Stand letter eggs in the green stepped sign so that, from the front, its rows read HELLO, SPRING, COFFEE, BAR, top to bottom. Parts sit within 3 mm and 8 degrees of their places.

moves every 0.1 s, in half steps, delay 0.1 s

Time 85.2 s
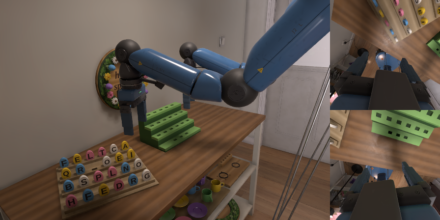C520 R523581502500600500530500595094e597547485 L473571423500600500530500595094e544534395

hold
B500500497
B502501489
B504502478
B505504468
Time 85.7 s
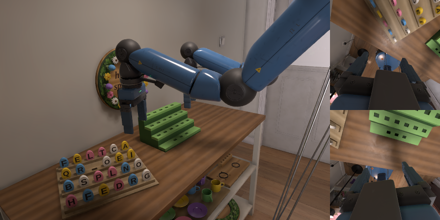C520 R524581504500600500533500595094e598547485 L472570427500600500533500595094e544534396

B506505458
B508505449
B509505442
B510506435
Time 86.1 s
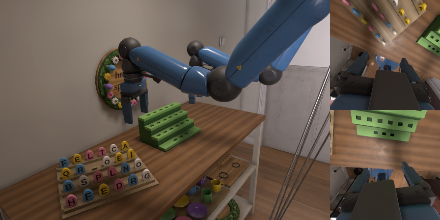C520 R533581517500600500545500589094e603547488 L471571448500600500545500589094e538534407

B511507429
B512508425
R500500500 L500500500 B512508424
B512507423
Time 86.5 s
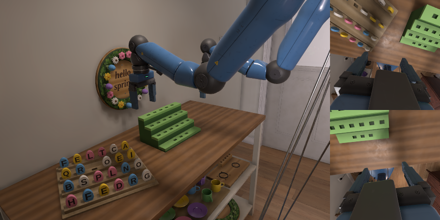C520 R552581536500600500564500577094e612547492 L476571482500600500564500577094e532534426

B512507424
B512507426
B511507431
B510506436
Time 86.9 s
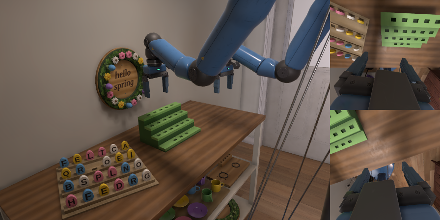C520 R574581550500600500580500560094e624547493 L488571515500600500580500560094e530534448

B508506443
B507505450
B506504459
B505503470
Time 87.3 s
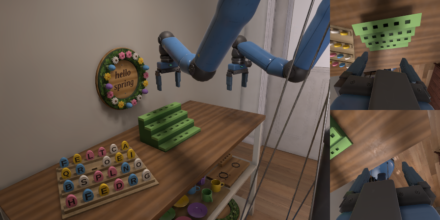C520 R593581557500600500589500546094e632547492 L502571537500600500589500546094e532534465

B503502481
B502501491
hold
hold
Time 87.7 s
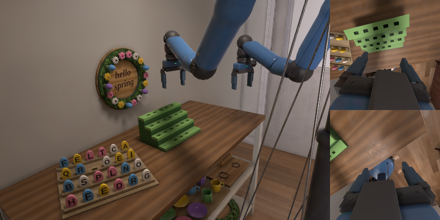C520 R599581559500600500591500541094e635547492 L507571543500600500591500541094e534534471

hold
hold
hold
R514502493 L487496490502500501460
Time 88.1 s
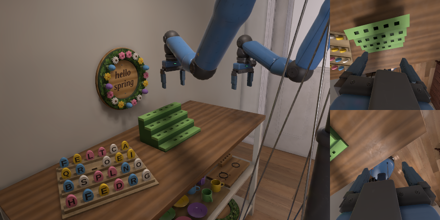C520 R598581558500600500591500541094e635547492 L507571543500600500591500541094e534534471

R529506481502500501500 L468494477504500501460
R547508467506500502500 L449490460510500506460
R562510458507500503500 L432486449516500508460
R573512452507500503500 L422484441518498509472
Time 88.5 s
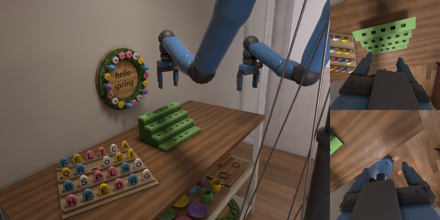C520 R606583554499600502591500541094e640549486 L498569537497600506591500541066e532536466

R581514448507500503500 L417482437515498510500
R583514449507500503500 L415484438512500509500
R579514452507500503500 L417484439510500506500
R572514455507500503500 L415484438510498508500
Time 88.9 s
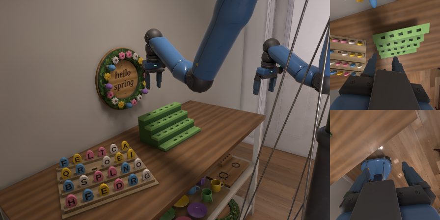C520 R624586542496600508591500541094e650553468 L479565523491598517591501542045e528541456

R560512462506500502500 L415484438512498509500
R546508471504500500500 L415484438512498509500
R529506481 L416484436510498508500
R514504491 L416484436510500506500
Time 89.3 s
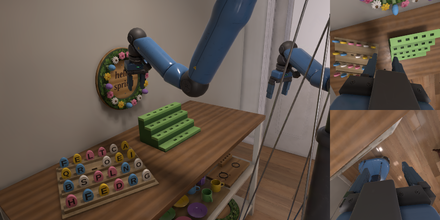C520 R636588535494599513591500542094e654553453 L461562509485596525590503543045e523543448

L415484438512500507500
R499500502500500500500 L416484441512498509500
L417482439512498509500
L416482436510500508500
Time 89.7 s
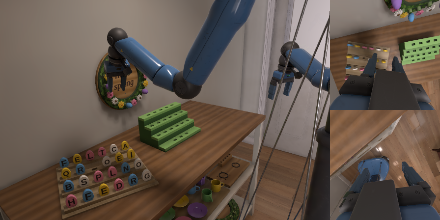C520 R637589534494599513591500541094e654553451 L442558495479592534590504544045e516542441

L416482435510500506500
L416482436512498507500
L416482436510498506500
L417482437510500506500
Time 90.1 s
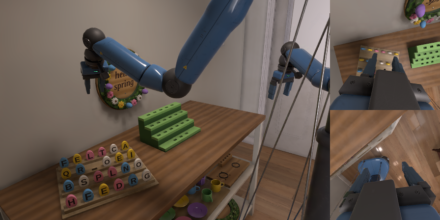C520 R637589534494599513591500541094e654553451 L423554481475587541589504545045e507539435

L417482437510500506500
L417482437509498506500
L417482437507498503500
L425484440507498498500
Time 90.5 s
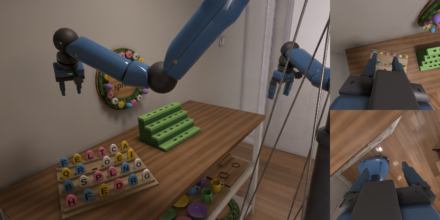C520 R637589534494599513591500541094e654553451 L404551467472583548589504545045e496532428

L436486449506500496500
L453490462503500497500
L471492476
L487494490500498500500
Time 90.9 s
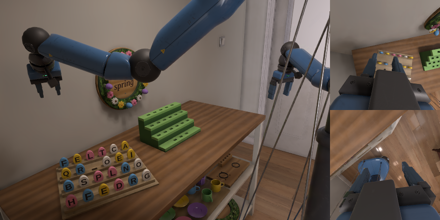C520 R637588534494599513591500541094e654553451 L391548457474582551589500545045e484521423

L496496499
L502500501500500500500
hold
L501502498
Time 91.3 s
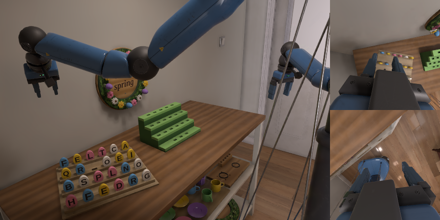C520 R637589534494599513591500541094e654553451 L390548456474582551589500546045e483520422

R500504500 L499504497
R500512500e500514500 L500512500e500514500
R500522500e500526500 L500522500e500526500
R500530500e500534500 L502530501e500534500
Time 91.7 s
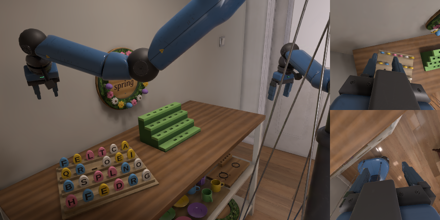C520 R637591534494599513591500541094e654554451 L390550456474582551589500546045e483521422

R500536500e500538500 L500536500e500538500
R500544500e501542498 L500546500e500542500
R500552500e501542496 L500552500e502544501
R500550500e501540498 L500548500e502544501
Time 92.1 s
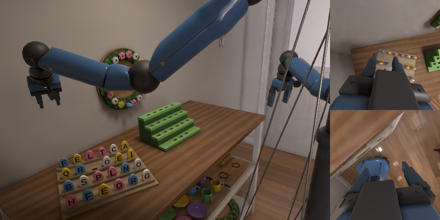C520 R637600534494599513591500541094e654562451 L390559456474582551589500546045e483529422

R501542498e500540500 L500542500e500542500
R500538500e500540500 L500538500e500540500
R500540500e500540500 L500538500e500540500
R500542500e500540500 L500540500e500542500
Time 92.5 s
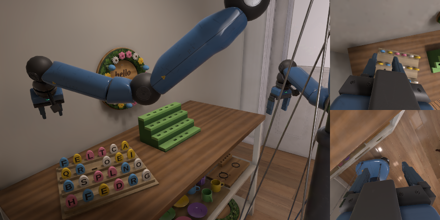C520 R637610534494599513591500541094e654571451 L390569456474582551589500546045e483539422

R501540498e500542500 L500538500e500542500
R500540500e500542500 L501540498e500542500
R502542501e500540500 L501542498e500542500
R502540501e500540500 L500540500e500540500
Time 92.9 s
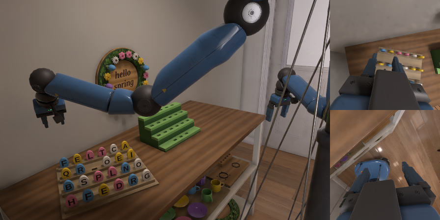C520 R637619534494599513591500541094e654580450 L390578456474582551589500546045e483548422

R500536500e500540500 L500536500e500540500
R500538500e500540500 L500538500e500540500
R500542500e500540500 L500542500e500542500
R500538500e500542500 L502538501e500542500
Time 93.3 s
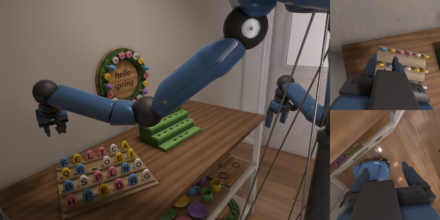C520 R637628534494599513591500541094e654589451 L390587456474582551589500546045e483557422

R500540500e500542500 L502540501e500542500
R500542500e500540500 L500542500e500542500
R501540498e500540500 L500540500e500540500
R500538500e500540500 L500538500e500540500
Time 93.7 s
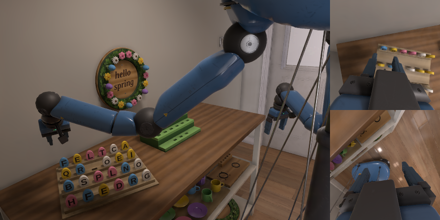C520 R637637534494599513591500541094e654599451 L390597456474582551589500546045e483566422

R500538500e500540500 L500538500e500540500
R500538500e500540500 L500538500e500540500
R500538500e500540500 L500538500e500540500
R500538500e500540500 L501538498e500540500
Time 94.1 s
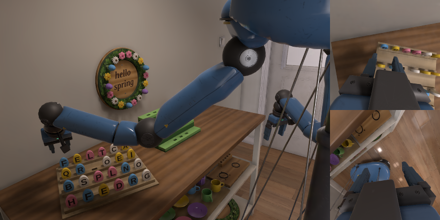C520 R637646534494599513591500541094e654607451 L390605456474582551589500546045e483575422

R500532500e499540502 L501532498e498538499
R500524500e499536504 L500524500e498534499
R500516500e499522502 L500514500e498520499
hold
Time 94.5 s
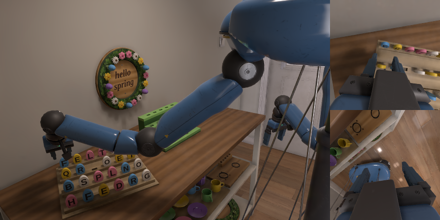C520 R637653534494599513591500541094e654616451 L390612456474582551589500546045e483583422

hold
L496514511
L489530523
L483538532
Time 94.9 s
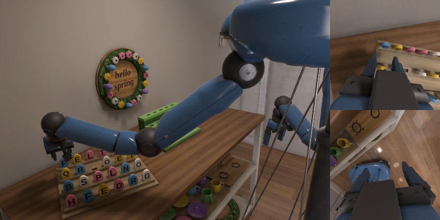C520 R637653534494599513591500541094e654617451 L390614458474582551589500546045e483584422

L482542536
L480544535
L482544536
L483540532
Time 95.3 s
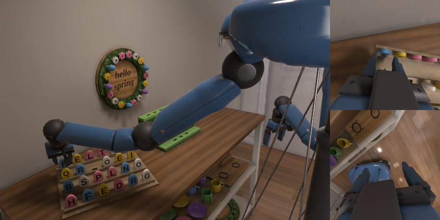C520 R637653534494599513591500541094e654617451 L385624466474582551589500546045e480580426

L485536526
L490526520
L495516513
L499508504
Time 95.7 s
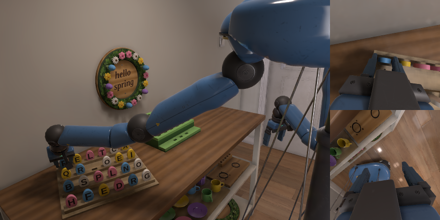C520 R637653534494599513591500541094e654617451 L382631471474582551589500546045e477574429

hold
hold
L500500500500500500460
L500500500500500500460
L500498500500500500460
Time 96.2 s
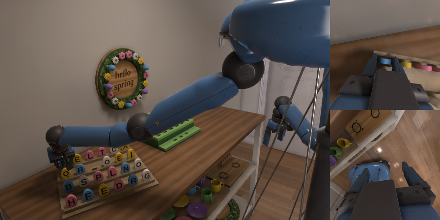C520 R637653534494599513591500541094e654617451 L382632471474582551589500546045e476573430

L500498500500500500461
hold
hold
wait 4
L500484500
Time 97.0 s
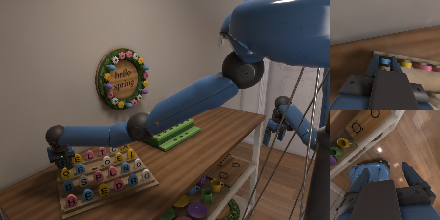C520 R637653534494599513591500541094e654617451 L382631471474582551589500546035e476573430

L501468498
L507464488
L513468479
L521462480
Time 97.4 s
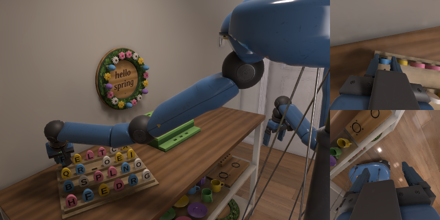C520 R637653534494599513591500541094e654617451 L383625470474582551589500546035e477575429

L528452490500498500500
L536448508
R502500501 L546450525501498498500
L560460539501498498500
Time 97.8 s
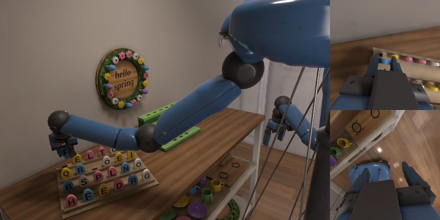C520 R637653534494599513591500541094e654617451 L390615469473582550588501547035e483583428

L574472547500496500500
L584478553500494500500
L589480557501494498500
L591480558499494497500
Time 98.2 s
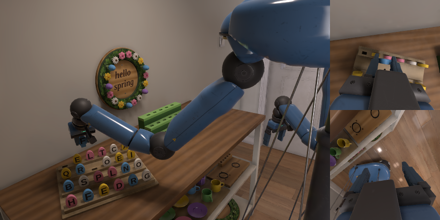C520 R637653534494599513591500541094e654617451 L407608479470582549586501551035e493593432

L591480558499494497500
L589478557500494500500
L591478558500494500500
L591480558501494498500
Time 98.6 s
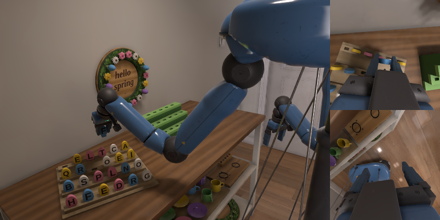C520 R637653534494599513591500541094e654617451 L427603491468582547583501555035e504601438

L589480557501492498500
L589478557500492500500
L591478558500494500500
L589478557501494498500
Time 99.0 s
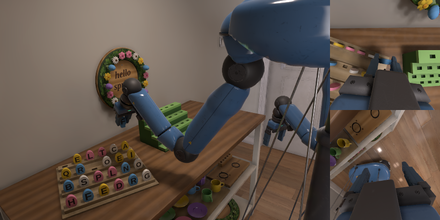C520 R637653534494599513591500541094e654617451 L446599504465582545580501560035e514605443

L590480555501492498500
L588486554500492500500
L588496554500494500500
L588508554500494500500
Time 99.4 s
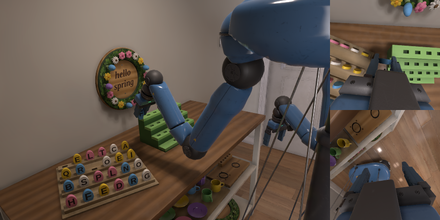C520 R637653534494599513591500541094e654617451 L466595516463582543576500565035e523606450

L588520554500494500500
L588524554500494500500
L588526554501494498500
L586526554501494498500
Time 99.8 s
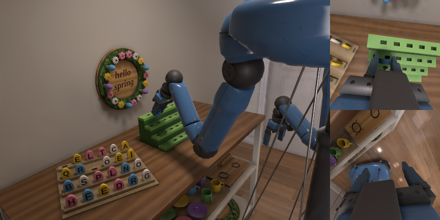C520 R637653534494599513591500541094e654617451 L486599528460582541572501569035e534608454

L583526550502494501500
L572534541
L556540533500498500500
L538536524500498500500
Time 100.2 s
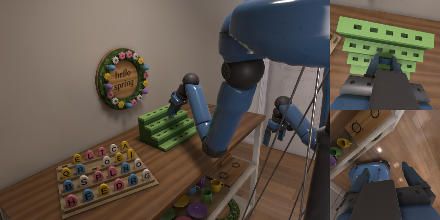C520 R637653534494599513591500541094e654617451 L503607538459582540570501572035e543609455

L523526513
L510514506
hold
hold
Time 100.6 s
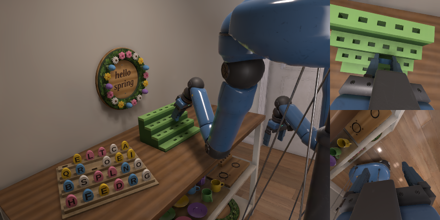C520 R637653534494599513591500541094e654617451 L508612541458582540569500572035e546610454

hold
L500512500
L501522498
L501524498
L500522500
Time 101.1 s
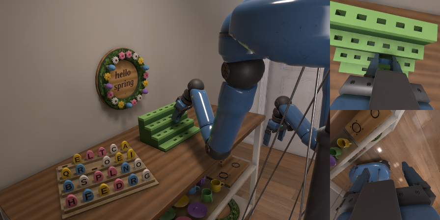C520 R637653534494599513591500541094e654617451 L508614541458582540569500572035e546610453

L500522500
L500522500
L500520500
L500518500
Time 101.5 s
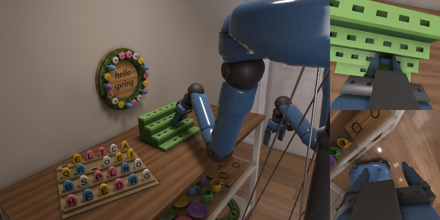C520 R637653534494599513591500541094e654617451 L508619541458582540569500572035e547611450

L500512500
L500504500
hold
hold
L500500500500498500510
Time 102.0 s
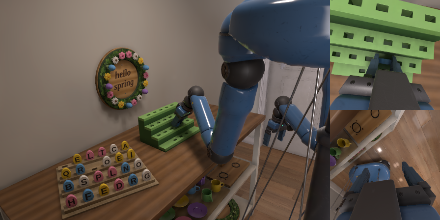C520 R637653534494599513591500541094e654617451 L508622541458582540569500572035e547612449

L500500500500498500509
hold
hold
hold
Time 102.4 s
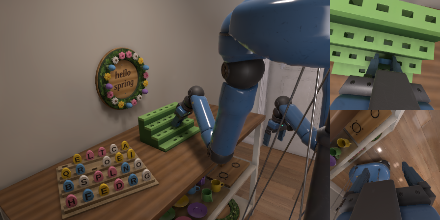C520 R637653534494599513591500541094e654617451 L508622541458582539568500573042e547612449

hold
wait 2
L507484494
L514468486
L517458479500502500500
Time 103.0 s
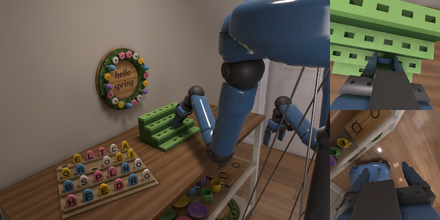C520 R637653534494599513591500541094e654617451 L508621541458582539568500573044e547612449

L516458472
L504474463
L488490454498502499500
L462498444499506497500
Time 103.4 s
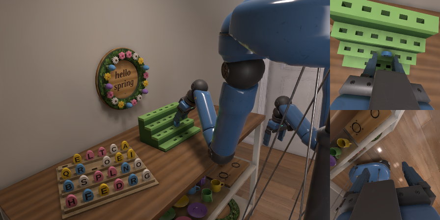C520 R637653534494599513591500541094e654617451 L511613534458582540569500572044e548612448

L438502439501508498500
L425502440500506500500
L418502442499506502500
L414502445500508500500
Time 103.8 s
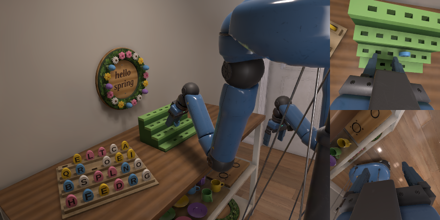C520 R637653534494599513591500541094e654617451 L499613522461582542573500569044e545615440

L413502448498508499500
L413502448500508500500
L412502450500508500500
L410504451499508502500
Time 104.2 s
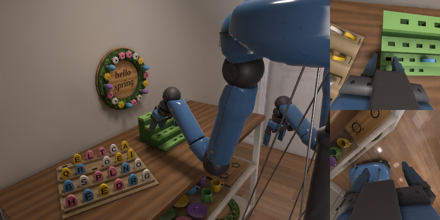C520 R637653534494599513591500541094e654617451 L480613510464582544577499564044e540615435

L410504451499508502500
L411508452500508500500
L411508454500510500500
L409508453499508502500
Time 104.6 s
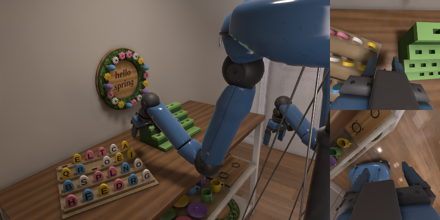C520 R637653534494599513591500541094e654617451 L459615499467582546581499558044e531613434

L409508453499508502500
L410510456500508500500
L410508456500508500500
L408508455499508502500
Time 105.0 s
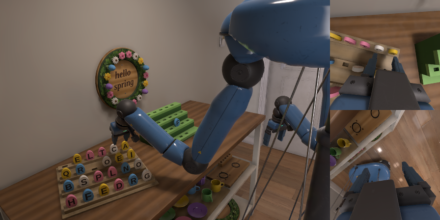C520 R637653534494599513591500541094e654617451 L439617489471582549585499552044e519610433

L410508456499506502500
L417508459500504500500
L430506466502504501500
L447504477501504503500
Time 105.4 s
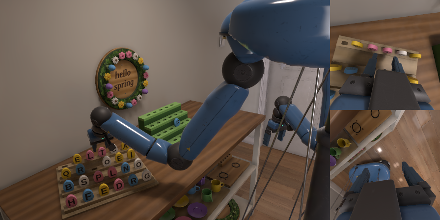C520 R637653534494599513591500541094e654617451 L419619479474582550588499547044e506603431

L465502484
L484500492
hold
hold
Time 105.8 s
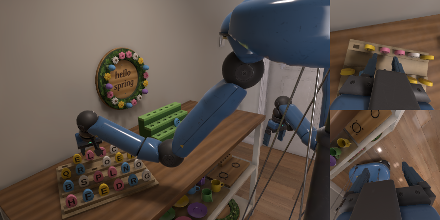C520 R637653534494599513591500541094e654617451 L411620475474582551589500545044e500599429

hold
hold
L495516513
L487534527
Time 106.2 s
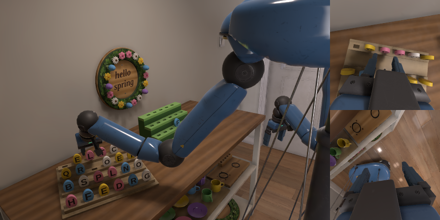C520 R637653534494599513591500541094e654617451 L411620475474582551589500546044e500599429

L483542532
L483542532
L488532525500500500500
L494520515
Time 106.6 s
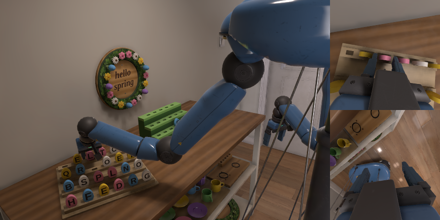C520 R637653534494599513591500541094e654617451 L407629482474582551589500545044e499598432

L498510506
L499502502
hold
L500498500500500500460
L500498500500500500460
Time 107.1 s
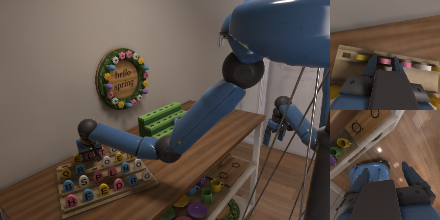C520 R637653534494599513591500541094e654617451 L407631484474582551589500545044e498597433

L500500500500500500460
hold
L500500500500500500463
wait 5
L500482500
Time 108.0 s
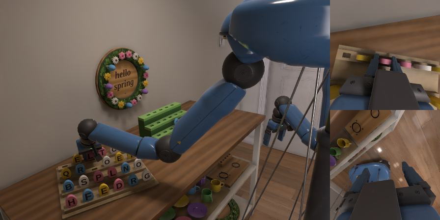C520 R637653534494599513591500541094e654617451 L407631484474582551589500545035e498597433

L501466498
L506464490
L513470479
L518466481
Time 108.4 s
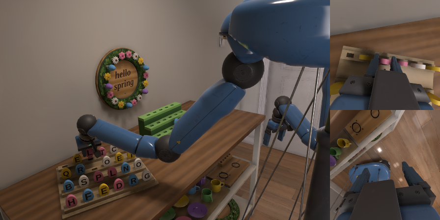C520 R637653534494599513591500541094e654617451 L407626483474582551589500546035e498597433

L523458492
L530454510500498500500
L539452531498496499500
L550456548499496497500
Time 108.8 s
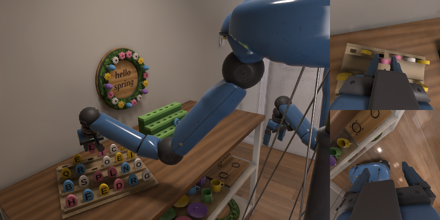C520 R637653534494599513591500541094e654617451 L412617481473582551589500546035e500599432

L560464560501494498500
L567470565500492500500
L569470566500492500500
L570470569500494500500
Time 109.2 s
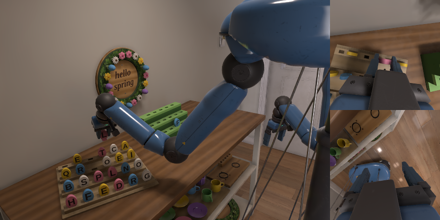C520 R637653534494599513591500541094e654617451 L425609494471582549586500551035e505601438

L570470569500492500500
L570470569500492500500
L570470569501492498500
L570470567501492498500
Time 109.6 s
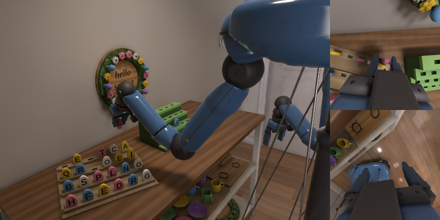C520 R637653534494599513591500541094e654617451 L441602509468582547583501556035e512603446

L570470567500492500500
L570474569500492500500
L569480570500492500500
L571488569500492500500
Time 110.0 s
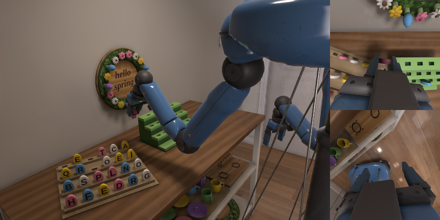C520 R637653534494599513591500541094e654617451 L456596524465582545579500561035e518602455

L573494570500490500500
L573496570500490500500
L573496570502492501500
L573498570502494501500
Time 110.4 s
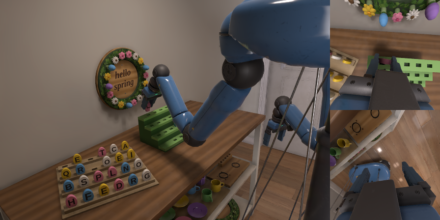C520 R637653534494599513591500541094e654617451 L472594540462582542574500567035e525600465

L571498569500494500500
L565496564500494500500
L558496555502494501500
L543498539
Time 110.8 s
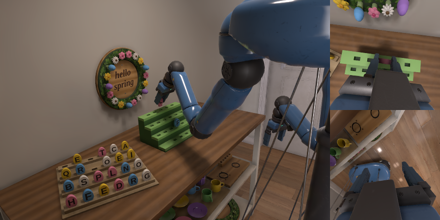C520 R637653534494599513591500541094e654617451 L488593555459582540570501571035e533596473

L526498526501498498500
L513498511
hold
hold
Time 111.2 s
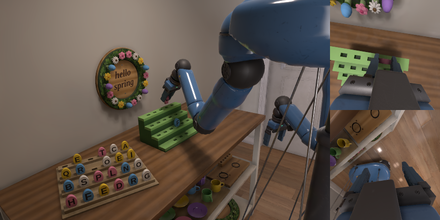C520 R637653534494599513591500541094e654617451 L495593561459582539569500573035e537594477

hold
L498514499
L498526499
L498528499
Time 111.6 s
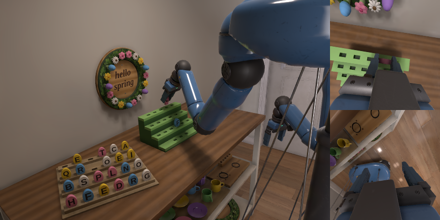C520 R637653534494599513591500541094e654617451 L495595561459582539569500573035e537594477

L500524500
L500522500
L501520498
hold
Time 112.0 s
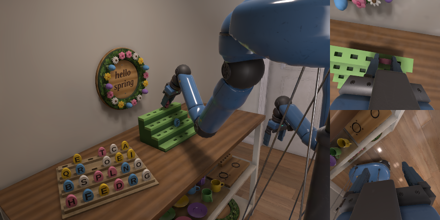C520 R637653534494599513591500541094e654617451 L495601561459582539569500573035e537596474

hold
L500500500
hold
L500500500500500500510
L500500500500500500509
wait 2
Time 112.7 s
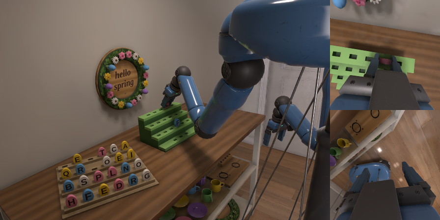C520 R637653534494599513591500541094e654617451 L494602561459582540569500573035e537597474

hold
hold
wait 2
L507484494
L511466487
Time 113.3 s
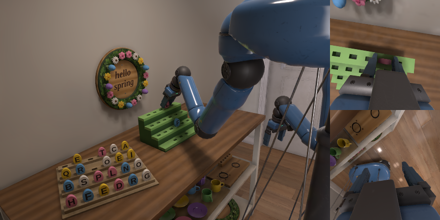C520 R637653534494599513591500541094e654617451 L494602561459582540569500573044e537597474

L511456483
L505456476
L485468466500502500500
L462482459500504500500
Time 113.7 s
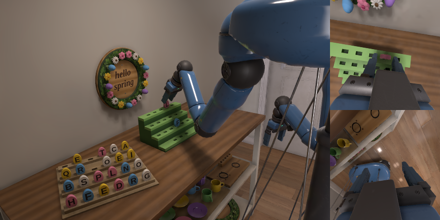C520 R637653534494599513591500541094e654617451 L496593557459582540569500573044e538596475

L442498447498504499500
L428508437498506499500
L423514433500508500500
L424518431500506500500
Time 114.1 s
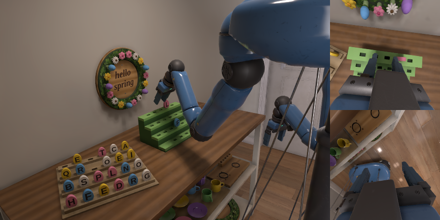C520 R637653534494599513591500541094e654617451 L485592546460582541571500570044e531599469

L424520431500506500500
L423520433500508500500
L425520434498508499500
L426520432498508499500
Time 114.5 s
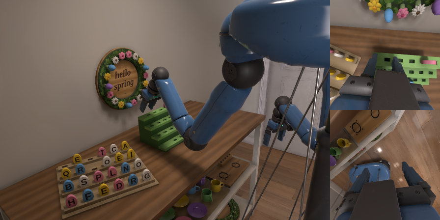C520 R637653534494599513591500541094e654617451 L468596531463582543576499566044e524603458

L424522431499508502500
L423522433499508502500
L425524434500508500500
L425526434500508500500
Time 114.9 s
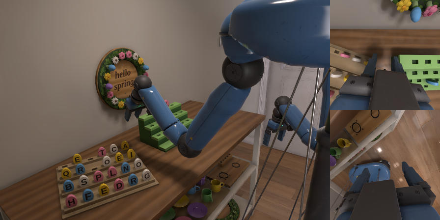C520 R637653534494599513591500541094e654617451 L451601516466582545580500560044e517604449

L426526432500508500500
L426524432500508500500
L425526434500506500500
L425526434500506500500
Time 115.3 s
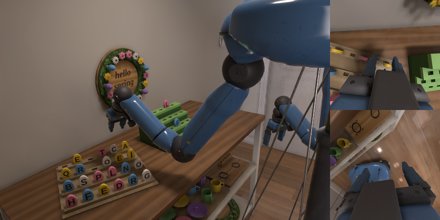C520 R637653534494599513591500541094e654617451 L434607501469583547584500555044e510603441

L428526433499508502500
L426524432501508503500
L425526434502506501500
L427524434500506500500
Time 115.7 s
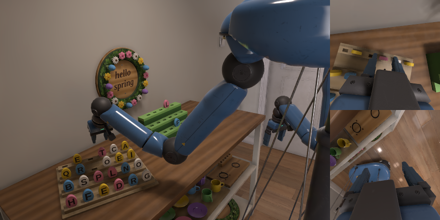C520 R637653534494599513591500541094e654617451 L418613486472582550587500550044e502600435

L434522439
L442518447499504502500
L457514461
L474510474
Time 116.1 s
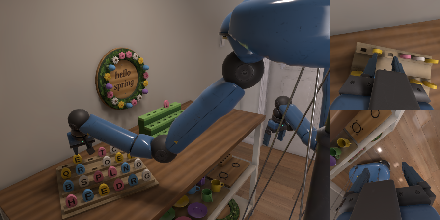C520 R637653534494599513591500541094e654617451 L402618473474582551589500546044e493594429

L487504489500500500500
hold
L500498500
hold
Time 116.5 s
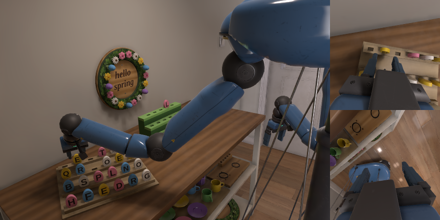C520 R637653534494599513591500541094e654617451 L399620469474582551589500545044e490592428

L499502502
L493516512
L489532523
L486542531
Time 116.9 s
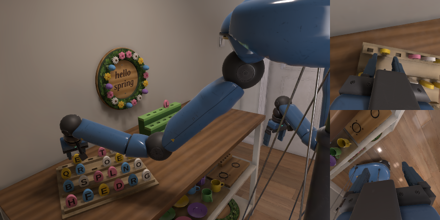C520 R637653534494599513591500541094e654617451 L398622471474582551589500546044e490591428

L485544533
L488534525
L492520516
hold
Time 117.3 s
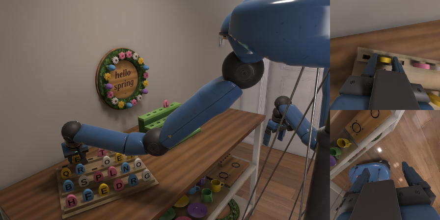C520 R637653534494599513591500541094e654617451 L395631477474582551589499545044e488589431

L500502500
L501500498500500500460
L500500500500500500460
L500500500500500500460
hold
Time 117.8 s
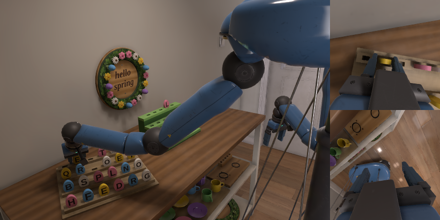C520 R637653534494599513591500541094e654617451 L394631478474582551589500546044e488588432

L502498501500500500463
hold
hold
hold
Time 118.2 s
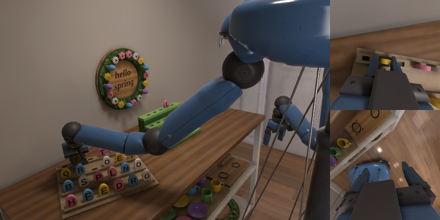C520 R637653534494599513591500541094e654617451 L395631478474582551589500546035e488588432

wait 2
L500484500
L501468496
L505464487
L513468479
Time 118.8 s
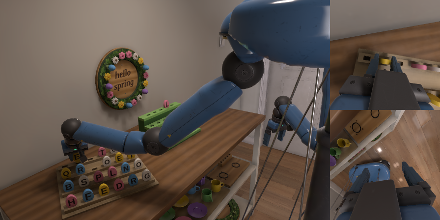C520 R637653534494599513591500541094e654617451 L395627477474582551589500546035e488588432

L525470486
L534468501500498500500
L548466525500496500500
L560464550500494500500
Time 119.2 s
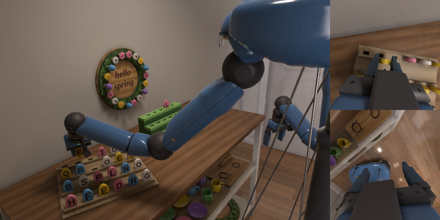C520 R637653534494599513591500541094e654617451 L401620475473582551588500547035e491592430

L570462562498492499500
L574462568499492497500
L576464569501492498500
L578466570500492500500
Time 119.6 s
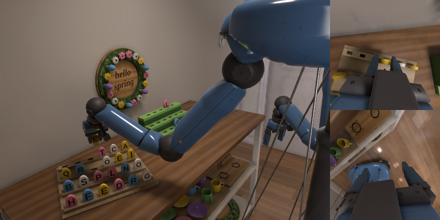C520 R637653534494599513591500541094e654617451 L416611489470582548585500552035e500598436

L578466570500490500500
L578468570501490498500
L578468570500490500500
L578468570500490500500
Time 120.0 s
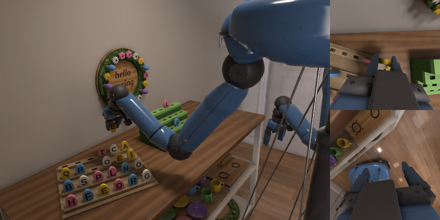C520 R637653534494599513591500541094e654617451 L434604505467582546581500559035e508602443

L578466570500490500500
L578466570500490500500
L578470570501490498500
L578474570501492498500
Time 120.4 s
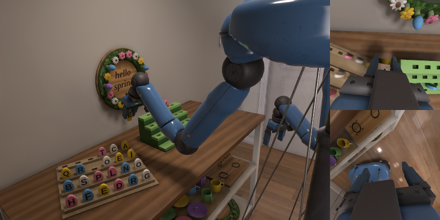C520 R637653534494599513591500541094e654617451 L451597520463582543576500565035e515602452

L580484570500492500500
L580490570500490500500
L575494566502492501500
L567496559502494501500
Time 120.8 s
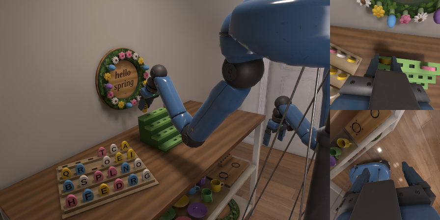C520 R637653534494599513591500541094e654617451 L469594536460582540571500571035e523600462

L550496541500496500500
L531496525500498500500
L515498512
hold
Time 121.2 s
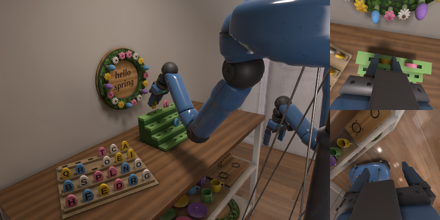C520 R637653534494599513591500541094e654617451 L479593544458582539569500573035e529599468

L500500500
hold
L500502500
L500514500
L500528500
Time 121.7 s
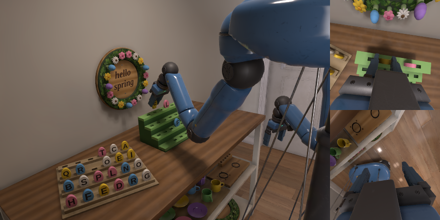C520 R637653534494599513591500541094e654617451 L479593544459582539569500573035e529599468

L500528500
L500522500
L500520500
L501520498
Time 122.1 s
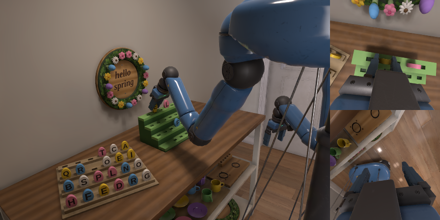C520 R637653534494599513591500541094e654617451 L479599545459582539569500573035e530601465

L498516499
hold
hold
hold
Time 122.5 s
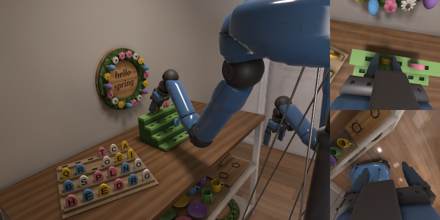C520 R637653534494599513591500541094e654617451 L479602544459582540569500572035e531602464

L500500500500500500510
L500500500500500500509
hold
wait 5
R500496500 L500496500
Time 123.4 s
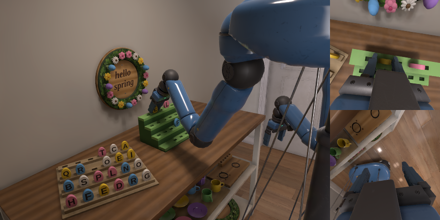C520 R637653534494599513591500541094e654617451 L479602544459582539569500573044e531602464

R500488500e500490500 L500488500e499490502
R500476500e500476500 L500478500e500476500
R500466500e501464498 L500466500e500464500
R501458498e500460500 L501456498e499458502
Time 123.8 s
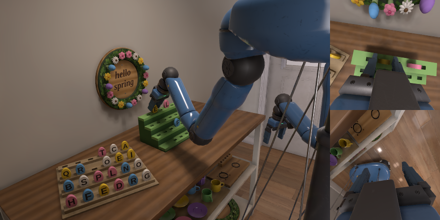C520 R637649534494599513591500541094e654615451 L479598545459582539569500573044e531599464

R501448498e499460502 L501448498e498456506
R500450500e499460504 L500450500e498456506
R500456500e499460502 L500456500e499458502
R500460500e500460500 L500460500e500460500
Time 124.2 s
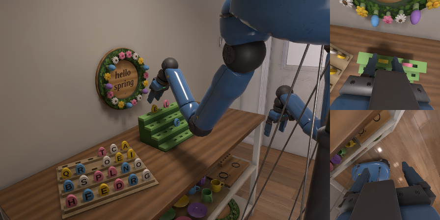C520 R637638534494599513591500541094e654606452 L479587544459582540569500572044e531590465

R500464500e501460498 L500464500e501462498
R500462500e501460498 L500462500e500460500
R501460498e500460500 L501460498e500460500
R500458500e500460500 L501458498e500460500
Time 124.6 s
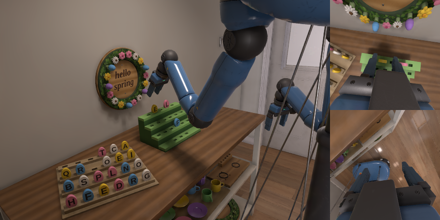C520 R637630534494599513591500541094e654597452 L479578545459582539569500573044e531581465

R500460500e500460500 L500460500e500460500
R500460500e500460500 L500460500e500460500
R500460500e500460500 L500460500e500460500
R500460500e500460500 L500460500e500460500
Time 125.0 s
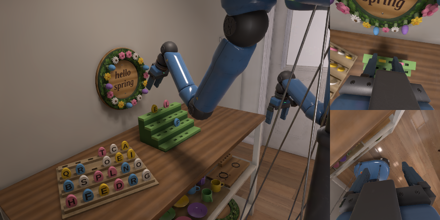C520 R637621534494599513591500541094e654588452 L479569544459582539569500573044e531572465

R500460500e501460498 L500460500e500460500
R500462500e501460498 L500462500e500460500
R501466498e501460498 L500466500e501462498
R501474498e502460494 L501474498e504466495
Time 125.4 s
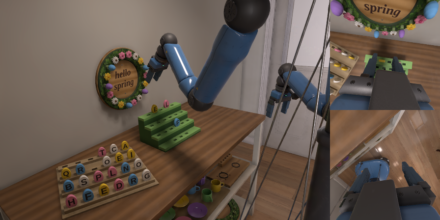C520 R637612534494599513591500541094e654579452 L479561545459582539569500573044e531563465

R500484500e501474496 L501484498e502478494
hold
hold
hold
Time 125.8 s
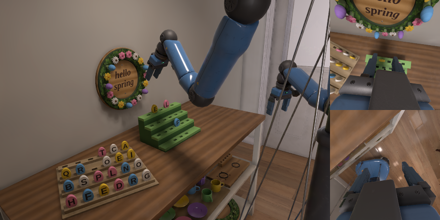C520 R637609534494599513591500541094e654573451 L479558544459582539569500573044e531558464

hold
hold
L498506484496504500484
L495516468492510503500
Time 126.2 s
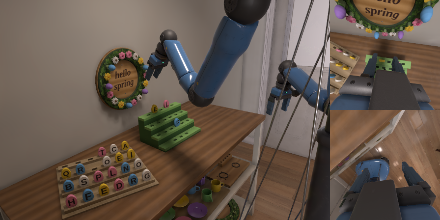C520 R637609534494599513591500541094e654573451 L479558544459582539569500572044e531558464

L492528450488516504500
L491536436483522504500
L489540429481526505500
L488542426478528506500
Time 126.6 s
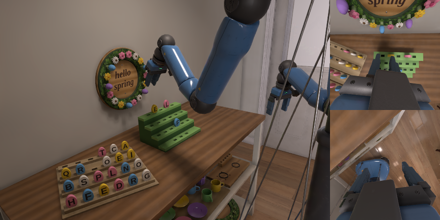C520 R637609534494599513591500541094e654573451 L477565532461585536579510561028e532562457

L489540429479528505500
L491538432479530505500
L490538434479530505500
L490538434480530503500
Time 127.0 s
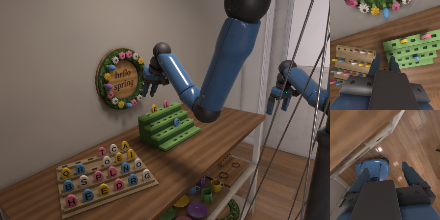C520 R637609534494599513591500541094e654573451 L475574516465589530590521539028e533567447

L491536436480530503500
L491536436480530503500
L493534437482530502500
L492534439482530502500
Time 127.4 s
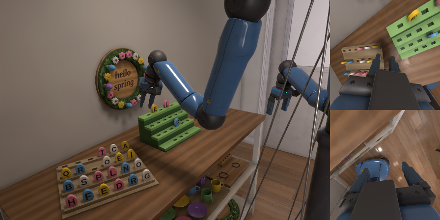C520 R637609534494599513591500541094e654573451 L472582502470592524595527513028e535570438

L492534439482530502500
L490534438482532502500
L490534438483532500500
L492534439481532499500
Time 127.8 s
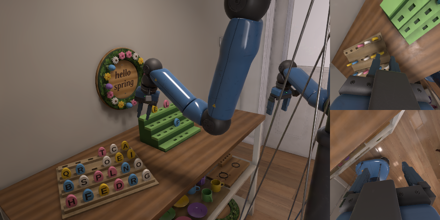C520 R637609534494599513591500541094e654573451 L470590488475595519595528486028e538572432

L492534439483532500500
L492536439484532498500
L490534438484532498500
L491534436484532498500
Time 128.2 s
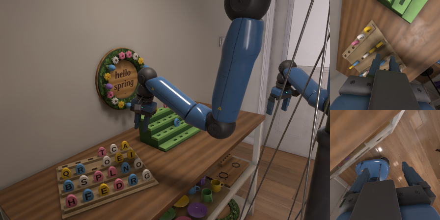C520 R637609534494599513591500541094e654573451 L469598475480597512589523460028e541573427

L492536434486532497500
L490536434486534497500
L490536434486534497500
L491538432486532497500
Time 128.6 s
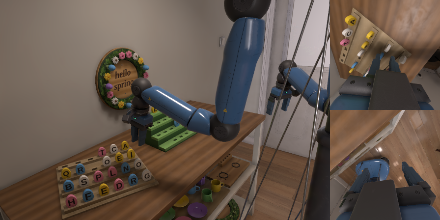C520 R637609534494599513591500541094e654573451 L466606460485599506575515436028e543573423

L491538430487532495500
L490540427487534495500
L489538429487532495500
L491534436489526496500
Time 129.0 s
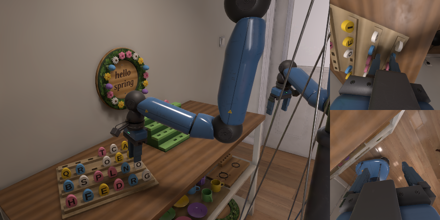C520 R637609534494599513591500541094e654573451 L464615444490599500557506418028e545574421

L493526452493518497500
L495518468494512498500
R500500500 L498508484496506499500
hold
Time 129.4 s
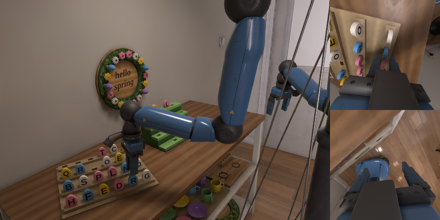C520 R637609534494599513591500541094e654573451 L463621435492600496546500411028e545574420

hold
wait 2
L500520500
L497538501
L497538501
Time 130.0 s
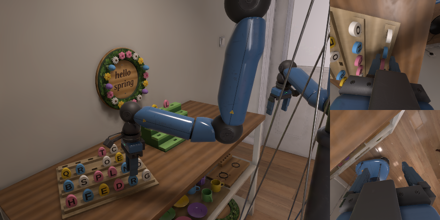C520 R637609534494599513591500541094e654573451 L463622435492600496546500411028e545574420

L498526499
L500512500
L502504501
hold
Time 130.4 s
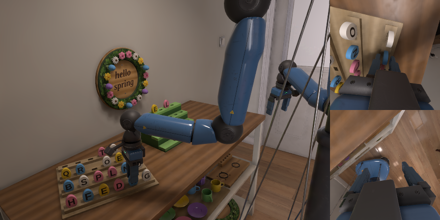C520 R637609534494599513591500541094e654573451 L462629435492600496546500411028e545574420

L500498500500502500472
hold
hold
hold
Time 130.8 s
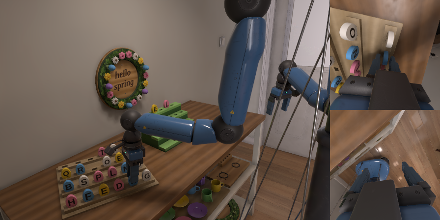C520 R637609534494599513591500541094e654573451 L462628435492600496545500411028e545574420

hold
hold
hold
hold
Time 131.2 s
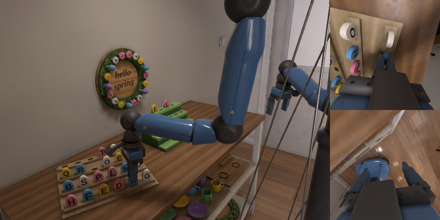C520 R637609534494599513591500541094e654573451 L462628435492600496545500411011e545574420

L500482500
L501460503
L508440512500498500500
L516430526
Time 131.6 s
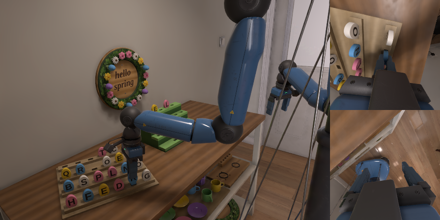C520 R637609534494599513591500541094e654573451 L462624435492600496545500411011e545574420

L521440534500498500500
L524460542501496498500
L534482556501494498500
L542498573500494500500
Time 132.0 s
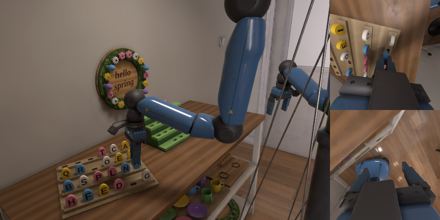C520 R637609534494599513591500541094e654573451 L467612442492600496547500412011e545574421

L549508584500492500500
L552510592503490499500
L555510595503492499500
L555510595501492498500
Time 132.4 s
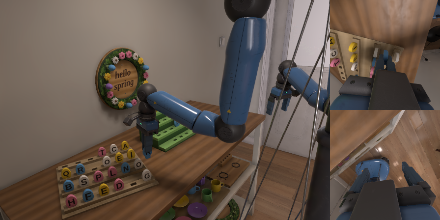C520 R637609534494599513591500541094e654573451 L477612460492600495553500415011e547574422

L555510595501490498500
L553510594503490499500
L553510594503490499500
L555508595502490501500
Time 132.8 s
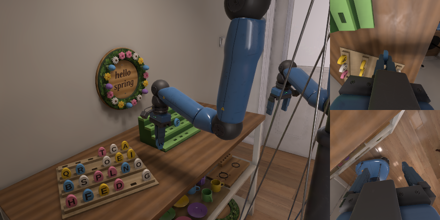C520 R637609534494599513591500541094e654573451 L489615481493600494559500419011e546573426

L555508595500490500500
L555510595501490498500
L553510594503490499500
L553510594503490499500
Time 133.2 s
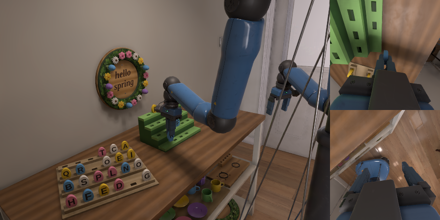C520 R637609534494599513591500541094e654573451 L501617502493600494565500424011e543572437

L554508597501490498500
L553508594500492500500
L550508586502492501500
L543506577503494499500
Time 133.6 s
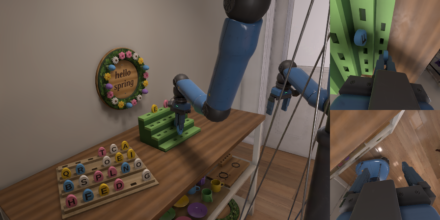C520 R637609534494599513591500541094e654573451 L513619523493600493570500429011e542567451

L532504556503496499500
L520502536
L510500517
hold
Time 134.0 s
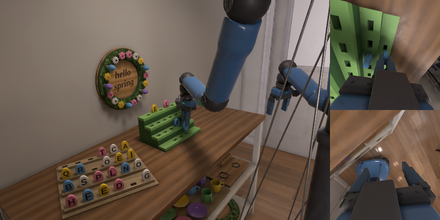C520 R637609534494599513591500541094e654573451 L521620536494600494573500431011e543562462

hold
L498500499
L498504499
L500516500
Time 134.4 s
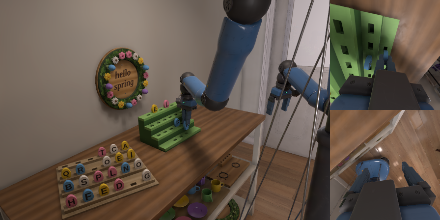C520 R637609534494599513591500541094e654573451 L521620536494600494573500431011e543562462

L500528500
L500528500
L498524499
L498520499
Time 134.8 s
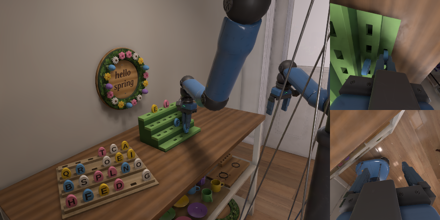C520 R637609534494599513591500541094e654573451 L521625536494600494573500431011e543562462

L500518500
L500512500
hold
L500502500
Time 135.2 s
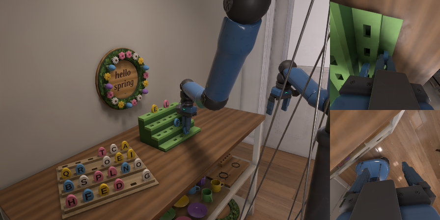C520 R637609534494599513591500541094e654573451 L521629536494600494573500431011e543562462

hold
L500502500500498500510
L500502500500498500509
hold
hold
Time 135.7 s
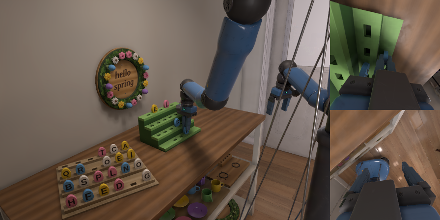C520 R637609534494599513591500541094e654573451 L521629536494600494573500432011e543562463

hold
hold
hold
hold
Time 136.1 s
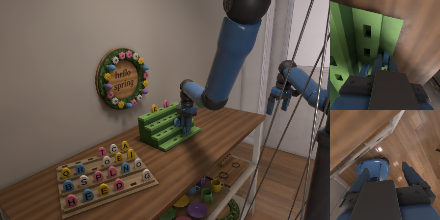C520 R637609534494599513591500541094e654573451 L521629536494600494573500432020e543562463

L500480500
L498458499
L489436496500502500500
L477424489498504499508
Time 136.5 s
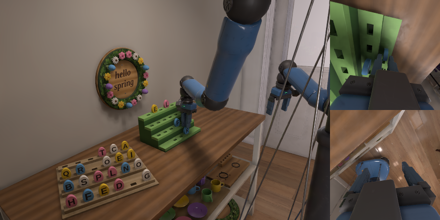C520 R637609534494599513591500541094e654573451 L520623536494600494573501432020e543562462

L466434482498504499500
L455452478500504500500
L435468470500508500500
L416476462500510500500
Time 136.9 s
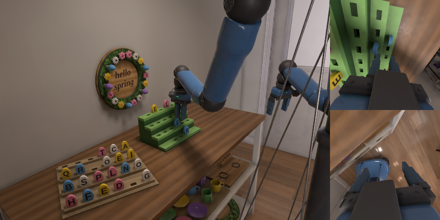C520 R637609534494599513591500541094e654573451 L512610532494600494570501429028e540562460

L407480457498512499500
L402480455498514499500
L402480455499514502500
L404480455499514502500
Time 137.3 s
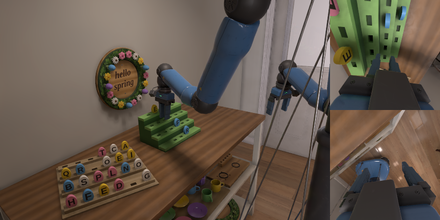C520 R637609534494599513591500541094e654573451 L490605522494600495563500422028e533563457

L404480455500514500500
L407486457500512500500
L420504464499510502500
L429524468499510502500
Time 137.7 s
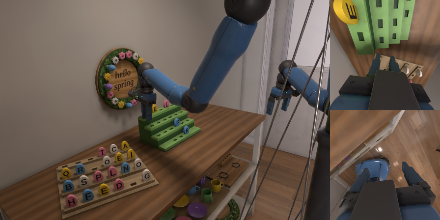C520 R637609534494599513591500541094e654573451 L470602513493600495555500417028e524561455

L427544467499510502500
L425558466500510500500
L427562467502508501500
L435554470501506503500
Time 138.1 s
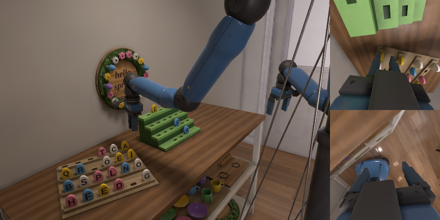C520 R637609534494599513591500541094e654573451 L454613505493600495549499413028e517558454

L453540477499506502500
L468524487
L485512494
hold
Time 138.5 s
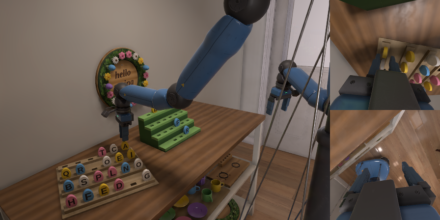C520 R637609534494599513591500541094e654573451 L444621501493600496546499411028e510555453

hold
hold
L500520500
L500538500
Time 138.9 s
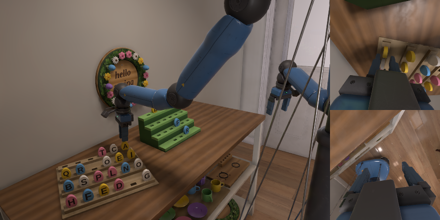C520 R637609534494599513591500541094e654573451 L444621501492600496546500411028e510555453

L500536500
L500526500
hold
hold
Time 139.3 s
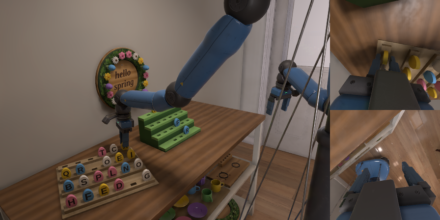C520 R637609534494599513591500541094e654573451 L444629501492600495546499411028e509554454

L500500500502500501472
hold
hold
hold
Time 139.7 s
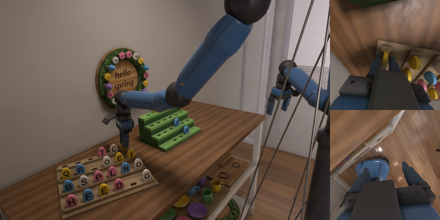C520 R637609534494599513591500541094e654573451 L444629501492600496546500411027e509554454

hold
hold
hold
hold
L503482499
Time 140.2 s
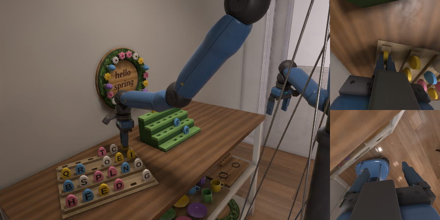C520 R637609534494599513591500541094e654573451 L444629501492600496546500411011e509554454

L506462500
L522452509498498499500
L543448517498496499500
L561444524500492500500
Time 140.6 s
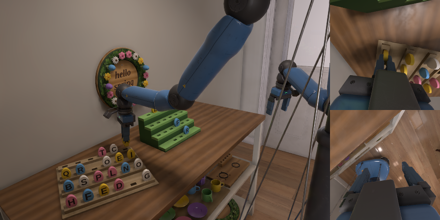C520 R637609534494599513591500541094e654573451 L447620502492600496547500412011e512556453

L574440530500490500500
L581438530499490497500
L581440530499488497500
L576456530501488498500
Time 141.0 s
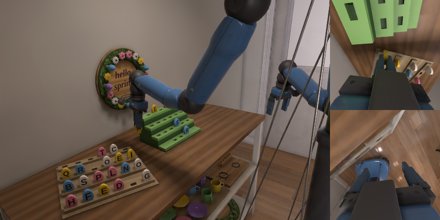C520 R637609534494599513591500541094e654573451 L463607508492600495553500415011e521560453

L577474528501488498500
L586490534498486499500
L593504537498484499500
L596520536500484500500
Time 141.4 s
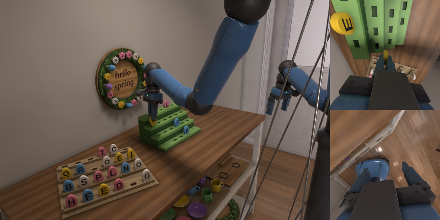C520 R637609534494599513591500541094e654573451 L482602516492600494562500421011e528563454

L594532535501486498500
L590538534501488498500
L584540533500488500500
L569544527500490500500
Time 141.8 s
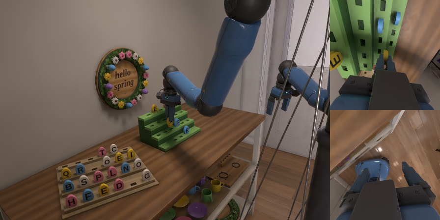C520 R637609534494599513591500541094e654573451 L502609523493600493570500428011e537565455

L550548520501494498500
L532542513
L519532507502498501500
L510516502
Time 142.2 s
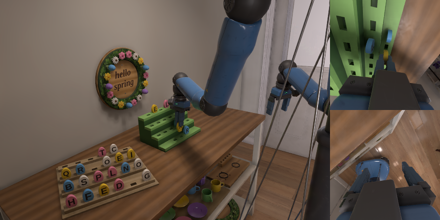C520 R637609534494599513591500541094e654573451 L512619527494600493573500431011e541565456

L503504499
hold
hold
L502516501
L501530503
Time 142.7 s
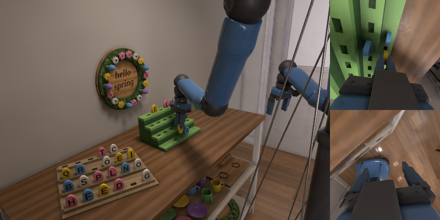C520 R637609534494599513591500541094e654573451 L513621527493600493573500432011e541565455

L502530501
L500522500
L500520500
L502520501
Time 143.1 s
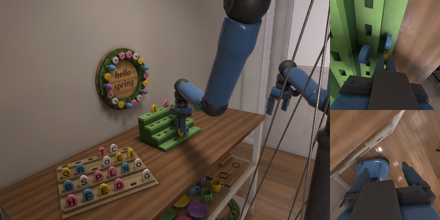C520 R637609534494599513591500541094e654573451 L513627528493600493573500432011e541565456

L500512500
hold
hold
hold
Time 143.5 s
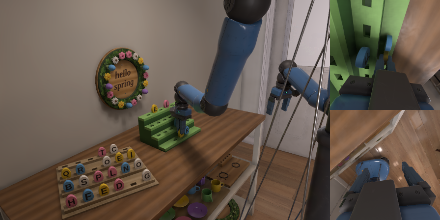C520 R637609534494599513591500541094e654573451 L513629528493600493573500432011e541565456

L500504500501500498510
L500504500501500498509
L500502500500500500500
L500502500
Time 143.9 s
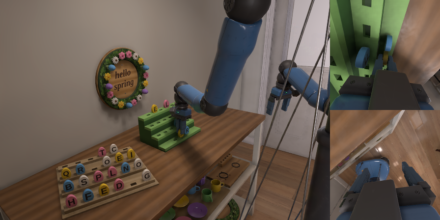C520 R637609534494599513591500541094e654573451 L513629528494600493573500432021e541565456

hold
hold
hold
hold
hold
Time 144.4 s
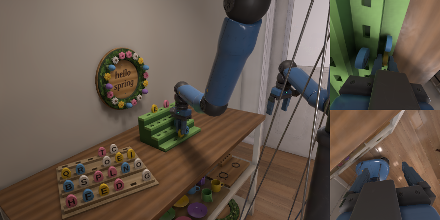C520 R637609534494599513591500541094e654573451 L513629528494600493573500432020e541565456

L500480500
L501462496
L502456484500502500500
L499462465500502500508
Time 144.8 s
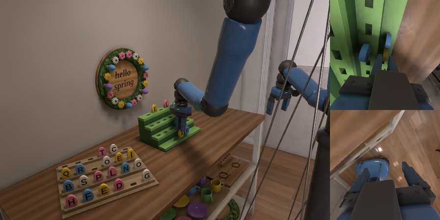C520 R637609534494599513591500541094e654573451 L513624527494600494573500432020e541565455

L482474448500502500500
L464486434497504501500
L444494424497506501500
L430500421499506502500
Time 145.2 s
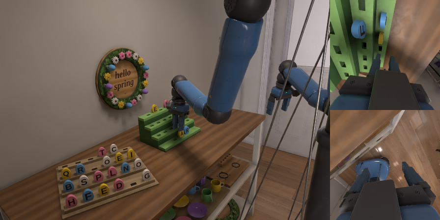C520 R637609534494599513591500541094e654573451 L508619515493600493571500430028e542569447

L424500420499508502500
L421500423497508501500
L417500426497506501500
L417500426499508504500
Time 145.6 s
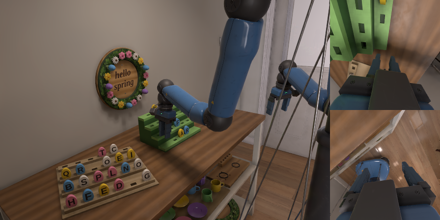C520 R637609534494599513591500541094e654573451 L491619497492599493567500426028e541571437

L417498428499508504500
L416498430499508504500
L413498431499508504500
L413500431497508501500
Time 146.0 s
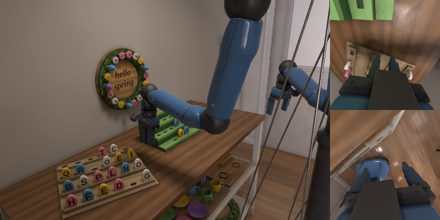C520 R637609534494599513591500541094e654573451 L472619481490599493562501422028e538571433

L413500433497508501500
L413498433499508504500
L413498433499508504500
L411498432497508503500
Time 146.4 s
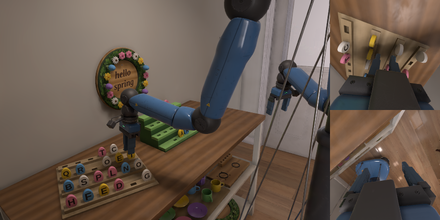C520 R637609534494599513591500541094e654573451 L453619466489599493557501418028e530570432

L410498434499508504500
L410498434499508504500
L410498434497508503500
L410498434497506501500
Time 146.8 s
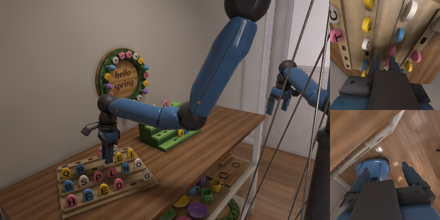C520 R637609534494599513591500541094e654573451 L433619451487599493552501415028e519566430

L409498436499506502500
L411498437499506504500
L418502442499506504500
L427506450499506502500
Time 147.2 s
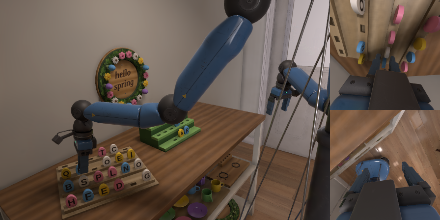C520 R637609534494599513591500541094e654573451 L414619437486599492548500412028e503558428

L446508463499504502500
L464508477
L484504492
hold
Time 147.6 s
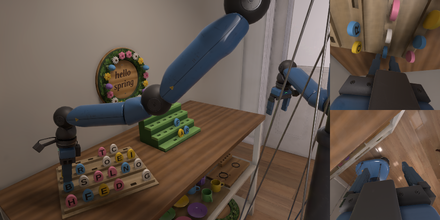C520 R637609534494599513591500541094e654573451 L403621429485599492546500411028e491549425

hold
L500498500
L500504500
L498520499
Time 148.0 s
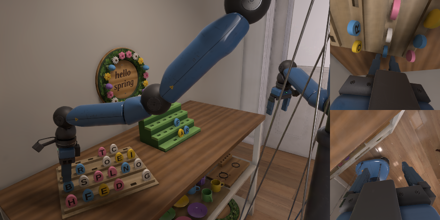C520 R637609534494599513591500541094e654573451 L403621429485598492546500411028e491548425

L497536501
L499534502
L499524502
L500512500
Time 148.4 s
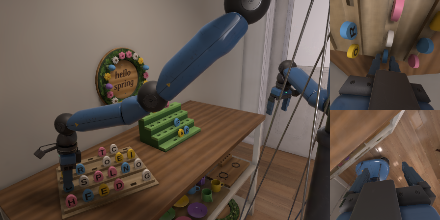C520 R637609534494599513591500541094e654573451 L403628430485599492546500411028e488546425

L500502500
hold
L500498500500500500472
hold
L500500500
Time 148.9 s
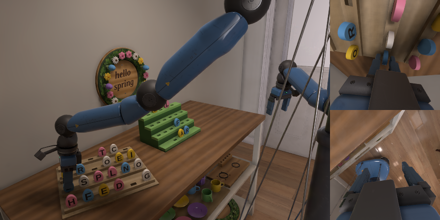C520 R637609534494599513591500541094e654573451 L403628430485599492546500411028e487545426

hold
hold
hold
hold
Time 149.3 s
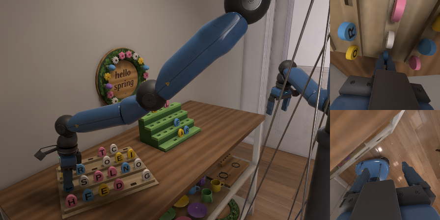C520 R637609534494599513591500541094e654573451 L403629430485598492546500411011e487545426

hold
L500480500
L504460501
L513442510
L522432520
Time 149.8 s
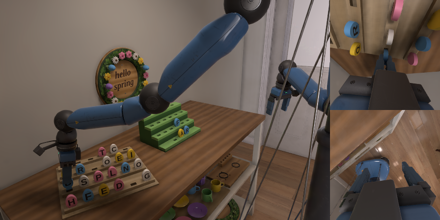C520 R637609534494599513591500541094e654573451 L404623430484598492546500411011e490547425

L530440527500498500500
L537458532500496500500
L550480543499496497500
L562494555499494497500
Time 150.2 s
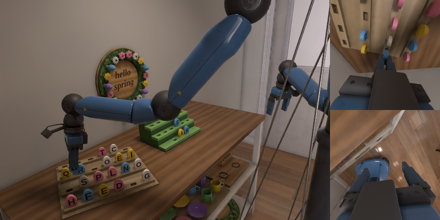C520 R637609534494599513591500541094e654573451 L411611436484598492548501412011e498554427

L574500564500494500500
L578500570500494500500
L580500570501492498500
L580500570501492498500
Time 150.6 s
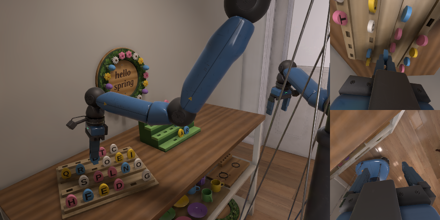C520 R637609534494599513591500541094e654573451 L427611451484598491552500414011e510562431

L580502570501492498500
L580502570501492498500
L580502570501492498500
L580500570500490500500
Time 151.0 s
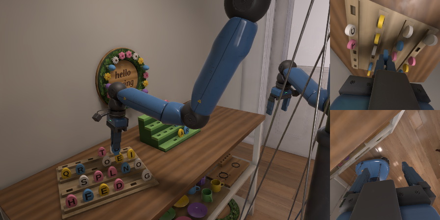C520 R637609534494599513591500541094e654573451 L445611466486598490557500418011e521567434

L580500570500490500500
L580500570501492498500
L580502570501492498500
L580502570501492498500
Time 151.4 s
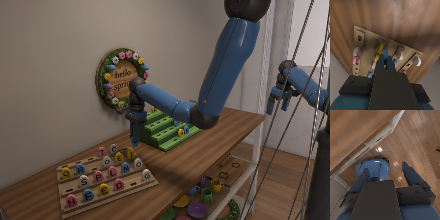C520 R637609534494599513591500541094e654573451 L463611482486598489563500422011e530569437

L580502570501492498500
L580504570501492498500
L580504570500492500500
L578504570502492501500
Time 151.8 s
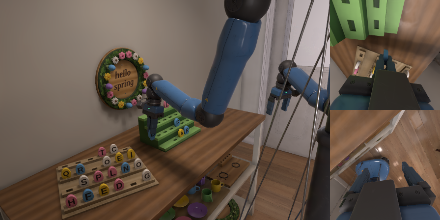C520 R637609534494599513591500541094e654573451 L480612497487598488568500426011e535569441

L575510566503494499500
L570520562501494498500
L563530557501494498500
L555534550
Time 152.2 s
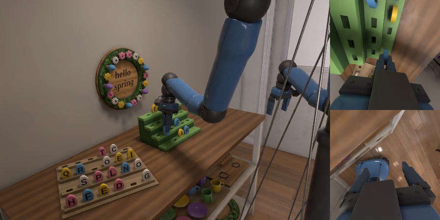C520 R637609534494599513591500541094e654573451 L497615512488598487571500430011e538568447

L542528536500498500500
L525518523500498500500
L513508511
hold
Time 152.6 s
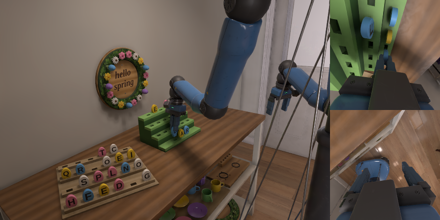C520 R637609534494599513591500541094e654573451 L505621519488598487573500431011e540566452

hold
hold
L500512500
L502524501
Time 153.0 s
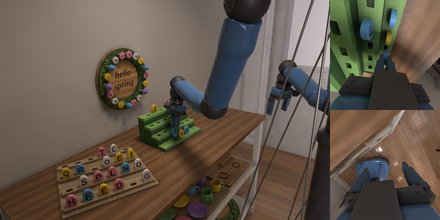C520 R637609534494599513591500541094e654573451 L505621519488598487573500431011e541566452

L502524501
L500520500
L498520499
L500520500
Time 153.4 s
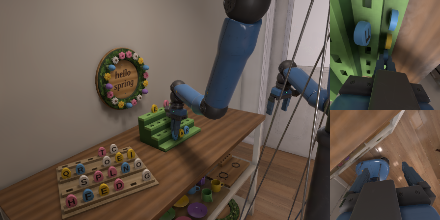C520 R637609534494599513591500541094e654573451 L505626519488598487573500431011e541566452

L500512500
hold
hold
L501500498500500500510
L501500498500500500509
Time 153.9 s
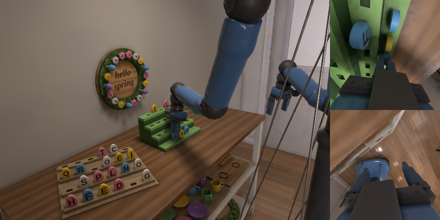C520 R637609534494599513591500541094e654573451 L505629519488598487573500431011e540566452

hold
hold
hold
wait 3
L500480500
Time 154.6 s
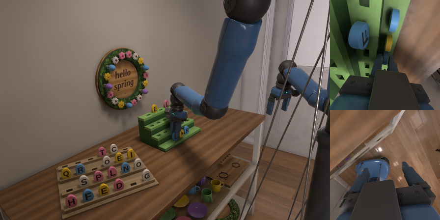C520 R637609534494599513591500541094e654573451 L505629519488598487573500431020e541566452

L496462499
L483458489
L467464476501504498508
L445474459501508498500
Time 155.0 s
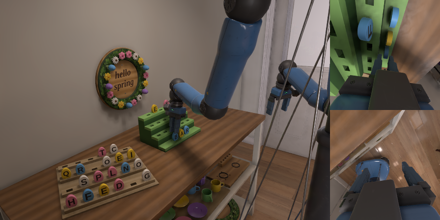C520 R637609534494599513591500541094e654573451 L503622518488598487573500431020e540567451

L426482447501510498500
L416488441501512496500
L412492439501514496500
L413496437503516499500
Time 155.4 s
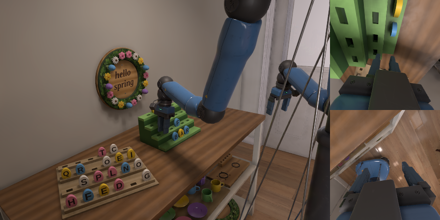C520 R637609534494599513591500541094e654573451 L488618507490599490567499426028e536568446

L413498437503516499500
L413500437501514498500
L412504439501514498500
L412506439503516499500
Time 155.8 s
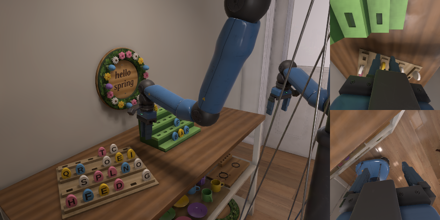C520 R637609534494599513591500541094e654573451 L469617494491599493558499419028e530568442

L414506440503514499500
L421506443501512498500
L431508451501510498500
L448510464502506501500
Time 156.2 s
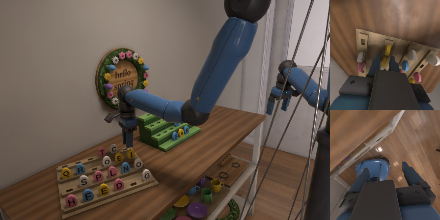C520 R637609534494599513591500541094e654573451 L450619480492600495549500413028e521565439

L467510476501504503500
L485504490
hold
hold
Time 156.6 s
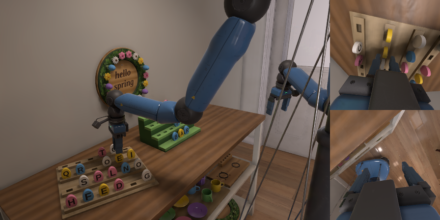C520 R637609534494599513591500541094e654573451 L442621475492600496545500411028e517564438

hold
L501520498
L501538498
L501538498
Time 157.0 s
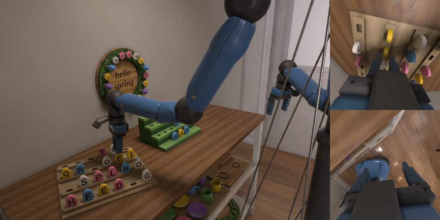C520 R637609534494599513591500541094e654573451 L442622475492600496546500411028e517564438

L500524500500500500500
L502512501
hold
hold
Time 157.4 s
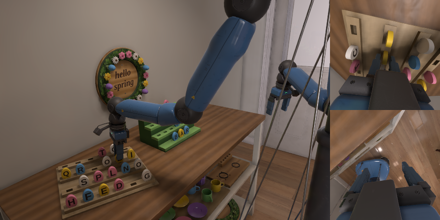C520 R637609534494599513591500541094e654573451 L442629475492600496546500411028e517564438

L500500500500500500472
hold
hold
L500498500
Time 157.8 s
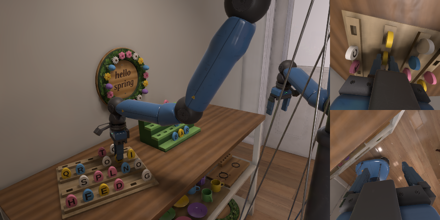C520 R637609534494599513591500541094e654573451 L442629475492600496546500411017e517564438

hold
hold
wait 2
L500480500
L502458501
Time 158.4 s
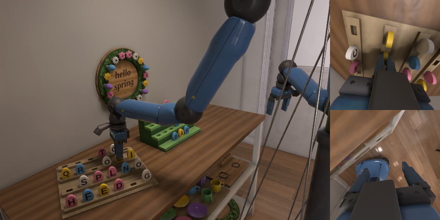C520 R637609534494599513591500541094e654573451 L442629475492600496546500411011e517564438

L513440511
L523428522500498500500
L532436532500496500500
L540452540499496497500
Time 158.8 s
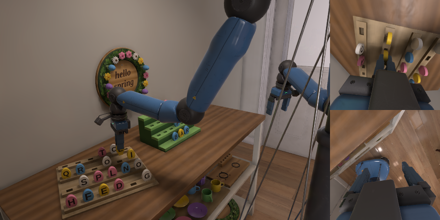C520 R637609534494599513591500541094e654573451 L445616477491600496546501411011e518564439

L554466554499494497500
L566472567500492500500
L572476574500492500500
L576478575501492498500
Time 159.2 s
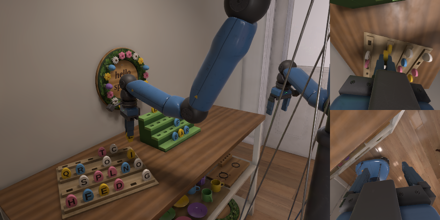C520 R637609534494599513591500541094e654573451 L456608489492600495550500414011e523565443

L577478576501490498500
L576478575501490498500
L576484575501490498500
L577492578500490500500
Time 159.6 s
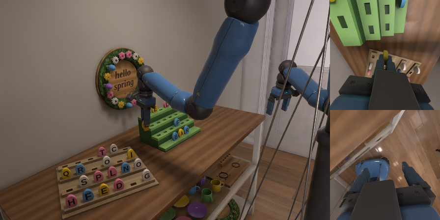C520 R637609534494599513591500541094e654573451 L473603506493600495556500417011e527564449

L577496578500490500500
L577498576501490498500
L577498576503490499500
L577498576502490501500
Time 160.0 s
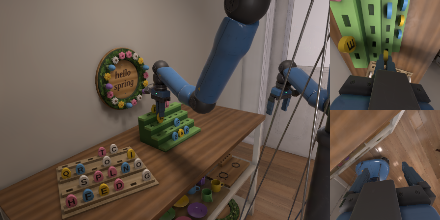C520 R637609534494599513591500541094e654573451 L490602523493600494563500422011e532562458

L577498576500490500500
L576498575501490498500
L571506571501492498500
L565516564500494500500
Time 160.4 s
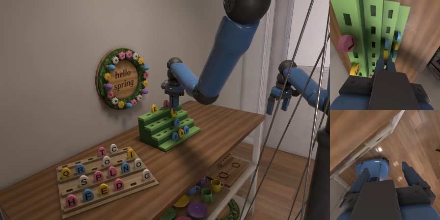C520 R637609534494599513591500541094e654573451 L508601540493600494569500427011e536557469

L558528560502494501500
L552538553502494501500
L539532537
L525522525503498499500
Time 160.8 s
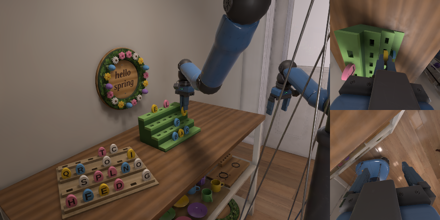C520 R637609534494599513591500541094e654573451 L521608553493600493572500431011e541549479

L511510511
L503502503
hold
hold
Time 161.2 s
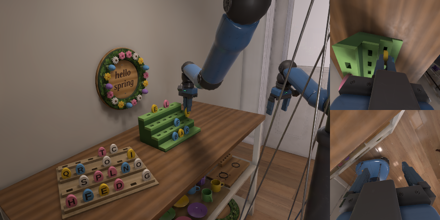C520 R637609534494599513591500541094e654573451 L524610557494600494573500432011e542547482

L498512499
L498526499
L500528500
L500522500
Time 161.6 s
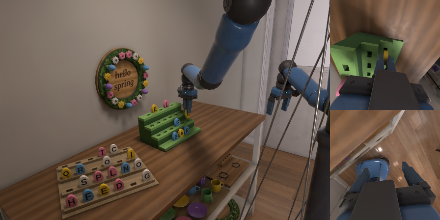C520 R637609534494599513591500541094e654573451 L524613556494600494573500431011e542547482

L501520498
L500518500
L500512500
hold
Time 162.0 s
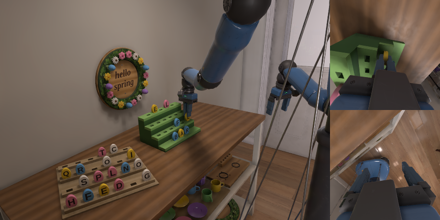C520 R637609534494599513591500541094e654573451 L524618556494600494573500431011e542546483

hold
hold
L501498498500500500510
L501498498500500500509
hold
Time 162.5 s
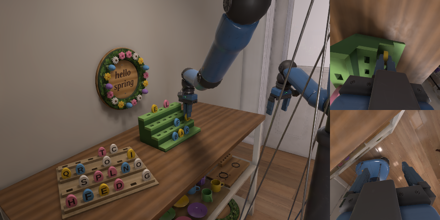C520 R637609534494599513591500541094e654573451 L524619556494600494573500431011e542546483

L500500500
hold
hold
hold
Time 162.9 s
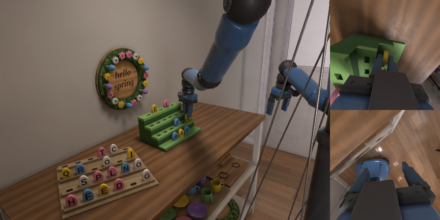C520 R637609534494599513591500541094e654573451 L524619556494600494573500431020e542546483

hold
L500482500
L497464497
L490462483
L479470466498502499508
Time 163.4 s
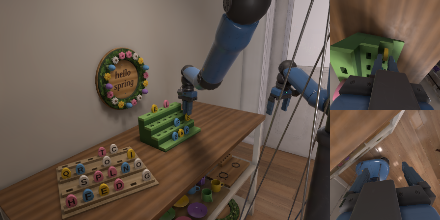C520 R637609534494599513591500541094e654573451 L524614556494600494573500431020e542547482

L466482446498504499500
L453494428500504500500
L445500416500504500500
L443500411500506500500
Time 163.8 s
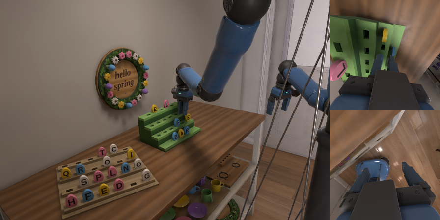C520 R637609534494599512591500541094e654573451 L515610543494600494571500430028e540556471

L442502408499506502500
L442506408497506501500
L443508411498508499500
L443508411500508500500
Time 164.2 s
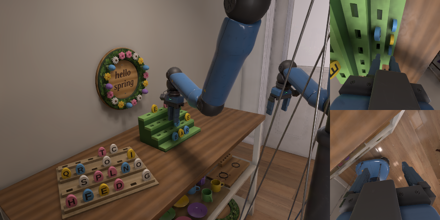C520 R637609534494599513591500541094e654573451 L502611523494600494567500426028e538565455

L442508408500506500500
L441508410497506501500
L443508411497508501500
L443508411500508500500
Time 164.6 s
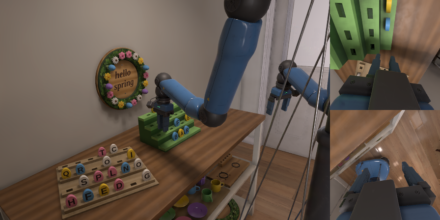C520 R637609534494599513591500541094e654573451 L489613503493600495563500422028e538569442

L443508411500506500500
L443508411499506502500
L443510411499508502500
L441508410499508502500
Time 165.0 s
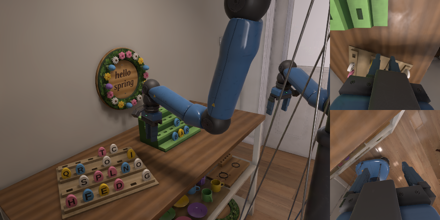C520 R637609534494599513591500541094e654573451 L477615482493600496559500419028e538572433

L441508410497508501500
L441508410497506501500
L441508410500506500500
L443508411500506500500
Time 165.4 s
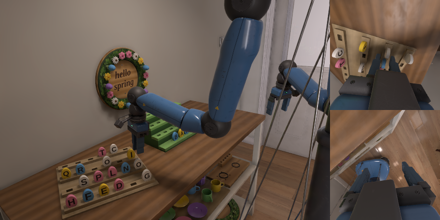C520 R637609534494599513591500541094e654573451 L464617462493600496554500416028e537572428

L441508410499506502500
L440508412499508502500
L440508412497508501500
L442508413497506501500
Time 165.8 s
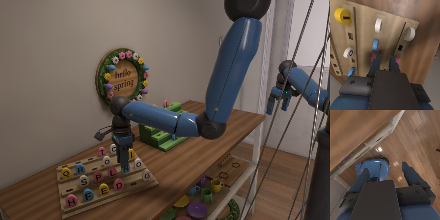C520 R637609534494599513591500541094e654573451 L451619442493600496549500413028e533571424

L446506418499504502500
L453506428500504500500
L465506447
L477502467
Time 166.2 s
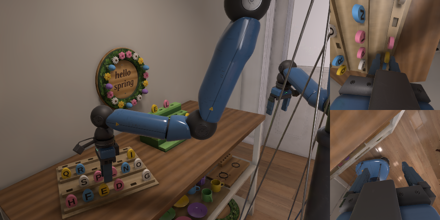C520 R637609534494599513591500541094e654573451 L440620425493600497546500411028e525569421

L489500485
hold
L500500500
hold
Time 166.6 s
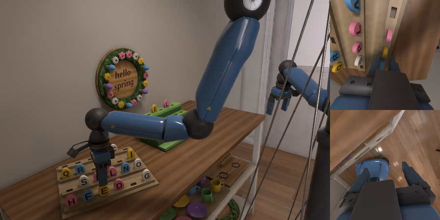C520 R637609534494599513591500541094e654573451 L438621422493600496546500411028e522568420

L500502500
L500520500
L500536500
L500536500
L500526500
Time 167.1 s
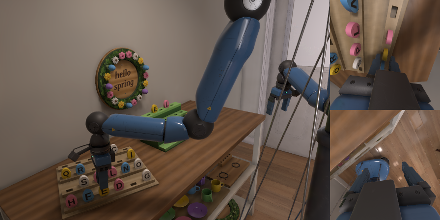C520 R637609534494599513591500541094e654573451 L438625422493600496546500411028e522568420

L501512498
hold
L500500500
L500500500500502500472
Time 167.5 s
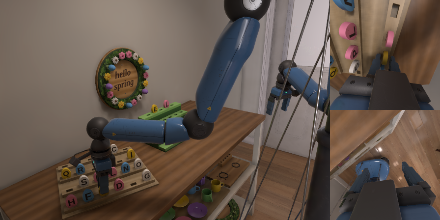C520 R637609534494599513591500541094e654573451 L438629422493600496546500411028e522568420

hold
hold
hold
hold
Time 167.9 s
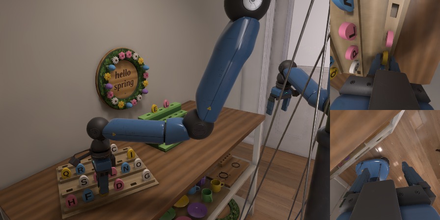C520 R637609534494599513591500541094e654573451 L438629422493600496545500411028e522568420

hold
hold
hold
L500482500
L501460503499500502500
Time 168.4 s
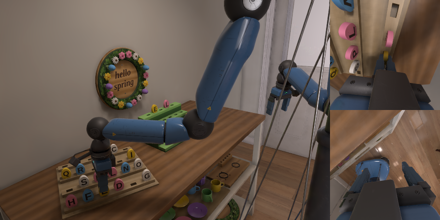C520 R637609534494599513591500541094e654573451 L438629422493600496545500411011e522568420

L507442514500498504500
L514432525501498509500
L519438533501498509500
L525454540502498507500
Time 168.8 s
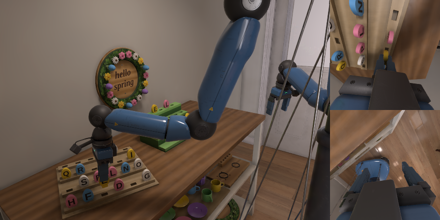C520 R637609534494599513591500541094e654573451 L439617425488599496546502411011e525569420

L532472556503496503500
L543488571503494499500
L549492582503494499500
L553492588503494499500
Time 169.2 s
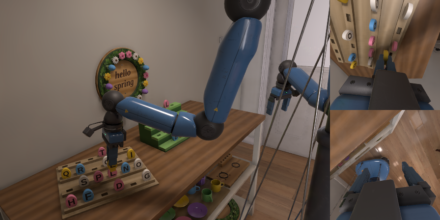C520 R637609534494599513591500541094e654573451 L447610437485599497549504413011e531571423

L554492590503494499500
L555492589503494499500
L555492589503494497500
L555492589505492498500
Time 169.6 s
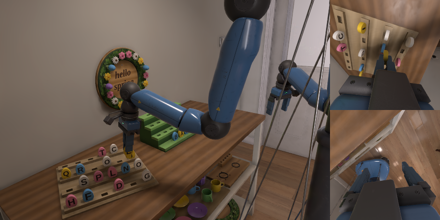C520 R637609534494599513591500541094e654573451 L459608456486599497553505415011e537572426

L555492589505492498500
L557492589503494497500
L556492591503494497500
L554492590503492497500
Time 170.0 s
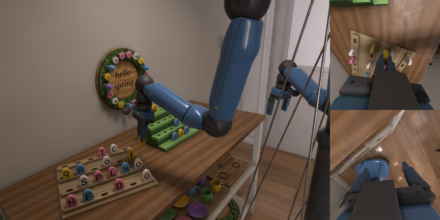C520 R637609534494599513591500541094e654573451 L471606476487599499558507419011e539572430

L554492590503492497500
L554492590503492497500
L554492590503492497500
L555492589501492496500
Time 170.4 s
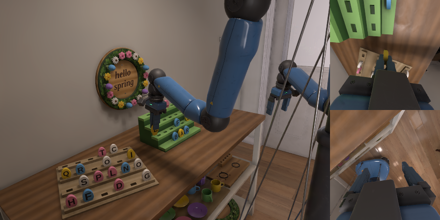C520 R637609534494599513591500541094e654573451 L483605496488599500563507422011e538571437

L555492589501494498500
L555490589503494499500
L555490589503492497500
L555490589501492496500
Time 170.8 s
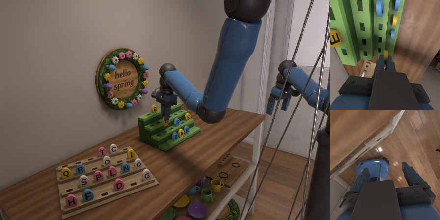C520 R637609534494599513591500541094e654573451 L496603516490599500567507426011e538567448

L555492589501494498500
L554496586501494498500
L550500576499496497500
L541504564497496497500
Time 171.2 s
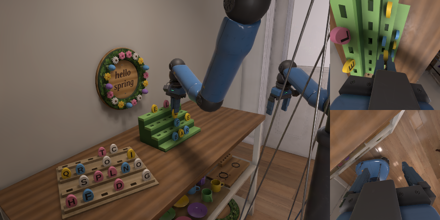C520 R637609534494599513591500541094e654573451 L508602535491600499571506430011e538561462

L529522546495496496500
L521538530495498496500
L512538518496500499500
L506528511498500499500
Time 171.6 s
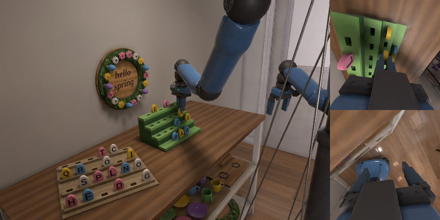C520 R637609534494599513591500541094e654573451 L515607546494600495573501432011e539555472

L503516503
hold
L500500500
hold
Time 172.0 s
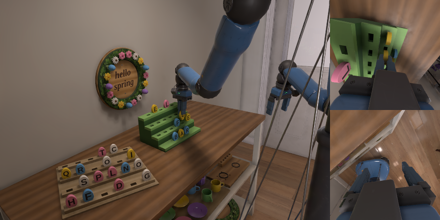C520 R637609534494599513591500541094e654573451 L516611548494600494573500432011e539553474

hold
L500514500
L500526500
L502526501
L500522500
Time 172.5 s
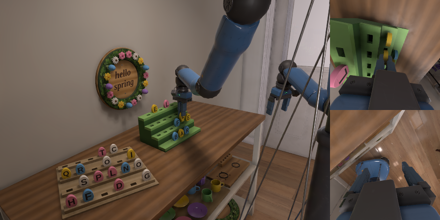C520 R637609534494599513591500541094e654573451 L516614548494600494573500432011e539553474

L500520500
L500518500
L500512500
hold
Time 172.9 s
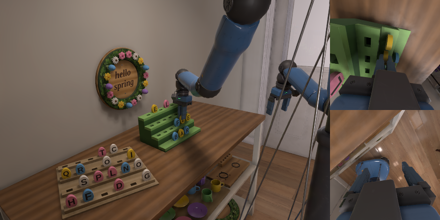C520 R637609534494599513591500541094e654573451 L516619548494600494573500432011e539553474

hold
L501502498500500500510
L501502498500500500509
hold
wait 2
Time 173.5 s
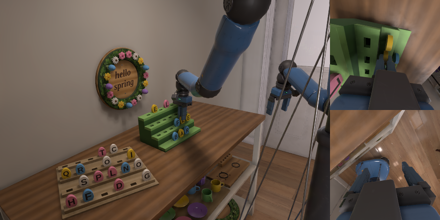C520 R637609534494599513591500541094e654573451 L516619548494600494573500432011e539553474

hold
L500498500
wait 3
L500480500
L499462497
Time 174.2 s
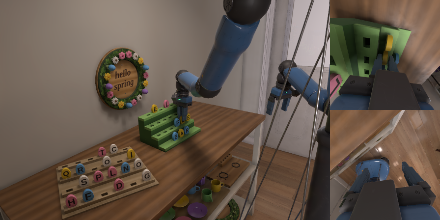C520 R637609534494599513591500541094e654573451 L516619548494600494573500432020e539553474

L490458483
L480462464500502500508
L468476440500504500500
L456488420498504499500
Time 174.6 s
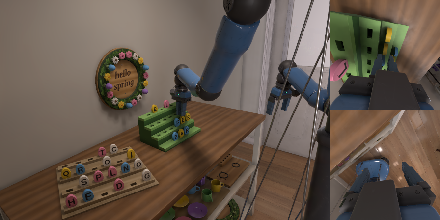C520 R637609534494599512591500541094e654573451 L514611544494600495572500431020e539556470

L450498409498506499500
L448504404500506500500
L446508403499506502500
L446508403497506501500
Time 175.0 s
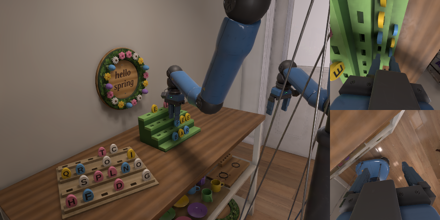C520 R637609534494599513591500541094e654573451 L504609525494600495570500428028e538564456

L447508406498506499500
L447508406498508499500
L445508405499508502500
L445508405499506502500
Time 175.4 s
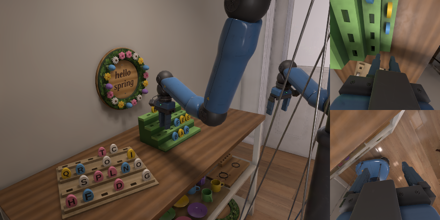C520 R637609534494599513591500541094e654573451 L492611504494600495566500425028e538569442

L444508407498506499500
L444508407498508499500
L444508407499508502500
L444510407499508502500
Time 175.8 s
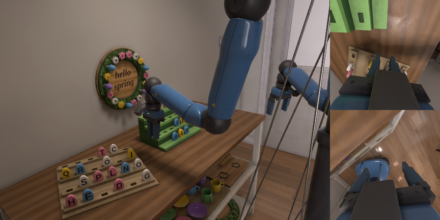C520 R637609534494599513591500541094e654573451 L479613483494600495561500421028e539572432

L442508408499508502500
L442508408499506502500
L439508409499506502500
L439508409497508501500
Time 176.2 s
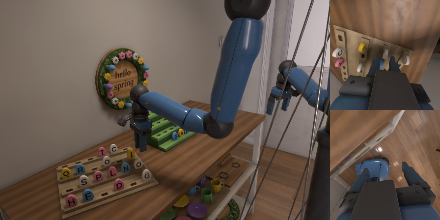C520 R637609534494599513591500541094e654573451 L467615462493600496557501418028e539572426

L439506409497508501500
L438508411500506500500
L436508412500506500500
L433508413499506502500
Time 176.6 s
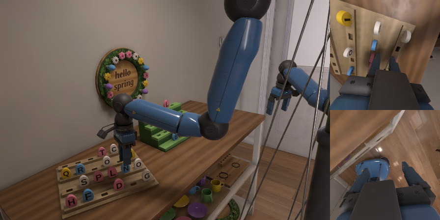C520 R637609534494599513591500541094e654573451 L453617442493600496552500415028e533572424

L431506414499506502500
L429506418497506501500
L428508431497506501500
L429510446
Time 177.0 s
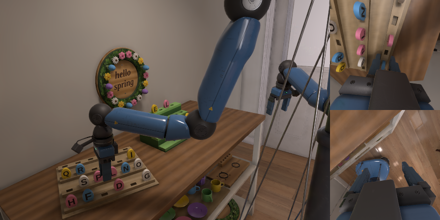C520 R637609534494599513591500541094e654573451 L439619423493600496548500412028e522568420

L443508471499502502500
L461506491499502502500
L478504500
hold
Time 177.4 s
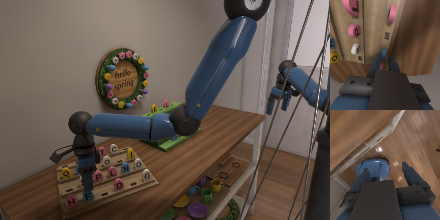C520 R637609534494599513591500541094e654573451 L427621416493600496546500411028e511564418

hold
hold
L500518500
L500538500
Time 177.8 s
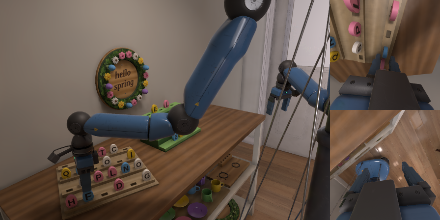C520 R637609534494599513591500541094e654573451 L426621416492600496546500411028e510563418

L499536502
L499524502
L500512500
hold
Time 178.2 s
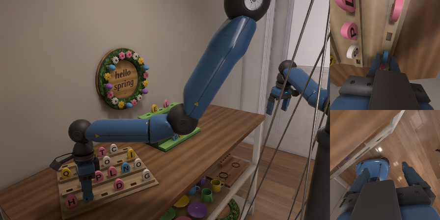C520 R637609534494599513591500541094e654573451 L426628416492600496546500411028e510563418

hold
L500498500500500500472
hold
L500500500
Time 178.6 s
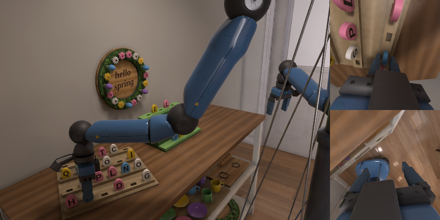C520 R637609534494599513591500541094e654573451 L426628416492600496546500411027e510563418

hold
hold
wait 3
L500482500
L503464503
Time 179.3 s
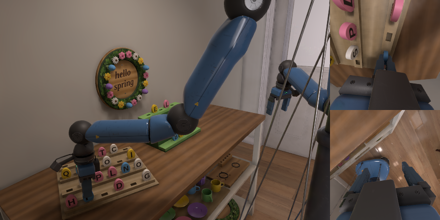C520 R637609534494599513591500541094e654573451 L426629416492600496546500411011e510563418

L513462520
L527466541500498500500
L540466561500496500500
L549466577501494498500
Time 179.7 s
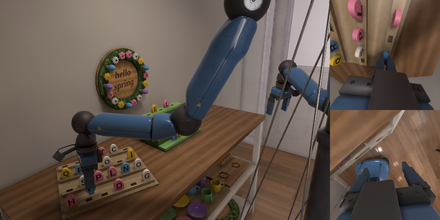C520 R637609534494599513591500541094e654573451 L429621420492600496546500411011e513565420

L555466584501492498500
L557466585501492498500
L556474587501494498500
L557482589501492498500
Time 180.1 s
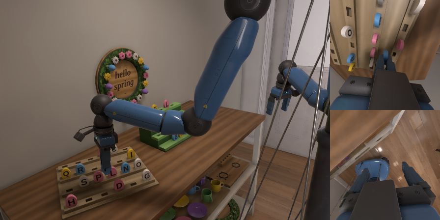C520 R637609534494599513591500541094e654573451 L440613438492600495551500414011e522568425

L559492590501492498500
L559498590500492500500
L559500590500492500500
L558500592503492499500
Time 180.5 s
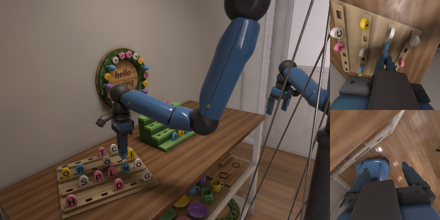C520 R637609534494599513591500541094e654573451 L453611458492600494556500417011e529570429

L559500590503490499500
L559500590501490498500
L558500592501492498500
L558500592500492500500
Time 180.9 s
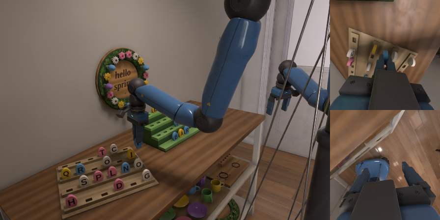C520 R637609534494599513591500541094e654573451 L466611478493600494562500421011e532570434

L559498590502492501500
L559498590503492499500
L559500590501492498500
L557500589501492498500
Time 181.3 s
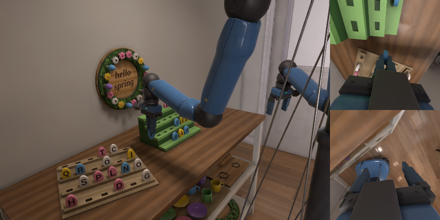C520 R637609534494599513591500541094e654573451 L479611498493600494566500425011e534569442

L556500591500492500500
L557498589502494501500
L554498582503494499500
L547498572501494498500
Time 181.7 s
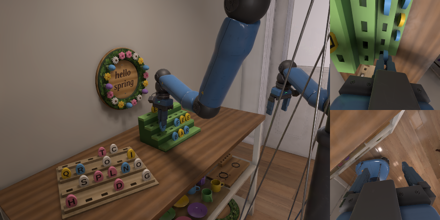C520 R637609534494599513591500541094e654573451 L492611519493600493571500429011e534565453

L534498555
L523498535502498501500
L511500515
hold
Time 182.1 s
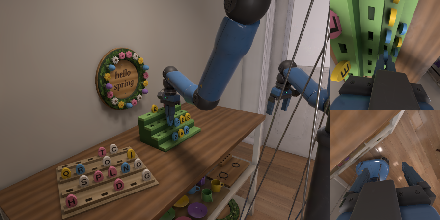C520 R637609534494599513591500541094e654573451 L500610531494600493573500432011e535561462

hold
hold
L500514500
L500530500
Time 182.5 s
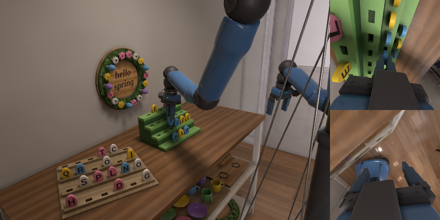C520 R637609534494599513591500541094e654573451 L501611531494600494573500432011e535561462

L500530500
L500522500
L500520500
L500520500
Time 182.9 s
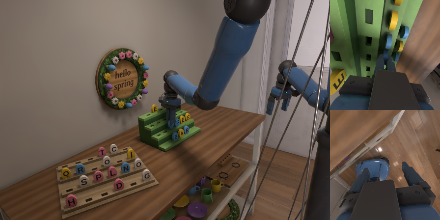C520 R637609534494599513591500541094e654573451 L501616532494600494573500432011e535561462

L500512500
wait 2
L500504500500500500510
L500504500500500500509
hold
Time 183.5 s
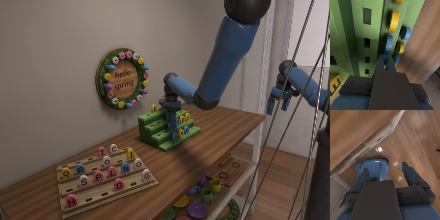C520 R637609534494599513591500541094e654573451 L501619532494600494573500432011e535561462

hold
hold
hold
hold
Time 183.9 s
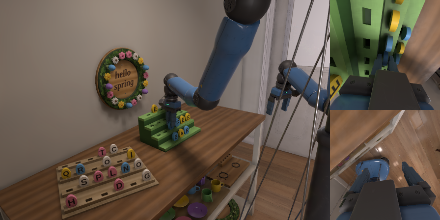C520 R637609534494599513591500541094e654573451 L501620532494600494573500432020e535561462

hold
L501498498
L500496500
L500482500
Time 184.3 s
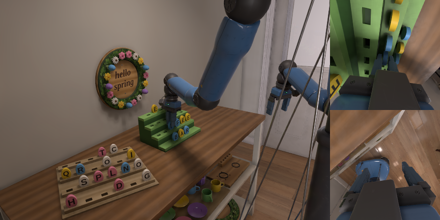C520 R637609534494599513591500541094e654573451 L501619531494600494573500432020e535561461

L499468497
L494462487
L487466473500502500508
L477478454500506500500
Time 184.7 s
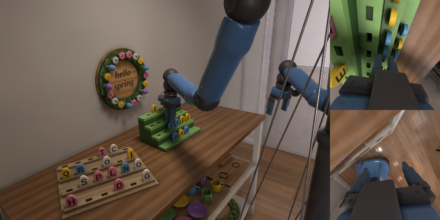C520 R637609534494599513591500541094e654573451 L500613530494600494573501431020e535561461

L467492437498508499500
L459506424498510499500
L457512414500512500500
L456514411500514500500
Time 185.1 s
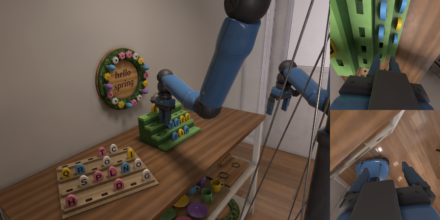C520 R637609534494599513591500541094e654573451 L492612515494600494568500426028e535566452

L456514411500514500500
L456516411500514500500
L454516411498514499500
L453514412497512501500
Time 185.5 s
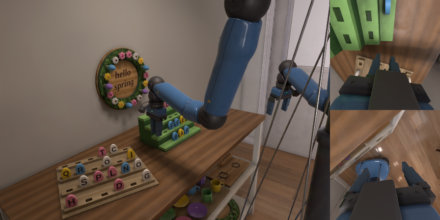C520 R637609534494599513591500541094e654573451 L482615495494600496559500419028e537570439

L455514413499512502500
L456516411499514502500
L455514413499512502500
L458512421500510500500
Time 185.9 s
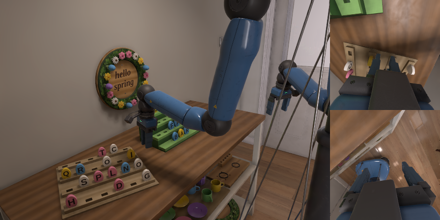C520 R637609534494599513591500541094e654573451 L472618475493600496551500414028e539572430

L465510432500508500500
L474508451497506501500
L485506468497504501500
L493502484
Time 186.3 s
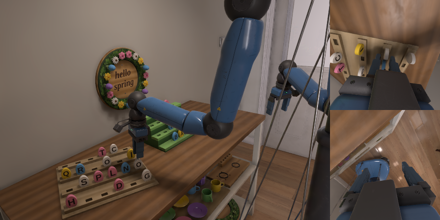C520 R637609534494599513591500541094e654573451 L465621462493600496546500411028e539572426

hold
hold
hold
L498520499
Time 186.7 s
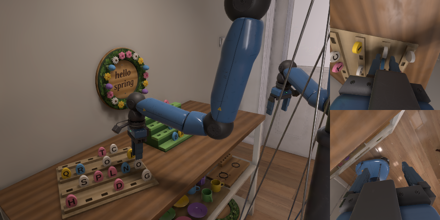C520 R637609534494599513591500541094e654573451 L465621461492600496546500411028e539572426

L498538499
L500536500
L500526500
L500514500
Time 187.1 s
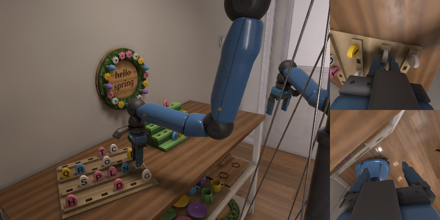C520 R637609534494599513591500541094e654573451 L464627461492600496546500411028e539573426

hold
hold
L500498500500500500472
hold
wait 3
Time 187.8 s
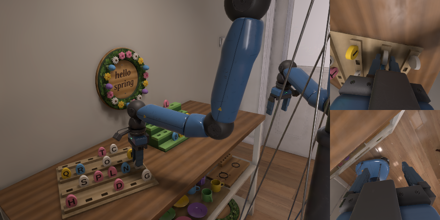C520 R637609534494599513591500541094e654573451 L464629461492600496546500411028e539573426

hold
hold
hold
L500482500
L502464505
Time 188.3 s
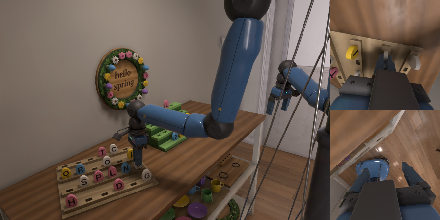C520 R637609534494599513591500541094e654573451 L464629461492600496546500411011e539573426

L512462524500498500500
L521470545500494500500
L531474568500490500500
L541474587501486498500
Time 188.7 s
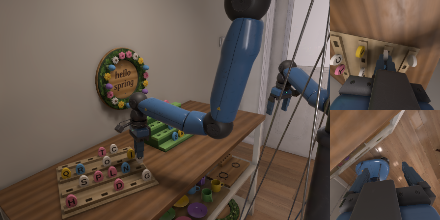C520 R637609534494599513591500541094e654573451 L467621466492600496548500412011e539572427

L544474595501484498500
L543474597501484498500
L545474598503484499500
L545474598502482501500
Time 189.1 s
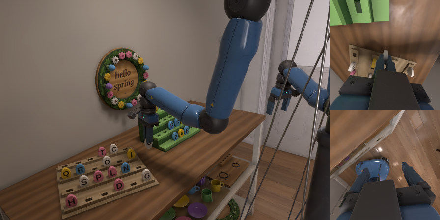C520 R637609534494599513591500541094e654573451 L476615486493600494557500418011e536571435

L545480598500482500500
L545488598501484498500
L543492592501486498500
L536494583502488501500
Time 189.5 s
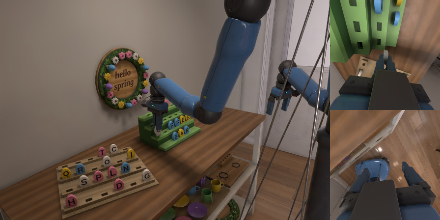C520 R637609534494599513591500541094e654573451 L486611508493600494568500426011e534567447

L528496560502492501500
L519496538501494498500
L508496518
hold
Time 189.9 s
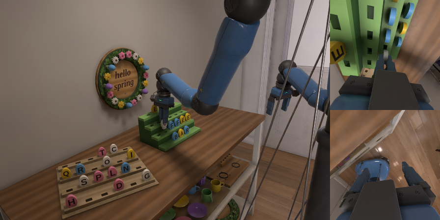C520 R637609534494599513591500541094e654573451 L492610522494600493573500432011e533563456

hold
hold
L500500500
L500510500
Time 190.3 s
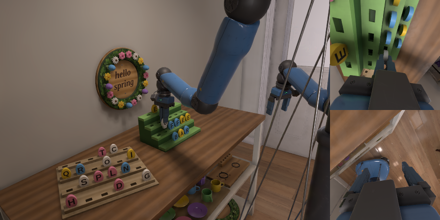C520 R637609534494599513591500541094e654573451 L492610523494600494573500432011e533563457

L502524501
L502530501
L500526500
L500522500
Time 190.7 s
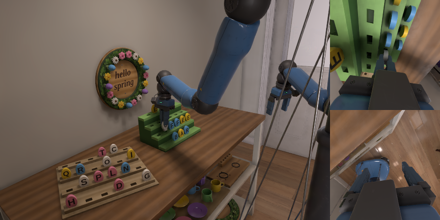C520 R637609534494599513591500541094e654573451 L493615523494600493573500432011e533563456

L500520500
L500516500
hold
hold
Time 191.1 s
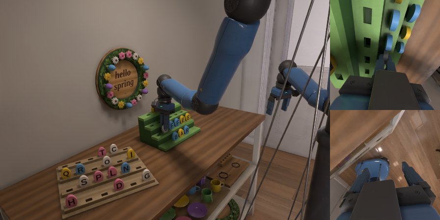C520 R637609534494599513591500541094e654573451 L493619523495600494573500432011e533563456

hold
L500504500500500500510
L500504500500500500509
hold
hold
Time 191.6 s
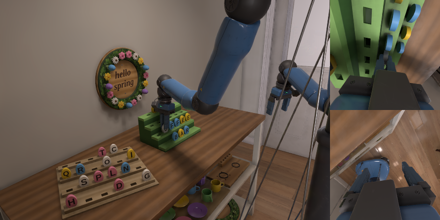C520 R637609534494599513591500541094e654573451 L493619523494600494573500432011e533563456

hold
hold
hold
hold
hold
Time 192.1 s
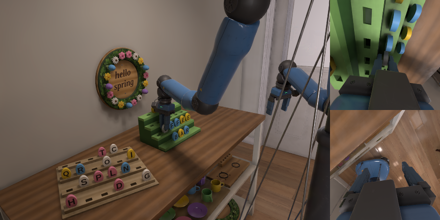C520 R637609534494599513591500541094e654573451 L493620523494600494573500432020e533563456

L500480500
L496462499
L480452492500502500500
L462450483500506500508
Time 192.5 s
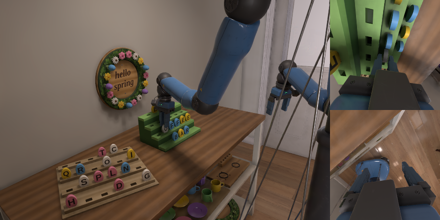C520 R637609534494599513591500541094e654573451 L492615523494600494573500432020e533563456

L442446473500510500500
L426446464500512500500
L420458462500512500500
L422474463500512500500
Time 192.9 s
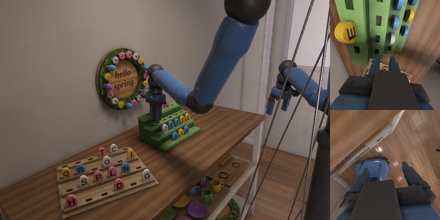C520 R637609534494599513591500541094e654573451 L480604517494600494568500427028e528562456

L422498465500514500500
L420520464499514502500
L419536461499514502500
L417546460500516500500
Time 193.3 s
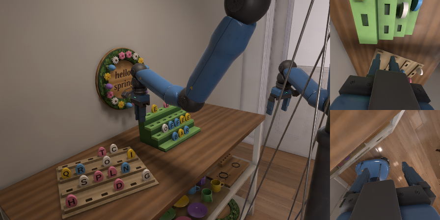C520 R637609534494599513591500541094e654573451 L462603509493600495560500420028e520559454

L415550460500516500500
L417550460499514502500
L422548465499512502500
L433542469501510503500
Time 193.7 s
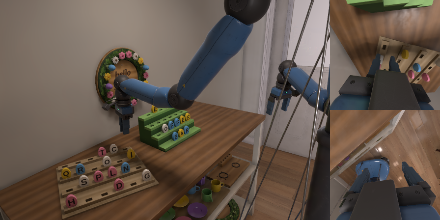C520 R637609534494599513591500541094e654573451 L444613500493600495551499414028e510555453

L451530476501506503500
L467518485499504502500
L483508493
hold
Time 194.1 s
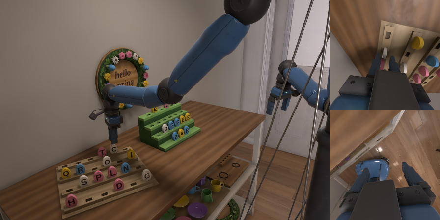C520 R637609534494599513591500541094e654573451 L432621495493600496546500411028e502549453

hold
hold
hold
L502520501
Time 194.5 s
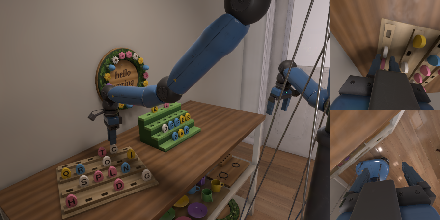C520 R637609534494599513591500541094e654573451 L432621495492600496546500411028e501549453

L502538501
L500536500
L500524500
L500512500
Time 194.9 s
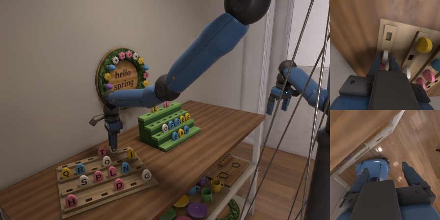C520 R637609534494599513591500541094e654573451 L432628495492600496546500411028e500547454

hold
hold
L501500498500500500472
hold
L500500500
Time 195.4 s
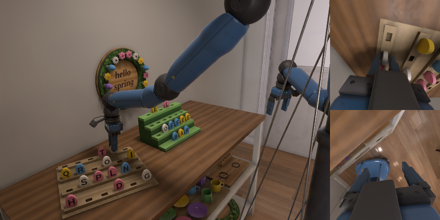C520 R637609534494599513591500541094e654573451 L432629495492600496546500411028e500547454

hold
hold
hold
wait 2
L500482500
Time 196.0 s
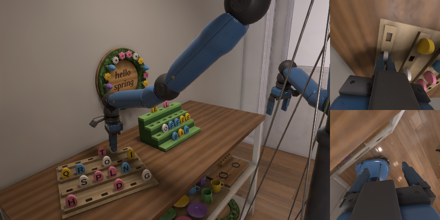C520 R637609534494599513591500541094e654573451 L432629495492600496546500411011e500547454

L504466501
L525464503500498500500
L547470506500494500500
L572476509500490500500
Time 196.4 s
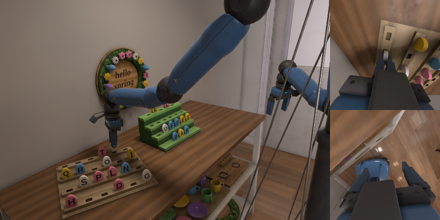C520 R637609534494599513591500541094e654573451 L434623495492600496546500411011e503550453

L589478514500486500500
L600478518501484498500
L604476520499482497500
L603478522499482497500
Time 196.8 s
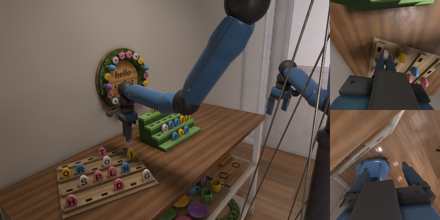C520 R637609534494599513591500541094e654573451 L452618498492600496555501416011e518561449

L602478525501482498500
L598480530500482500500
L592484534498482499500
L573488538499486497500
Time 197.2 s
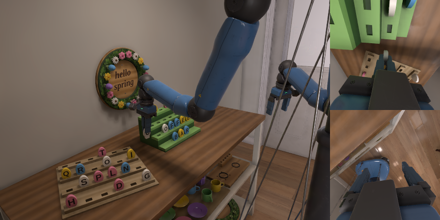C520 R637609534494599513591500541094e654573451 L474613504492600495566501425011e530566446

L548492541501490498500
L521494540501492498500
L500498532500494500500
L495498517
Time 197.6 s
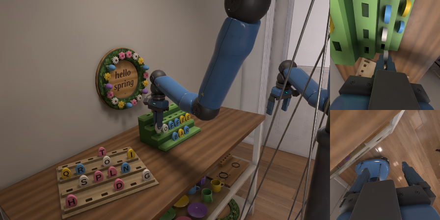C520 R637609534494599513591500541094e654573451 L485611512494600494572500431011e532566450

hold
L500498500
hold
L500502500
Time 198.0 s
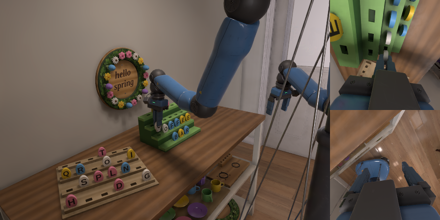C520 R637609534494599513591500541094e654573451 L485610514493600494573500431011e532565452

L502516501
L502528501
L502528501
L502524501
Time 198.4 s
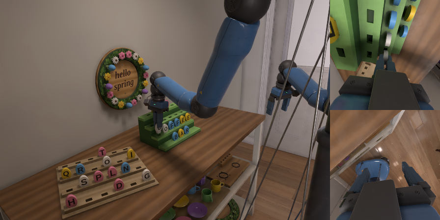C520 R637609534494599513591500541094e654573451 L485614515494600493573500431011e532565452

L500522500
L500518500
L500512500
hold
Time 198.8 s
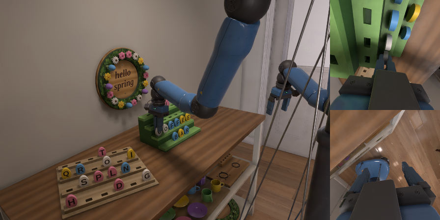C520 R637609534494599513591500541094e654573451 L485619515493600493573500431011e532565451

hold
L500502500500500500510
L500502500500500500509
hold
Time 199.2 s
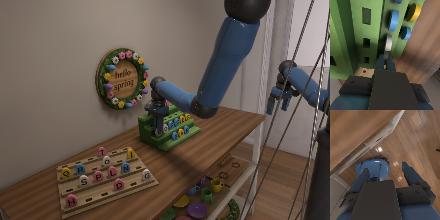C520 R637609534494599513591500541094e654573451 L485619515493600494573500431011e532565451

L500500500
hold
hold
hold
hold
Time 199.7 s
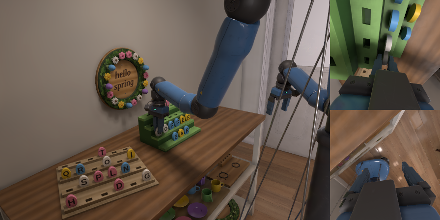C520 R637609534494599513591500541094e654573451 L485619515493600494573500431020e532565451

hold
L500482500
L500464496
L498460482500502500500
L495466464500504500508
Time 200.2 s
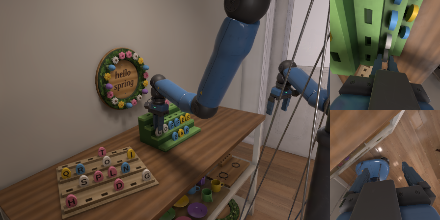C520 R637609534494599513591500541094e654573451 L485615514493600494573501431020e532565451

L491480441501506498500
L489496420499510497500
L486508404498512499500
L485514397500514500500
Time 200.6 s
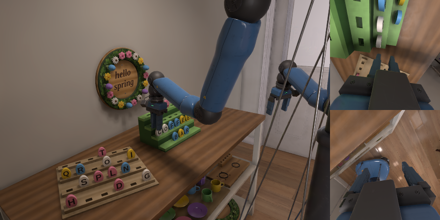C520 R637609534494599512591500541094e654573451 L483611502494600494569500428028e534568443

L486518395500514500500
L486518395499514502500
L486518395499516502500
L486518395498516499500
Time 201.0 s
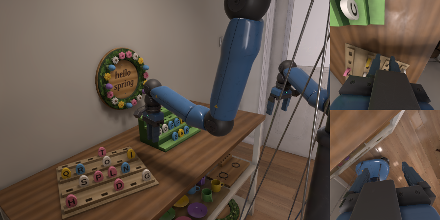C520 R637609534494599513591500541094e654573451 L480614479493600495561501421028e542573429

L486518395498516499500
L485518397499514502500
L486518404499512502500
L488514418497510501500
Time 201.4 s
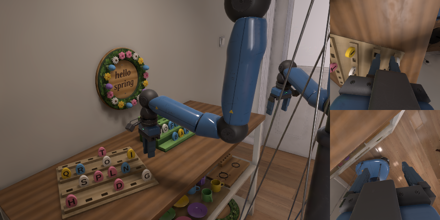C520 R637609534494599513591500541094e654573451 L477618456493600496551501414028e550574420

L492510439497508501500
L494508461
L495504481
hold
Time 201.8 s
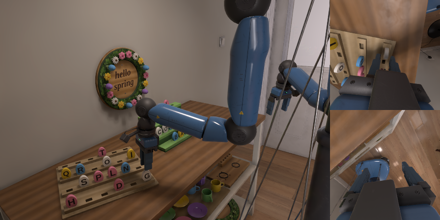C520 R637609534494599513591500541094e654573451 L475621442492600496546500411028e554574418

hold
hold
L500520500
L500538500
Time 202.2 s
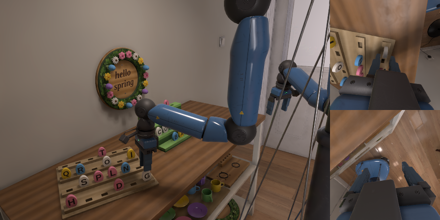C520 R637609534494599513591500541094e654573451 L474621441492600496546500411028e554574418

L500536500
L500524500
L500512500
L500504500
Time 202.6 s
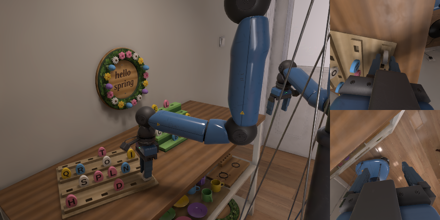C520 R637609534494599513591500541094e654573451 L475629441492600496546500411028e555574418

hold
L500500500500500500472
hold
hold
L500498500
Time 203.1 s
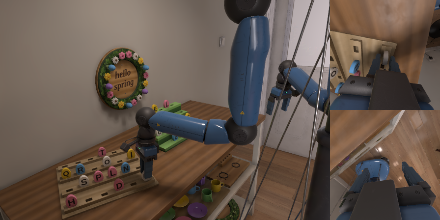C520 R637609534494599513591500541094e654573451 L474629441492600496546500411021e555574418

hold
hold
hold
hold
L500482500
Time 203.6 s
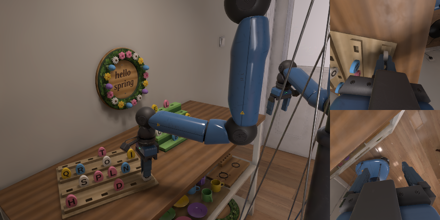C520 R637609534494599513591500541094e654573451 L474629441492600496546500411011e555574418

L503466503
L510466519
L519472540501498498500
L529476563501496498500
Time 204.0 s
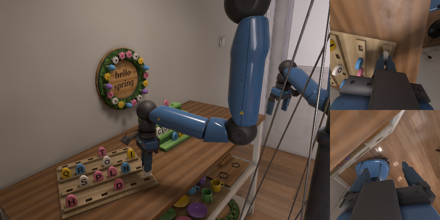C520 R637609534494599513591500541094e654573451 L476623444492600496546500411011e555574418

L537478579500494500500
L541478587500494500500
L541478592503494499500
L542480594503492499500
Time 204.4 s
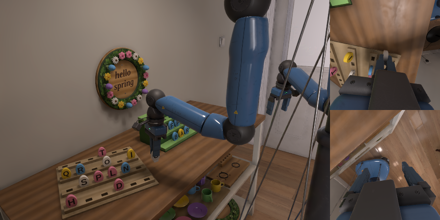C520 R637609534494599513591500541094e654573451 L484618462492600495550500413011e553574418

L542480594501492498500
L541478596501492498500
L541478596501490498500
L540478595501490498500
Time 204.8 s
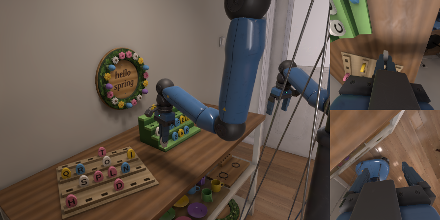C520 R637609534494599513591500541094e654573451 L494613482492600495555500417011e548574424

L540478595502492501500
L540478595502492501500
L538478595501492498500
L537478596501492498500
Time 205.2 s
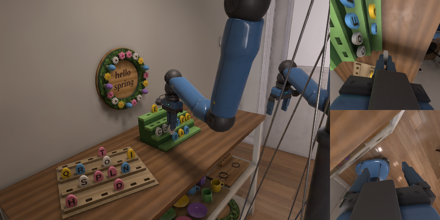C520 R637609534494599513591500541094e654573451 L502608504492600494561500420011e543571437

L535478596500492500500
L534478598502492501500
L534478598503492499500
L533480597501492498500
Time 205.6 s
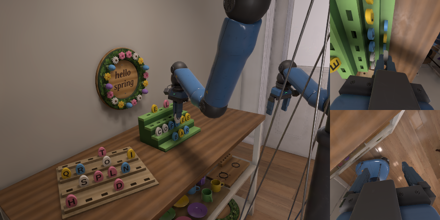C520 R637609534494599513591500541094e654573451 L510604525493600494566500424011e540566454

L530484598500492500500
L525490600502492501500
L520494601502492501500
L511496592503494499500
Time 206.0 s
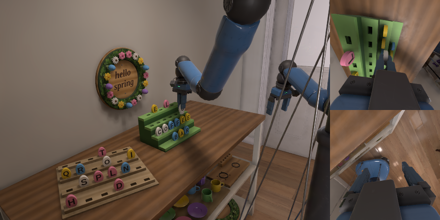C520 R637609534494599513591500541094e654573451 L516601547493600493570500429011e540555472

L502496582503496499500
L492496557502496501500
L489496534
L492498516
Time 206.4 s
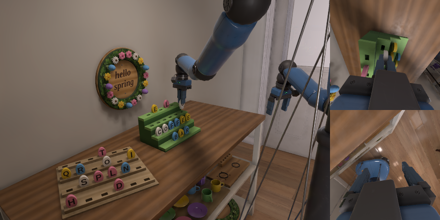C520 R637609534494599513591500541094e654573451 L517600563494600493573500431011e538539488

hold
L498500499
hold
L500502500
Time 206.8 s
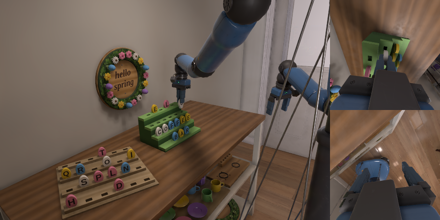C520 R637609534494599513591500541094e654573451 L516600564494600494573500431011e537536490

L500518500
L499532502
L500532500
L500524500
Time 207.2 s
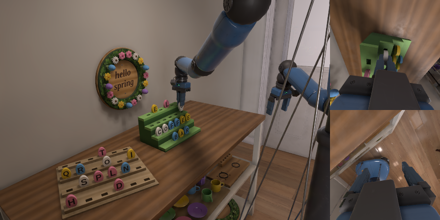C520 R637609534494599513591500541094e654573451 L516605564494600493573500431011e537535491

L500520500
L500516500
L500510500
hold
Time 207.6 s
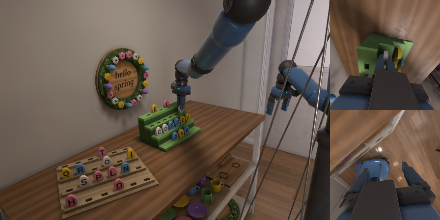C520 R637609534494599513591500541094e654573451 L516609564494600493573500431011e537533492

hold
L500502500500500500510
L500502500500500500509
hold
hold
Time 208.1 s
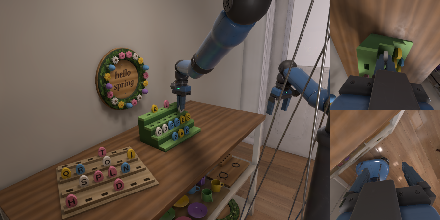C520 R637609534494599513591500541094e654573451 L516609564494600494573500431011e537533492

hold
hold
hold
hold
L501480498
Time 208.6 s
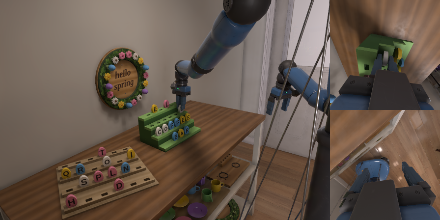C520 R637609534494599513591500541094e654573451 L516610565494600494573500431020e537533492

L501462496
L510458487
L520460471500502500508
L523474449500504500500
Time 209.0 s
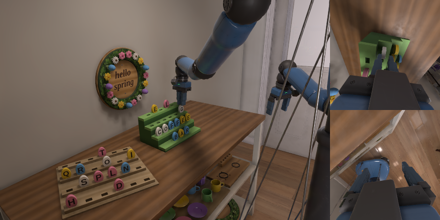C520 R637609534494599512591500541094e654573451 L517602563494600494573501431020e538538489

L517490429498504499500
L501504410498506499500
L484514399498506499500
L470520396498508499500
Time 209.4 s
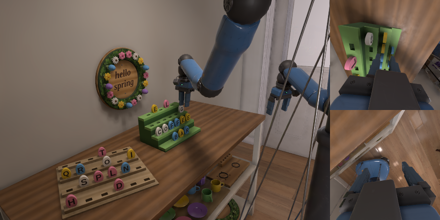C520 R637609534494599512591500541094e654573451 L519600546493600494570501428028e541553475

L458520399498508499500
L451520401498508499500
L447520406500508500500
L444520409500508500500
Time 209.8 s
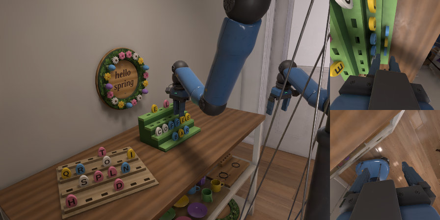C520 R637609534494599513591500541094e654573451 L510605524494600495565500424028e540565456

L439520409498510499500
L436520412497510501500
L435520414499508502500
L434518416500508500500
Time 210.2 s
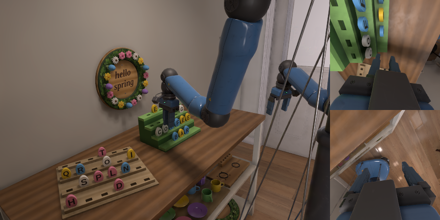C520 R637609534494599513591500541094e654573451 L496609504493600495560500420028e540570442

L433518415498508499500
L432518417499508502500
L431518419499508502500
L429518418497508501500
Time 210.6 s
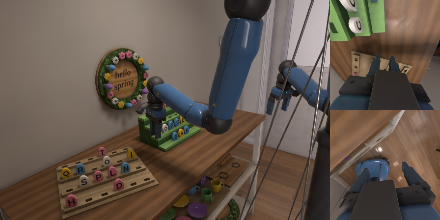C520 R637609534494599513591500541094e654573451 L481613485493600496554500416028e540572433

L426518421499508502500
L426520421499508502500
L425518423499508502500
L431516430499506502500
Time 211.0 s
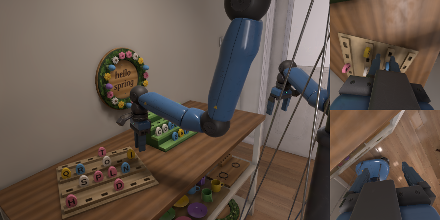C520 R637609534494599513591500541094e654573451 L465617468493600496549500413028e537572429

L438516439499506502500
L453514456
L470508473
L485504488
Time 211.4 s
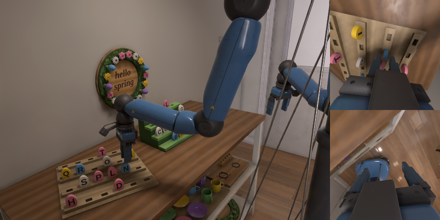C520 R637609534494599513591500541094e654573451 L453621456492600497546500411028e532571427

hold
hold
hold
hold
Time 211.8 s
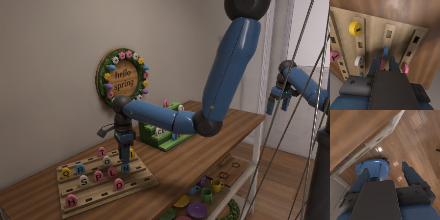C520 R637609534494599513591500541094e654573451 L452621455492600496546500411028e531571427

L500520500
L501538498
L501536498
L500524500
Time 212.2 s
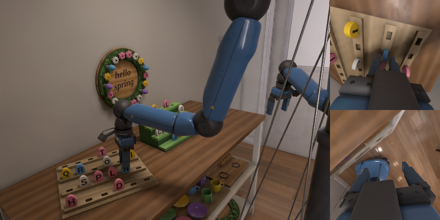C520 R637609534494599513591500541094e654573451 L452626455492600496546500411028e531571427

L500510500500502500500
L502502501
L500500500500500500500
L500500500500500500472
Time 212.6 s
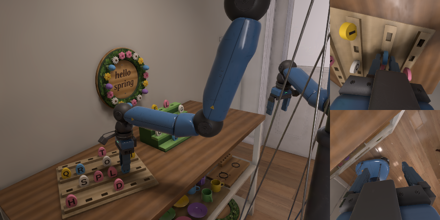C520 R637609534494599513591500541094e654573451 L452629455492600496545500411028e531571427

hold
hold
hold
hold
hold
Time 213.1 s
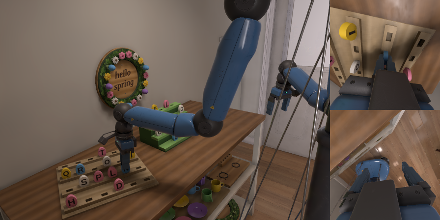C520 R637609534494599513591500541094e654573451 L452629455492600496545500411011e531571427

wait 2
L500480500
L503462503
L515462523500498500500
L525466544500496500500
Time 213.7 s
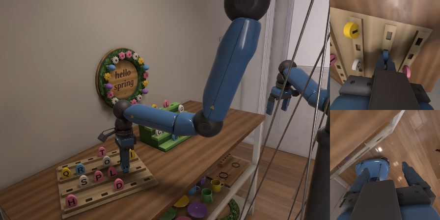C520 R637609534494599513591500541094e654573451 L452624455492600496545500411011e531571427

L536464566500494500500
L545464582501492498500
L548464590501492498500
L550462591501492498500
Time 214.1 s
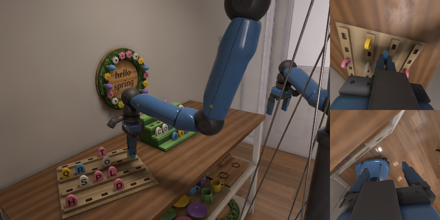C520 R637609534494599513591500541094e654573451 L460617469492600496549500413011e532571431

L550462591500490500500
L550462591500490500500
L550462591501490498500
L550464591501490498500
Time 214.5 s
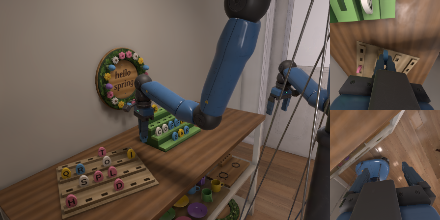C520 R637609534494599513591500541094e654573451 L471608489492600495555500417011e532569439

L551470593501490498500
L551476593501490498500
L553486594500490500500
L552494596502490501500
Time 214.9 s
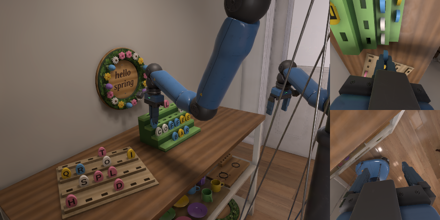C520 R637609534494599513591500541094e654573451 L482602510493600494562500421011e531565450

L552498596502490501500
L552498596501490498500
L552498596501492498500
L552496596502492501500
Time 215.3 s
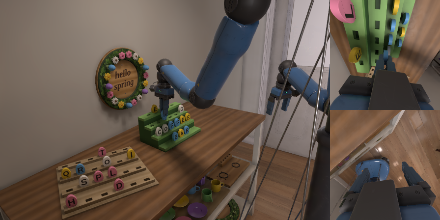C520 R637609534494599513591500541094e654573451 L494601531493600493568499426011e532558464

L549496588502492501500
L544498580502494501500
L533498558503496499500
L520498536503496499500
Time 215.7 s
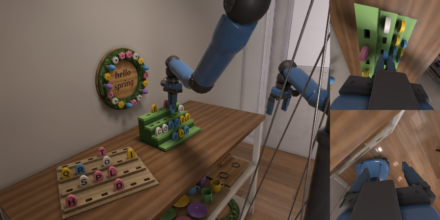C520 R637609534494599513591500541094e654573451 L505601551493600493572500430011e534548479

L509498516
L500498504500500500500
hold
hold
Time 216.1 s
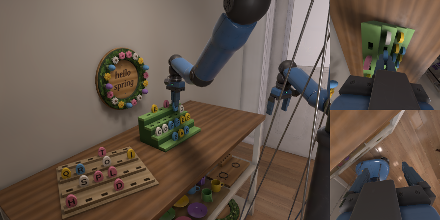C520 R637609534494599513591500541094e654573451 L508600556494600494573500432011e534544483

L500516500
L499530502
L499530502
L500522500
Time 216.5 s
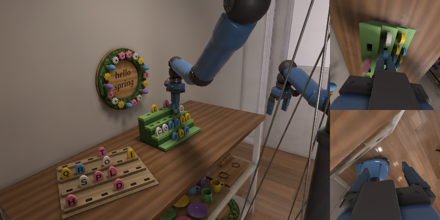C520 R637609534494599513591500541094e654573451 L508604556494600493573500432011e534543483

L501520498
L500522500
hold
hold
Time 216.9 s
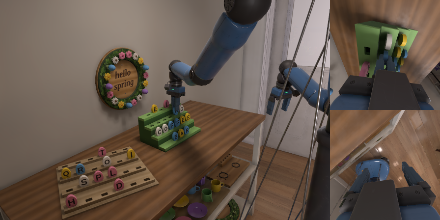C520 R637609534494599513591500541094e654573451 L508609556494600493573500432011e534543484

hold
L500502500
L500502500500500500510
L500502500500500500509
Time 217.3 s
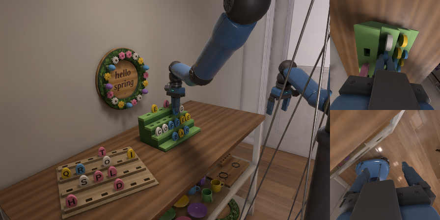C520 R637609534494599513591500541094e654573451 L508609556494600493573500432011e534543484

hold
hold
hold
hold
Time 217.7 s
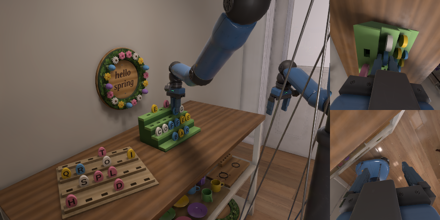C520 R637609534494599513591500541094e654573451 L508609556494600493573500432020e534543484

hold
hold
hold
L500482500
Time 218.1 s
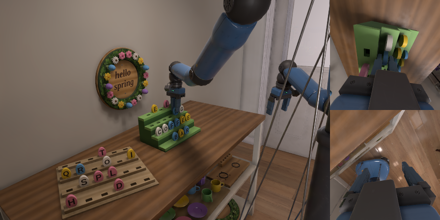C520 R637609534494599513591500541094e654573451 L508609556494600493573500432020e534543484

L501462498
L504456484500502500500
L507460466500504500508
L500474446500504500500
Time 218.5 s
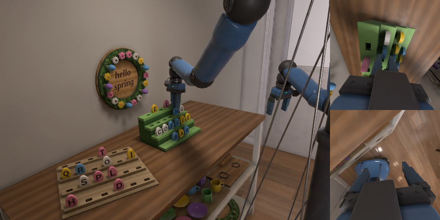C520 R637609534494599512591500541094e654573451 L508602554494600494572500431020e535545482

L485488429500506500500
L467504416498508499500
L452516410498510499500
L441522410500512500500
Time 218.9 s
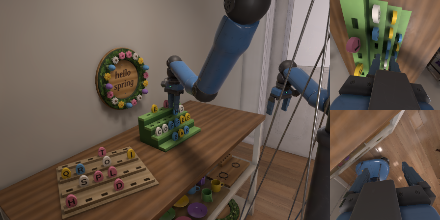C520 R637609534494599513591500541094e654573451 L504600538493600494569500427028e535556470

L438522413500512500500
L436522417498512499500
L434522418498512499500
L431522419499512502500
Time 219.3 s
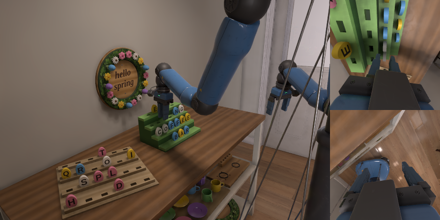C520 R637609534494599513591500541094e654573451 L490605519494600495561500421028e533563456

L430522421499512502500
L430526423500512500500
L431528425500512500500
L431532425497510501500
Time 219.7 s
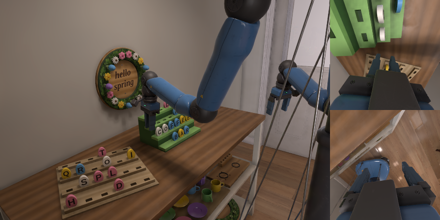C520 R637609534494599513591500541094e654573451 L474611501493600496554500416028e530567446

L430536427499510502500
L436534434500508500500
L445530444499506502500
L458522460499506502500
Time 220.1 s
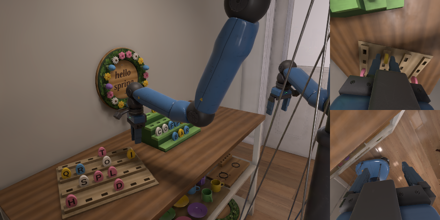C520 R637609534494599513591500541094e654573451 L459618486493600496548500412028e527567440

L472514472
L486506486
hold
hold
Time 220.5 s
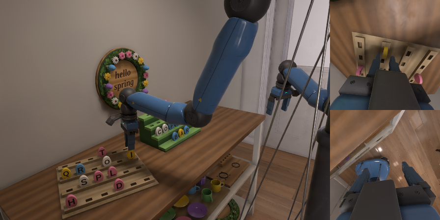C520 R637609534494599513591500541094e654573451 L454621481493600496546500411028e524567438

hold
hold
L500518500
L499536502
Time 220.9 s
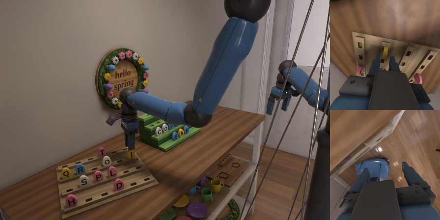C520 R637609534494599513591500541094e654573451 L454621481492600496546500411028e524567438

L500536500
L500526500
L500514500
hold
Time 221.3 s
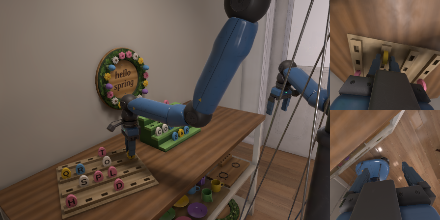C520 R637609534494599513591500541094e654573451 L454629481493600496546500411028e524567438

hold
L500498500500500500472
hold
hold
hold
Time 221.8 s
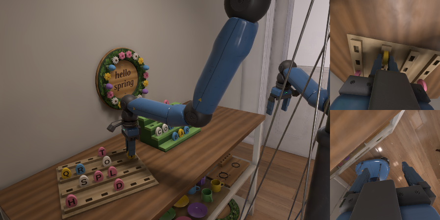C520 R637609534494599513591500541094e654573451 L454629481492600496546500411014e524567438

hold
hold
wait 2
L500482500
L503464503
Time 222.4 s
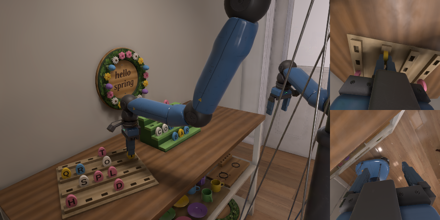C520 R637609534494599513591500541094e654573451 L454628481492600496546500411011e524567438

L513458516
L525456534500496500500
L535450553500492500500
L545448565500492500500
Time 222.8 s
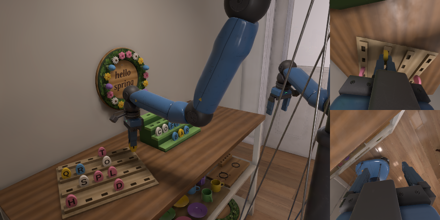C520 R637609534494599513591500541094e654573451 L458618486492600496548500412011e525567439

L549446571501490498500
L549446571501488498500
L549448571501488498500
L549454571500490500500
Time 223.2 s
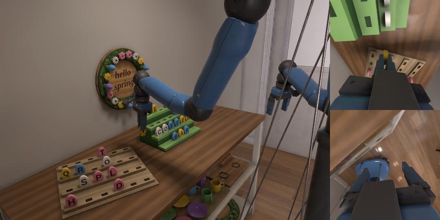C520 R637609534494599513591500541094e654573451 L468607502492600495555500416011e526565446

L551470576500488500500
L554486580501486498500
L557494583501486498500
L559496586500488500500
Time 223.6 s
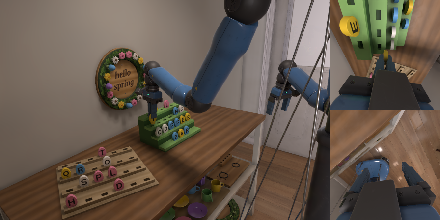C520 R637609534494599513591500541094e654573451 L480601519493600495563500422011e527561456

L559496586500488500500
L557496583501488498500
L552498575503490499500
L545498565502490501500
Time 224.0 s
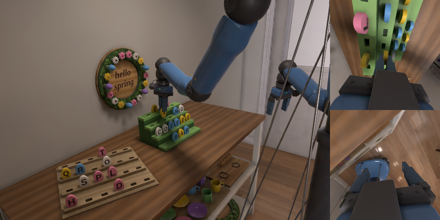C520 R637609534494599513591500541094e654573451 L493600538494600493570499428011e529555469

L533498547
L522498530500496500500
L511500515
L502498505
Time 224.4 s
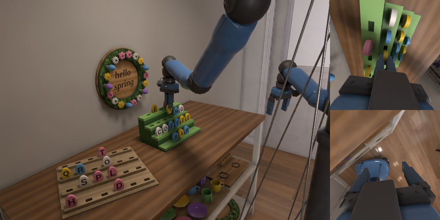C520 R637609534494599513591500541094e654573451 L500600547494600493573500432011e531549476

hold
hold
L501516498
L502530501
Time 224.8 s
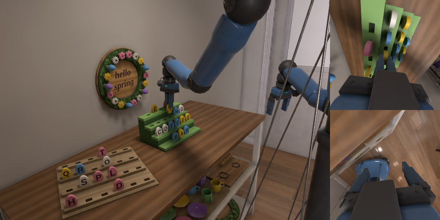C520 R637609534494599513591500541094e654573451 L500601548494600493573500432011e531549477

L502530501
L500524500
L500522500
L500520500
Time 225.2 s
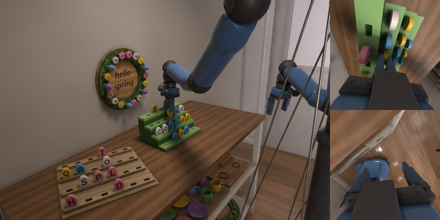C520 R637609534494599513591500541094e654573451 L500607548494600493573500432011e532549477

L500512500
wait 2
L500502500500500500510
L500502500500500500509
hold
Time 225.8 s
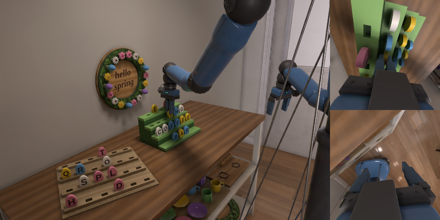C520 R637609534494599513591500541094e654573451 L500609548494600493573500432011e532549477

hold
hold
hold
hold
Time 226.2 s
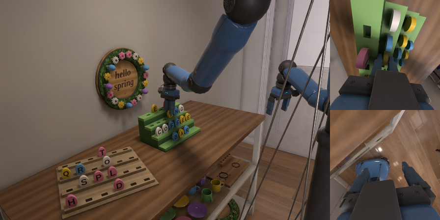C520 R637609534494599513591500541094e654573451 L500609548494600493573500432020e532549477

hold
L500480500
L497462497
L485454483500502500500
L473454466500502500508
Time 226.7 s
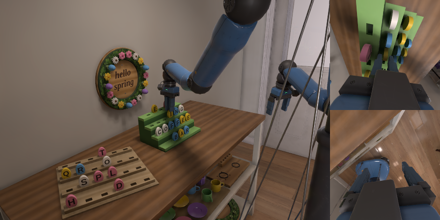C520 R637609534494599513591500541094e654573451 L499604547494600494573500431020e532549477

L460460450500504500500
L449474434499506502500
L440492424499506502500
L434504418497506501500
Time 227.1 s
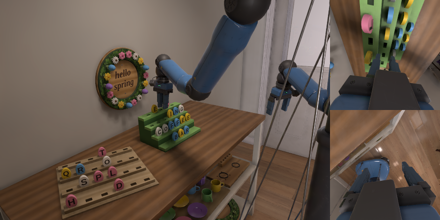C520 R637609534494599513591500541094e654573451 L490596535493600494570501429028e529554470

L431510419497508501500
L431512419497508501500
L430512416499508502500
L429514418499508504500
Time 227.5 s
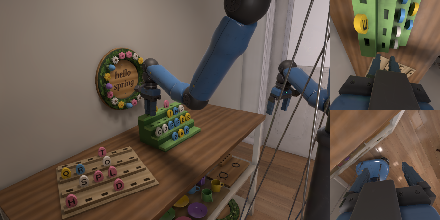C520 R637609534494599513591500541094e654573451 L474599517492599494566500425028e525559459

L431520419497508503500
L430522421497508501500
L430524423499508502500
L430526423499510504500
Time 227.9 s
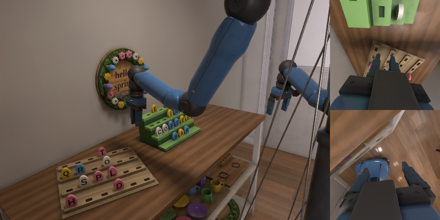C520 R637609534494599513591500541094e654573451 L458603499490599493561500421028e521562450

L430526423499510504500
L429524424499508504500
L428524426497508503500
L426524426497508503500
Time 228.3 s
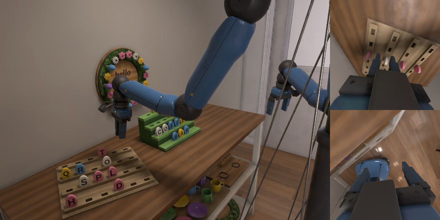C520 R637609534494599513591500541094e654573451 L443609482488599493555501417028e517562443

L424524427499508502500
L422524430499508502500
L421524434499506504500
L417524437499506504500
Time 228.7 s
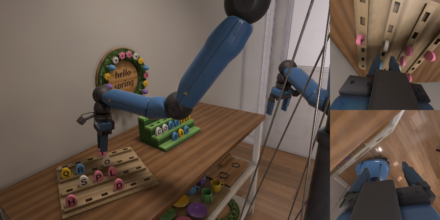C520 R637609534494599513591500541094e654573451 L426615466487599493550500413028e508559439

L419522449499506502500
L425518466499506502500
L441514485
L461508500499502502500
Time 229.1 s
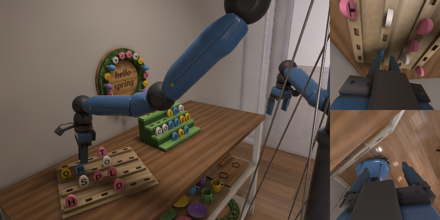C520 R637609534494599513591500541094e654573451 L409620455486599492546500411028e494549437

L481502505
hold
hold
hold
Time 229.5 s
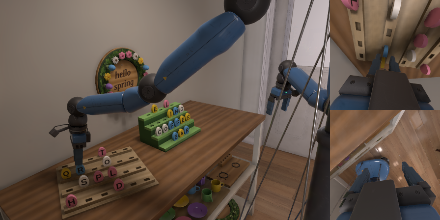C520 R637609534494599513591500541094e654573451 L405621456485599492546500411028e488543438

L500500500
hold
L500510500
L500530500
L500538500
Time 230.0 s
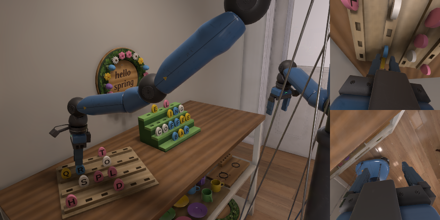C520 R637609534494599513591500541094e654573451 L405622456485599492546500411028e488543438

L498530499
L500518500
hold
hold
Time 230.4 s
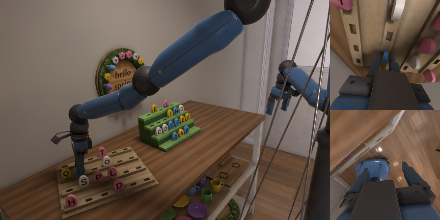C520 R637609534494599513591500541094e654573451 L405629456485599492546500411028e483537439

L501498498500500500472
hold
L500500500
hold
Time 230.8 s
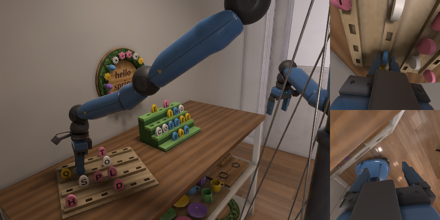C520 R637609534494599513591500541094e654573451 L405629456485599492546500411026e483537439

hold
hold
hold
hold
L500482500
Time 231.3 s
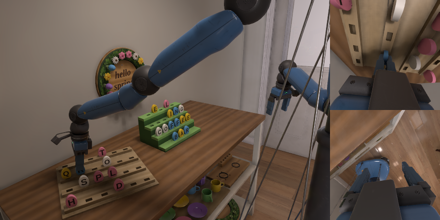C520 R637609534494599513591500541094e654573451 L405629456485599492546500411011e483536439

L503464503
L517456516
L535454531500498500500
L552450547500494500500
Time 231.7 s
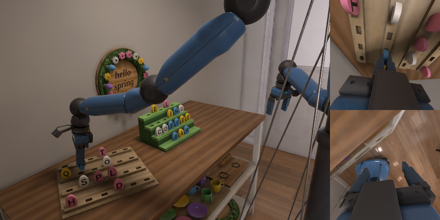C520 R637609534494599513591500541094e654573451 L407621458485599492546500411011e489544438

L564448560500492500500
L570454567498492499500
L572460569499492497500
L573466572501492498500
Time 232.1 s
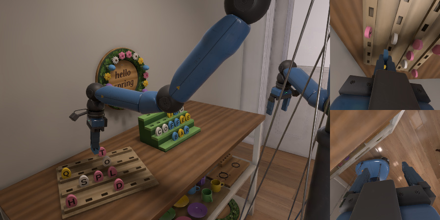C520 R637609534494599513591500541094e654573451 L421610471484598491551500414011e501554442

L574470573501492498500
L575470571501492498500
L575468571500490500500
L577470571500490500500
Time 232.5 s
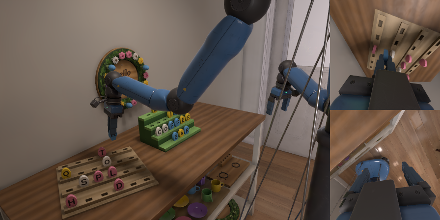C520 R637609534494599513591500541094e654573451 L438603487485598491556501417011e510558447

L574470573501490498500
L574470573501490498500
L574470573501490498500
L574470573500492500500
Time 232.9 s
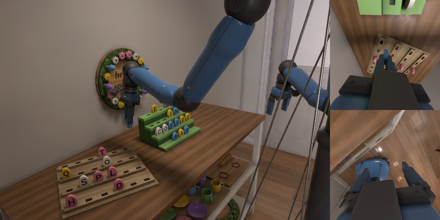C520 R637609534494599513591500541094e654573451 L454597503486598490562501422011e517558453

L574474573498492499500
L575486571499490497500
L576500573501490498500
L575516571502492501500
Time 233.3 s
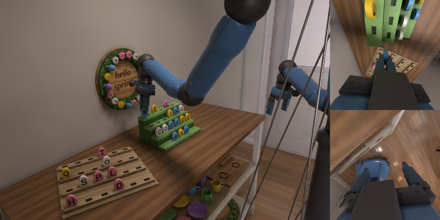C520 R637609534494599513591500541094e654573451 L471593519487598488568500427011e522556462

L573526570500492500500
L567528565501494498500
L558524555503494499500
L544518541
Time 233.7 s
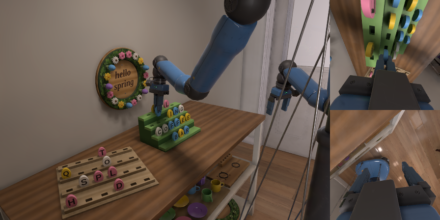C520 R637609534494599513591500541094e654573451 L487598534488598487572500430011e527553470

L528512526500498500500
L513506511
hold
hold
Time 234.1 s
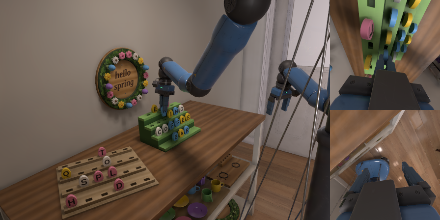C520 R637609534494599513591500541094e654573451 L492600539488598487573500432011e530551473

L500514500
L502530501
L501530503
L502524501
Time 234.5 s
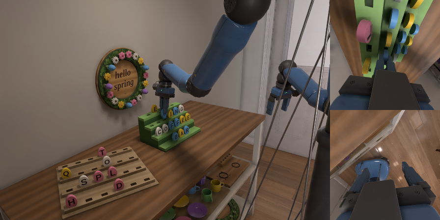C520 R637609534494599513591500541094e654573451 L492605539488598487573500432011e530551473

L500520500
L500520500
L500512500
hold
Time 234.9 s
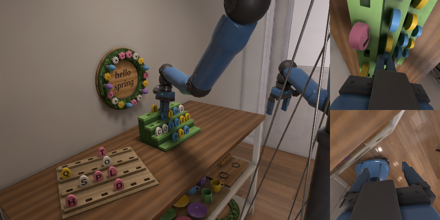C520 R637609534494599513591500541094e654573451 L492609539488598487573500431011e530551473

hold
L500502500500500500510
L500502500500500500509
hold
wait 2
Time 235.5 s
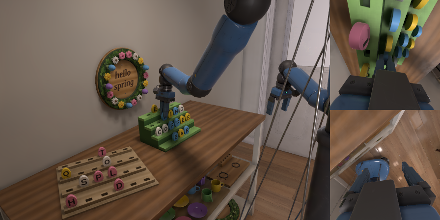C520 R637609534494599513591500541094e654573451 L492609539488598487573500432012e530552473

L500500500
hold
hold
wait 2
L500480500
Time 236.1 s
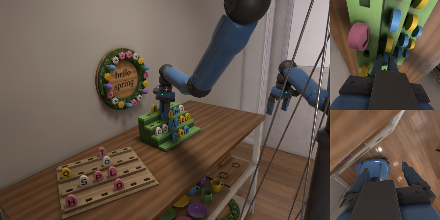C520 R637609534494599513591500541094e654573451 L492609539488598487573500432020e530552473

L501460496
L507456483504502501500
L510462465506502502508
L501474442507504503500
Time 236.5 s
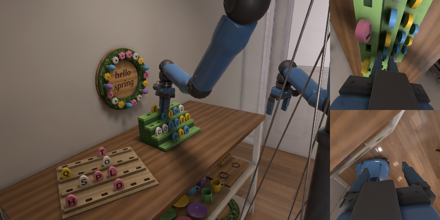C520 R637609534494599512591500541094e654573451 L493603538488599489572502431020e531553471

L490488423507506503500
L475506406504506501500
L464516400502506501500
L456522399500508500500
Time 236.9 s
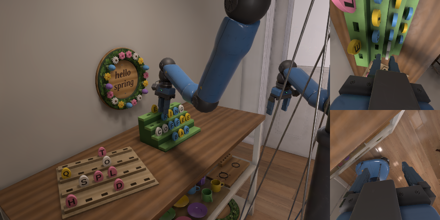C520 R637609534494599513591500541094e654573451 L491600522485599495570507428028e534563457

L453522402498510499500
L450522405498510499500
L447520406497508501500
L444520407497508501500
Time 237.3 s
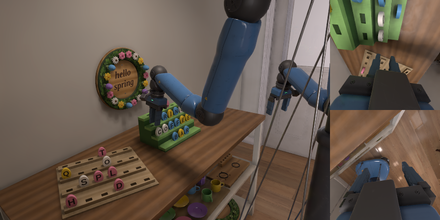C520 R637609534494599513591500541094e654573451 L480604500486599496564506424028e535569442

L444520407500510500500
L441520410500510500500
L438520411497510501500
L436522412497510501500
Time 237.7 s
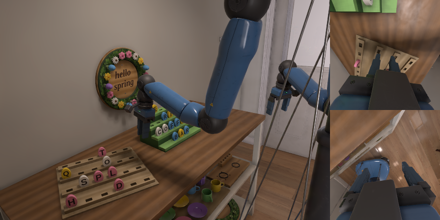C520 R637609534494599513591500541094e654573451 L468609480485599497559506419028e536571433

L435522414497508501500
L433520415497508501500
L429518418498508499500
L426518421498508499500
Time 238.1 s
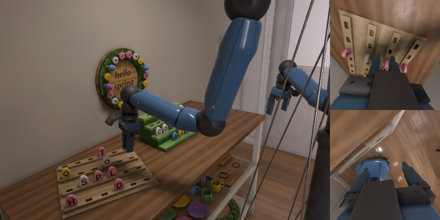C520 R637609534494599513591500541094e654573451 L453614460485599497553505415028e533571428

L424520427499508497500
L425520440498508493500
L428518459497506490500
L443514480497504492500
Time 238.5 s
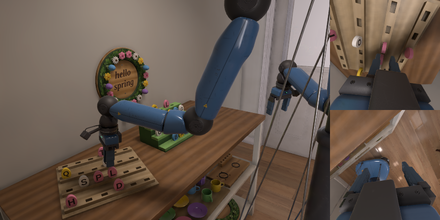C520 R637609534494599513591500541094e654573451 L437618444489599497547503412028e521567426

L460510497
L481504503
L495500502
hold
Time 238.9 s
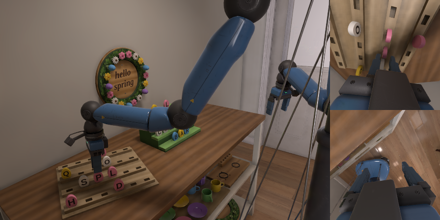C520 R637609534494599513591500541094e654573451 L428621442493600496546500411028e510563427

hold
L500520500
L499538502
L499536502
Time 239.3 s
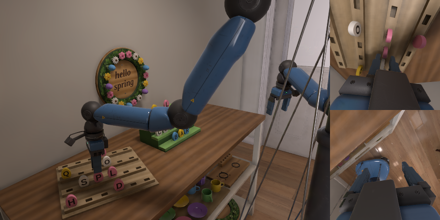C520 R637609534494599513591500541094e654573451 L428623442492600496546500411028e510563427

L500524500
hold
L501502498
L500500500500502500472
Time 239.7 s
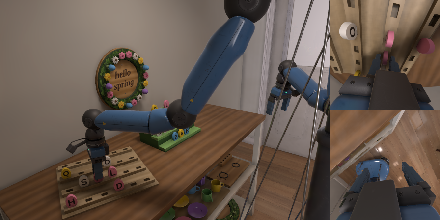C520 R637609534494599513591500541094e654573451 L428629442492600496546500411028e510562428

hold
hold
hold
hold
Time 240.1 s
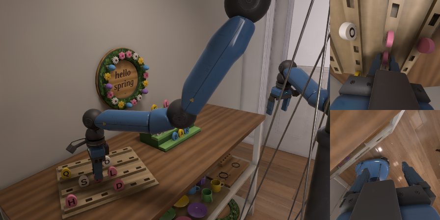C520 R637609534494599513591500541094e654573451 L427629442492600496545500411028e510562428

hold
hold
hold
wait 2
L500480500
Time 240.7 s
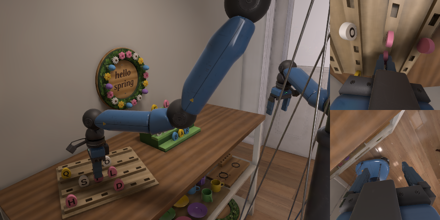C520 R637609534494599513591500541094e654573451 L428629442492600496545500411011e510562428

L503460503
L510440513500498500500
L516430524
L523438535500496500500
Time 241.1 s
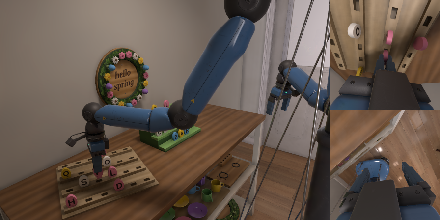C520 R637609534494599513591500541094e654573451 L428621443492600496546500411011e511563428

L527454545501496498500
L538472560501494498500
L548484575500492500500
L555488584500492500500
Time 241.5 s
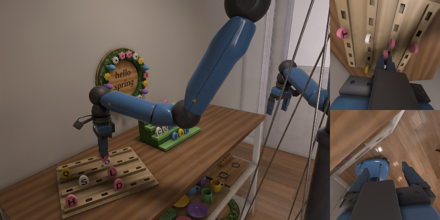C520 R637609534494599513591500541094e654573451 L435610454492600496549500413011e514564431

L555486589501490498500
L557488589501488498500
L557488589500490500500
L557488589500490500500
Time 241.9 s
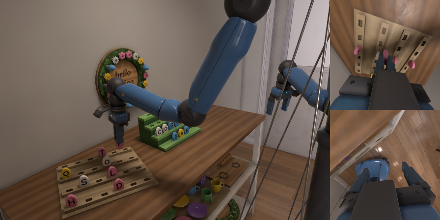C520 R637609534494599513591500541094e654573451 L447607473493600495556500417011e520565437

L557486589501488498500
L557486589501488498500
L559488590501490498500
L559486590502490501500
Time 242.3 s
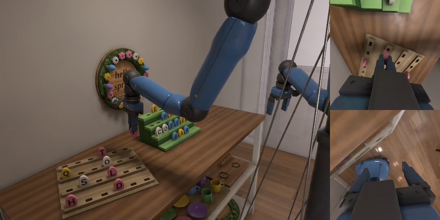C520 R637609534494599513591500541094e654573451 L460604493493600494563500422011e523564445

L557486589502490501500
L557490589501490498500
L557492589501490498500
L551492583502492501500
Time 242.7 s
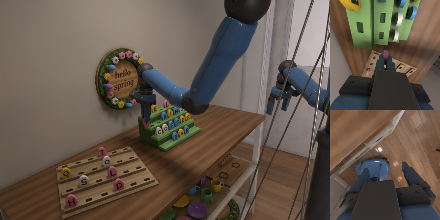C520 R637609534494599513591500541094e654573451 L473602513494600494569500427011e525561455

L545494572502492501500
L535496553
L523496533500498500500
L511496515
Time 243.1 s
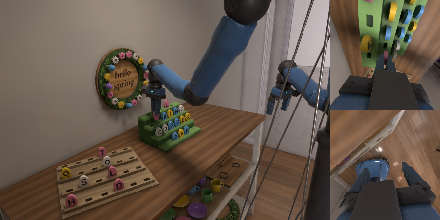C520 R637609534494599513591500541094e654573451 L483601529494600493573500431011e526556465

hold
hold
L498500499
hold
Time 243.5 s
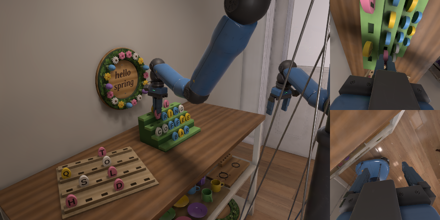C520 R637609534494599513591500541094e654573451 L484600531493600493573500431011e527556466

L500508500
L500522500
L500530500
L500526500
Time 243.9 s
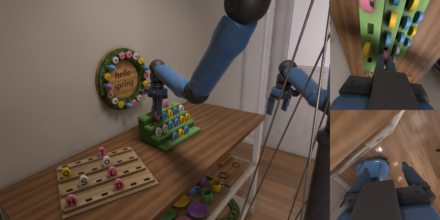C520 R637609534494599513591500541094e654573451 L484603531494600493573500431011e527556466

L501522498
L500520500
L500516500
L500508500
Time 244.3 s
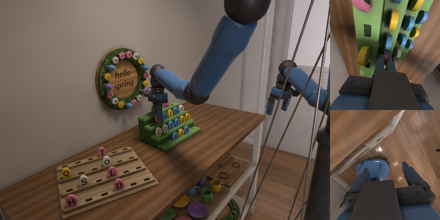C520 R637609534494599513591500541094e654573451 L484608531494600493573500431011e527556465

hold
hold
L500502500500500500510
L500502500500500500509
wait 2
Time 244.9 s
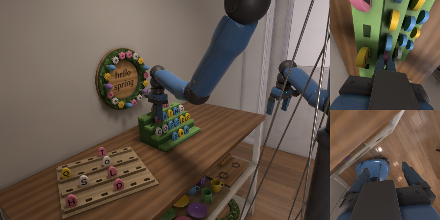C520 R637609534494599513591500541094e654573451 L484609531493600494573500431011e527556465

hold
hold
hold
hold
L501482498
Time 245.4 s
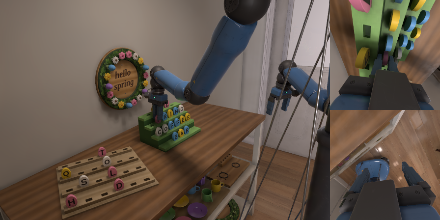C520 R637609534494599513591500541094e654573451 L484609531493600494573500431020e527556465

L501464496
L504456484
L507460466500502500508
L495474447500504500500
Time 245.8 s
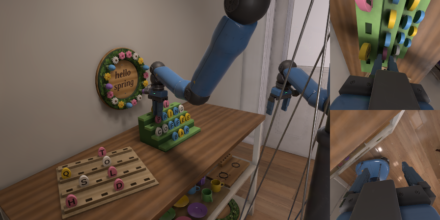C520 R637609534494599513591500541094e654573451 L485603529493600494573501431020e528557464

L482490431499506497500
L466506418499506497500
L451516412500508500500
L443520411500508500500
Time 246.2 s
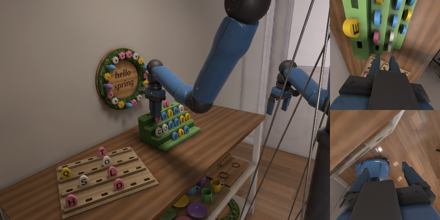C520 R637609534494599513591500541094e654573451 L481600515494600494570500429028e528562455

L440520412498508499500
L439520415497510501500
L436520417499510502500
L436520418500508500500
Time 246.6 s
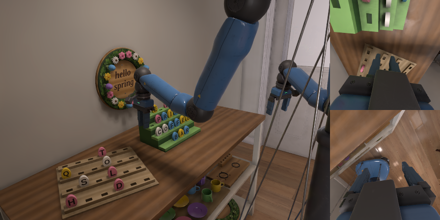C520 R637609534494599513591500541094e654573451 L468605495494600494565500424028e527566444

L435520420500510500500
L433520420499510502500
L431520419499510502500
L430520421499510502500
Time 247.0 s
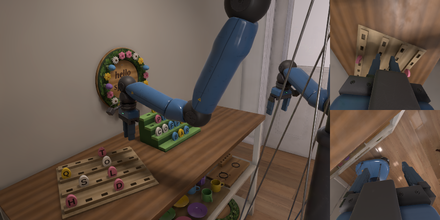C520 R637609534494599513591500541094e654573451 L453609477493600495559500419028e523567438

L430520421499508502500
L430520421500508500500
L430518423500508500500
L429520424499508502500
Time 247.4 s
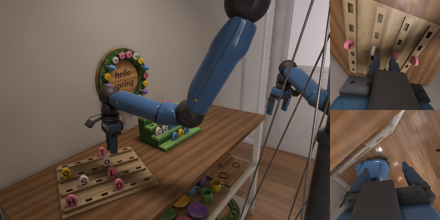C520 R637609534494599513591500541094e654573451 L438614459493600496553500415028e516564433

L428520426499508502500
L433518430499508502500
L442516440499506502500
L457512457499504502500
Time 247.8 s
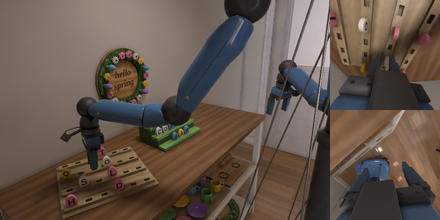C520 R637609534494599513591500541094e654573451 L422619443493600496548500412028e505559428

L472508472
L488504487
L497500497
hold
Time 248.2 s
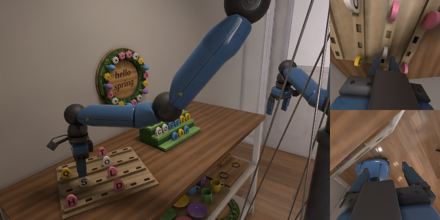C520 R637609534494599513591500541094e654573451 L416621436492600496546500411028e499555426

hold
hold
hold
L500520500
L499538502
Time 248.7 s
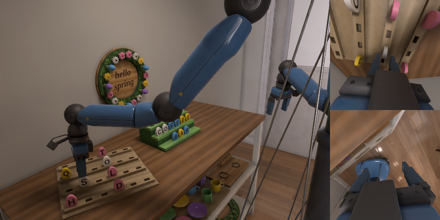C520 R637609534494599513591500541094e654573451 L415621436492600496546500411028e499555426

L499536502
L500524500500502500500
L503512499
hold
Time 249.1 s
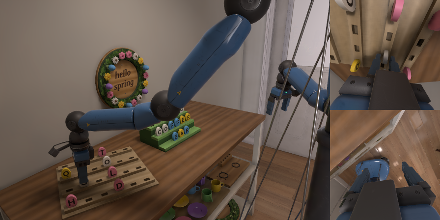C520 R637609534494599513591500541094e654573451 L415628436492600496545500411028e497554426

L500500500
L500500500500500500472
hold
hold
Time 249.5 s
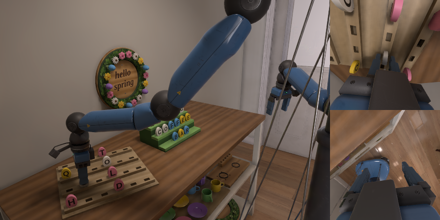C520 R637609534494599513591500541094e654573451 L415629436492600496545500411028e497554426

hold
hold
hold
hold
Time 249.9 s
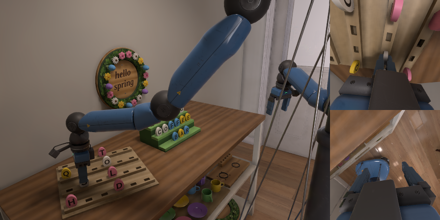C520 R637609534494599513591500541094e654573451 L415629436492600496545500411011e498554426

hold
L500482500
L501466503
L513464516500498500500
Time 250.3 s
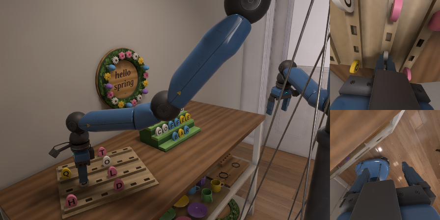C520 R637609534494599513591500541094e654573451 L415627436492600496545500411011e498555426

L525468534500496500500
L539470554500494500500
L549470571501492498500
L555472578501492498500
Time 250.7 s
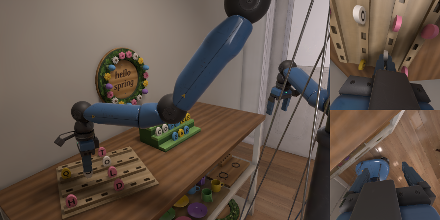C520 R637609534494599513591500541094e654573451 L420620443492600496548500412011e504558429

L554470580500492500500
L556470580500492500500
L557472579501490498500
L558476581501490498500
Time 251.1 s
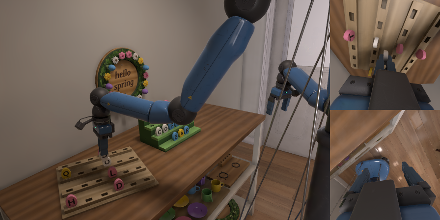C520 R637609534494599513591500541094e654573451 L433613461492600495553501415011e512562434

L557480583501490498500
L557482583501490498500
L558482581500490500500
L558482581500488500500
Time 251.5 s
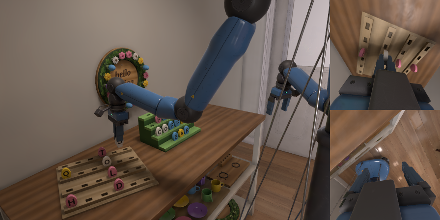C520 R637609534494599513591500541094e654573451 L446608479493600495560500420011e517563441

L558482581501488498500
L557482583501490498500
L557482583500492500500
L557482583500492500500
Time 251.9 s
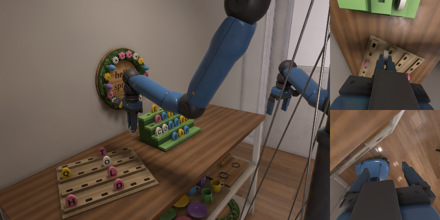C520 R637609534494599513591500541094e654573451 L459604497493600494567500425011e521562448

L556484580501490498500
L553486573501492498500
L546490563500494500500
L533496547
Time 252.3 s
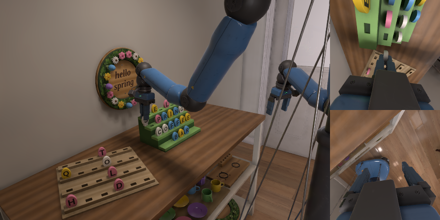C520 R637609534494599513591500541094e654573451 L471601515494600493571500430011e523559457

L521500530502498501500
L511500515
hold
hold
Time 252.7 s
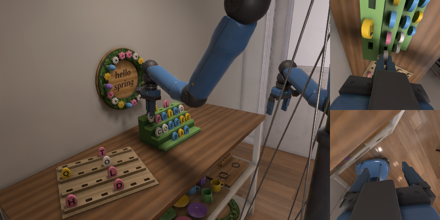C520 R637609534494599513591500541094e654573451 L476601523493600493573500432011e524558461

hold
L502514501
L502528501
L502530501
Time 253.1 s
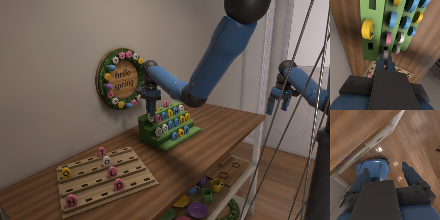C520 R637609534494599513591500541094e654573451 L477602523494600494573500431011e524558461

L500524500
L500520500
L503520499
L502514501
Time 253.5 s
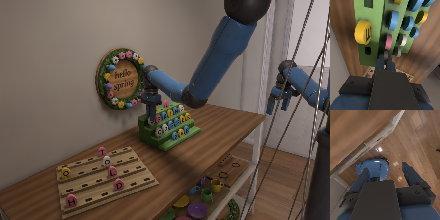C520 R637609534494599513591500541094e654573451 L477607523493600493573500431011e525558461

hold
hold
L499502502501500498510
L499502502501500498509
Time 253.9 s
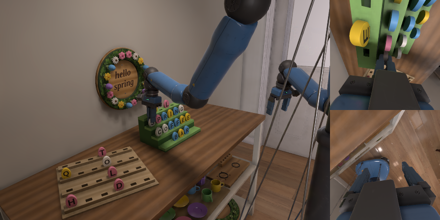C520 R637609534494599513591500541094e654573451 L477609522493600493573500431011e525558460

hold
hold
L500498500
hold
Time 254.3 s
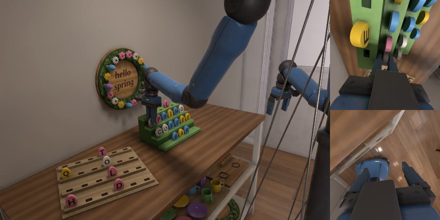C520 R637609534494599513591500541094e654573451 L477609523494600493573500431020e525558461

hold
hold
hold
L500484500
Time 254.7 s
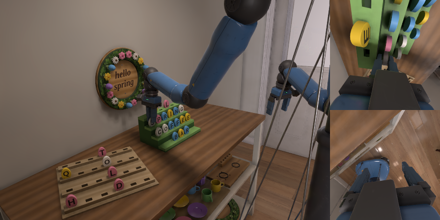C520 R637609534494599513591500541094e654573451 L477609523494600494573500431020e525558461

L499466497
L494460487
L487466473500502500508
L476482456501506498500
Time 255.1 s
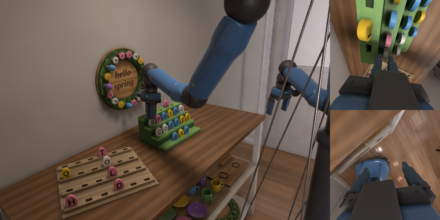C520 R637609534494599513591500541094e654573451 L476603522494600494573500431020e524558460

L466498439501508498500
L459514425501510498500
L452524421501512496500
L451528418501512496500
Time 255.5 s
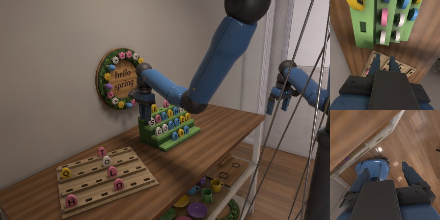C520 R637609534494599513591500541094e654573451 L469602509495600495569500427028e523561453

L450528420501514498500
L449530422501514498500
L447530421501514498500
L443528421501514498500
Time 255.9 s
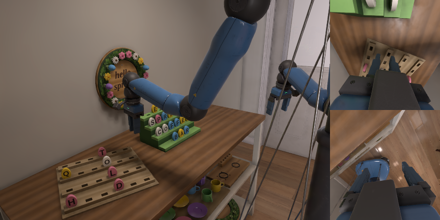C520 R637609534494599513591500541094e654573451 L458609491497600497561499420028e521564444

L441528425503514497500
L437528432503512497500
L434528439501512498500
L434524454500510500500
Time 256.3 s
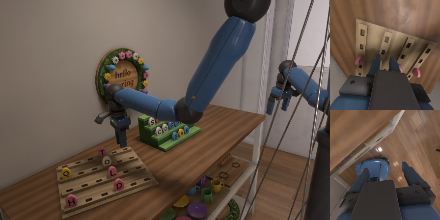C520 R637609534494599513591500541094e654573451 L445615475499600499552500415028e516563438

L440520472502508501500
L454514492502506501500
L469508503
L483502504
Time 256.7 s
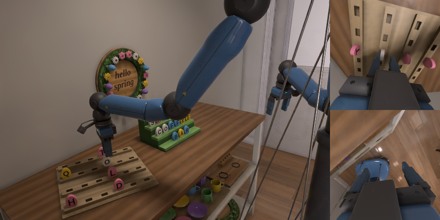C520 R637609534494599513591500541094e654573451 L432620468500600500546500411028e506558438

L495500502
hold
hold
L502520501
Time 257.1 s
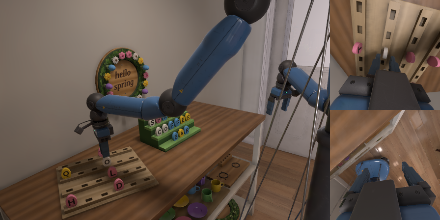C520 R637609534494599513591500541094e654573451 L430621468500600500546500411028e504556438

L502538501
L502536501
L500524500
L500512500
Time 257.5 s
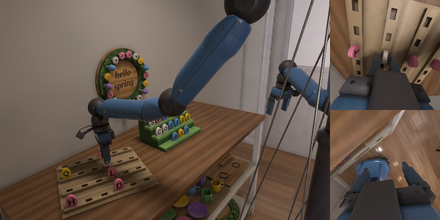C520 R637609534494599513591500541094e654573451 L430627468500600500546500411028e503556439

hold
L500500500
L500500500500502500472
hold
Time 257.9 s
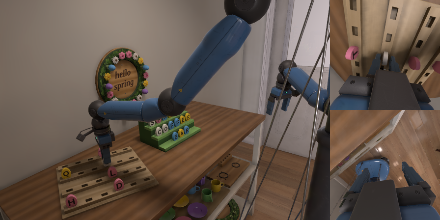C520 R637609534494599513591500541094e654573451 L430629469500600500546500411028e503556439

hold
hold
hold
hold
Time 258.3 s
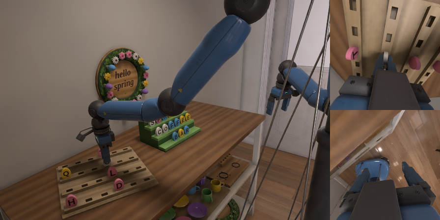C520 R637609534494599513591500541094e654573451 L430629469500600500545500411012e503556439

hold
hold
L500482500
L503464503
L520462514501498503500
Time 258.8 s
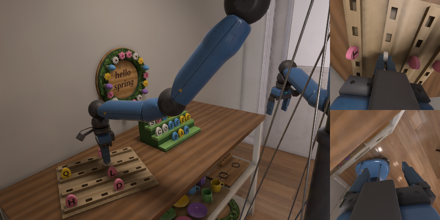C520 R637609534494599513591500541094e654573451 L430627469500600500545500411011e503556439

L538466530502496505500
L555466546503494508500
L568466557506494507500
L574466564505494504500
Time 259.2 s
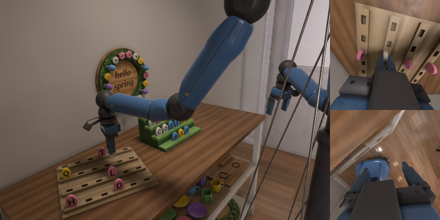C520 R637609534494599513591500541094e654573451 L437619475495600502548504412011e512561439

L577466567503494499500
L577466567501492496500
L577466567501492496500
L576466569501492498500
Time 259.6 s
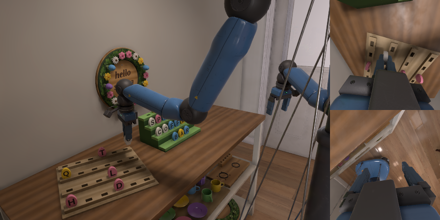C520 R637609534494599513591500541094e654573451 L454611489494600504552507415011e522565441

L575464571503492499500
L575464571503492497500
L573466570501492496500
L572470574501492496500
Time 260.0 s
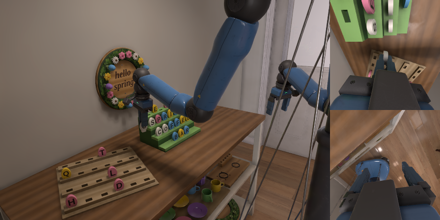C520 R637609534494599513591500541094e654573451 L471604505495600505557507418011e527566446

L571474576501492496500
L570476577501492496500
L568474579503492499500
L567474580503492499500
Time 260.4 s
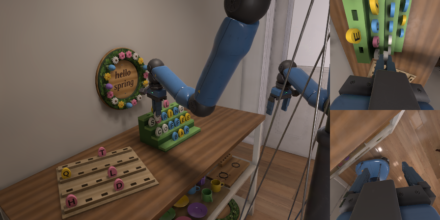C520 R637609534494599513591500541094e654573451 L487597521496600505562507422011e530563454

L564474582501490496500
L559476586501492496500
L553482590501492498500
L542486594499492497500
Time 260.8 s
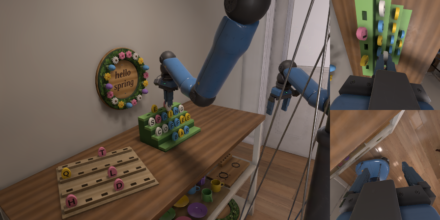C520 R637609534494599513591500541094e654573451 L501592540497600506568506427011e533557466

L529490595497494497500
L509496585494494498500
L491498572494494498500
L479500552496496499500
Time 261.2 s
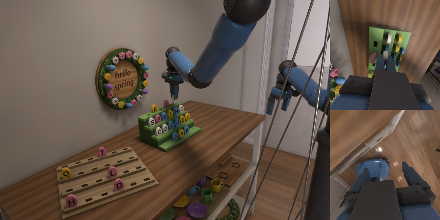C520 R637609534494599513591500541094e654573451 L507590560499600502572502430011e532543483

L479500532
L485500516500500500500
hold
hold
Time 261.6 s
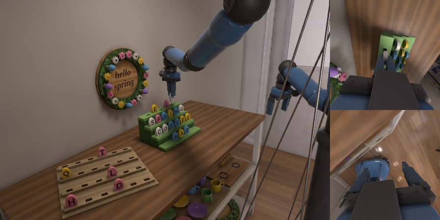C520 R637609534494599513591500541094e654573451 L504591568500600500573500432011e529529493

L499500497
L499502497
L498514499
L498526499
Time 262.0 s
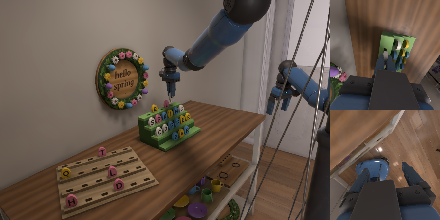C520 R637609534494599513591500541094e654573451 L504591568500600500573500432011e529529492

L500526500
L501524498
L501522498
L500520500
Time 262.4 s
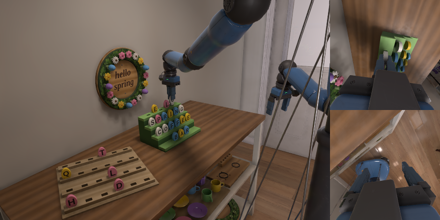C520 R637609534494599513591500541094e654573451 L504596568500600500573500432011e529528493

L500510500
L500502500
hold
hold
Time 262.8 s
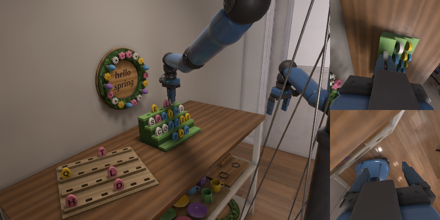C520 R637609534494599513591500541094e654573451 L504599568500600500573500432011e529528493

L500502500500500500510
L500502500500500500509
hold
hold
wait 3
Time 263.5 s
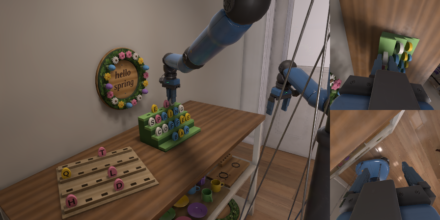C520 R637609534494599513591500541094e654573451 L504599568500600500573500431020e529528493

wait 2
L500480500
L497462497
L490462481
L481470462500502500508
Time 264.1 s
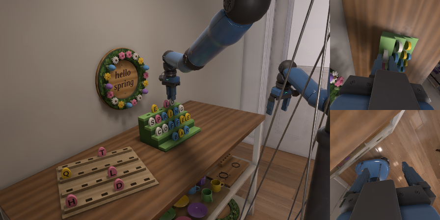C520 R637609534494599513591500541094e654573451 L503595568500600500573500431020e529529492

L468482440500504500500
L458494421497506501500
L453500408497508501500
L448500402497508501500
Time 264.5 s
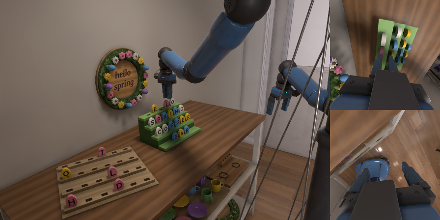C520 R637609534494599512591500541094e654573451 L497591556499600500571501430020e527542482

L447504399497508501500
L448508402497508501500
L448518402497508501500
L448526404499508504500
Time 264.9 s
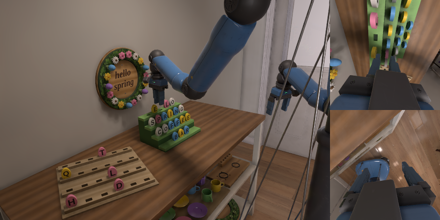C520 R637609534494599513591500541094e654573451 L486591534498600499567501425028e525554468

L450532405499508504500
L451534407497510501500
L451534407497510501500
L451532407497508503500
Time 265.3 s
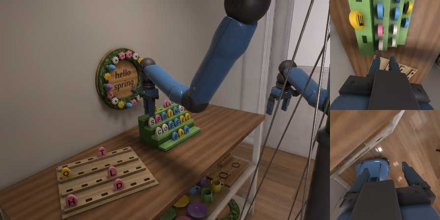C520 R637609534494599513591500541094e654573451 L474598513497600499561501421028e524561454

L451532407497508503500
L453532408497508501500
L453532408499508502500
L451534407499508504500
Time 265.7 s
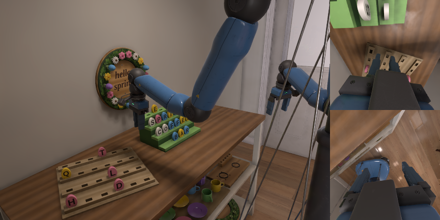C520 R637609534494599513591500541094e654573451 L463605493495600498556500417028e525566443

L451532407497508503500
L451532407497508501500
L451532407499508502500
L453532408499506502500
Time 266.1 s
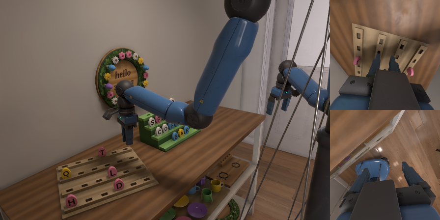C520 R637609534494599513591500541094e654573451 L452613472494600497551500414028e524568435

L456530416497506503500
L460524426497506503500
L470516445
L480512464499502502500
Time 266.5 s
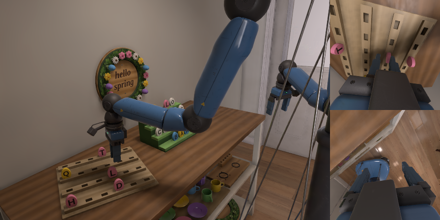C520 R637609534494599513591500541094e654573451 L443619453493600496546500411028e522568429

L491506484
hold
hold
hold
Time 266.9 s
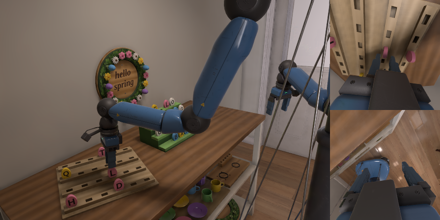C520 R637609534494599513591500541094e654573451 L440621448492600496545500411028e521567428

L500500500
L500510500
L500528500
L500536500
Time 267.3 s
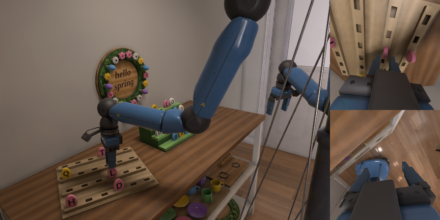C520 R637609534494599513591500541094e654573451 L440622448492600496545500411028e521567428

L500530500
L500518500
L500508500
hold
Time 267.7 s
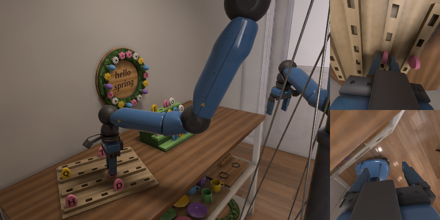C520 R637609534494599513591500541094e654573451 L440628448492600496545500411028e521567428

hold
L501498498500500500472
hold
L500500500
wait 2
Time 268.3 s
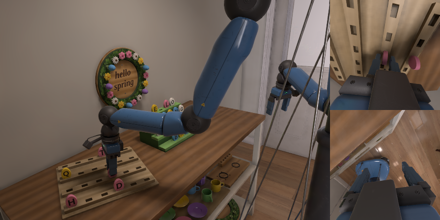C520 R637609534494599513591500541094e654573451 L440629448492600496545500411024e521568428

hold
hold
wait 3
L500482500
L503464503
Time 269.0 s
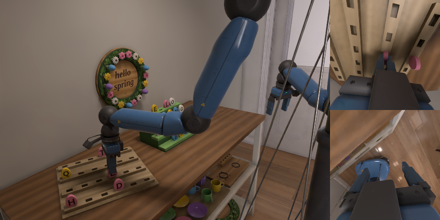C520 R637609534494599513591500541094e654573451 L440629448492600496545500411011e521568428

L514462519501498503500
L529468535502496505500
L545470554503496508500
L559470569505494509500
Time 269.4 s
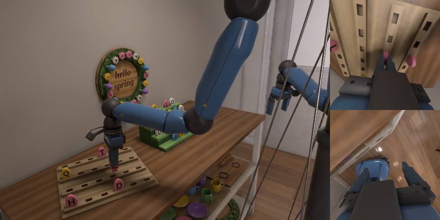C520 R637609534494599513591500541094e654573451 L443621452490599497547502412011e524569428

L563468574505492504500
L563468579503492499500
L563468581503492497500
L561470580503492497500
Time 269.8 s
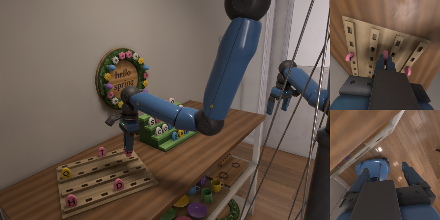C520 R637609534494599513591500541094e654573451 L457614469486599498551506414011e533571430

L560470582503492497500
L561468585501490496500
L559468586501490496500
L556468587503490499500
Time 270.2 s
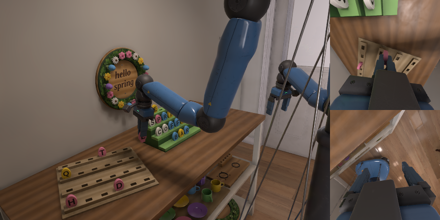C520 R637609534494599513591500541094e654573451 L470607487487599499557507418011e535570435

L553468588503490499500
L551466589501492496500
L546468589501492496500
L544468590503492497500
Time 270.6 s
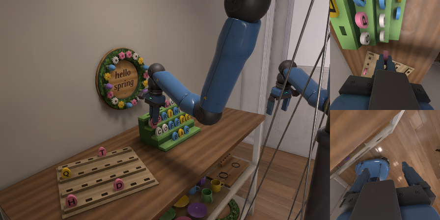C520 R637609534494599513591500541094e654573451 L482600506489599499563507422011e534567446

L540468593503492499500
L533468595501492498500
L523472599499492497500
L510480599499492497500
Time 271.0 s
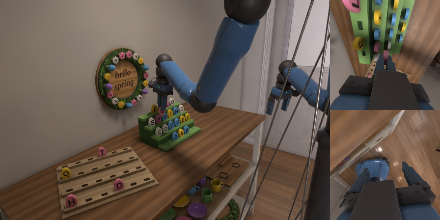C520 R637609534494599513591500541094e654573451 L491593527490599499568506427011e532561460

L494488590495492496500
L481494576493494495500
L475498552495496496500
L477500530
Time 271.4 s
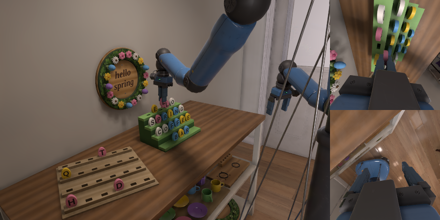C520 R637609534494599513591500541094e654573451 L491590547493600494572501431011e527546479

L485500511
hold
hold
L500500500
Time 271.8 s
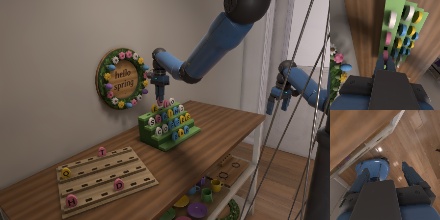C520 R637609534494599513591500541094e654573451 L488591551494600494573500431011e524540483

hold
L500502500
L502516501
L502528501
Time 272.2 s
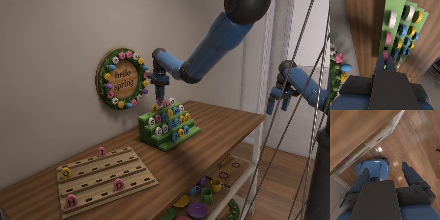C520 R637609534494599513591500541094e654573451 L488591551494600494573500431011e524540483

L502528501
L500522500
L500520500
L500520500
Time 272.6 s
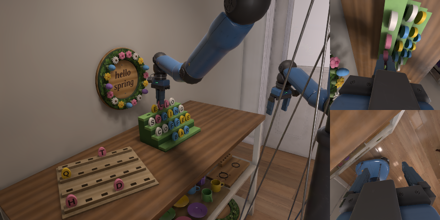C520 R637609534494599513591500541094e654573451 L488596551494600493573500431011e524540482

L500512500
hold
hold
L500502500500498500510
L500502500500498500509
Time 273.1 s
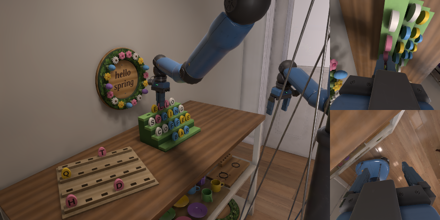C520 R637609534494599513591500541094e654573451 L488599551494600494573500431011e524540482

L500502500500500500500
hold
hold
hold
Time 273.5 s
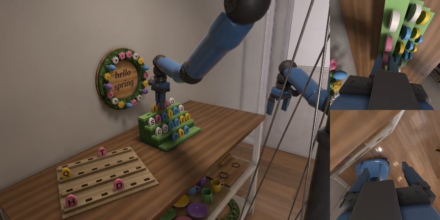C520 R637609534494599513591500541094e654573451 L488599552494600493573500432020e524540482

hold
hold
L501480498
L499462497
L491460484500502500500
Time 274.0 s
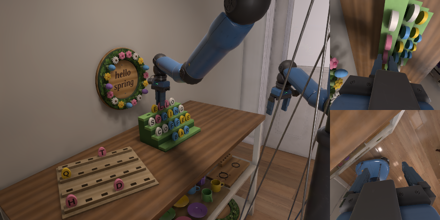C520 R637609534494599513591500541094e654573451 L488596551494600494573500432020e525541482

L482466465500502500508
L469480443500502500500
L459494424498504499500
L454504411498506499500
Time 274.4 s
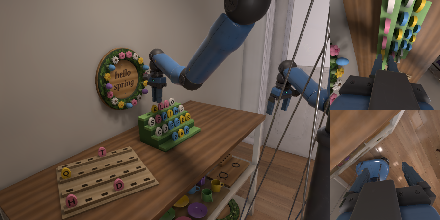C520 R637609534494599512591500541094e654573451 L483591542494600494572500430020e523545477

L450508405500506500500
L450516403500506500500
L451522405500506500500
L451524405498506499500
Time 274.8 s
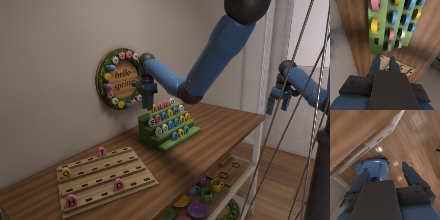C520 R637609534494599513591500541094e654573451 L472593521494600495568501427028e521555464

L451524405498508499500
L451524405500508500500
L450522405499506502500
L450522405499506502500
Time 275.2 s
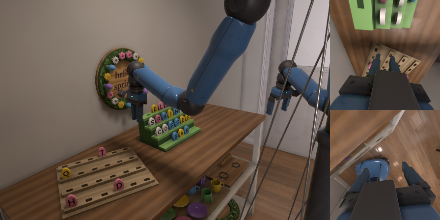C520 R637609534494599513591500541094e654573451 L461599500494600495564500423028e520561451

L451524407500508500500
L451524405498508499500
L451522405497508501500
L451522405499506502500
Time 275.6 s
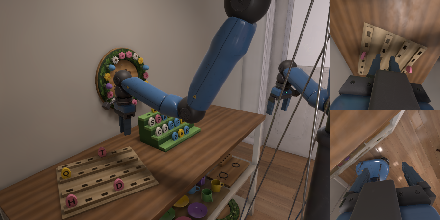C520 R637609534494599513591500541094e654573451 L450604479493600495560500420028e519564441

L450522405500506500500
L450524405500508500500
L451524407499508502500
L451522405499506502500
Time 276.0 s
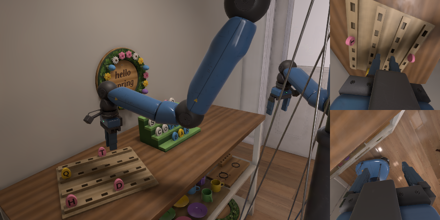C520 R637609534494599513591500541094e654573451 L439609457493600496555500416028e517565433

L451522405499506502500
L451522407500506500500
L449522407498506499500
L450522405497506501500
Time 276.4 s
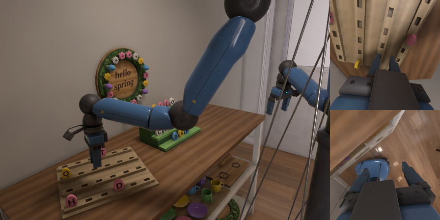C520 R637609534494599513591500541094e654573451 L428614436493600496551500414028e511563426

L451522407499506502500
L455520413499506502500
L459516424499504502500
L470512445499502502500
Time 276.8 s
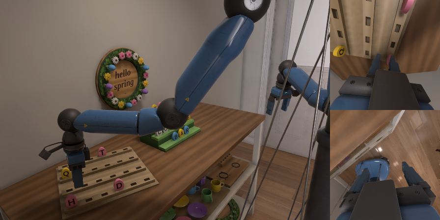C520 R637609534494599513591500541094e654573451 L417620416493600496547500412028e502558419

L482506465499502502500
L491502484
hold
L500500500500500500500
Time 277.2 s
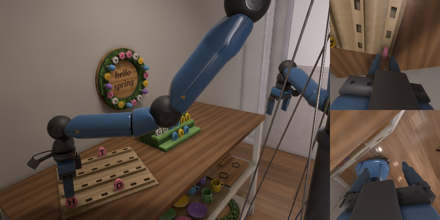C520 R637609534494599513591500541094e654573451 L414621410492600496546500411028e498555415

L500500500
hold
L500502500
L500520500
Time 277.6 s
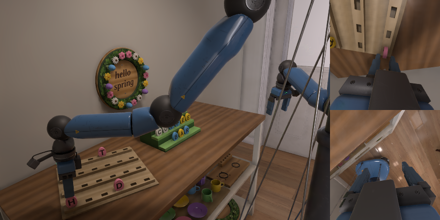C520 R637609534494599513591500541094e654573451 L413621410492600496546500411028e498555415

L500536500
L500534500
L500526500
hold
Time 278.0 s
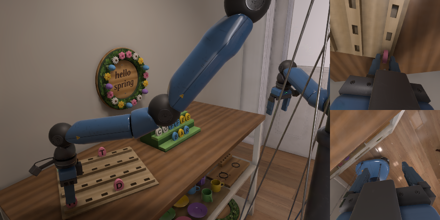C520 R637609534494599513591500541094e654573451 L413628410492600496546500411028e496554415

L500502500
hold
L501500498500500500472
hold
hold
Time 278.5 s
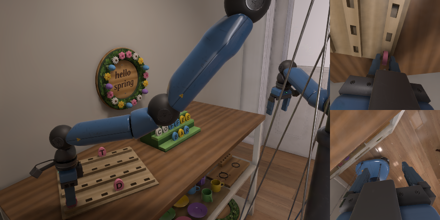C520 R637609534494599513591500541094e654573451 L413629409492600496546500411028e496554415

hold
hold
hold
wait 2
L499480502
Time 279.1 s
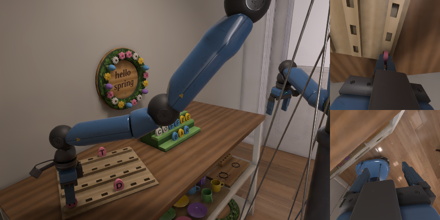C520 R637609534494599513591500541094e654573451 L413629409492600496546500411011e496554415

L502464505
L513464522500498500500
L523472546
L531474568500496500500
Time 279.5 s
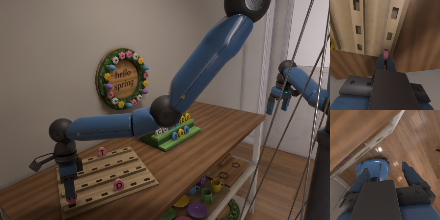C520 R637609534494599513591500541094e654573451 L414623412492600496546500411011e499556416

L540474585501494498500
L545474593501494498500
L546472596500492500500
L546472596500492500500
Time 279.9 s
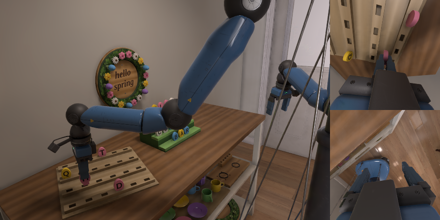C520 R637609534494599513591500541094e654573451 L423617429492600496550500413011e507561423

L545474598501492498500
L545474598501492498500
L543472597501492498500
L544474595501492498500
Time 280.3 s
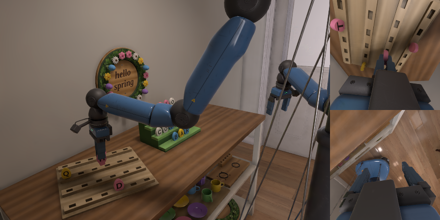C520 R637609534494599513591500541094e654573451 L433611451492600495555500416011e513564430

L544474595500492500500
L546472596500492500500
L546472596501492498500
L543472597503492499500
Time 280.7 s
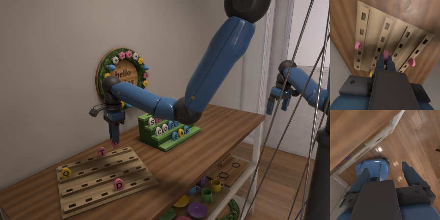C520 R637609534494599513591500541094e654573451 L443605472493600494560500420011e516563438

L543472597502492501500
L546474596500492500500
L544474595501492498500
L544472595501492498500
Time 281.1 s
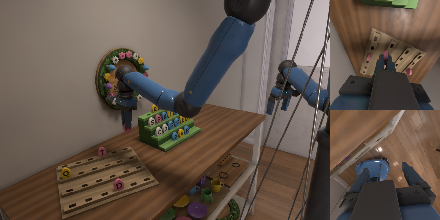C520 R637609534494599513591500541094e654573451 L453599493493600494565500424011e517561448

L544472595500492500500
L545476598500492500500
L546478596502492501500
L542484590502494501500
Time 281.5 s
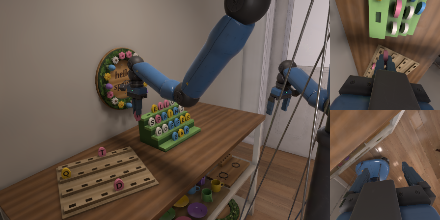C520 R637609534494599513591500541094e654573451 L463593515494600493570499428011e517555460

L537490579501496498500
L528494559501496498500
L518496537
L508496518
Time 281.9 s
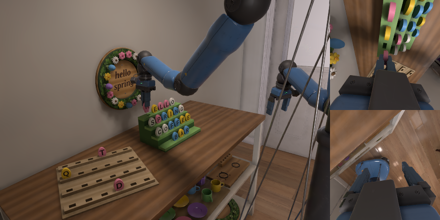C520 R637609534494599513591500541094e654573451 L471591532494600493573499431011e518548471

hold
L501500498
hold
L500502500
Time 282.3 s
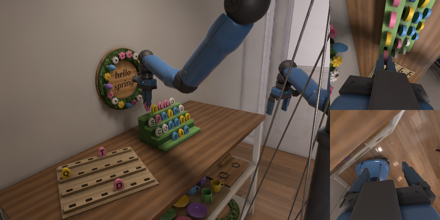C520 R637609534494599513591500541094e654573451 L472591535494600494573500432011e518547473

L500516500
L500528500
L499528497
L499524497
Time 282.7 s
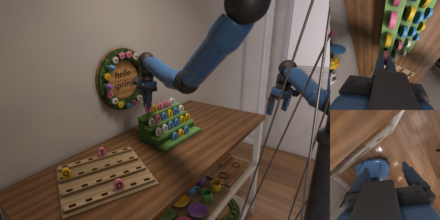C520 R637609534494599513591500541094e654573451 L472594535494600493573500432011e518547472

L500520500
L500518500
L500510500
hold
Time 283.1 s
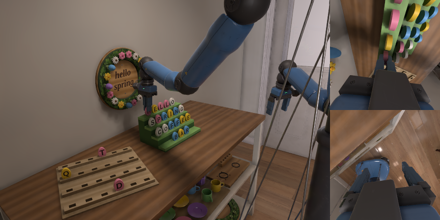C520 R637609534494599513591500541094e654573451 L472599535494600493573500432011e519548472

L500502500
hold
L500502500500500500510
L500502500500500500509
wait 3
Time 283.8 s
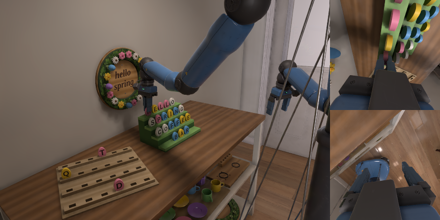C520 R637609534494599513591500541094e654573451 L472599534494600493573500432016e519548472

hold
L500496500
L500480500
L498462499
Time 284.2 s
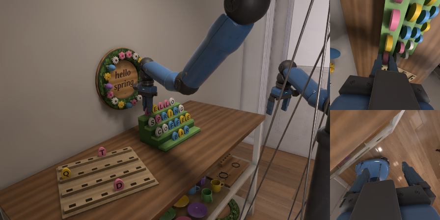C520 R637609534494599513591500541094e654573451 L472599535494600493573500432020e519548472

L489454496501500503500
L479456487503500503500
L484468466504500506500
L495482442506500507500
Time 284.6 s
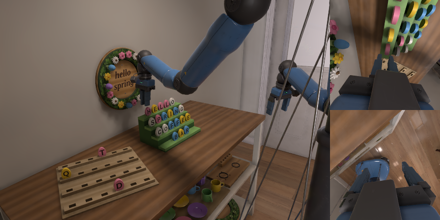C520 R637609534494599513591500541094e654573451 L469589532492600495573503432020e518547471

L506496421509500510500
L514504405510500513540
L520508396511500515540
L522508397511500515540
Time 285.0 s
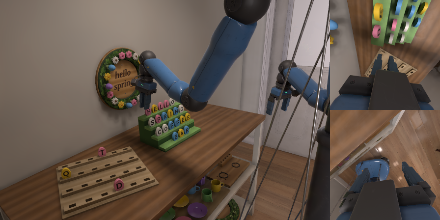C520 R637609534494599513591500541094e654573451 L470589514483599503572514432020e524560457

L523510397511500515540
L523510399512500513540
L522510406510500513540
L522508418507500509540
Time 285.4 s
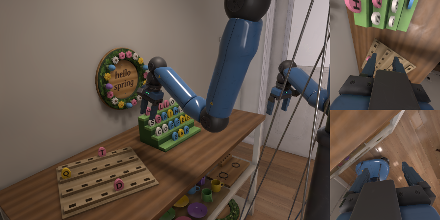C520 R637609534494599512591500541094e654573451 L475590492473595512570529434056e538571435

L517506440504500506534
L511504461502498505500
L506502481
L500500496500500500500
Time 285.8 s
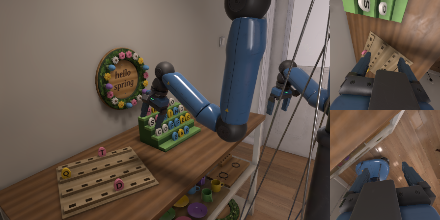C520 R637609534494599513591500541094e654573451 L479591480468593516569534436087e549574423

hold
L500500500
hold
hold
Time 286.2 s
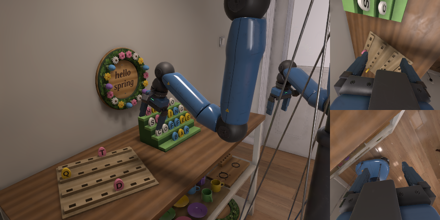C520 R637609534494599513591500541094e654573451 L479591480468593516568534436094e549574422

L500500500
hold
hold
hold
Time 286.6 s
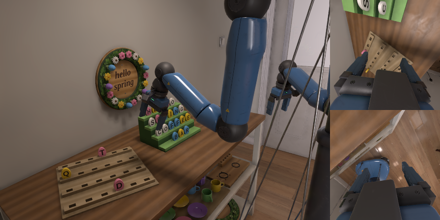C520 R637609534494599513591500541094e654573451 L479591480468593516568534436094e549574422

hold
hold
hold
hold
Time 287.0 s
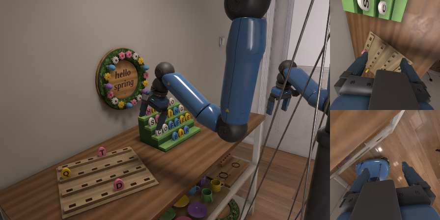C520 R637609534494599513591500541094e654573451 L479591480468593516568534436094e549574422

done
